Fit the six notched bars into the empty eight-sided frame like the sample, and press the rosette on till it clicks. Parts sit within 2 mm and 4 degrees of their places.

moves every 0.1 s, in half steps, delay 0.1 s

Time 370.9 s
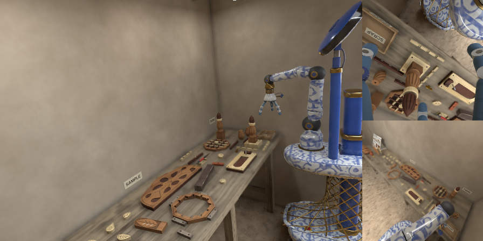C515 R659620674501600501450501414142t500418647i571541647m429541647e710551612

hold
R500496500
R500484500e500484500
R500470500e500468500
R500458500e500458500
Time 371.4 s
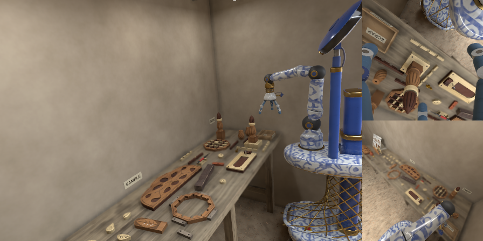C515 R659618674500600501450501414142t500418647i571541647m429541647e710550612

R500448500e500458500
R500448500e500458500
R500456500e500458500
R500458500e500458500
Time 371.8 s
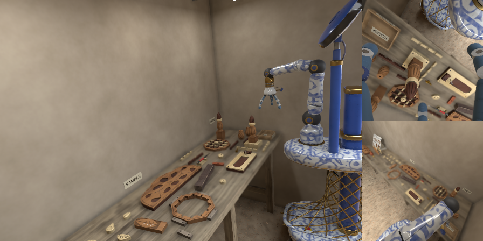C515 R659607674501600501450501414142t500418647i571541647m429541647e710541612

R500460500e500458500
R500458500e500458500
R500460500e500458500
R500458500e500458500
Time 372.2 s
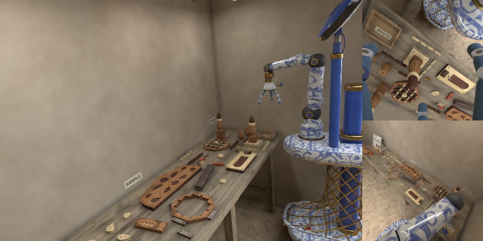C515 R659598674501600501450501414142t500418647i571541647m429541647e710532612

R500460500e500458500
R500468500e498458501
R500482500e498470501
hold
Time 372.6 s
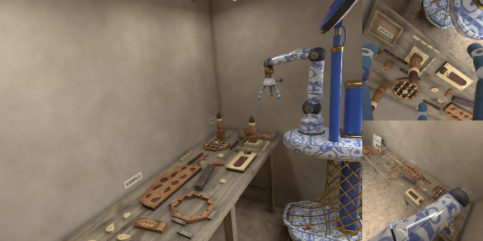C515 R659590674500600501450501414142t500418647i571541647m429541647e710523612

hold
hold
hold
hold
R499498498500508500500t500505500i495497500m505497500
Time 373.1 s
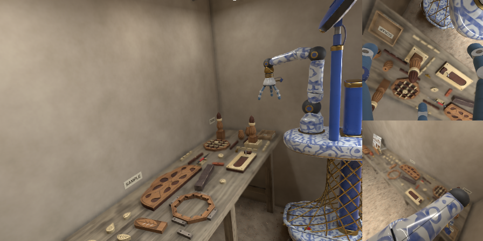C515 R659590674501600501450501414142t500418647i571541647m429541647e710521612

R494500494500520500500t500511500i491495500m509495500
R491500487500538500500t500511500i490494500m510494500
R486500483500552500500t500509499i491495499m509495499
R485502481500558500500t500507500i491495500m509495500
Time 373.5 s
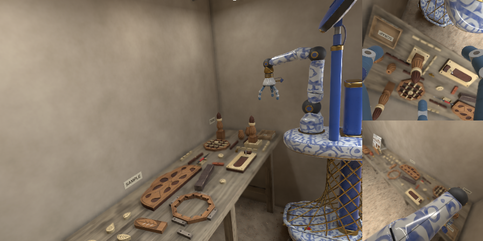C515 R658591673501600501437501422128t500428647i562536647m438536647e710521611

R484504479498562501500t500505500i490495500m510495500
R484508479498564501500t500506500i490494500m510494500
R482514480500564500500t500507500i490494500m510494500
R481520478500564500500t500508500i490494500m510494500
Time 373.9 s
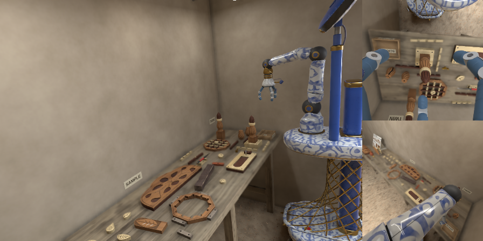C515 R654592668500600501409501458105t500436647i551529647m449529647e710521610

R482528480498562501500t500508500i490494500m510494500
R481542481498564501500t500508500i490494500m510494500
R480558484498562501500t500508500i490494500m510494500
R480580488500552500500t500509500i489494500m511494500
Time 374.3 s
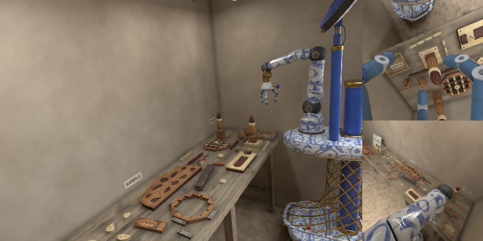C515 R650598664500600500400500505080t500446647i539522647m461522647e709521610

R483600493500540500500t500510500i489494500m511494500
R486608499498526501500t500512500i495497500m505497500
R488608502498516501500t500512500i496497500m504497500
R488608504501514502500t500512500
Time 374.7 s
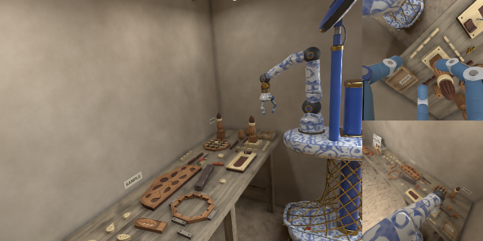C515 R646619662501600500407501536054t500459647i527516647m473516647e702521616

R488608504503512501500t500506498i489494496m511494496
R490610503501512502500t500502500i499500500m501500500
R488610504501512502500t500503499i497499499m503499499
R488610504500512500500t500512496i489494495m511494495
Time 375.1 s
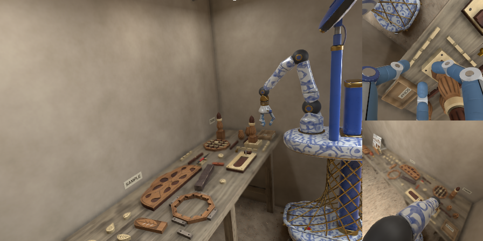C515 R643642663500600500411501545037t500469646i521512645m479512645e690523629

R488608504500512500500t500502501i503501501m497501501
R490604503503510501500t500498502
R493596504503508501500
R496572502501504502500
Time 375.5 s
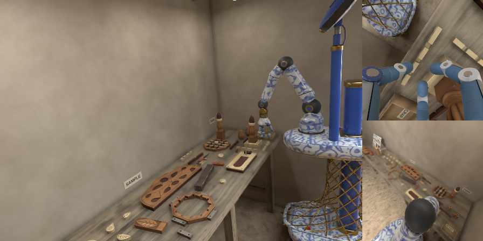C515 R641666664501600499415501553035t500473646i521512646m479512646e672532643

R498546501501502502500
R500522500
hold
hold
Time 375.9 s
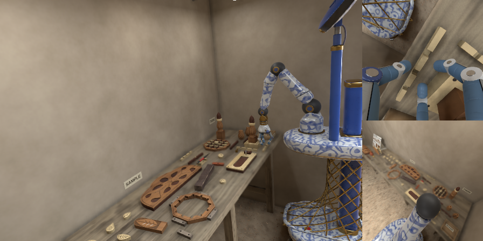C515 R640678664500600500416500555041t500471647i525514647m475514647e664539649

R501498502
R501500502t500504500i497499500m503499500
R500508500t500506500i495498500m505498500
R498518501t500506500
R496530502t500506500i495497500m505497500
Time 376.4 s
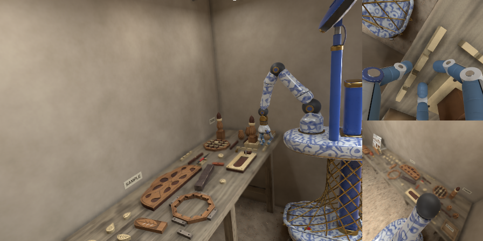C515 R640678664500600500416500554036t500475647i523513647m477513647e663539649

R498536501t500506500i496497500m505497500
R498532501t500506500i496497500
R500524500t500506500i495497500m505497500
R500512500t500506500i495497500m505497500
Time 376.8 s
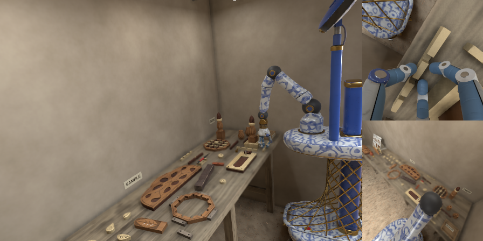C515 R640685664500600500416500554023t500482647i518510647m483510647e658544653

Rt500501500i495497500m505497500
Rt500500499i495496499m500500499
Ri494496499
Ri494496499
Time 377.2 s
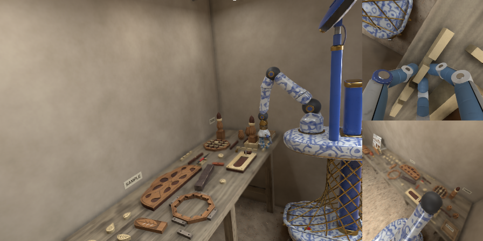C515 R640687664500600500416500554017t500483648i513508647m486509647e657546653

Rt500507497i494496496m507495497
Rt500516493i486490490m517489491
Rt500523488i479485483m524485484
Rt500523487i479485482m522485483
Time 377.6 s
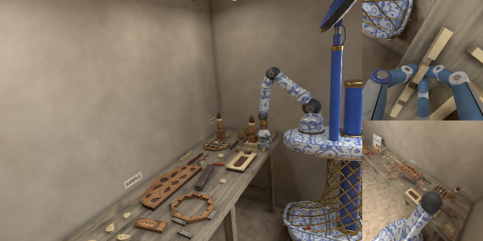C515 R640687664500600500416500554009t500484647i507507645m491507645e657546653

Ri481485484m518486486
Ri481485484m518486485
hold
hold
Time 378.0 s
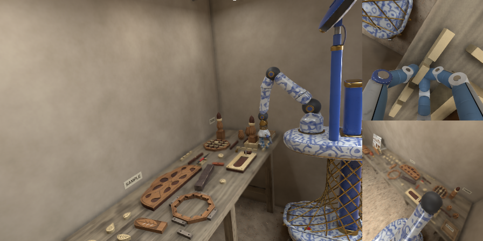C515 R640687664500600500416500554006t500485646i505507644m494507643e657546653

R500486500
R500468500
R500446500
R500426500
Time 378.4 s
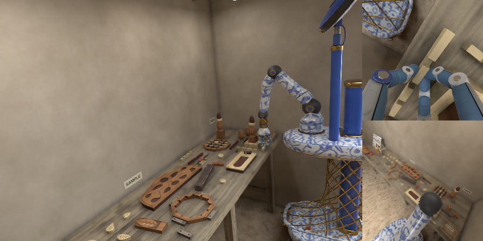C515 R640682664500600500416500554006t500485646i505507644m494507643e659543652

R500408500500498500500
R500398500501498502500
R500396500
R500394500498500501500
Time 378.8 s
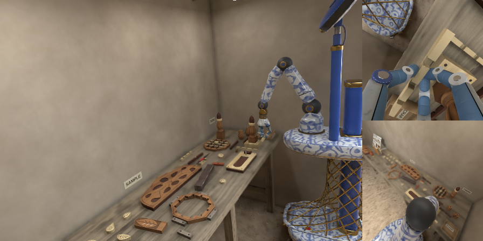C515 R640662664499600501416498554006t500485646i505507644m494507643e673531642

R498392501498500501500
R498392501
R498392501501500502500
R498392501
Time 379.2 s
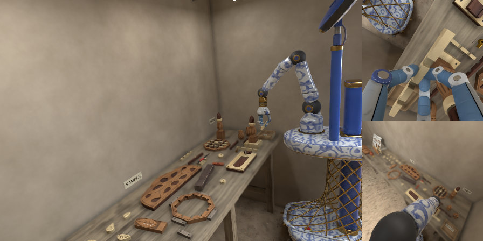C515 R640639664498600501416498554006t500485646i505507644m494507643e689523629

R498398501498498501500
R498408501498498501500
R498430501
R498454501500500500500
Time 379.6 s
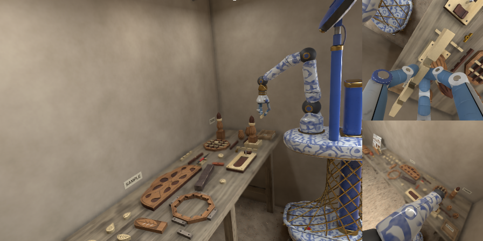C515 R640618664496600501415496553006t500485646i505507644m494507643e699521619

R498478501
hold
hold
hold
B501502500
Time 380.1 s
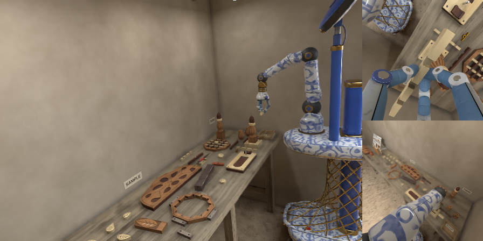C515 R640614664496600501415496553006t500485646i505507644m494507643e701521617

B503508499
B506516498
B510525496
B513534495
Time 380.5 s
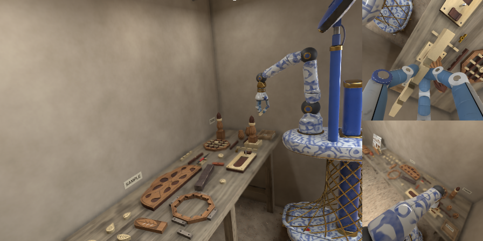C515 R636614662496600501416496554006t500485646i505507644m494507643e698521615

B516541494
B518547494
B521552493
B523557492
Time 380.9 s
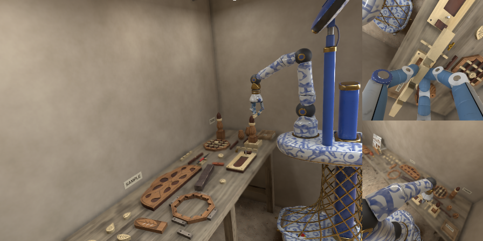C515 R621614651496600501417496555006t500485646i505507644m494507643e684521604

B524562491
B525564491
B525564491
B525563491
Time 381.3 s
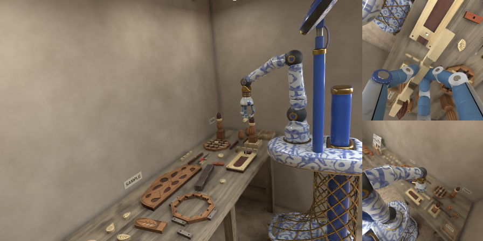C515 R600614635496600501418496557006t500485646i505507644m494507643e662521588

B525563491
B524561492
B522557492
B520552493
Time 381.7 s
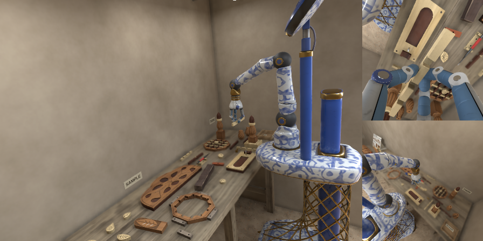C515 R577614621496600501420496559006t500485646i505507644m494507643e638521571

B518546494
B515539495
B512532495
B509524496
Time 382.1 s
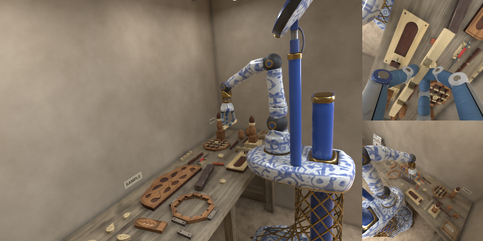C515 R562614611497600501421496561006t500485646i505507644m494507643e620521559

B506515498
B503506499
hold
hold
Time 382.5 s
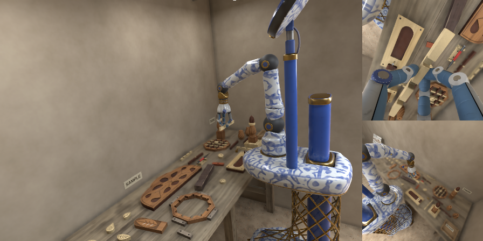C515 R557614608497600501421496561006t500485646i505507644m494507643e614521555

hold
hold
hold
R493506488
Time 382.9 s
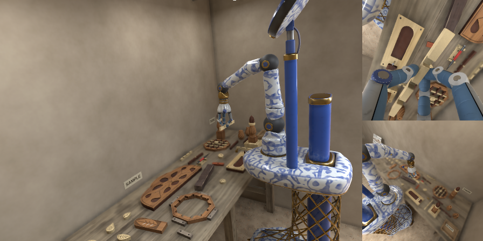C515 R557614608496600501421496561006t500485646i505507644m494507643e614521555

R483514473
R468524454501500502500
R457534437
R449540423502498504500
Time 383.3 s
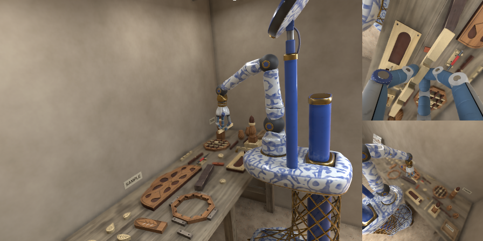C515 R552618601496600502421495561006t500485646i505507644m494507643e613521555

R445542419
R444544417500500504500
R445544419500500504500
R446544418
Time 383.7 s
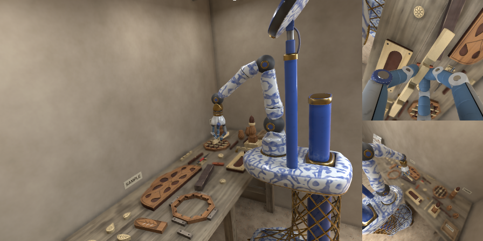C515 R540627583494600503421493561006t500485646i505507644m494507643e609521556

R446544418500498504500
R445544419
R445544419500500504500
R444544417500500504500
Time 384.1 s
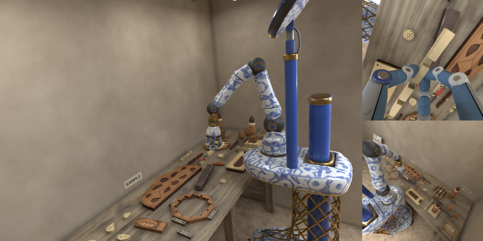C515 R529637566492600504421491560006t500485646i505507644m494507643e599523560

R444544417500498504500
R444544417500498504500
R445544419500500504500
R445546419502500504500
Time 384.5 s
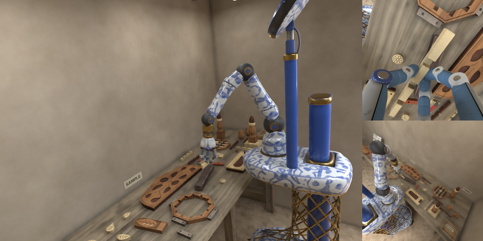C515 R516647547489599505420488559006t500485646i505507644m494507643e583528560

R445546419502500504500
R443544420501498506500
R443544420
R443544420500500504500e438552456
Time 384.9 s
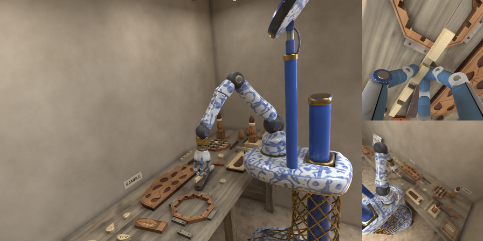C515 R504656530487599506420486559006t500485646i505507644m494507643e567537553

R443546420502500504500e443558454
R444546421503498505500e449560448
R444546421
R448548430500500504500
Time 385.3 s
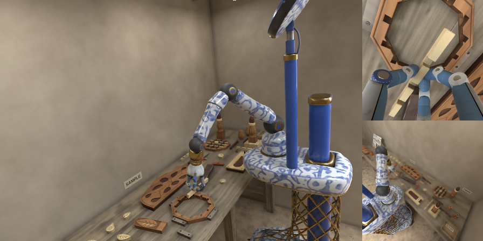C515 R492666512485599507420483558006t500485646i505507644m494507643e554549542

R455552442500500504500
R471546468
R485536490
R496520500
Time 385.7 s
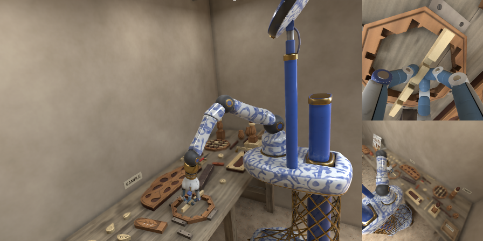C515 R485677501483598508421482558006t500485646i505507644m494507643e547563533

hold
R499500503
hold
hold
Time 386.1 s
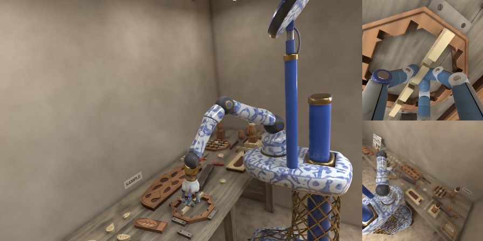C515 R484678501483598507421482558006t500485646i505507644m494507643e546564532

hold
R496500505501498502500
R490502510503498501500
R493508508503500501500
R497512504
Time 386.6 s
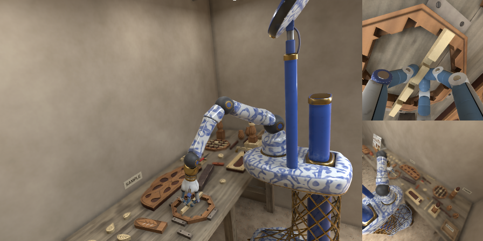C515 R483679502482598508420481557006t500485646i505507644m494507643e545565532

R502508504
R503504505502500499500
R502506504505500497500
R502510499508500493500
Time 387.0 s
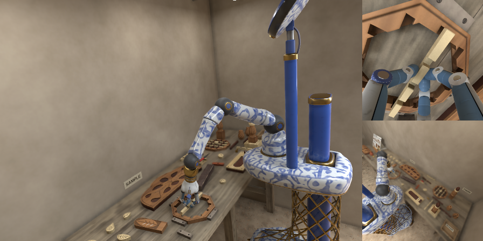C515 R483680503482598509420480557006t500485646i505507644m494507643e545566532

R504508495503500494500
R504504495499500494500
R500502500490500485500
R495504503482500476500
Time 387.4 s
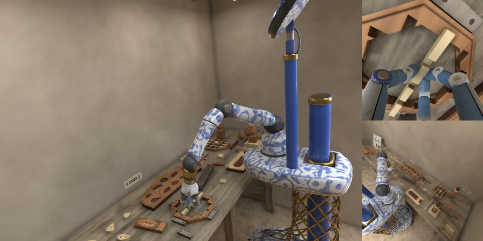C515 R484682503486598512420482557006t500485646i505507644m494507643e544569531

R491508505480500476500
R492510502483500482500
R494510501490500490500
R496510502
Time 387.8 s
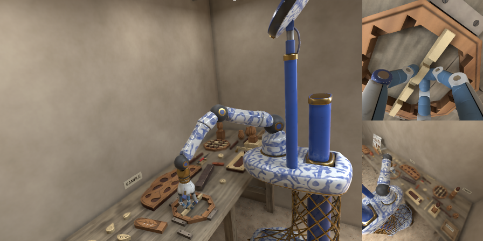C515 R483684503503600500418502558006t500485646i505507644m494507643e538576540

R498506501
hold
hold
hold
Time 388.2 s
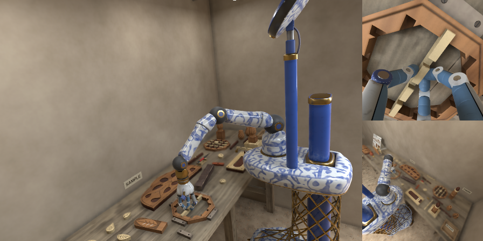C515 R482685503504600498418504558006t500485646i505507644m494507643e537579541

Rt500511495i490492493m510492494
R502502499t500499500i499500500m501500500
Ri501500500m499500500
Rt500499500i501501500m499501500
Rt500499499i501500499m498500499
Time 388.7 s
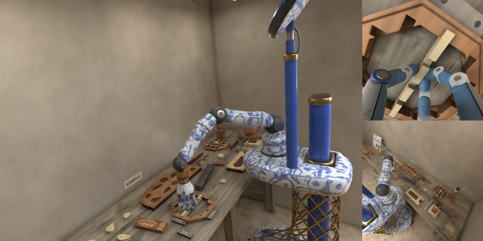C515 R482685503504600498418504558010t500483647i506509645m493508644e537578540

R501500502t500498499i502501499m498501499
R501498502t500491500i512504501m490504501
R500492500t500487500i519507501m483506502
R500480500t500491501i515505502m486505503
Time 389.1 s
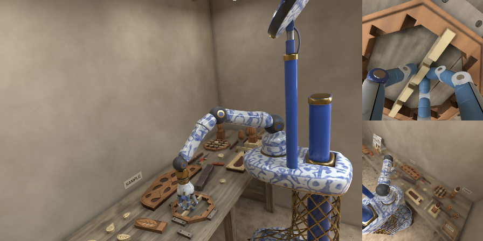C515 R483686503504600498418504558017t500480646i510510644m490510644e537578541

R501466502t500496500
R507442512500502500500i503500501m496501501
R519428526500508500500
R538440552500516500500e531428545
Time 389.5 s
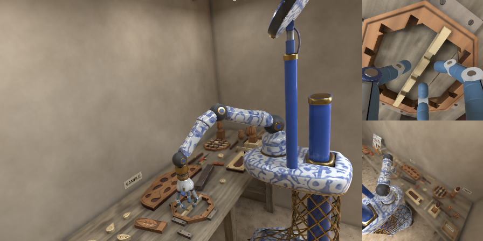C515 R483678504504600498419504558041t500471647i525515646m476515646e539573542

R554464575502520499500
R562482589502524499500
R566492592502526499500
R566498592501526497500
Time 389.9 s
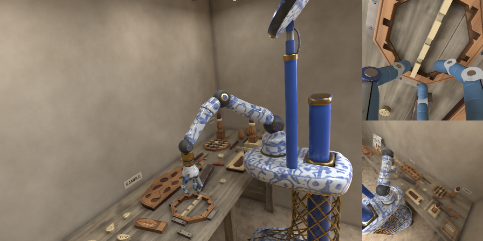C515 R493669519503600498428503569042t500471646i525514646m475515647e547557552

R566500592501524497500
R564500593504524498500
R565500590504526498500
R565502590502526499500
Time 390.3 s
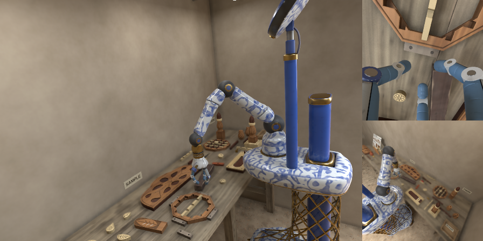C515 R507669539503600498442503581042t500471646i525514646m475515647e556546560

R566500592502524499500e539472543
R565500590502524499500
R565500590502526499500
R563502591502526499500
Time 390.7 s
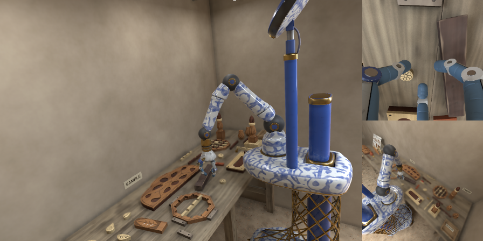C515 R521669559502600499458502591042t500471646i525514646m475515647e565540569

R563500591502524499500
R566500592502524499500
R565500590502524499500
R565502590502524499500
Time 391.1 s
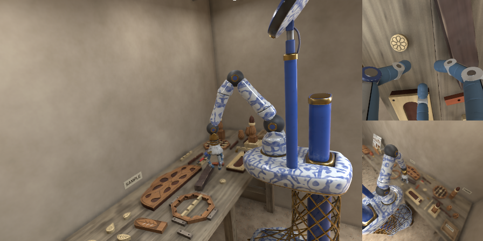C515 R535669578502600499476502597042t500471646i525514646m475515647e574536577

R563502591502524499500
R563500591502526499500
R564500588502526499500
R564500588503524501500
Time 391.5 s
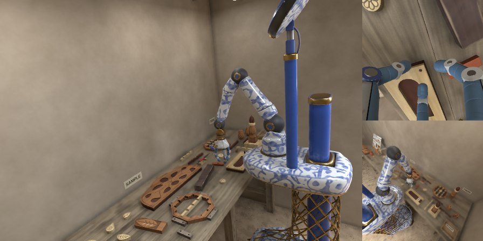C515 R549670598502600499495501600042t500471646i525514646m475515647e582535585

R565500590503524501500
R565502590502524499500e543508542
R563502591502524499500e542510543
R564500593502526499500
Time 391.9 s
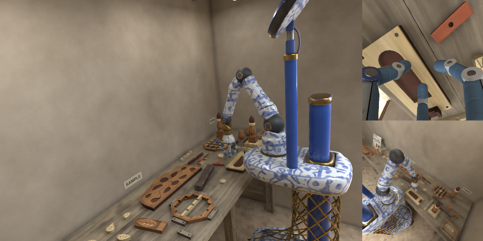C515 R563670618501600499513501599042t500471646i525514646m475515647e591536594

R563500591502526499500
R565502590503524501500
R564502588503524501500
R565502590500526500500
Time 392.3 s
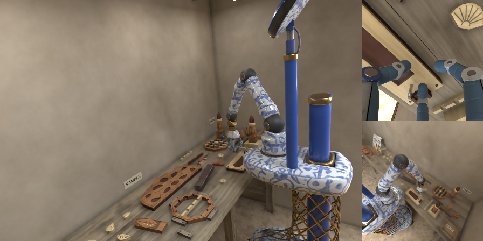C515 R577670638501600500532500595042t500471646i525514646m475515647e600539603

R563500591500524500500
R563500591503524501500
R564502588503524501500
R561512583502522499500
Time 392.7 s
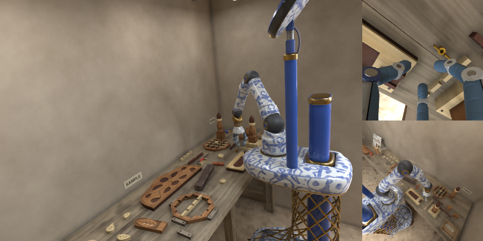C515 R591670658500600499549501587042t500471646i525514646m475515647e607544611

R552520574502520499500e528542539
R531528545503514501500e519534531
R513530516e506524519
R502520504
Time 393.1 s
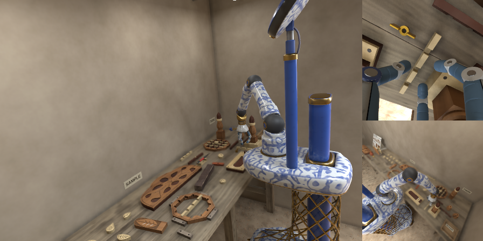C515 R602674673500600499561501579042t500471646i525514646m475515647e613552619

hold
hold
hold
R499508498t500502500i498499500m502498500
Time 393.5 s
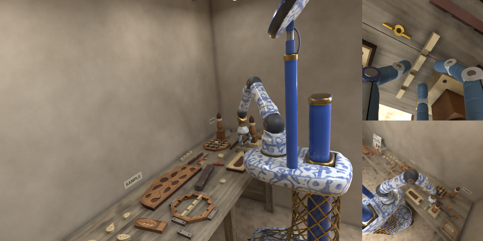C515 R602677673500600500561500579042t500471646i525514646m475515647e612554620

R499520498t500505500i496498500m504497500
R502530499i496498500
R503536501t500505500i496498500m504498500
R502532499500498500500t500505500i496498500m504498500
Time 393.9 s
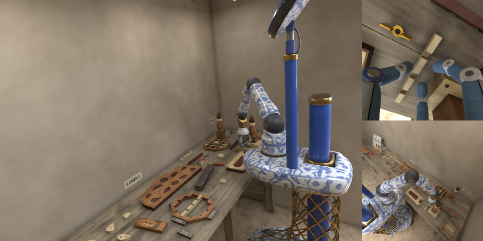C515 R602681673500600500561500579035t500475646i522513646m478512647e612556622

R500524500t500504500i496498500m504498500
R500512500t500505500i496498500m504498500
Rt500504500i496497500m504498500
Rt500505500i496497500m504498500
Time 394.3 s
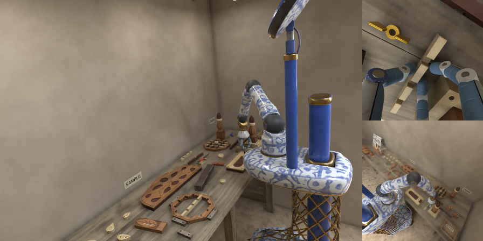C515 R602686673500600500560500580025t500480646i518511647m482510647e612560624

Rt500505500i496497500m504497500
R500500500t500499500i495497500m505497500
Rt500499500i495497500m500499500
Ri494496499m499500499
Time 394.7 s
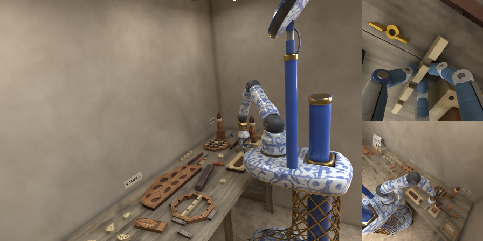C515 R602686673500600500560500580017t500483647i514509647m486509647e612559624

Ri494496499
Ri494496499
Rt500507497i494496496m507496497
Rt500515492i486490489m517490491
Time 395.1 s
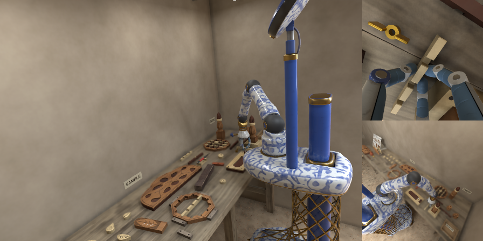C515 R602686673500600500560500580015t500481647i509507648m485508646e612560624

Rt500522488i479485482m524486484
Rt500522488i479484482m521487485
Rm518487486
R500496500m518487486
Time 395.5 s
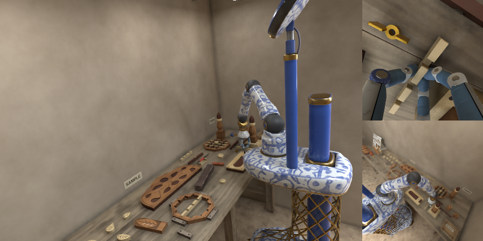C515 R602686673500600500560500580006t500484646i504506644m493506643e612560624

R500484500i480485483
R499468498
R493444492500498500500
R486428483500496500500
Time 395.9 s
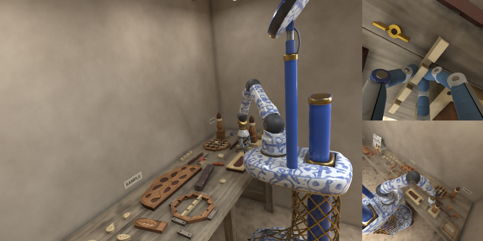C515 R602683673500600500560500580006t500484646i504506644m493506643e612557623

R472422465500490500500
R457430446498484501500
R444450430499480503500
R434472420501478502500
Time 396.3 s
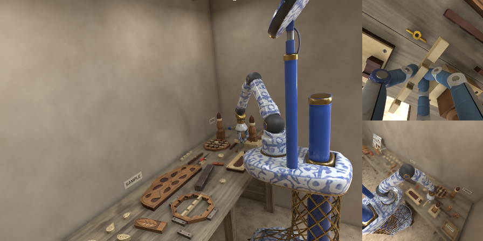C515 R597667665499600501554500584006t500484646i504506644m493506643e610545612

R431486415501476502500e482466458
R431494415501476502500
R433498414499476503500
R430500413499474503500
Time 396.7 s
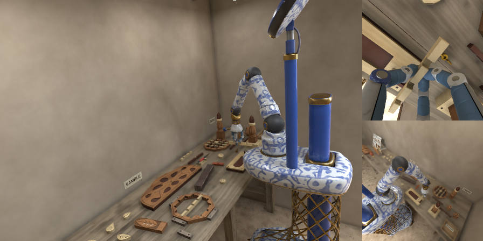C515 R582663648498600502539499592006t500484646i504506644m493506643e606537602

R431500415501474502500
R433500414501476502500
R431500415502476504500
R431498415502476504500
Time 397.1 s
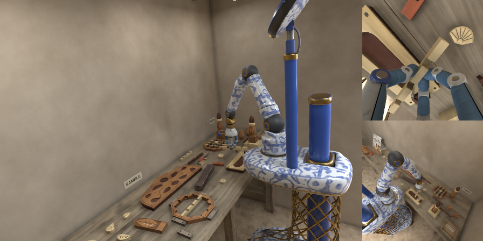C515 R567664628496600503521498598006t500484646i504506644m493506643e599533594

R430498413501476502500
R433500414501476502500
R433500414501474502500
R431500415502474504500e468500470
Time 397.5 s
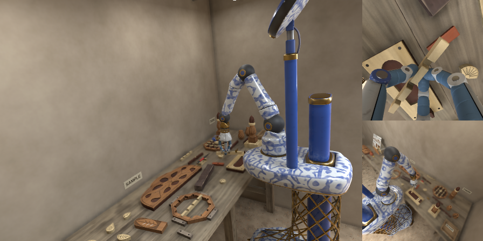C515 R552664610494600504503496600006t500484646i504506644m493506643e591531585

R431500415502476504500e466504471
R431500415501476502500
R431500415503476501500
R433500414503476501500
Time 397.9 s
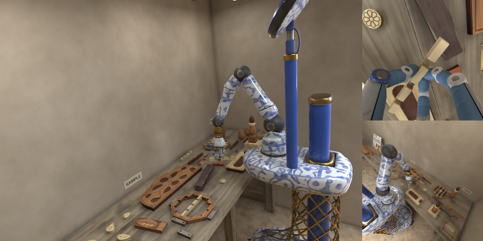C515 R537664591492600504484494599006t500484646i504506644m493506643e583532577

R433500414502476504500
R434500415502476504500
R431500415504474503500
R431500415503474501500
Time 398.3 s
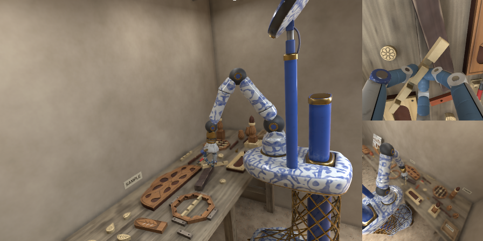C515 R522664572490599505467492594006t500484646i504506644m493506643e574534568

R433500414503476501500e461522471
R431500415504476503500e461526471
R431500415504476503500
R431500415504476503500
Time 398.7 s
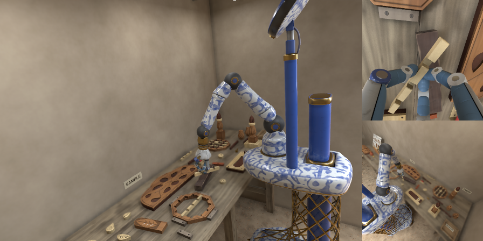C515 R507664553488599507450488586006t500484646i504506644m493506643e565539561

R433500414504474503500
R433500414504474503500
R431500415504476503500
R431502415504476503500
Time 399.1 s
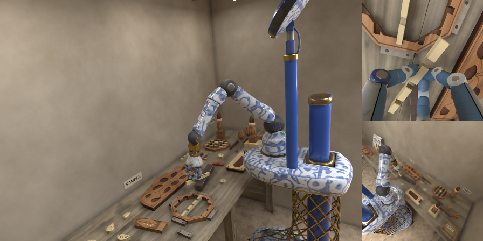C515 R492664534486599507435485574006t500484646i504506644m493506643e556547553

R434508415504476503500
R436518419504476503500
R449540435504480503500
R465562456501488502500
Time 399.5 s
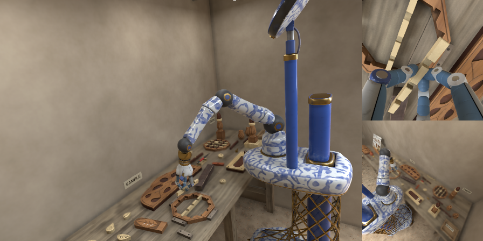C515 R478666516484598508423483561006t500484646i504506644m493506643e547559543

R481558478501494502500
R493542495e485530497
R499522503
hold
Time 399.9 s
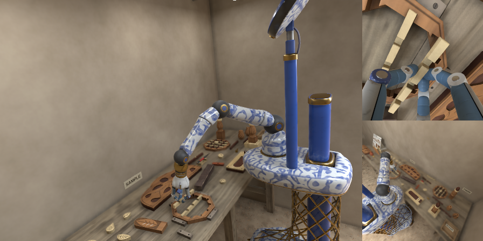C515 R473677509484598509419482556006t500484646i504506644m493506643e541570538

hold
hold
hold
R502500499501498502500
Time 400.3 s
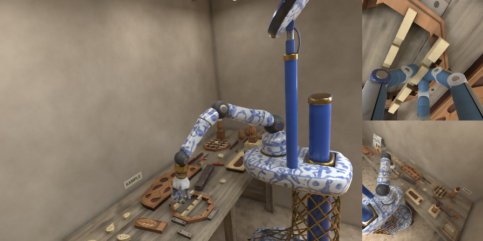C515 R473678510483598509419481556006t500484646i504506644m493506643e541571539

R502504499503496505500
R502508499
R501512502
R502510504502500499500
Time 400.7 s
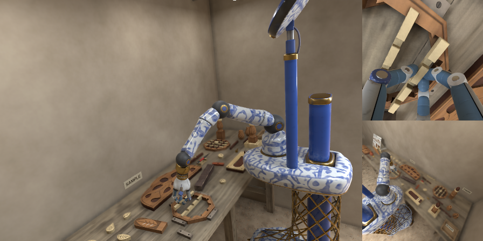C515 R473679509481598509419479554006t500484646i504506644m493506643e541570537

R505506504
R504506503505500497500
R502510499508500493500
R503508496505500493500
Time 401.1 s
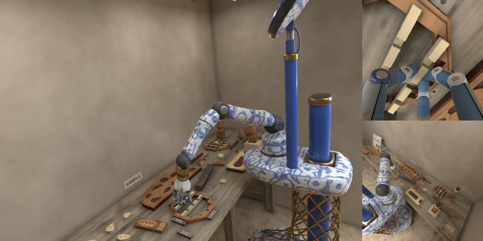C515 R473681510482598512418479554006t500484646i504506644m493506643e541572537

R504502495501500493500
R500502500490500485500
R494506501482500476500
R491508505480500476500
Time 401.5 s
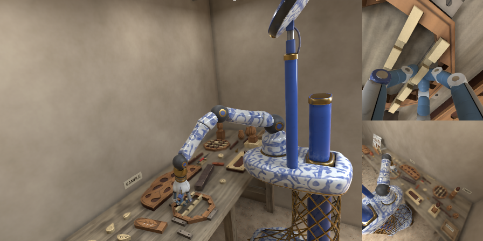C515 R474682510492599509417488554006t500484646i504507644m493506644e539576537

R491510505483500482500
R495510503490500490500
R496510502
R498506501
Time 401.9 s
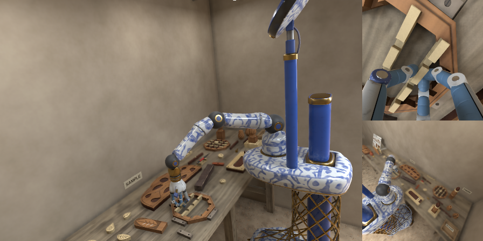C515 R473685510504600500416503555006t500484646i504507644m493506644e535585543

hold
R500500500
hold
Rt500516492i485488488m514490490
R500500500t500505498i495496497m505496497
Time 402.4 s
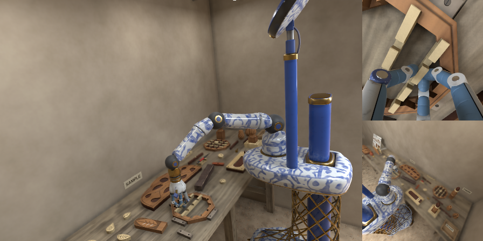C515 R472685510504600500416503555006t500484646i504507644m493506644e535586543

R500502500t500499500i501500500m499500500
Rt500499500i501501500m499501500
Rt500499500i501501500m499501500
Rt500498500i502501500m498501500
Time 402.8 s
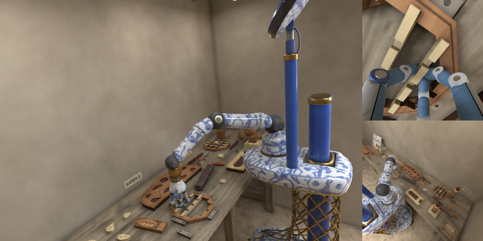C515 R472685510504600500416503555010t500482647i506508645m492508644e535586543

R500498500t500495499i507503500m494502500
Rt500488500i518507501m488505502
R500494500i517506501m487506502
R501482502t500495500i513504501m490505502
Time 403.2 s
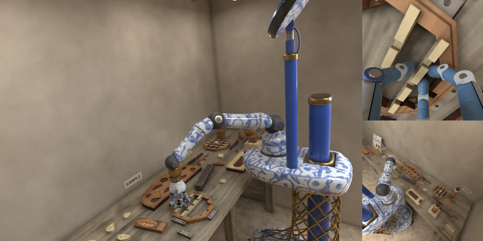C515 R472685510504600500416503555027t500473646i515512645m484511645e535586543

R500468504i511503502m494503501
R501452527t500501500
R504442553503500501500i501500500m498500500
R504442575504498503500i499500500
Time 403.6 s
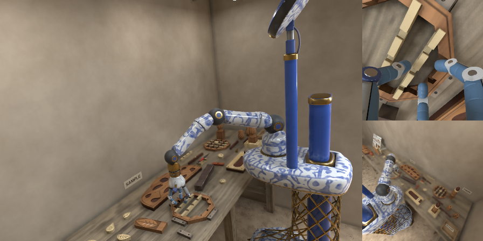C515 R472677514503600500416503555042t500471646i527515647m476515646e536581545

R506450590506498503500m499500500
R507460601506500503500
R506466604505500502500
R505474606505500502500
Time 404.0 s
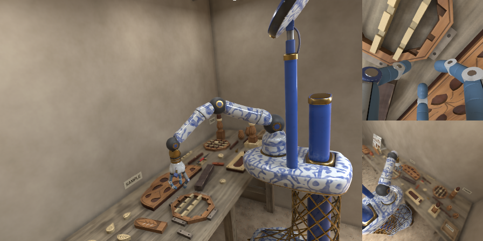C515 R474667534500600504416498554042t500471646i525515646m475514646e540568555

R506482608506500503500e520476553
R506490608506498503500
R506494608508498502500
R505496606508500502500
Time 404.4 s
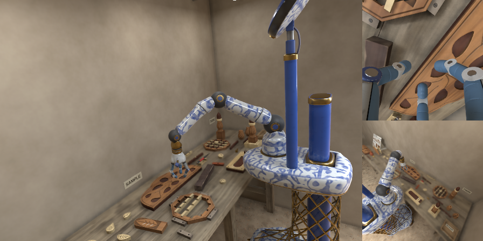C515 R475664558498600508416494553042t500471646i525515646m475514646e545563567

R505498606506500503500
R506500608505500502500
R507500610506500503500
R506500608506500503500
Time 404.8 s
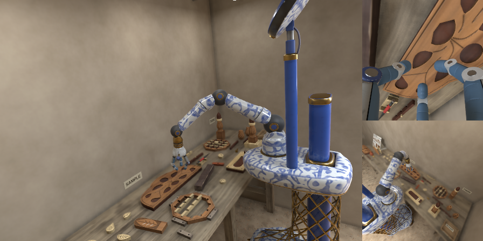C515 R476664581496599512416490553042t500471646i525515646m475514646e548561576

R508500607506498503500
R506502608506498503500
R507500610506500503500e514514547
R506500608506500503500e514516547
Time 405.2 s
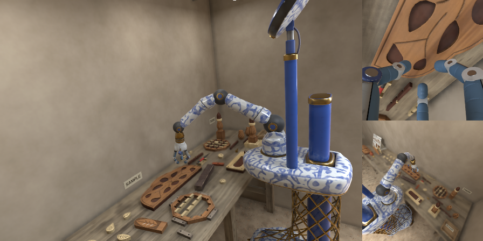C515 R477664605494598517415486552042t500471646i525515646m475514646e551562585

R506500608507500505500e514518542
R506500608507500505500
R506500608506500503500
R507502610506500503500
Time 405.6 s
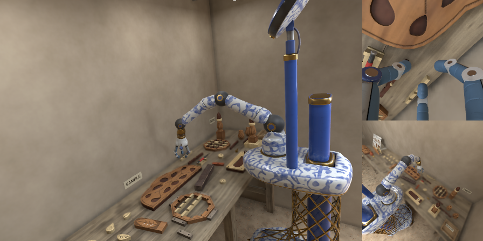C515 R478664629491597521416482551042t500471646i525515646m475514646e554567595

R507504610507498505500
R506510608507498505500
R506518604506500503500
R508534594506500503500
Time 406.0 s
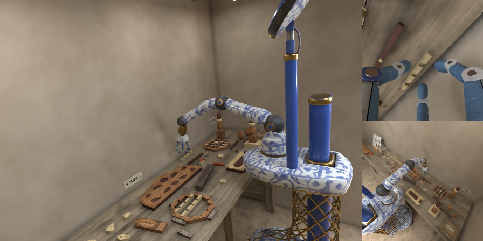C515 R479665653489596525416478549042t500471646i525515646m475514646e555575604

R505548577506500503500
R501548545
R499538519
R497520504
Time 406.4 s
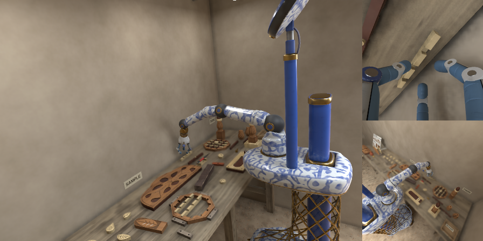C515 R480675666488596527416476549042t500471646i525515646m475514646e555590609

hold
hold
hold
hold
R500508504t500502500i498499500m502499500
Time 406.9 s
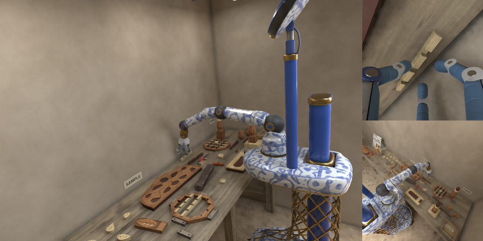C515 R480676667487595528416475549042t500471646i525515646m475514646e554592609

R498518508t500505500i496498500m504498500
R497530511i496498500
R497538511t500505500i496497500m504498500
R499534510503500501500t500505500i496497500m504498500
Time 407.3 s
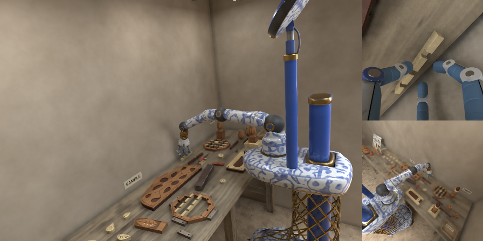C515 R480680668488595527416475549035t500475646i522513646m478513646e553597609

R498524505t500505500i496497500m504498500
R499512503t500505500i496498500m504497500
Rt500505500i496498500m504497500
Rt500505500i496498500m504497500
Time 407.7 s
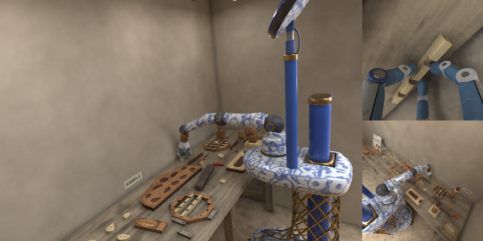C515 R479685669487595528416474548024t500481646i518510646m482510646e552603609

Rt500499500i496497500m504498500
Rt500499500i496497500m499500500
Ri495497500m499500500
Ri495497500
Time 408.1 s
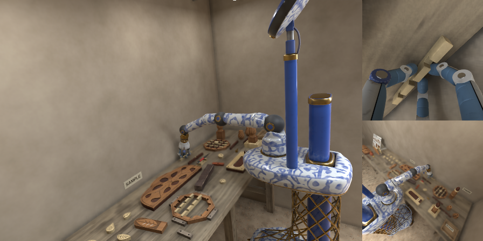C515 R479685669487595528416474548019t500482647i514509647m486509647e552603609

Ri495496500
Ri494496499
Ri494495499
Rt500502499i497497498m501499499
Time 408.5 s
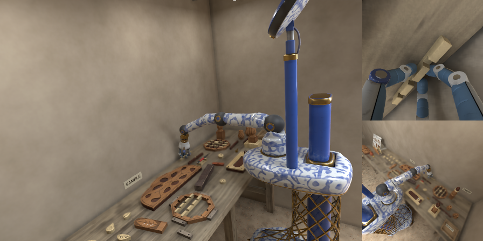C515 R479685670487595529416474548017t500481647i510507648m484509647e552603609

Rt500510495i489492492m511494494
Rt500518491i480487484m520488488
Rt500523488i475484480m524486484
R500496500t500522488i480483483
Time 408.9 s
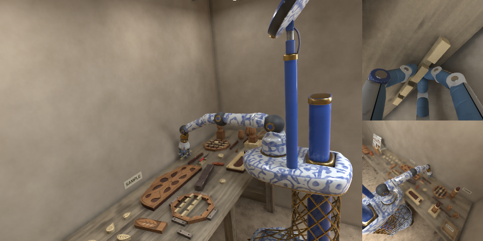C515 R479685670487595528416474548007t500483646i504506645m491506643e552603609

R501484497
R502466495i482483483
R502444487
R502426478
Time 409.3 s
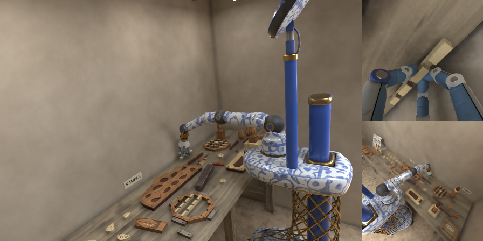C515 R479682669487595529416474548006t500483646i503506645m492505643e553599609

R504422452
R504432427497502499500e517402482
R504454407t500522488i483482484
R506476394497502499500
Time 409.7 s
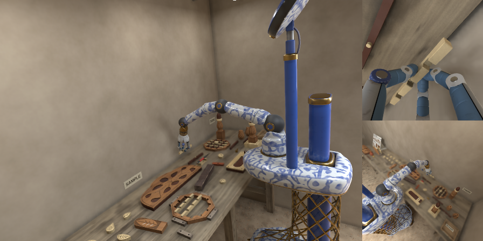C515 R480667659487595529417474549006t500483646i503506645m492505643e556579606

R507492387497504499500
R509498386
R510498388
R509498386497502499500
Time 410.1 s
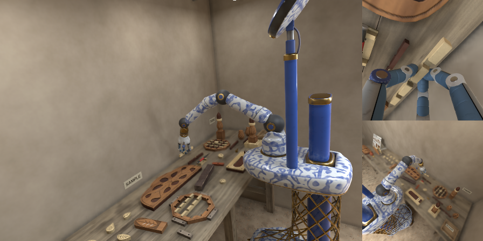C515 R482664636487595528418474551006t500483646i503506645m492505643e557564596

R507500387
R508500389499504498500i484481484
R509500391
R508500389498502501500e496478450
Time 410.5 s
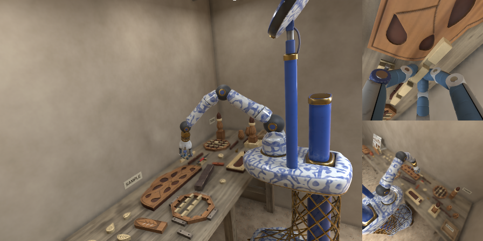C515 R484664612487595528419474552006t500483646i503506645m492505643e555555583

R508500389498502501500
R508500389497502499500
R508498389497502499500
R508500389i485480485
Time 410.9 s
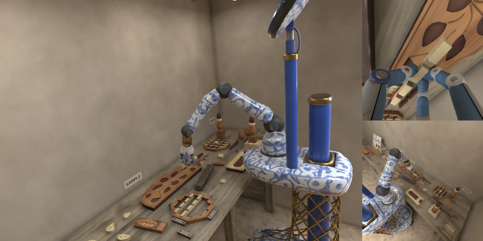C515 R485664587487595527420473554006t500483646i503505645m492505643e555551571

R508498389500504500500
R508500389
R508500389
R509500391497502499500
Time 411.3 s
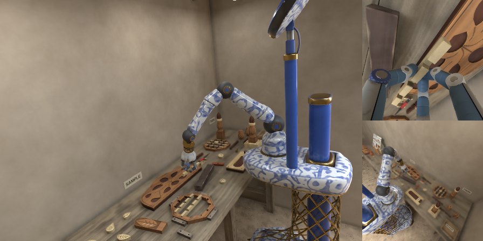C515 R487664563487595528421473555005t500483646i503505645m493505643e554549558

R509500391
R506500390498502501500t499523487i485479485e495510453
R508500389498502501500e494514451
R509498391e495516448
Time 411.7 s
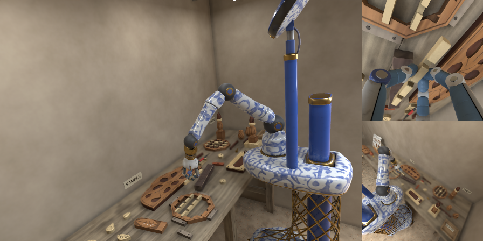C515 R489664539487596527422474557005t500483646i504505645m493505643e553550547

R509500391500502500500e494520447
R508502389498504501500
R506506390
R507514396
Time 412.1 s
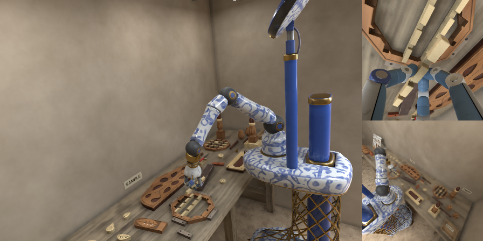C515 R491664515487596526424473559005t500483646i504505645m493505643e552554535

R507540417500502500500
R507560442
R503558471
R499542494
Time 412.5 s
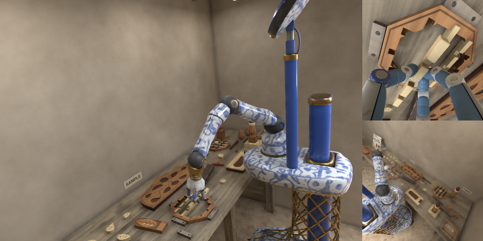C515 R493672496488596527424474560005t500483646i504505646m493505643e549564523

R499520503
Rt499523487i486479485m517489487
hold
hold
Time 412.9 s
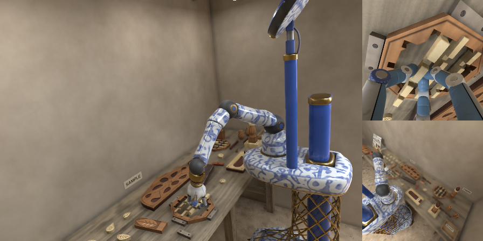C515 R492677495487596526424474560005t500483646i504505646m493505643e548568521

R498502501493494499500
R498504501488490499500t499523487
R498508501491494500500t499523486
R499512503
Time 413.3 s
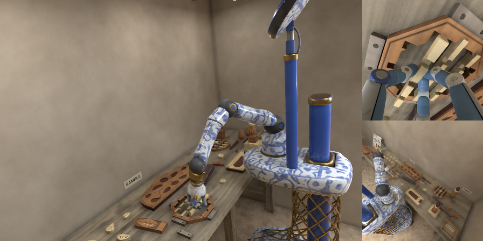C515 R492678495487597522422476558005t500483646i504505646m494506643e548566524

R502510504
R503506505502500499500
R502506504507500496500t499523486i486479485
R502510499510500493500t499523487
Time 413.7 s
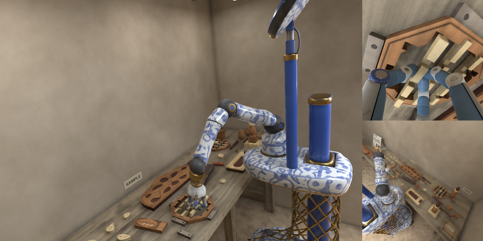C515 R492680496487597521422477558005t500483646i504505646m494505643e547567524

R503508496505500493500t499523487
R504504495499500494500t499523486
R499502498490500485500t499523487
R494504501482500476500t499523487i487479486
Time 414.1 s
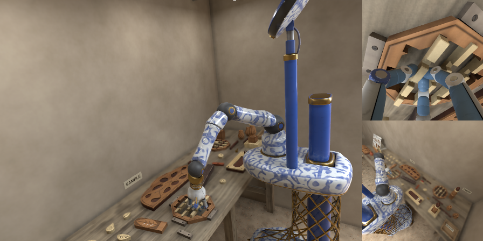C515 R493682496491597524421479557005t500483646i505505646m494505643e546571523

R493508504480500476500t499523487
R493510504483500482500t499523487
R494510501490500490500t499523487
R496512500t499523486
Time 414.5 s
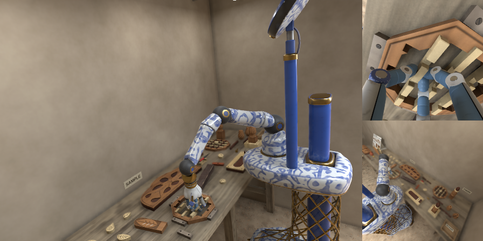C515 R492683496507599512419499558005t500483646i505505646m494505643e540577531

Rt499524486
Rt499524486
Rt499524486
Rt499524486
Rt499518491i488486490m513491491
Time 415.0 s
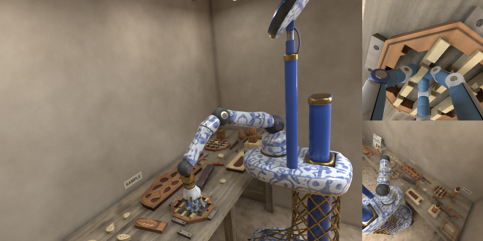C515 R492685496509599511419501558005t500483646i505505646m494505643e539579532

R500502500t500506497i496494497m505497497
Rt500499500i501500500m499500500
Rt500499500i501500500m499501500
Rt500499500i502501500m499501500
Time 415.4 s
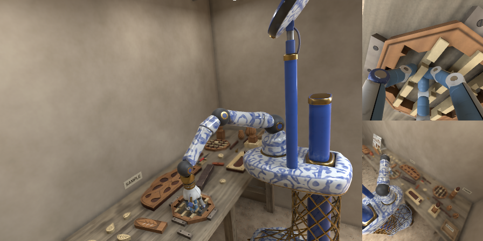C515 R492685496509599511419501558008t500481647i505505646m493506643e539579532

Rt500499499m498501499
Rt500495499i507503499m495503500
R500498500t500488499i519509499m487506502
R500494500t500489500i518508500m486506503
R500482500t500495501i512506501m489505503
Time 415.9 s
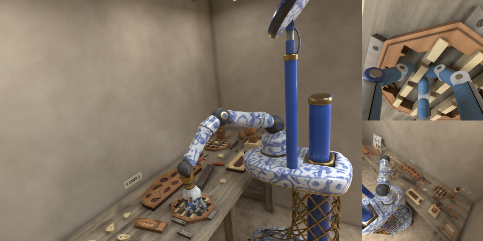C515 R492685496509599511419501558022t500475646i513509645m487509644e539579532

R501466502t500501501i505502501m494503502
R505442513m497502501
R513428529m498501500
R529442557e522430554
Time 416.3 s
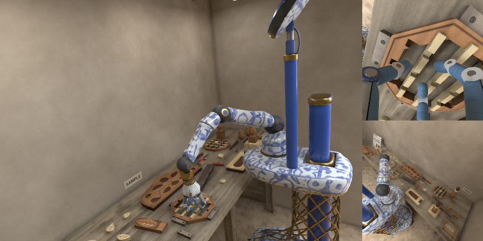C515 R492678497509599511419501558041t500471647i525515646m476514647e541573533

R541464585498500501500m499500500e525430568
R544482599
R548492601
R548498601500500500500
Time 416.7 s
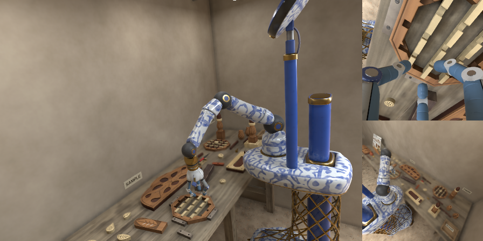C515 R499669513507599509419501558042t500471647i525515646m475514646e547558546

R547498600498500501500
R547498600
R548500601
R547500600498500501500
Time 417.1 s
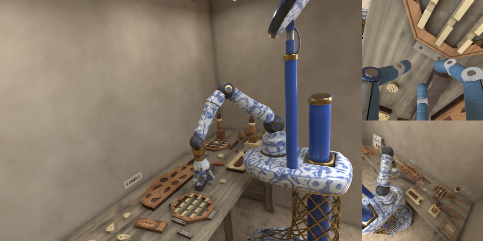C515 R510669535507599508418500558042t500471647i525515646m475514646e555548558

R547500600
R547500600e536480553
R546500598500500500500
R544500599498500501500
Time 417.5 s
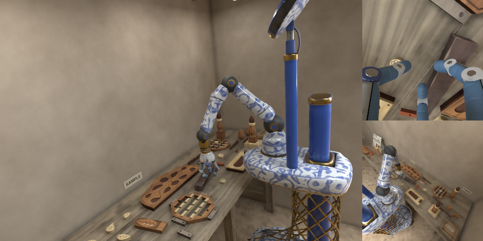C515 R520669557506600507418501558042t500471647i525515646m475514646e563542569

R545500601498500501500
R546498602
R547500600500500500500
R547500600499500503500
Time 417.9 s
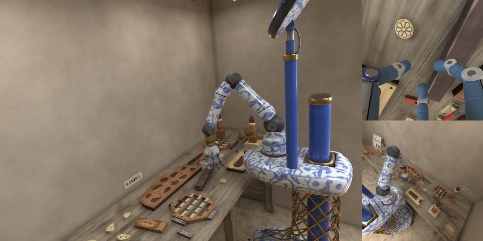C515 R530669579505600506418501558042t500471647i525515646m475514646e571539580

R547500600
R547500600
R544500599500500500500
R545500601498500501500e547508554
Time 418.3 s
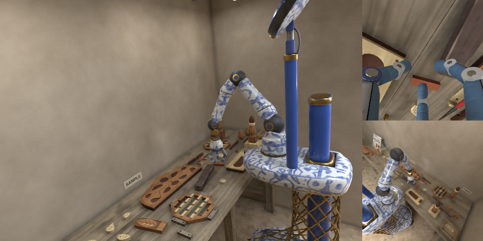C515 R540669601504600505418501557042t500471647i525515646m475514646e580538589

R548500601
R545500601501500502500
R544500599499500503500
R547500600
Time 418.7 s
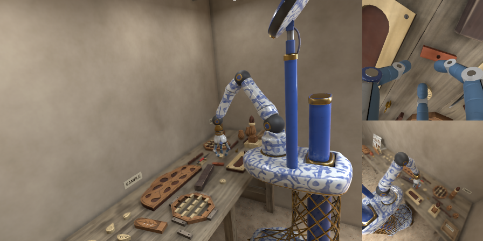C515 R550669622503600503418501557042t500471647i525515646m475514646e590540601

R548500601
R547500600501500502500
R547500600
R547500600499500503500
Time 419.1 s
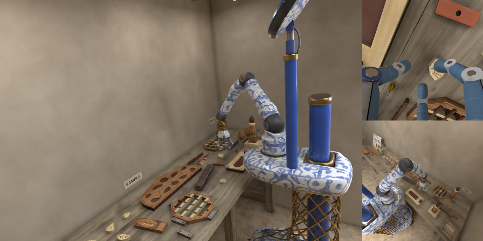C515 R560669644502600502418501557042t500471647i525515646m475514646e600545610

R544500599e543538542
R545500601
R548500601501498502500
R547500600
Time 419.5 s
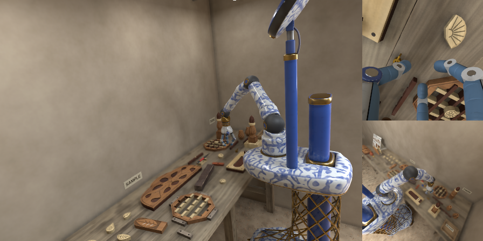C515 R570669666501600501418501557042t500471647i525515646m475514646e609553619

R546502598501500502500
R542510593
R537520580500500500500
R522528549500500500500
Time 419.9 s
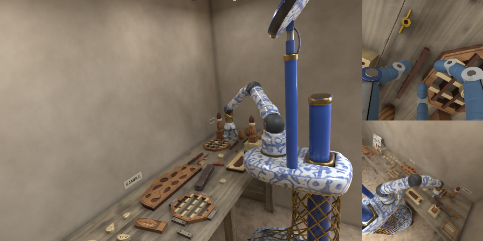C515 R580670687500600500418500557042t500471647i525515646m475514646e614565628

R509532520
R501520502
hold
hold
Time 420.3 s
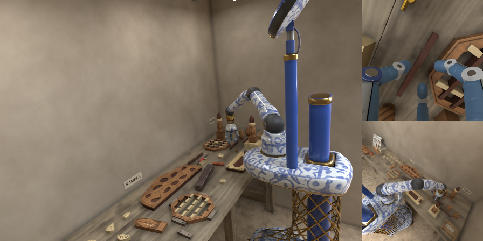C515 R583676694500600499418500557042t500471647i525515646m475514646e615572631

hold
R500510500t500503500i498499500m502499500
R501522502t500505500i496498500m504498500
R501534502t500505500
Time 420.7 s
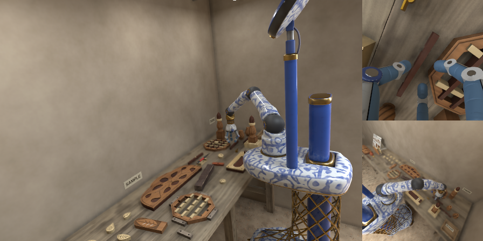C515 R583676694500600500418500557041t500472647i525514646m475514646e614573631

R501540502t500505500i496498500m504498500
R501534502t500505500i496498500m504498500
R502526499t500505500i496498500m504498500
R502514499t500505500i496497500m504498500
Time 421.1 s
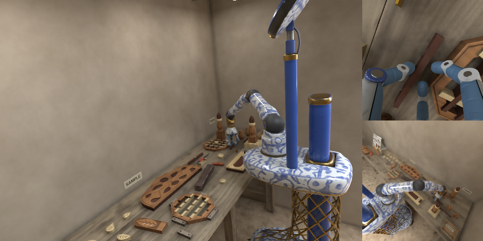C515 R583684694500600500418500557030t500478647i520512646m480512646e614578633

Rt500505500i496497500m504497500
Rt500505500i496497500m504497500
Rt500501500i496497500m504497500
Ri495497500m500499500
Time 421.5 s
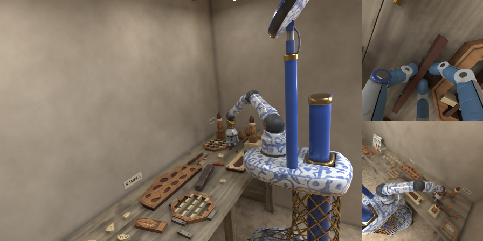C515 R584686694500600500418500557020t500484647i516509647m484509647e614578634

Rm499500499
Ri495497499
Rt500503499i498498499m501499500
Rt500511495i490493494m511493495
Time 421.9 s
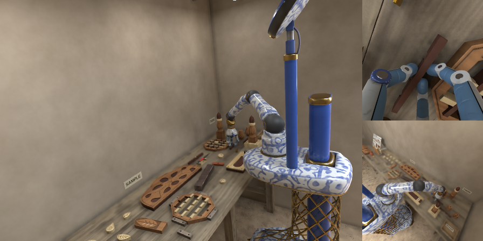C515 R584686694500600500418500557017t500483647i512508647m484509646e614578634

Rt500518491i481487487m521488488
Rt500523487i476484481m525485483
Ri481485484m518487486
Ri482485485m518487486
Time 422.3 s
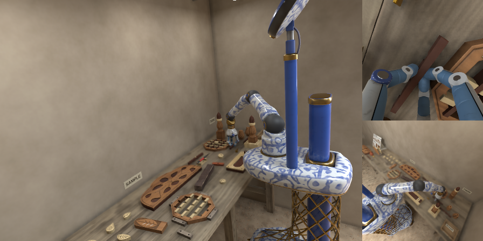C515 R584686694500600500418500557006t500484647i505507644m494507643e614578634

Ri481485484
R500496500
R500484500
R499468498500498500500
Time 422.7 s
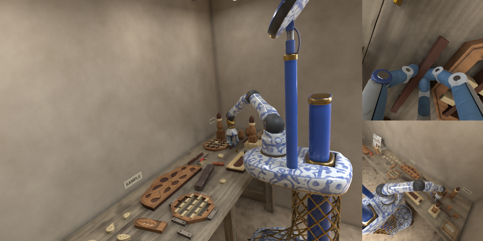C515 R584685694500600500418500557006t500485646i505507644m494507643e614578634

R495444491e511464487
R490426481500496500500
R480424459498490501500
R466432437496484500500
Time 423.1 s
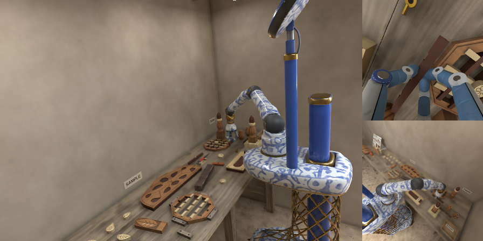C515 R582673691500600500416500554006t500485646i505507644m494507643e615570631

R458452418496482500500
R451472406496480500500
R450488400496478500500
R449494398494476501500
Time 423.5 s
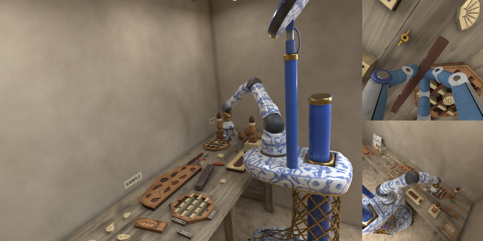C515 R573664673500600498409501542006t500485646i505507644m494507643e614556622

R450498400494478501500
R450500400496478500500e483474477
R448500401496478500500
R449498402495478503500
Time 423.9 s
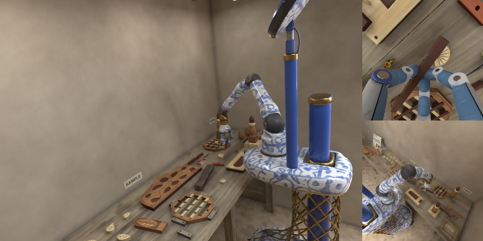C515 R562664651500600496404502526006t500485646i505507644m494507643e610548616

R451498401495478503500
R451500401495478503500
R450500400494478501500
R451500401494478501500
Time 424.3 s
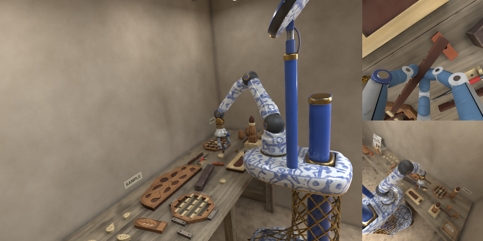C515 R552664629500600493401501510006t500485646i505507644m494507643e604544610

R451498401495478503500
R451498401495478503500e468496483
R451500401496478502500e465500485
R452500403496480502500
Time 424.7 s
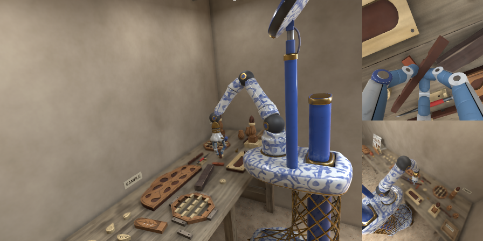C515 R541664608500599490400499493006t500485646i505507644m494507643e597542606

R451498401495480503500
R450498400495478503500
R451500401496478505500
R451500401496478505500
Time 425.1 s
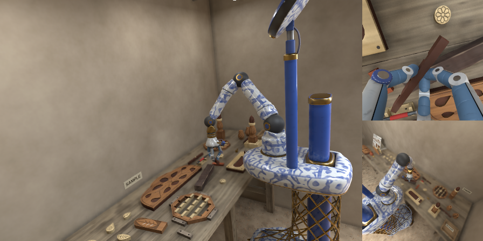C515 R530664586500599487403497477006t500485646i505507644m494507643e587542601

R451498401495478503500
R451498401495478503500
R452500403496478505500e448520480
R452500403496478505500e447524478
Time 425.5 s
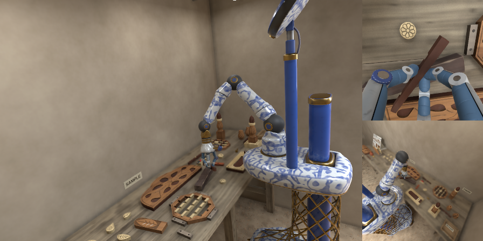C515 R520664564501599484408494462006t500485646i505507644m494507643e575545595

R452500403496480505500e446524472
R451500401496480505500
R451498401496478505500
R451498401494478506500
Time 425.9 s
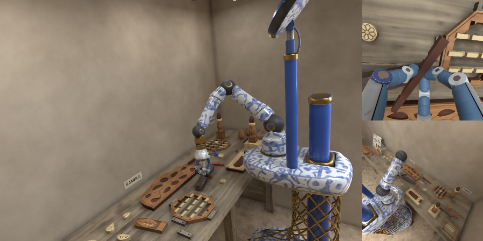C515 R509664543501598482415491448006t500485646i505507644m494507643e563550589

R451500401495480507500
R452500403497480506500
R449500402497478506500
R449500402497478506500
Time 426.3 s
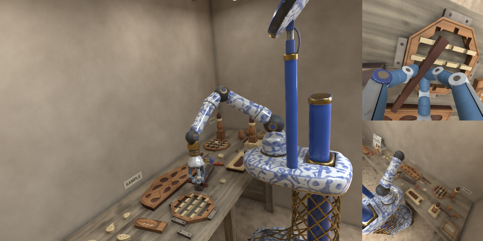C515 R498664521501598479425487435006t500485646i505507644m494507643e552557579

R452502403495478507500e456548449
R453506405495480507500e458554448
R457526421496484505500
R467544438497486504500
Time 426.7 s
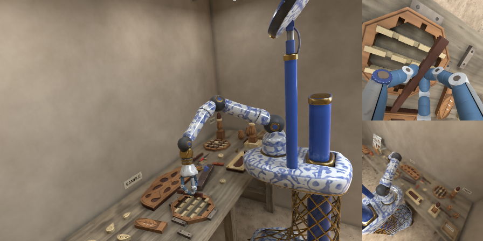C515 R488665500501597476437482424006t500485646i505507644m494507643e542567567

R482546467497492504500
R495536487
R499520498
hold
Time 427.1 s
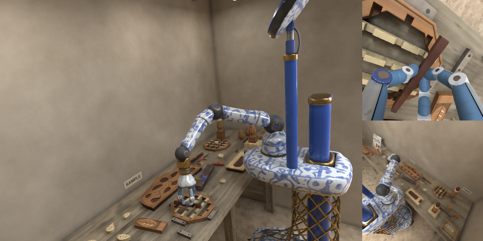C515 R485674493501597475441481421006t500485646i505507644m494507643e537577560

hold
R501498502501500502500
hold
hold
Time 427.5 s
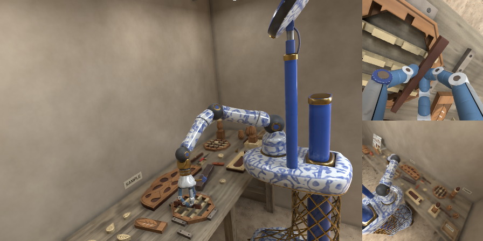C515 R485674493500597476441480421006t500485646i505507644m494507643e537577560

R495504503502498499500
R491510505
R494516501502498499500
R498516501
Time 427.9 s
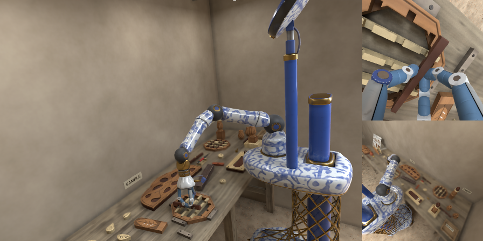C515 R484676494501597476442481421006t500485646i505507644m494507643e537579559

R497510504
R496504505
R499508503506502506500
R504516500510502515500
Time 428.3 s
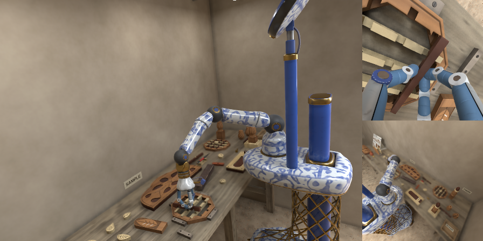C515 R483678494500597477442482420006t500485646i505507644m494507643e536581558

R507518496512500518500
R508520498514500517500
R507514501510500510500
R506506503509498500500
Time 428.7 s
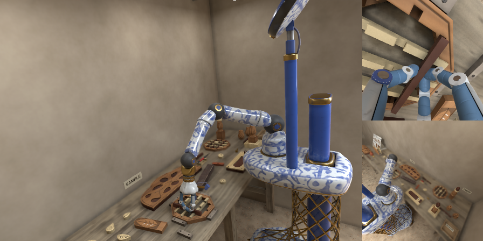C515 R484682494488598486444482419006t500485646i505507644m494507643e537575553

R503506501515498490500m517486486
R500508496523500483500
R497510490526500481500
R497510490524500482500
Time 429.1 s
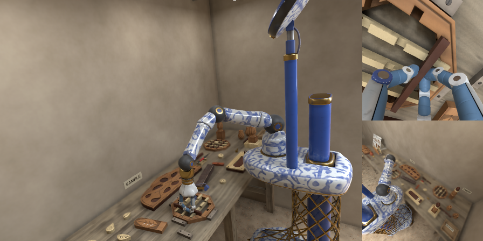C515 R484683494496600499444497417006t500486646i505508644m494508643e537578546

R500506491514500488500
R503504494
R500502500
R496502502
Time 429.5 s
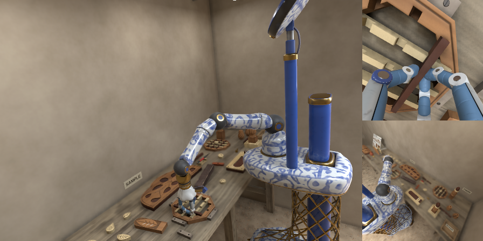C515 R484684493503600507444508418006t500486646i505508644m494508643e536585538

R498502501
R500502500499500498500
hold
hold
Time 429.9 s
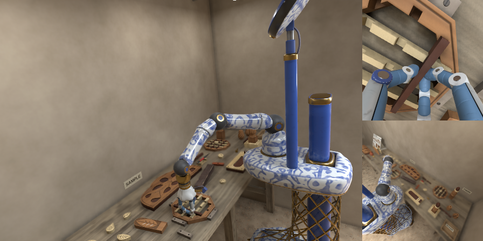C515 R484684493503600507444508418006t500485646i505508644m494507643e536586538

R500504500t500516492i486488489m513489490
Rt500506498i495496497m505496497
Rt500499500i501500500m499500500
Ri501501500m499501500
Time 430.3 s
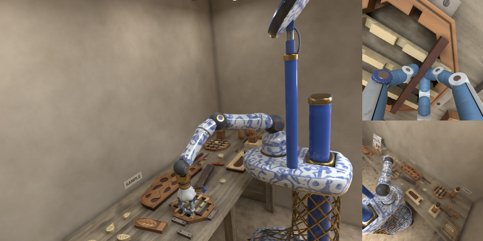C515 R484684493503600507444508418007t500484647i506508644m494507643e536586538

Rt500499499i501501500m498501500
Rt500499499i502501500m497502501
R500502500t500495499i507504500m492504501
R500498500t500488499i516507501m483507503
R500486500t500489500i522508503m477509504
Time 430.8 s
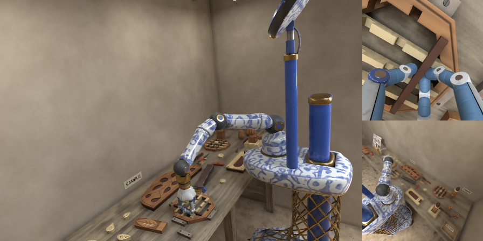C515 R484684493503600507444508418011t500481646i507509643m493508642e536586538

R499470503t500494501i523508504m475509505
R500446513500504500500i523507504m475508505
R503426530500510500500i512503502m488503502
R506442565501520502500i499499501m503498501e513444557
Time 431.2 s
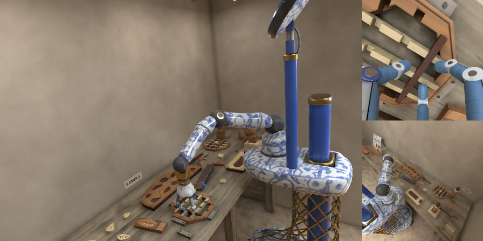C515 R484677494503600507443508418048t500471647i528516646m470517647e537581539

R508470594501528502500i494497500m508497500
R511486608500532500500i494497500
R512494610499532503500
R510498611499532503500
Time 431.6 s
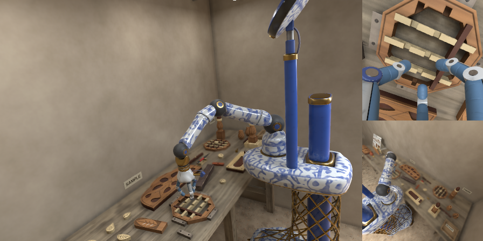C515 R485669512503600506429507430045t500471647i527515647m473515647e540569553

R511500612500534500500
R510500611500534500500
R509500609501534502500
R510500611501532502500
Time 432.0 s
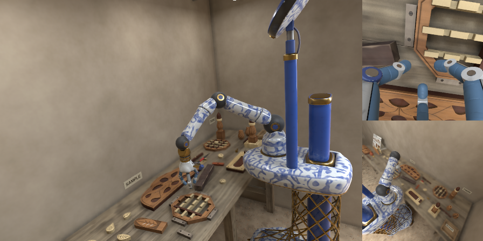C515 R487669536502600505413505450043t500471647i525514647m474515647e545562567

R510500611501532502500e524488557
R510500611499534503500
R510500611498534501500
R510500611500532500500
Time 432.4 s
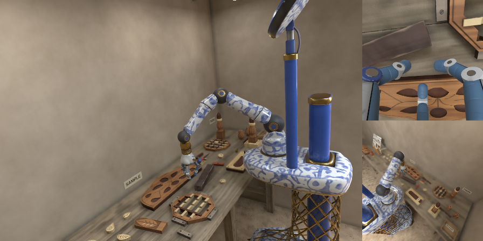C515 R489669560501600504404502473043t500471647i525514647m474515647e551559579

R510502611501532502500
R510500611499534503500
R510500611499534503500
R509500609500532500500
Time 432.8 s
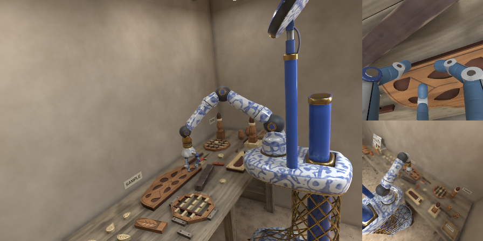C515 R492669584501600503400501498043t500471647i525514647m474515647e556558589

R510500611500532500500
R512502610501532502500
R513502611499534503500
R510500611498534501500
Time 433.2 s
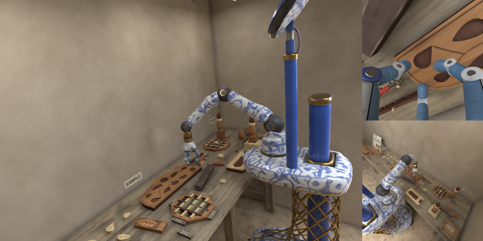C515 R494669608501600502403501523043t500471647i525514647m474515647e560561598

R508500612500532500500e516534542
R509502609501532502500
R511502608499534503500
R511510603500532500500
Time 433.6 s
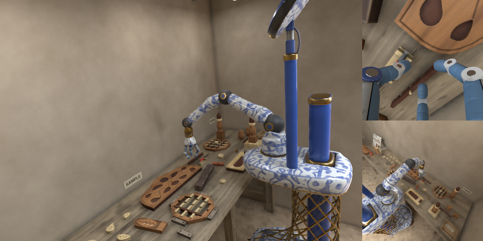C515 R496669632501600501411500546043t500471647i525514647m474515647e562569607

R508520591500526500500
R504528554501516502500
R502530521
R499518503
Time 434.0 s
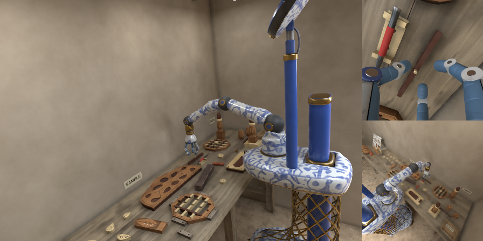C515 R497673651500600499422501562043t500471647i525514647m474515647e562580613

R499508498
hold
hold
R501508502t500504500i497499500m503498500
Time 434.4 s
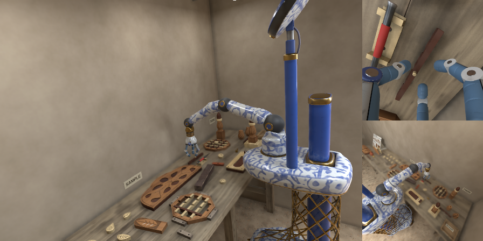C515 R497676651500600500422500562043t500471647i525514647m474515647e562581613

R500520504t500506500i496498500m505497500
R501532506t500506500i496498500m505497500
R500540504t500506500i496497500m505497500
R501536502t500506500i496497500m505497500
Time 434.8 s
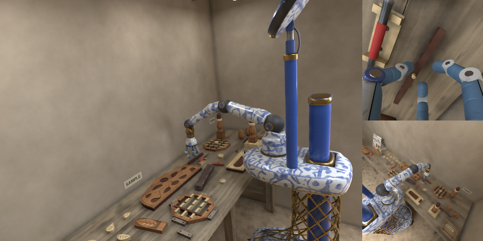C515 R497680652500600500422500562034t500476647i522513647m478513647e561584614

R501526502t500506500i496498500m505497500
R500512500t500506500i495498500m505497500
Rt500506500i495498500m505497500
R500500500t500501499i495497500m506497499
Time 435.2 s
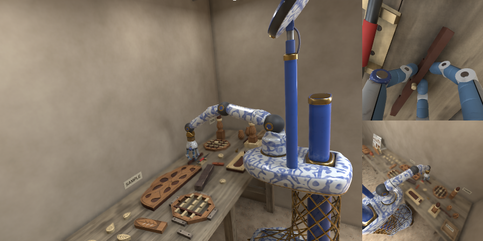C515 R497686652500600500422500562022t500483647i517510647m483510647e560588614

Rt500500499i495497500m501499499
Ri495496499
Ri495496499
Ri495496499
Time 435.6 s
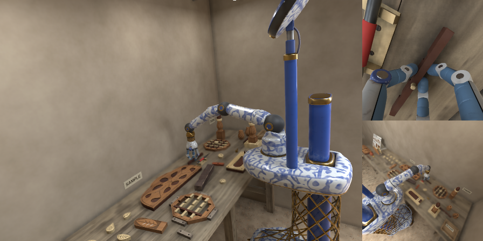C515 R497686652500600500422500562017t500483647i513508647m486509647e560588614

Ri495496499
Rt500506497i494496496m505496497
Rt500514493i486490490m515491491
Rt500522489i479485483m523486485
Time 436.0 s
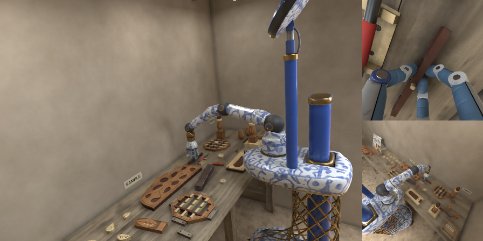C515 R497686652500600500422500562014t500483647i509507647m486508646e560588614

Rt500523487i480484483m520487486
Ri483484485m515487489
Rm518487486
R500496500i484483485
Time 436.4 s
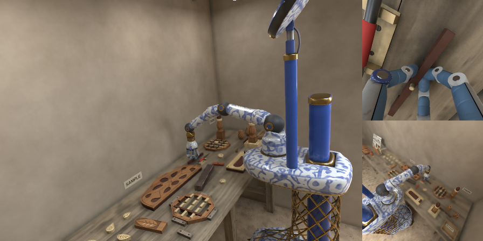C515 R497686652500600500422500562006t500484646i505507644m493507643e560588614

R500484500t500521488
R500468496
R498450480500506500500
R495438462498512501500i484482486
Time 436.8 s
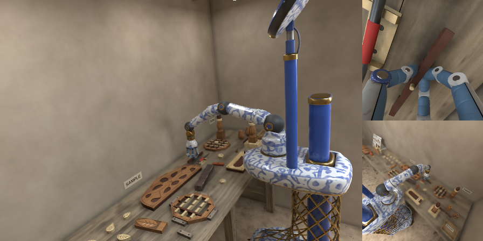C515 R497682652500600500422500562006t500484646i505507644m494507643e561586614

R493436436496520502500
R490440414496526505500
R489448404494528506500i480485483e511428467
R489456399493530504500e510438465
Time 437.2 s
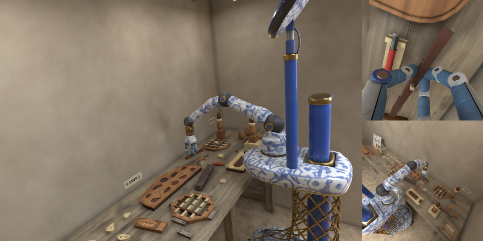C515 R496670639497600499431499573006t500484646i505506645m494507643e563570608

R489468397493532504500
R488476395493532504500
R489484392493532504500
R489490392492532502500
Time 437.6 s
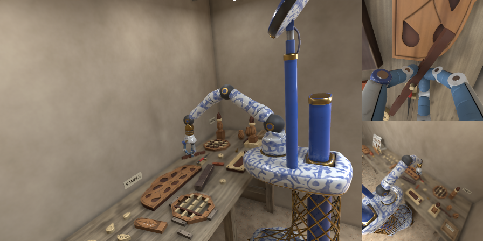C515 R493662617492600496450499587006t500485646i505507644m494507643e564557599

R488494393490532503500
R488498393491532505500
R489500392491532505500
R489498392490532503500
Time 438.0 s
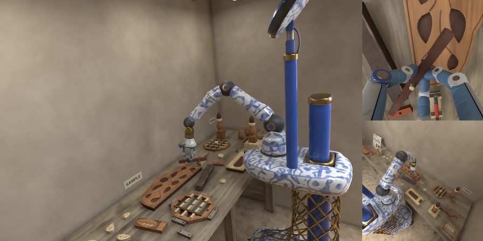C515 R491661593488599493472503596006t500485646i505507644m494507643e562550588

R488498395490532503500
R488500395490532503500
R489500392490532503500
R488500393490532503500e490494448
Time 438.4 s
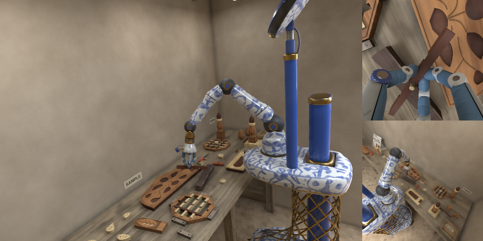C515 R488661570483598490496510599006t500485646i505507644m494507643e560546576

R488498393489530501500
R488500393488530502500
R489502392488532502500
R489506392489532501500
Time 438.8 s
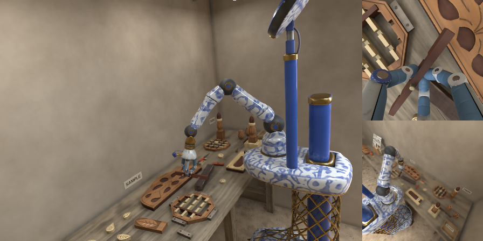C515 R485661546478597487519517597006t500485646i505507644m494507643e558545563

R490514394489530501500
R491522400488530502500
R491538412489526501500
R494552430492520502500
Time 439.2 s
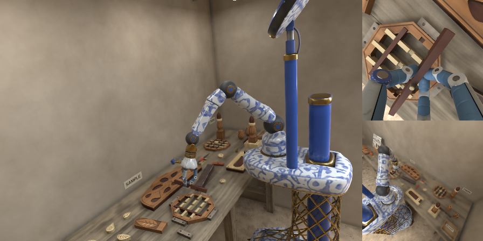C515 R483664523474595484541526587006t500485646i505507644m494507643e555548548

R495548457495512503500
R496536484
R498518496
R500506500500500500500
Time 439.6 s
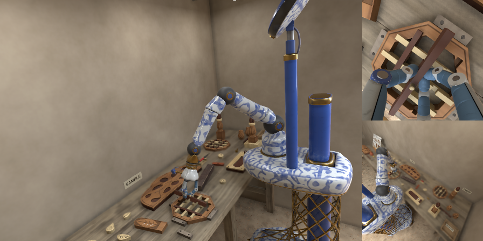C515 R482674512471594483549530582006t500485646i505507644m494507643e551554541

hold
hold
hold
R509504495498502501500
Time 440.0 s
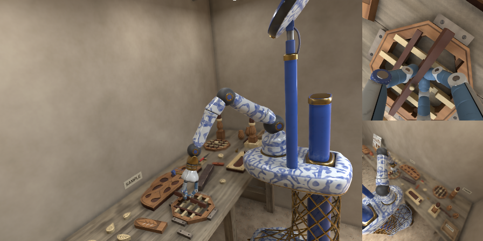C515 R482675512471594483549530582006t500485646i505507644m494507643e550555540

R516510491
R512514493
R505516497
R504510498
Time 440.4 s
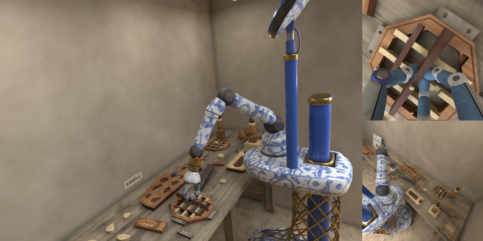C515 R484677511471594482550531581006t500485646i505507644m494507643e550555540

R505504497
R503508501494500494500
R499516503491498487500
R496520505487498484500
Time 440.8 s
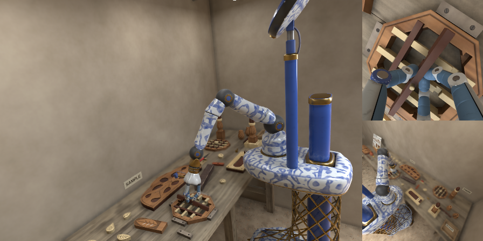C515 R485679511474594480551531580006t500485646i505507644m494507643e549556541

R496518505487500484500
R498510505494500489500
R503504505501502493500
R500502500510502490500
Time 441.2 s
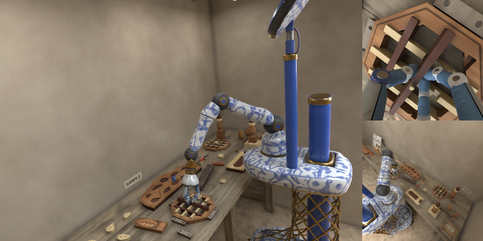C515 R484683512483595475553530579006t500485646i505507644m494507643e544562548

R498504496521500484500e498516442
R493504492526500481500
R493506492526500481500
R493508495517500489500
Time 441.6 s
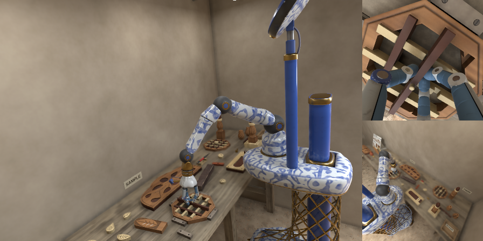C515 R484683511494599489557512582006t500485646i505507644m494507643e544565538

R495504498
hold
R501502497501500502500
hold
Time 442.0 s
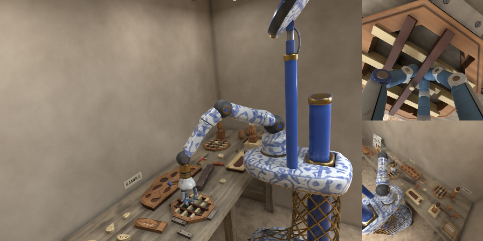C515 R483684511498600494557506582006t500485646i505507644m494507643e543569533

R502504499
R500504500
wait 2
R500504500501500502500t500511495i490492493m509493494
Rt500500499i499500500m501500500
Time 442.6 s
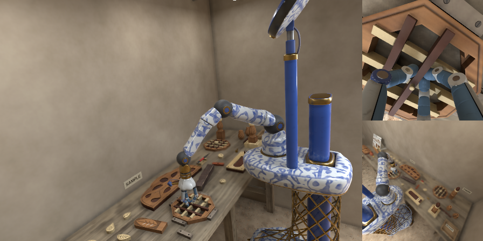C515 R483684511497600495557506582006t500485646i505507644m494507643e543568532

Rt500499500i501500500m499500500
Rt500499500i501501500m498501500
Rt500499500i502501500m498501500
Rt500498500i503501500m497502501
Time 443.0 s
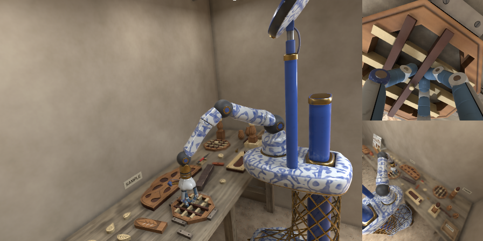C515 R483684511497600495557506582009t500482647i506508645m494507643e544568532

Rt500491499i514506501m488505502
R500498500t500488500i522509502m480509504
R500486500t500492500i525510502m475510504
R505474504500498500500i526509504m474509505
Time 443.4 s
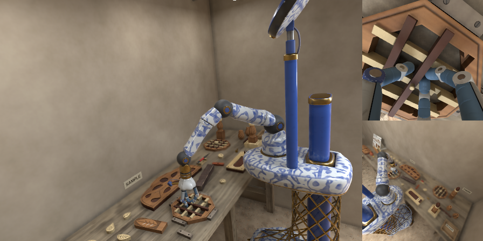C515 R483683511497600496557506582020t500474646i510510642m490510642e544568532

R515454524498494501500i525508504m474509505
R527442547500490500500i510502502m489503502
R538440566500486500500i496497501m504498500
R545446578500482500500i491496500m509496499
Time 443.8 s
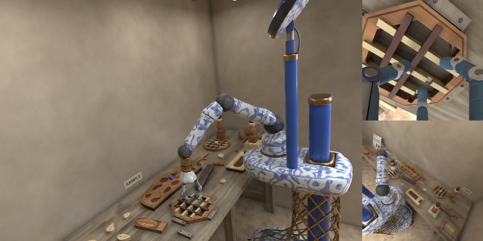C515 R486675516496600495553506584057t500471646i535519646m465519647e548559536

R549450587502480499500i492497500m508496500
R549450587502480499500i495498500m505498500
R548450585502482499500
R549450587502482499500
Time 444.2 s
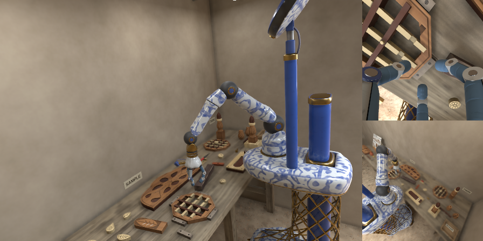C515 R496664534496600495541506591044t500471646i526515647m474515647e557546547

R551450586502480499500
R549450587502480499500
R549450587502480499500
R548452585502482499500
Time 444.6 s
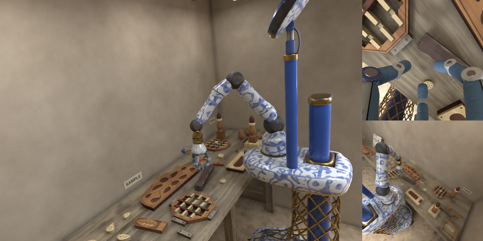C515 R507653552497600496528505596042t500471646i525514647m475515647e569536557

R548452585502482499500
R548450585502480499500
R548450585502480499500
R548450585502482499500
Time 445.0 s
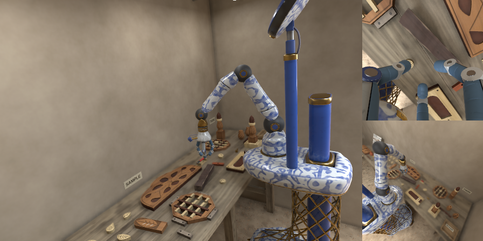C515 R518642571497600496514504599042t500471646i525514647m475515647e582529563

R548452585502482499500
R549452587502480499500
R549452587502480499500
R548452585502482499500
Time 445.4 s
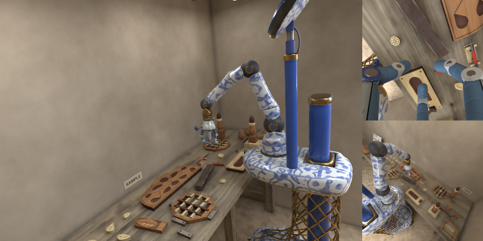C515 R528632590497600496500504600042t500471646i525514647m475515647e593525565

R548452585502482499500
R547452586502482499500
R545454583502482499500
R543458575502482499500
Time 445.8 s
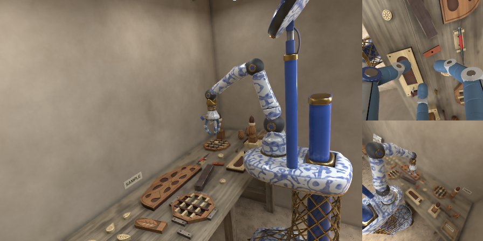C515 R539621608498600497486503599042t500471646i525514647m475515647e599524567

R533468557502486499500
R520480537502492499500
R509490516
hold
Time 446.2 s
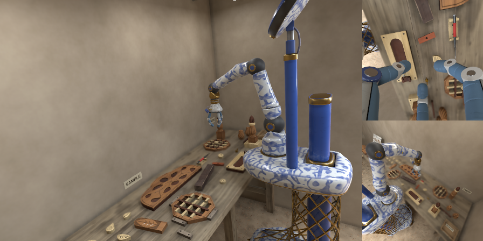C515 R546614621498600497476502597042t500471646i525514647m475515647e601524569

R500500500
hold
hold
B499495500
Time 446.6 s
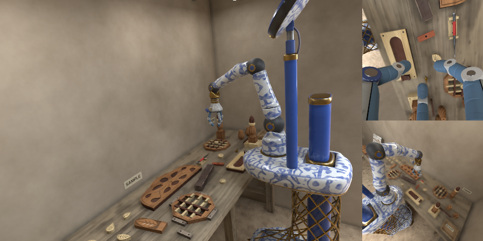C515 R546614622499600497476502597042t500471646i525514647m475515647e601524569

B497487500
B494477500
B492469500
B490462500
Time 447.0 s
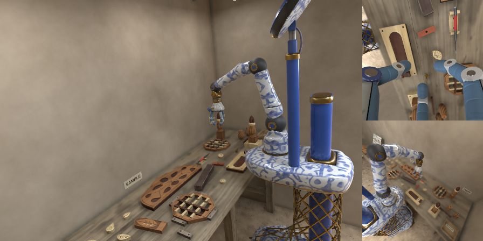C515 R552614626499600498476502597042t500471646i525514647m475515647e605524572

B489458499
B488456499
B489455500
B489456500
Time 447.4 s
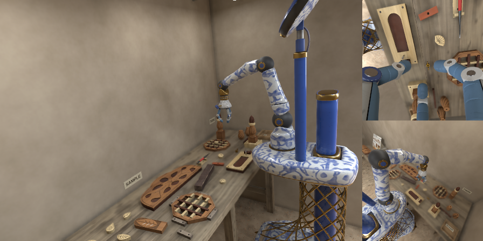C515 R567614638499600498476502597042t500471646i525514647m475515647e619524584

B490459500
B491465499
B493472500
B495481500
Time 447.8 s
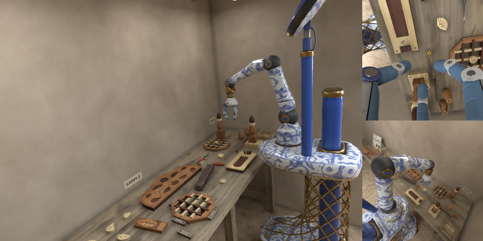C515 R580614650499600497476502597042t500471646i525514647m475515647e633524596

B497490500
hold
hold
hold
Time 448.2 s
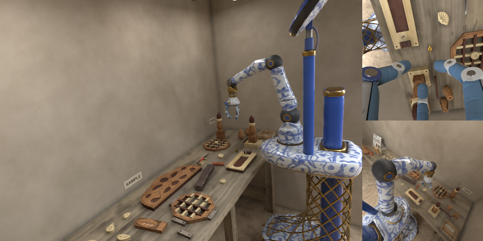C515 R583614652499600498476502597042t500471646i525514647m475515647e637524599

hold
R502500504
R507500512500496500500
R517500527500492500500
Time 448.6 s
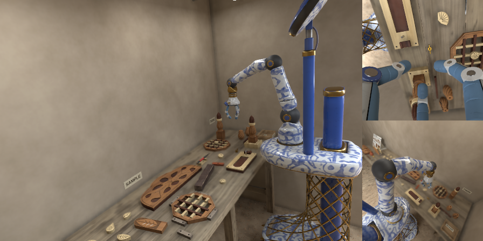C515 R583614652499600498476502597042t500471646i525514647m475515647e637524599

R531500554500486500500
R543500575502482499500
R550500589503478501500
R554500591503476501500
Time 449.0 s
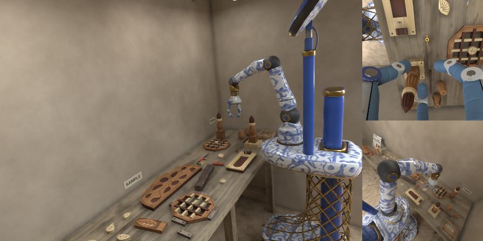C515 R591614665499600498465502594042t500471646i525514647m475515647e636525603

R556500595503474501500
R556500595502476499500
R555500593502476499500
R555502593503476501500
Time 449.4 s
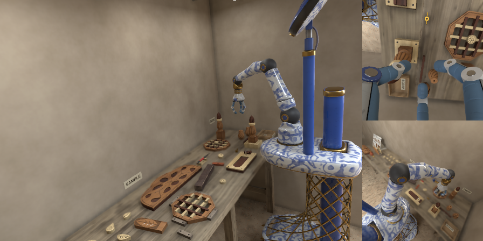C515 R602613685500600498448502585042t500471646i525514647m475515647e635529614

R556502595503476501500
R556504595504474500500
R554516591504476500500
R551530586502478499500
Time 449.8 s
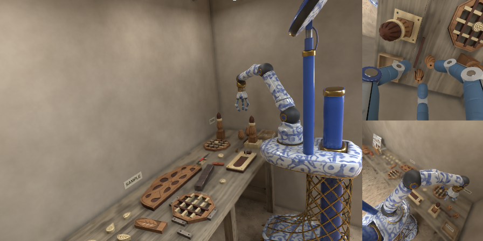C515 R614614706500600499433501574042t500471646i525514647m475515647e635536628

R543554575502480499500
R535576561504484500500
R522592540504490500500
R512602523502494499500
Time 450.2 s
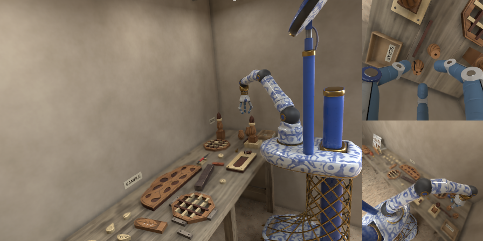C515 R623627721500600499423501564042t500471646i525514647m475515647e637547642

R504608512
R504610507
R505608504503498501500
R505606504
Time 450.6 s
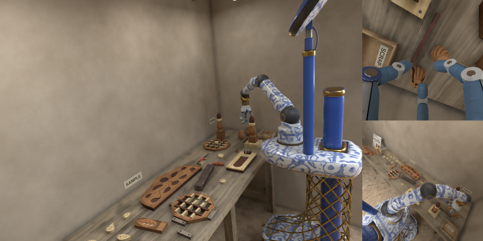C515 R625651724501600499422501562042t500471646i525514647m475515647e637556650

R503600505
R502592504
R501568502
R500542500
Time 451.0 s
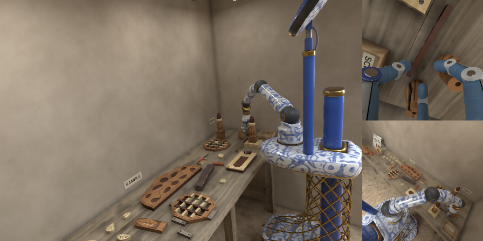C515 R625672725500600500421501562042t500471646i525514647m475515647e636566657

R499520498
hold
hold
hold
hold
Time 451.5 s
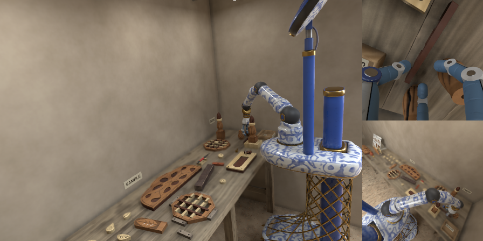C515 R625676725500600500421500562042t500471646i525514647m475515647e636569658

R500510500t500502500i497499500m503498500
R502520499t500505500i495497500m505497500
R503532501500498500500
R501538502t500505500i495497500m505497500
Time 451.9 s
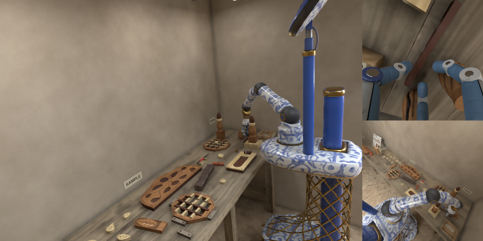C515 R626679725500600500421500561035t500474646i522513647m478513647e636570659

R500536500t500505500i495497500m505497500
R502526499t500505500i495497500m505497500
R502514499t500505500i495497500m505497500
Rt500505500i495497500m505497500
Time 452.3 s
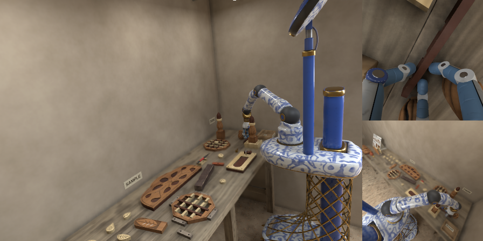C515 R626686725500600500421500561023t500480646i516510647m483510647e636575661

Rt500505500i495497500m505497500
Rt500499500i495497500m505497500
Ri500500499m506496499
Rt500500499i501500499m506496499
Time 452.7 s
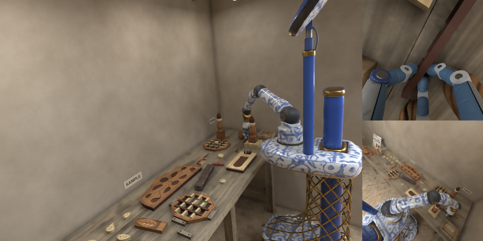C515 R626686725500600500421500561015t500481647i512507648m488508648e636575661

Rt500502499i498498499m502498499
Rt500511496i488492494m509494494
Rt500518491i478487486m518488486
Rt500523488i476485482m523485481
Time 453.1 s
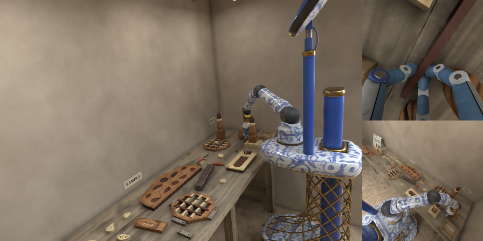C515 R626686725500600500421500561008t500482647i507506645m493506646e636575661

Rm522485482
Rt500521488i479486483
hold
hold
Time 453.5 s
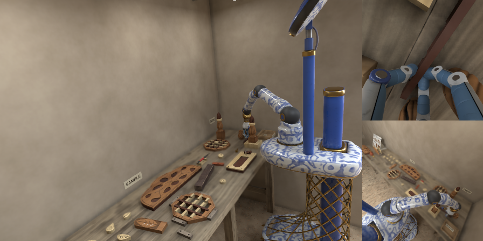C515 R626686725500600500421500561005t500483646i505506644m495505645e636575661

R500500500t500511495i489492492m511492492
R500502500t500499500i500499500m500499500
Rt500499500i501500500m499500500
Rt500499500i501501500m499501500
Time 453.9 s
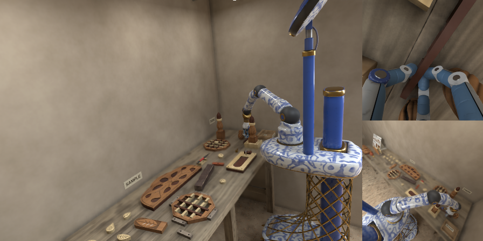C515 R626686725500600500421500561008t500481646i506506645m494506645e636576661

Rt500499500i502501500m499501500
R500498500t500498500i502501500m498501500
Rt500491500i511505501m489505501
R500494500t500488500i516507501m484507501
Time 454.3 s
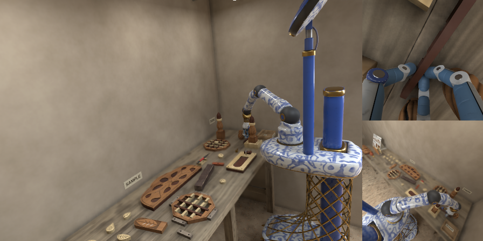C515 R626686725500600500421500561013t500479647i509508645m492508645e636576661

R500488500t500491500i514506501m486506501
R500480500t500498500i509504501m491504500
R500468500
R500460500t500502500m498501500
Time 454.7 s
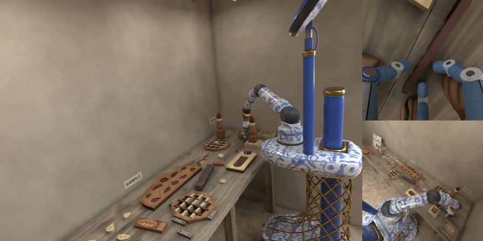C515 R626683725500600500421500561041t500470647i523514646m477514646e636574660

R500464500
R500476500
R500486500
hold
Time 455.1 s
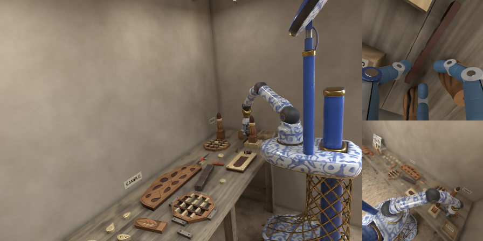C515 R626676725500600500421500561041t500471647i524515646m476515646e636569658

hold
hold
R500510500t500505500i496497500m503498500
R500522500
R500534500t500505500m503497500
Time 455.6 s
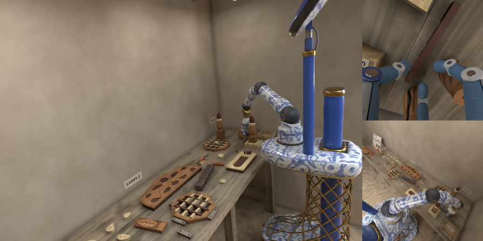C515 R626677725500600500421500561040t500472647i524514646m476514646e636570658

R500538500500502500500t500505500i496498500m503498500
R502534499t500505500i496498500m504498500
R502526499t500505500i496498500m504498500
R500514500t500505500i496498500m504498500
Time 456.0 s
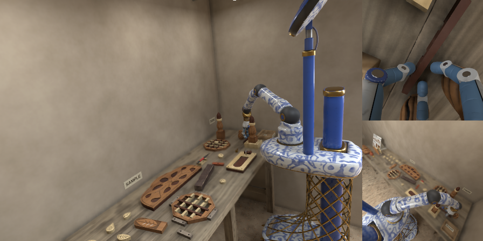C515 R626684725500600500421500562028t500479647i519511646m480512646e636574660

R500504500t500505500i496498500m504498500
Rt500505500i496498500m504498500
Rt500500499i496497500m504497500
Ri501500500m504497500
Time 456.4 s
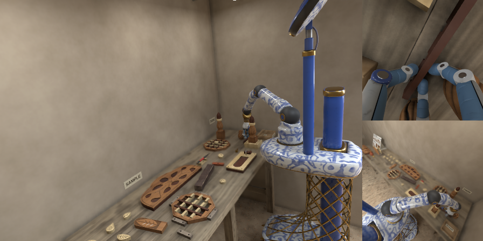C515 R626686725500600500421500562019t500484647i515509647m484510647e636575661

Rm504496500
Rm505497500
Ri499499499m501499499
Rt500509496i488493494m510493493
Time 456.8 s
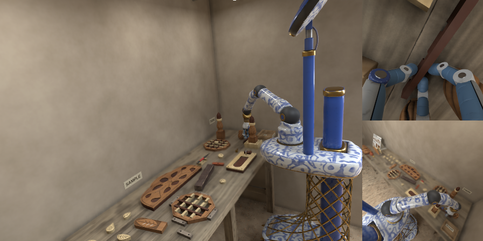C515 R626686725500600500421500562018t500482646i515509647m488508647e636575661

Rt500516492i479487488m518488487
Rt500521488i476485483m523485482
Rt500521488i485487488m517486486
Rt500522488i487487489m516486487
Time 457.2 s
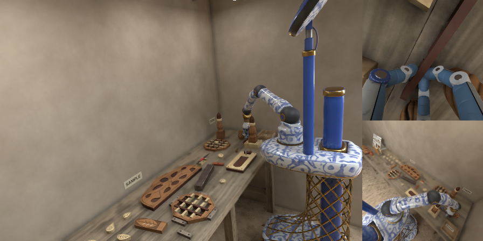C515 R626686725500600500421500562006t500484646i506506643m494506644e636575661

Rt500521489i483487487m515486488
Rt500516492i487490490m512490491
R500500500t500505497i495496497m504496497
Rt500499500i501500500m499500500
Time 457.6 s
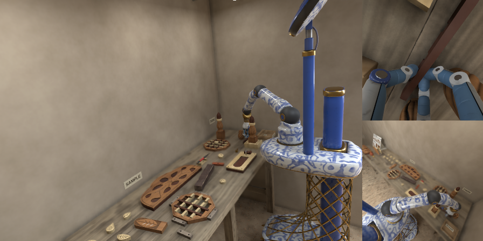C515 R626686725500600500421500562006t500484646i506507643m494506644e636575661

Rt500499500
R500500500t500499500i502501500m499501500
Rt500498500i502501500m498501500
Rt500495499i507503500m493504500
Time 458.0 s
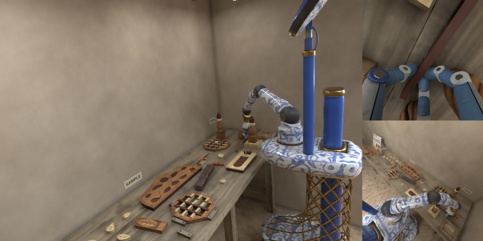C515 R626686725500600500421500562011t500481646i507508644m493507644e636576661

R500498500t500488500i515506502m484507501
R500494500t500491501i514506503m485506502
R500488500t500496501i511504503
R500480500
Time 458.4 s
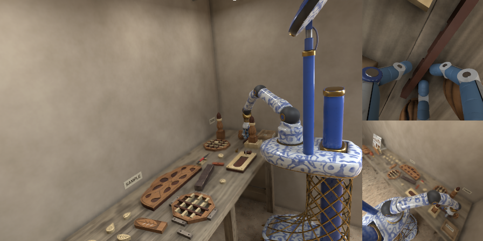C515 R626686725500600500421500562034t500471646i519512645m480513645e636575661

R500468500m498501501
R500460500
R500464500
R500474500m499500500
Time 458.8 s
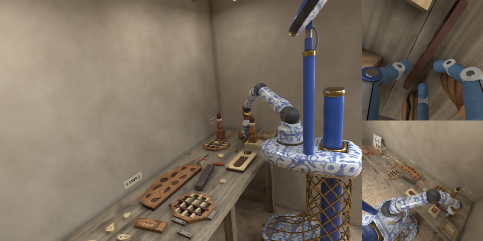C515 R626679725500600500421500562041t500471647i524514647m476515646e636571659

hold
hold
R500500500
hold
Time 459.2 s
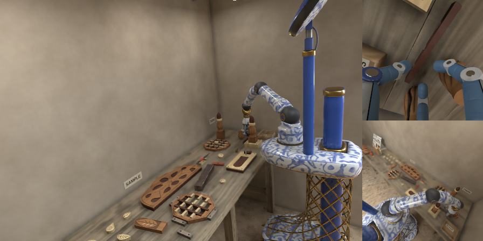C515 R626676725500600500421500562041t500471647i524514647m475515647e636569658

R500500500t500503500i497498500m502498500
R500510500500502500500t500505500i495497500m504497500
R499520498t500505500
R499532498500502500500t500505500i495497500m504498500
R500538500t500505500i495497500m504498500
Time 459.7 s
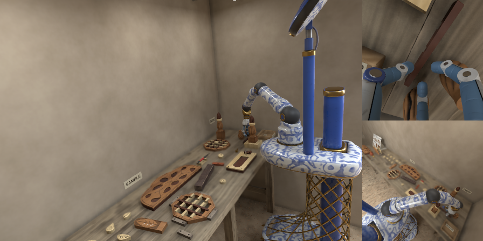C515 R626679725500600500422500562032t500476647i520512647m478512647e636571659

R500534500500502500500t500505500i495497500m504498500
R500524500t500505500i495497500m504498500
R500514500t500505500i495497500m504498500
Rt500505500i495497500m504498500
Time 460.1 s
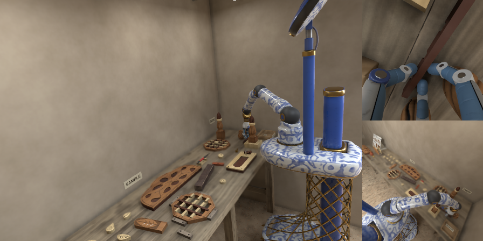C515 R626686725500600500423501563020t500482647i514509647m483510647e636575661

Rt500500499i500500499m504497500
Rt500499499m505497500
Rm505497499
Rm505496500
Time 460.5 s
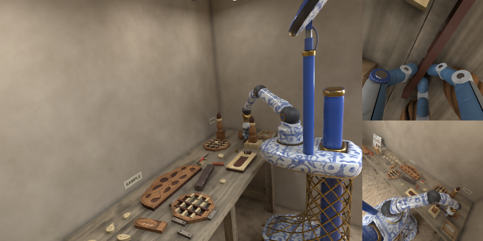C515 R626686725500600500423500563017t500482647i513509646m487508647e636576661

Rm505496500
Rt500505498i496497498m505496497
Rt500513494i486491492m514491490
Rt500521489i478487485m521487483
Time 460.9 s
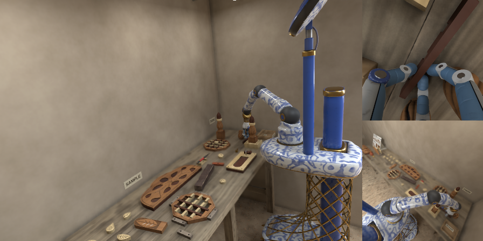C515 R626686725500600500423500563013t500482647i512508645m491506647e636576661

Rt500522488i480487485m520486483
Rt500522488i484487488m517485485
Ri482487486m516484486
hold
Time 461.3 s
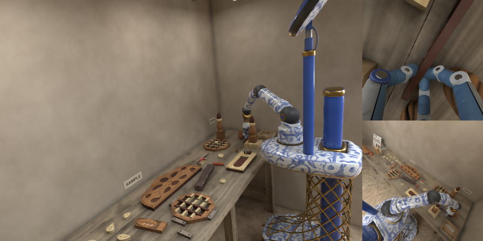C515 R626686725500600500423500563006t500484646i506506643m495506644e636576661

Rt500516492i486490490m513489490
Rt500506497i495496497m505496497
R500502500t500499500i501500500m500501500
Rt500499500i501501500m499501500
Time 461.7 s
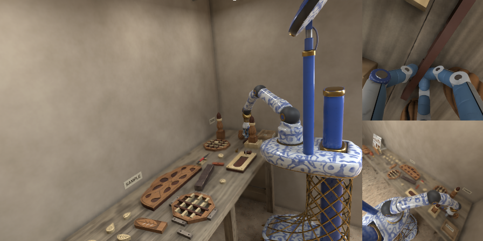C515 R626686725500600500423500563007t500483646i507507643m494507645e636576661

Rt500499500i502501500m499501500
R499498498t500498500i502501500m498501500
Rt500494500i506502501m493503500
R500498500t500488500i513506502m484507501
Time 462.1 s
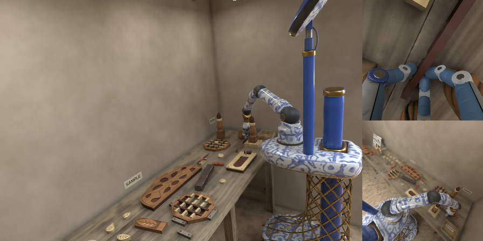C515 R626686725500600500423500563013t500480646i509508644m493508645e635576661

R500496500t500491500i513506502m484506501
R500488500t500496500i511504502m488504501
R500480500i506502501
R500468500
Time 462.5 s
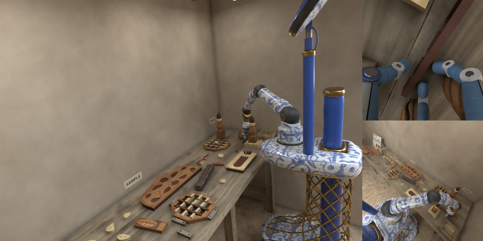C515 R626684725500600500423500563039t500471646i523514646m477514646e635575660

R500458500
R500462500i501500500
R500474500
hold
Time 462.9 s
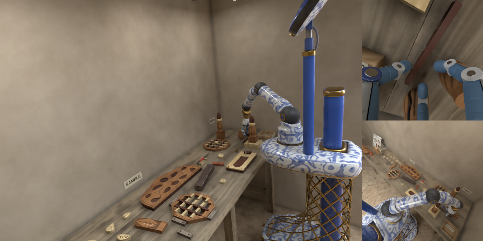C515 R626677725500600500423500563041t500471646i524514646m475515646e636570659

hold
hold
R500510500t500505500i496498500m503498500
R500520500
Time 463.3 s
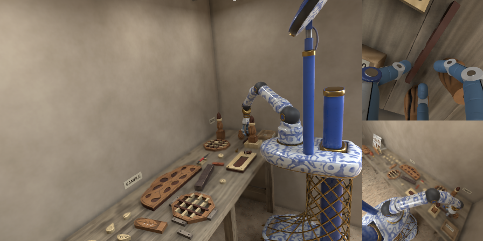C515 R626676725500600500423500563041t500471646i525514646m475515646e636569658

R500532500t500505500i496498500
R499538498t500505500i496498500m503498500
R499536498t500505500i496498500
R500526500t500505500i496498500m503498500
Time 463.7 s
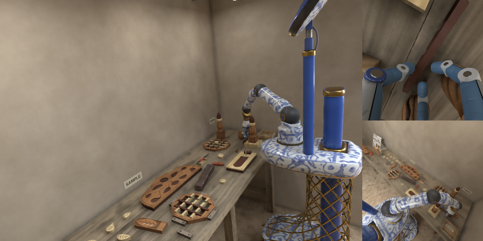C515 R625683725500600500423501563030t500478646i520512646m479512646e636573660

R502514499t500505500i496498500m503498500
R502504499501502502500t500505500i496498500
Rt500505500i496497500m503498500
R500498500500500500500t500499500i496497500m503498501
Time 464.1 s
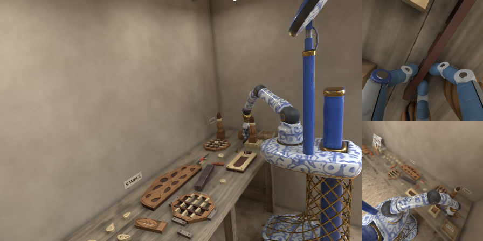C515 R626686725500600500423500564021t500484647i515510647m482511646e636575661

Rt500499500i501500500
Rm504497500
Rm505497500
Rm505497500
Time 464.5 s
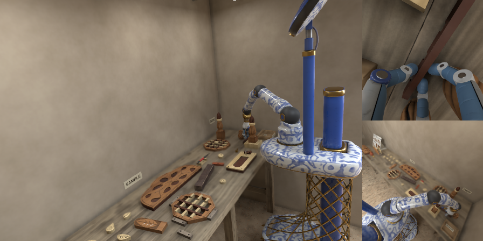C515 R626686725500600500423500564020t500483647i515509647m485509647e636575661

Rm506496500
Rm506496499
Rt500505498i495497498m506496497
Rt500514493i485491492m514491490
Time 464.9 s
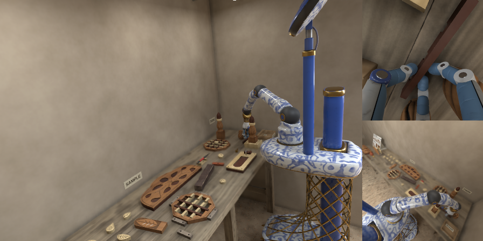C515 R626686725500600500423500564017t500482647i516510647m490507648e636575661

Rt500521489i477486485m521486483
Rt500523487i480486485m521484482
R500498500i485488489m517483485
R500486500i483487487m516483486
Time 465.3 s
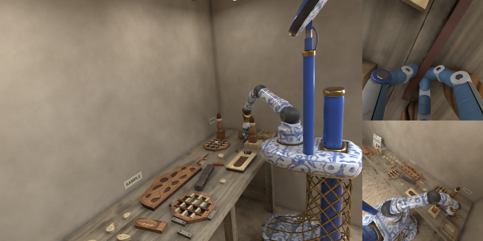C515 R626686725500600500423500564006t500485646i507507643m496507644e636575661

R500468500m515482486
R500446500500498500500
R500428500500494500500
R500410500499490503500
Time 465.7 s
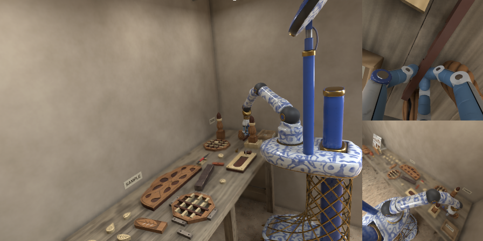C515 R626677725500600500422500563006t500485646i507507643m496507644e636571659

R500398500499486503500m514481486
R500394500499484503500
R498394501499484503500
R501394502499484503500
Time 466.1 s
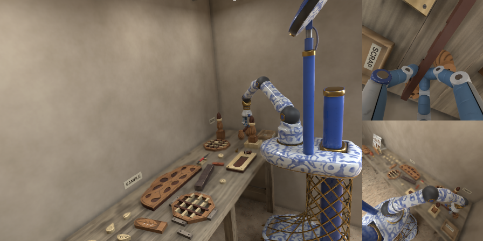C515 R625656725498600500416498554006t500484646i506507643m495507644e639560653

R501394502499484503500m513480487
R500394500497484504500
R498394501497484504500t500521488m520485483
R499400503499484503500
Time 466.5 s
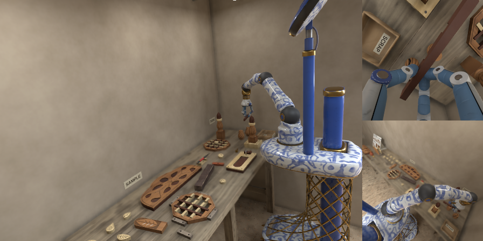C515 R626632725496600499410497544006t500484646i506507643m495506645e642552648

R500408500499486503500
R500432500498490501500
R500458500500494500500
R500482500
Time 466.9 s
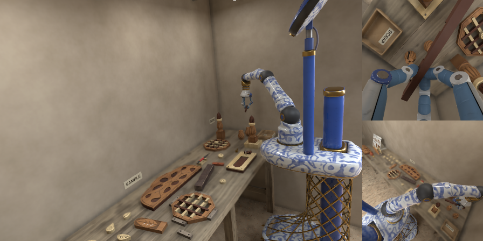C515 R626615725495600498407496536006t500485646i506507643m496507644e643550646

R500494500
hold
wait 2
B500501500
B500506500
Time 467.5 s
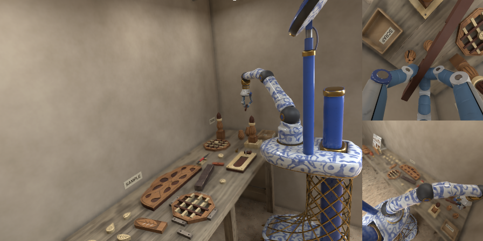C515 R625614725495600499407496535006t500485646i506507643m496507644e643549646

B500516500
B500528500
B500538500
B500545499
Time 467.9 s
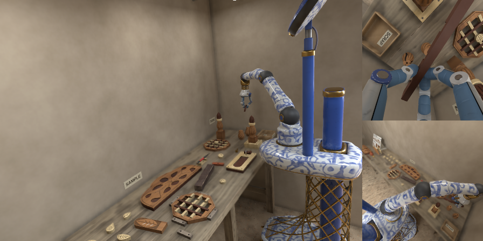C515 R622614720495600498407496535006t500485646i506507643m496507644e639550641

B500549499
B500551500
B500551500
B500546500
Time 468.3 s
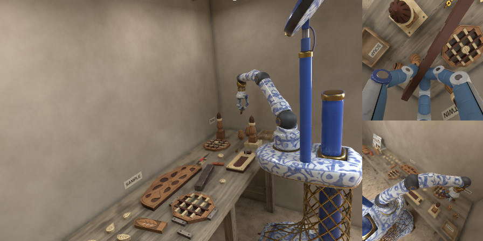C515 R610614703495600499407496536006t500485646i506507643m496507644e627550624

B500539500
B500530500
B500520499
hold
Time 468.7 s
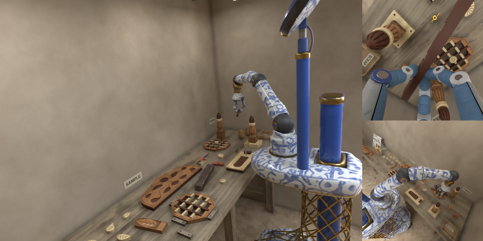C515 R599614689495600499407496536006t500485646i506507643m496507644e617549610

hold
hold
hold
hold
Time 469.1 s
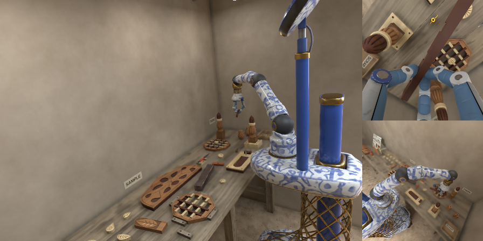C515 R599614688495600499407496536006t500485646i506507643m496507644e616549609

hold
hold
R490504485500496500500
R478510468501492502500
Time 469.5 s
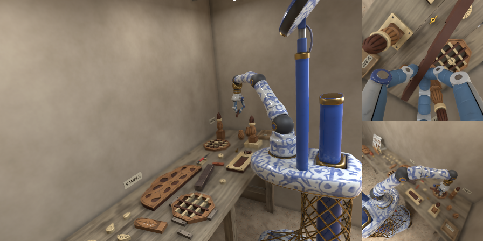C515 R598614688495600499407496536006t500485646i506507643m496507644e616549609

R467514447501488502500
R455520429499486503500
R445524416499482503500
R443526412500480504500
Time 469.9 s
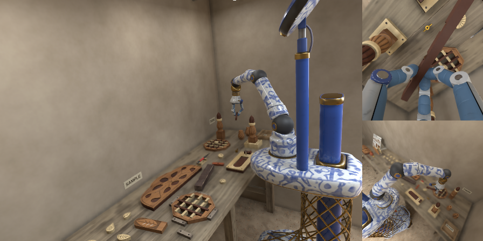C515 R592617677493600498404494528006t500485646i506507643m496507644e615542600

R442526411500480504500
R442526409500480504500
R440528410499480503500
R442528409499480503500
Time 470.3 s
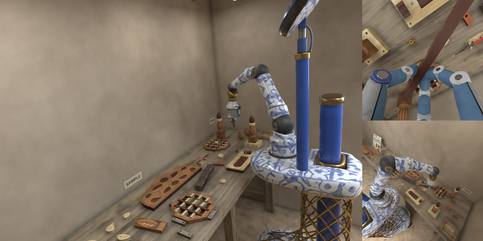C515 R579623658491600498401491513006t500485646i506507643m496507644e613533588

R442528411500480504500
R442526411500480504500
R442526411500480504500
R442528411500480504500
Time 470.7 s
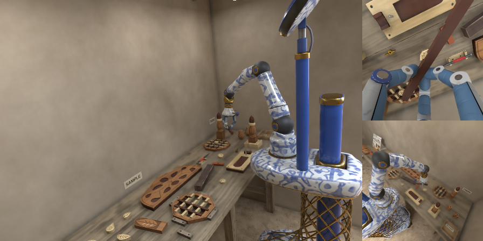C515 R566630638489599497401489498006t500485646i506507643m496507644e611529579

R442528409500478504500
R442528409502478504500
R442528411502480504500
R442528411500480504500
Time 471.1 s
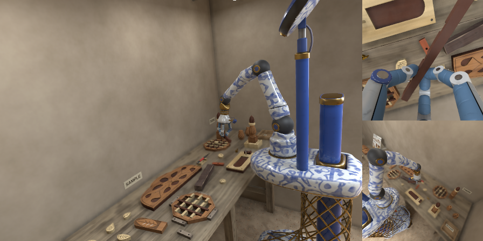C515 R554636618486599497403486482006t500485646i506507643m496507644e609527574

R442528411500480504500
R442528411503480505500
R442528411503480505500
R442528411500480504500
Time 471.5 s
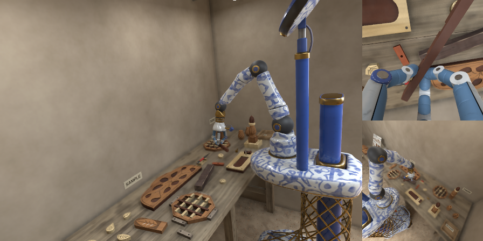C515 R541643599484599496407484467006t500485646i506507643m496507644e604528571

R442528411500480504500
R441528412503480505500
R442528409503480505500
R442528411503480505500
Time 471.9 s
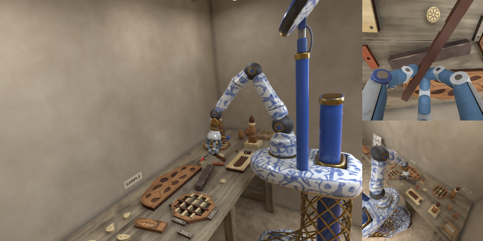C515 R528649579482598495414482453006t500485646i506507643m496507644e595530569

R443528412503480505500
R442528411503480505500
R442530411503480505500
R442528411503480505500
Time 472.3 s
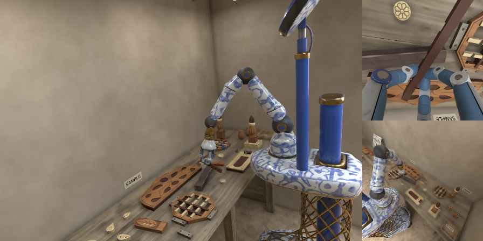C515 R516655559479598495422480440006t500485646i506507643m496507644e583535564

R442528411503480505500
R442528411503480505500
R443530412503480505500
R443530412504480507500
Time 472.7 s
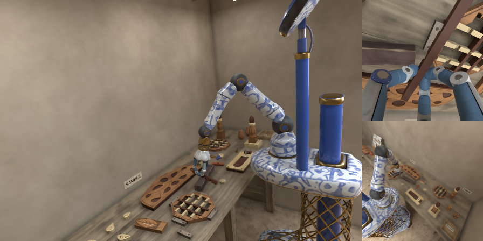C515 R503662539477597494433480428006t500485646i506507643m496507644e571542555

R445536420504482507500
R454540432503486505500
R471538459502492504500
R488534486499496503500
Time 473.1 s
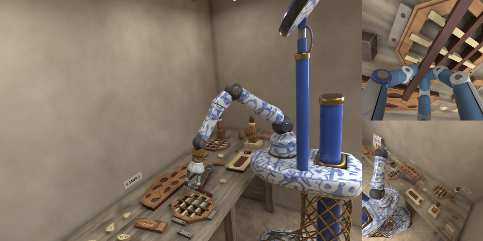C515 R491670522475597493444480420006t500485646i506507643m496507644e561551545

R496518500
R498504501
hold
hold
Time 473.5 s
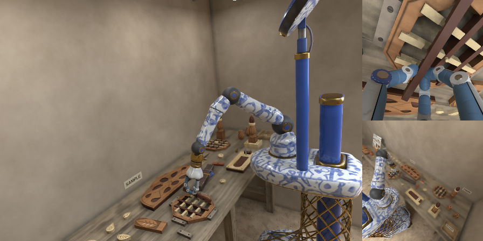C515 R489674520474596493446479419006t500485646i506507643m496507644e558555543

hold
R501500502
R500502500500502496500
R500506500500506491500
R500510500498506492500
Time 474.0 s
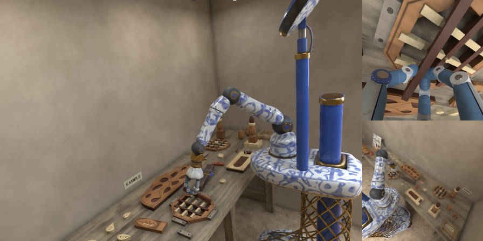C515 R489674520475597493445480419006t500485646i506507643m496507644e558555543

R500514500
R503512501499500498500
R505506497
R504506498497500495500
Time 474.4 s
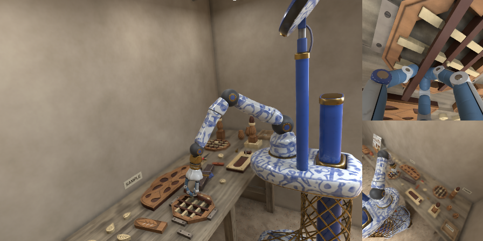C515 R490677520479597493442481421006t500485646i506507643m496507644e556558544

R501512502492500489500
R497520504487500484500
R497520504486498483500
R499516503489500483500
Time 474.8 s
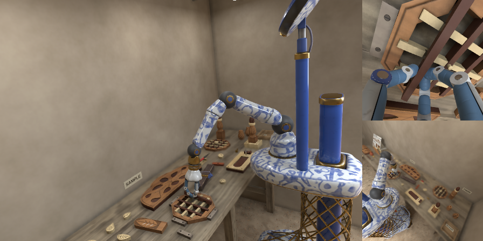C515 R490680520486598488441481422006t500485646i506507643m496507644e553562549

R502508504
R504504503506502490500
R502506499517500486500
R499508494524500480500
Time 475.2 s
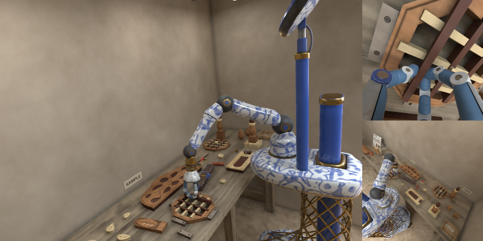C515 R490682521495599485439485422006t500485646i506507643m496507644e550567552

R496508493525500479500
R497508495521498484500
R496506497512498493500
hold
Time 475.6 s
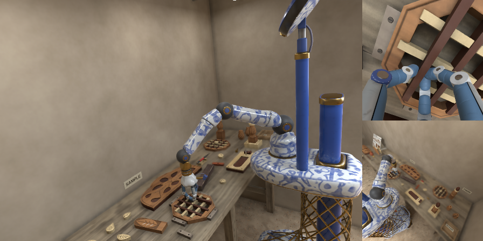C515 R489683520508600501438506421006t500485646i506507643m496507644e547574541

R502506499
R503506496
R502506499501500502500
hold
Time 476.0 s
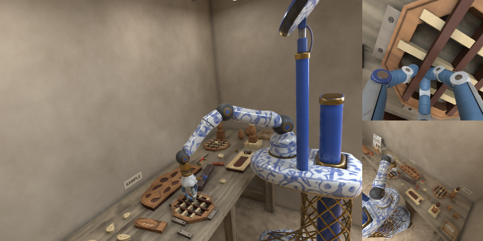C515 R489683520508600503438507421006t500485646i506507643m496507644e547575540

R500506500
hold
hold
Rt500511495i491493494m510492493
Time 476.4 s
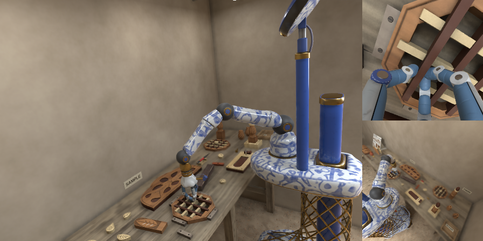C515 R489683520507600504438507422006t500485646i507507643m496507644e547575540

R500508500t500501500i499500500m501500500
Rt500499500i501500500m499501500
Rt500499499i501501500m498501500
R500506500t500499499i500501499m497501500
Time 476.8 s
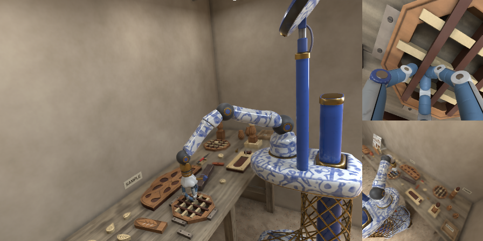C515 R489684520507600504438507421009t500482647i509507644m497507644e547575540

Rt500498499i501502499m496502501
R500502500t500492500i508505501m483507503
R500498500t500486500i515508502m473511503
R500486500t500483500i523511503m464515503
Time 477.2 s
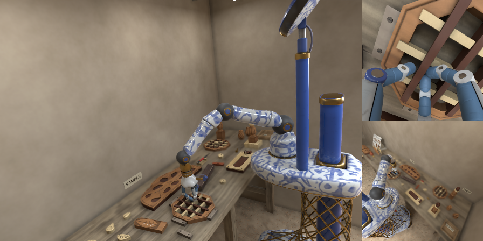C515 R489684520507600504438507421016t500477646i511509643m494509642e547575540

R503472501t500489500i526512504m462516503
R522454506i528511504m464514502
R549442515i510504501m485505501
R573448531500498500500i499499500m506497501
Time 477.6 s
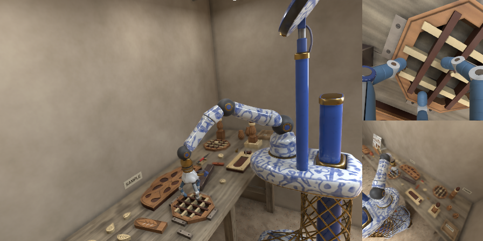C515 R492676521507600504439507421071t500463646i537521646m455524645e549569541

R587464546500496500500i494497500m513494501
R590480561498494501500m511495501
R586490571497492504500
R583496578497490504500m503499500
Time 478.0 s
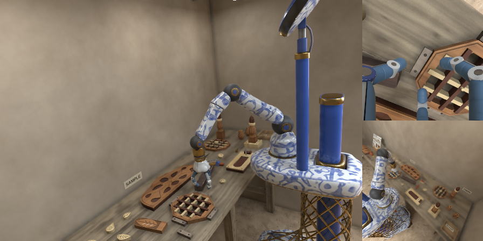C515 R510670531505600503441505419061t500463646i533519646m466519646e560552547

R583500578499490503500
R580502577499492503500m501500500
R578504576499492503500
R574512574498490501500
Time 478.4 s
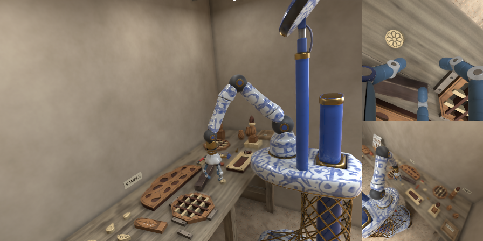C515 R528670548501600501447502415059t500463646i532519646m468519646e571542557

R565520565498492501500
R540528540
R515530515500498500500
R504520503
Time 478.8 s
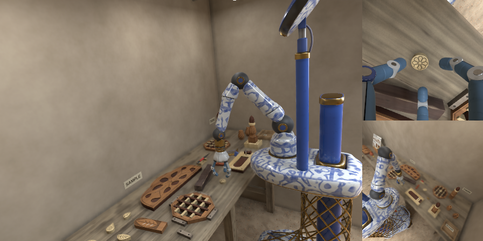C515 R539675559500600500451500413059t500463646i532519646m468519646e576540564

hold
R500500500
hold
hold
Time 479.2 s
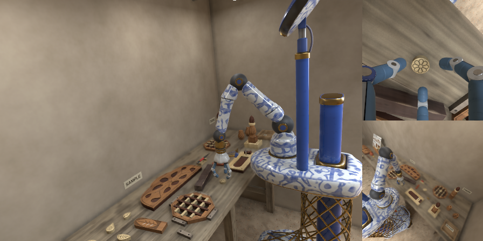C515 R539677560500600500452500413059t500463646i532519646m468519646e574541565

hold
R498502501500506500500t500504500i496498500m504498500
R496506502500516500500
R495514503500528500500t500504500i496498500m504498500
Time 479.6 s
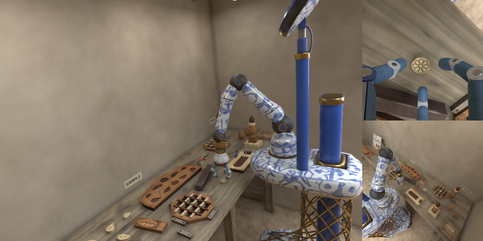C515 R539677560500600500449500414055t500465646i531518646m469518646e574541564

R493520504500538500500t500504500i496497500m504498500
R493530504500538500500t500504500i496497500m504498500
R493534504500534500500t500504500i496497500m503498500
R495532503500520500500t500504500i496498500m503498500
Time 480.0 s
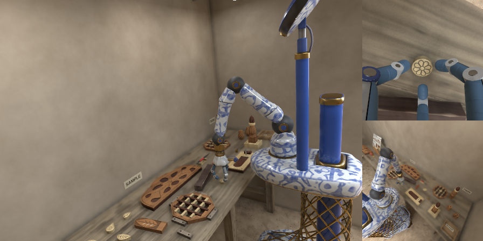C515 R537682560500600500428500430044t500470646i526515646m474515646e570544563

R499526503t500504500i496498500m503498500
R501514502t500504500i496498500m503498500
Rt500504500i496498500m503498500
Rt500499500i500500501m501499500
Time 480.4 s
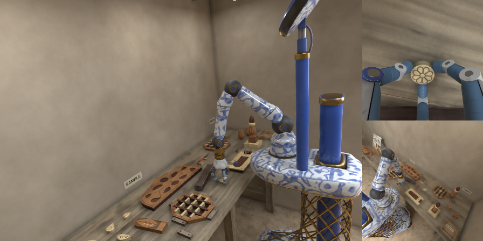C515 R537687561500600500424500435036t500474646i522513647m477514646e565548563

R502500499t500507497i491494496m509494496
Rt500515493i480488489m519489490
R500500500t500518492i477487487m522487488
Rm521488489
Rm520488490
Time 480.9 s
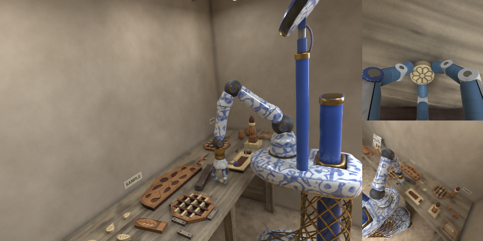C515 R537687561500600500424500434032t500476645i520511646m479512645e565548562

hold
Rt500514494i482490490m516490492
R500498500i482491491
R500484500
R498466496
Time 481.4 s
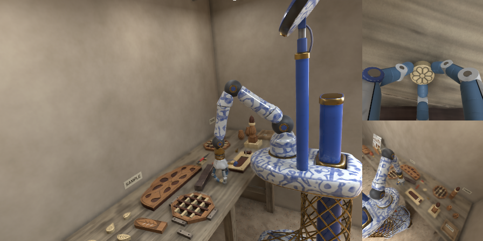C515 R537687561500600500424500434032t500476645i520511646m479512645e565548562

R487448484
R472436470500498500500
R452436449501496497500i481490490m517490491
R437444434501496497500t500517493i479488489m520488490
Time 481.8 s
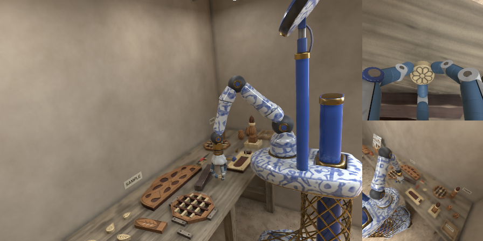C515 R534676557500600500425500434032t500476645i520511646m479512645e572542560

R432454425499496498500t500519492i476487487m522487488
R432462421499494498500t500517493i478488488m520488489
R432474416499494498500t500513494i482490491m516490492
R432486412499494498500
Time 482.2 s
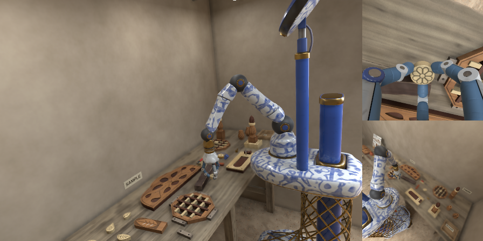C515 R520666542502600500427502432031t500476646i520511646m479512645e571542553

R432496412499494498500
R431502415499494498500t500515494i481490490m517489491
R427510419t500517493i479488489m520488490
R425520425498496501500t500515494i481490490m517490491
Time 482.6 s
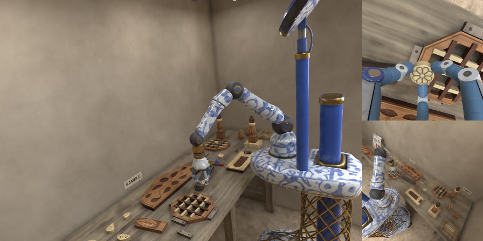C515 R505664522504600501430503428032t500476646i520511646m479512645e562550544

R425536436498496501500t500517493i479488489m520488490
R433546452t500519491i476487486m522486487
R459548474498498501500i475486485m523486487
R485538492
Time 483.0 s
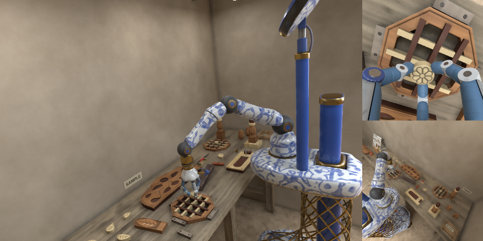C515 R490671508505600500432504427031t500476646i520511646m479512645e551567535

R497522499t500519491
R500508500501500502500
hold
R501498502
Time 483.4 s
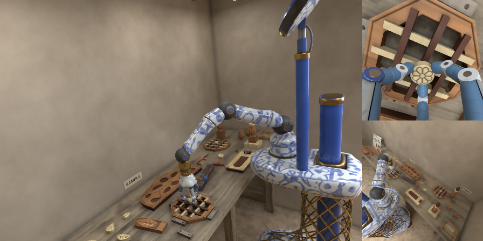C515 R488676507505600500432503426031t500476646i520511646m479512645e549572534

R501500502
R499504503499498503500
R496508502
R496508502501498502500
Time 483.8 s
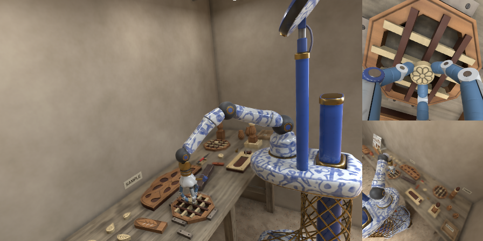C515 R487677507504600500433503426031t500476646i520511646m479512645e549572534

R498510501
R500510500
R500508500
R500506500
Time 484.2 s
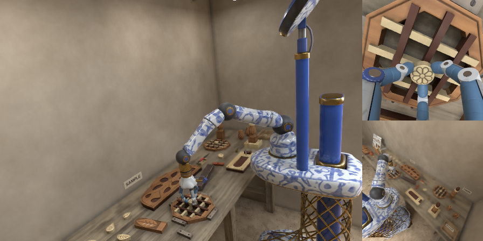C515 R487679507503600501433503426031t500476646i520511646m479512645e548573534

hold
hold
hold
R501506502t500526486i468482477m530481479
R501512502t500527485i466481476m532480478
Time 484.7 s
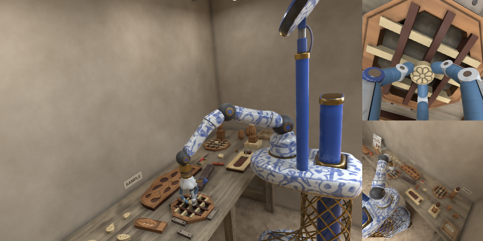C515 R487680507503600501433502426031t500476646i520511646m479512645e548574534

R501516502t500528485i466481475m532480477
R501520502t500527485
R501526502499500498500
R501530502
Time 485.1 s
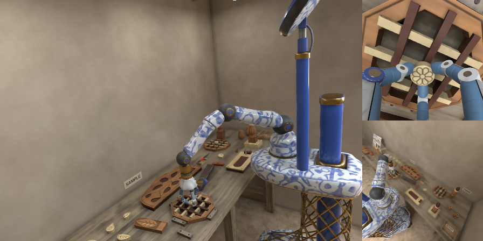C515 R487681507502600500433502426030t500477645i520511645m480512644e548575534

hold
R503526501
R503516501
R503504501
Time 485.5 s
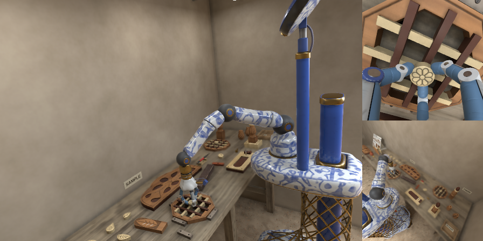C515 R487681507502600500433502426030t500477645i519511645m480512644e548575534

R501496502
R501492502
R500490500
Rm533481477
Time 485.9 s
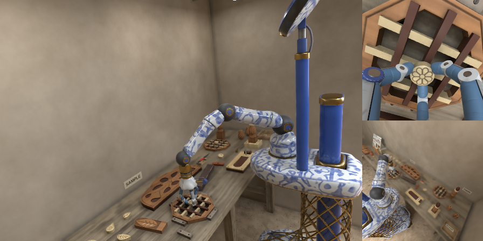C515 R487680507503600500433502426030t500477645i519511645m480512644e548574534

Rt500522489i473484482m527484483
Rt500519492i476486486m524486487
hold
Rt500520491
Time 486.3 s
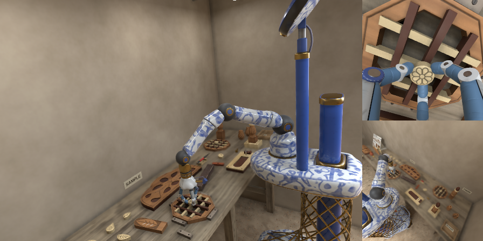C515 R487680507503600500433502426031t500476645i520511645m479512645e548574534

Rt500515493i481489490m519489490
R503502501501502502500t500505498i493496497m507496497
R503504501t500499500i501500500m499500500
R502506499501502502500t500499500i501501500m499500500
Rt500498500i501501500m499500500
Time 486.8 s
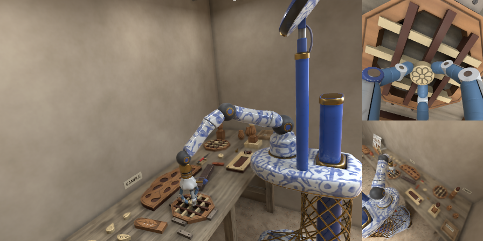C515 R487680507502600500433502426033t500475646i521512646m478513645e548574534

R500502500t500498500i501501500m499501500
Rt500494500i506503500m495503500
Rt500488500i511506500m488507500
Rt500484501i515509501m485509501
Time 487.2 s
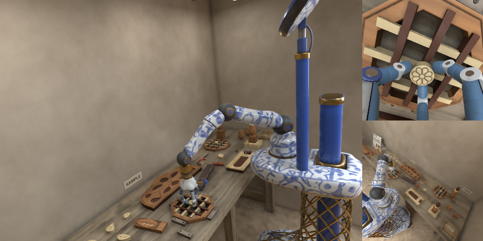C515 R487681507502600501432502427039t500471646i523513646m476514645e548574534

Rt500487501i513508501m488507501
R500496500
R500484500t500497500m497502500
R502466499
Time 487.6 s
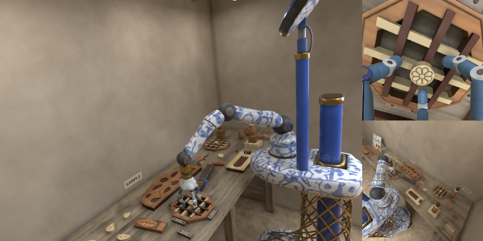C515 R487681507502600501432502427073t500455647i538522647m462522646e548574534

R505442497
R511422494m499500500
R515410490499500503500
R516408487
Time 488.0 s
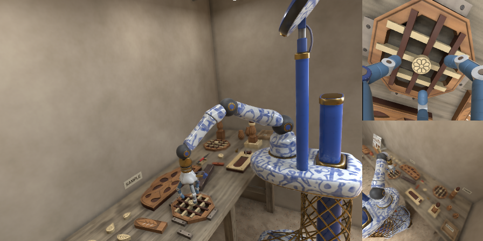C515 R488669507502600501432502427075t500454647i539523647m461523646e552566534

R513428491
R508456493500500500500
R505480497
hold
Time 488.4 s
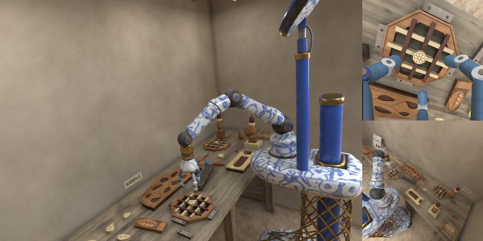C515 R491654504500600500432500427075t500454647i539523647m460523646e558557535

R500500500
hold
hold
hold
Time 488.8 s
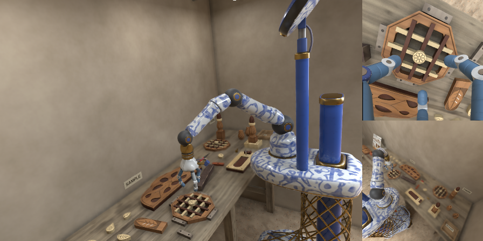C515 R491653504500600500432500427076t500454647i539523647m460523646e558556535

hold
hold
hold
hold
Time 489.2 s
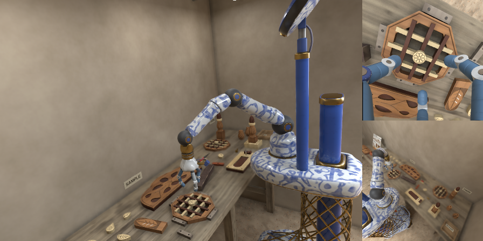C515 R491653504500600500432500427076t500454647i539523647m460523646e558556535

hold
hold
hold
hold
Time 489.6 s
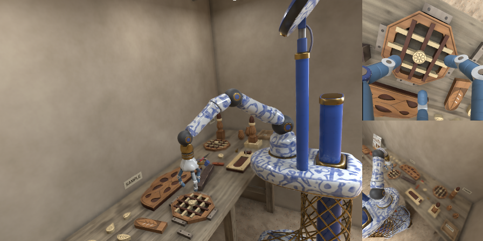C515 R491653504500600500432500427076t500454647i539523647m460523646e558556535

done
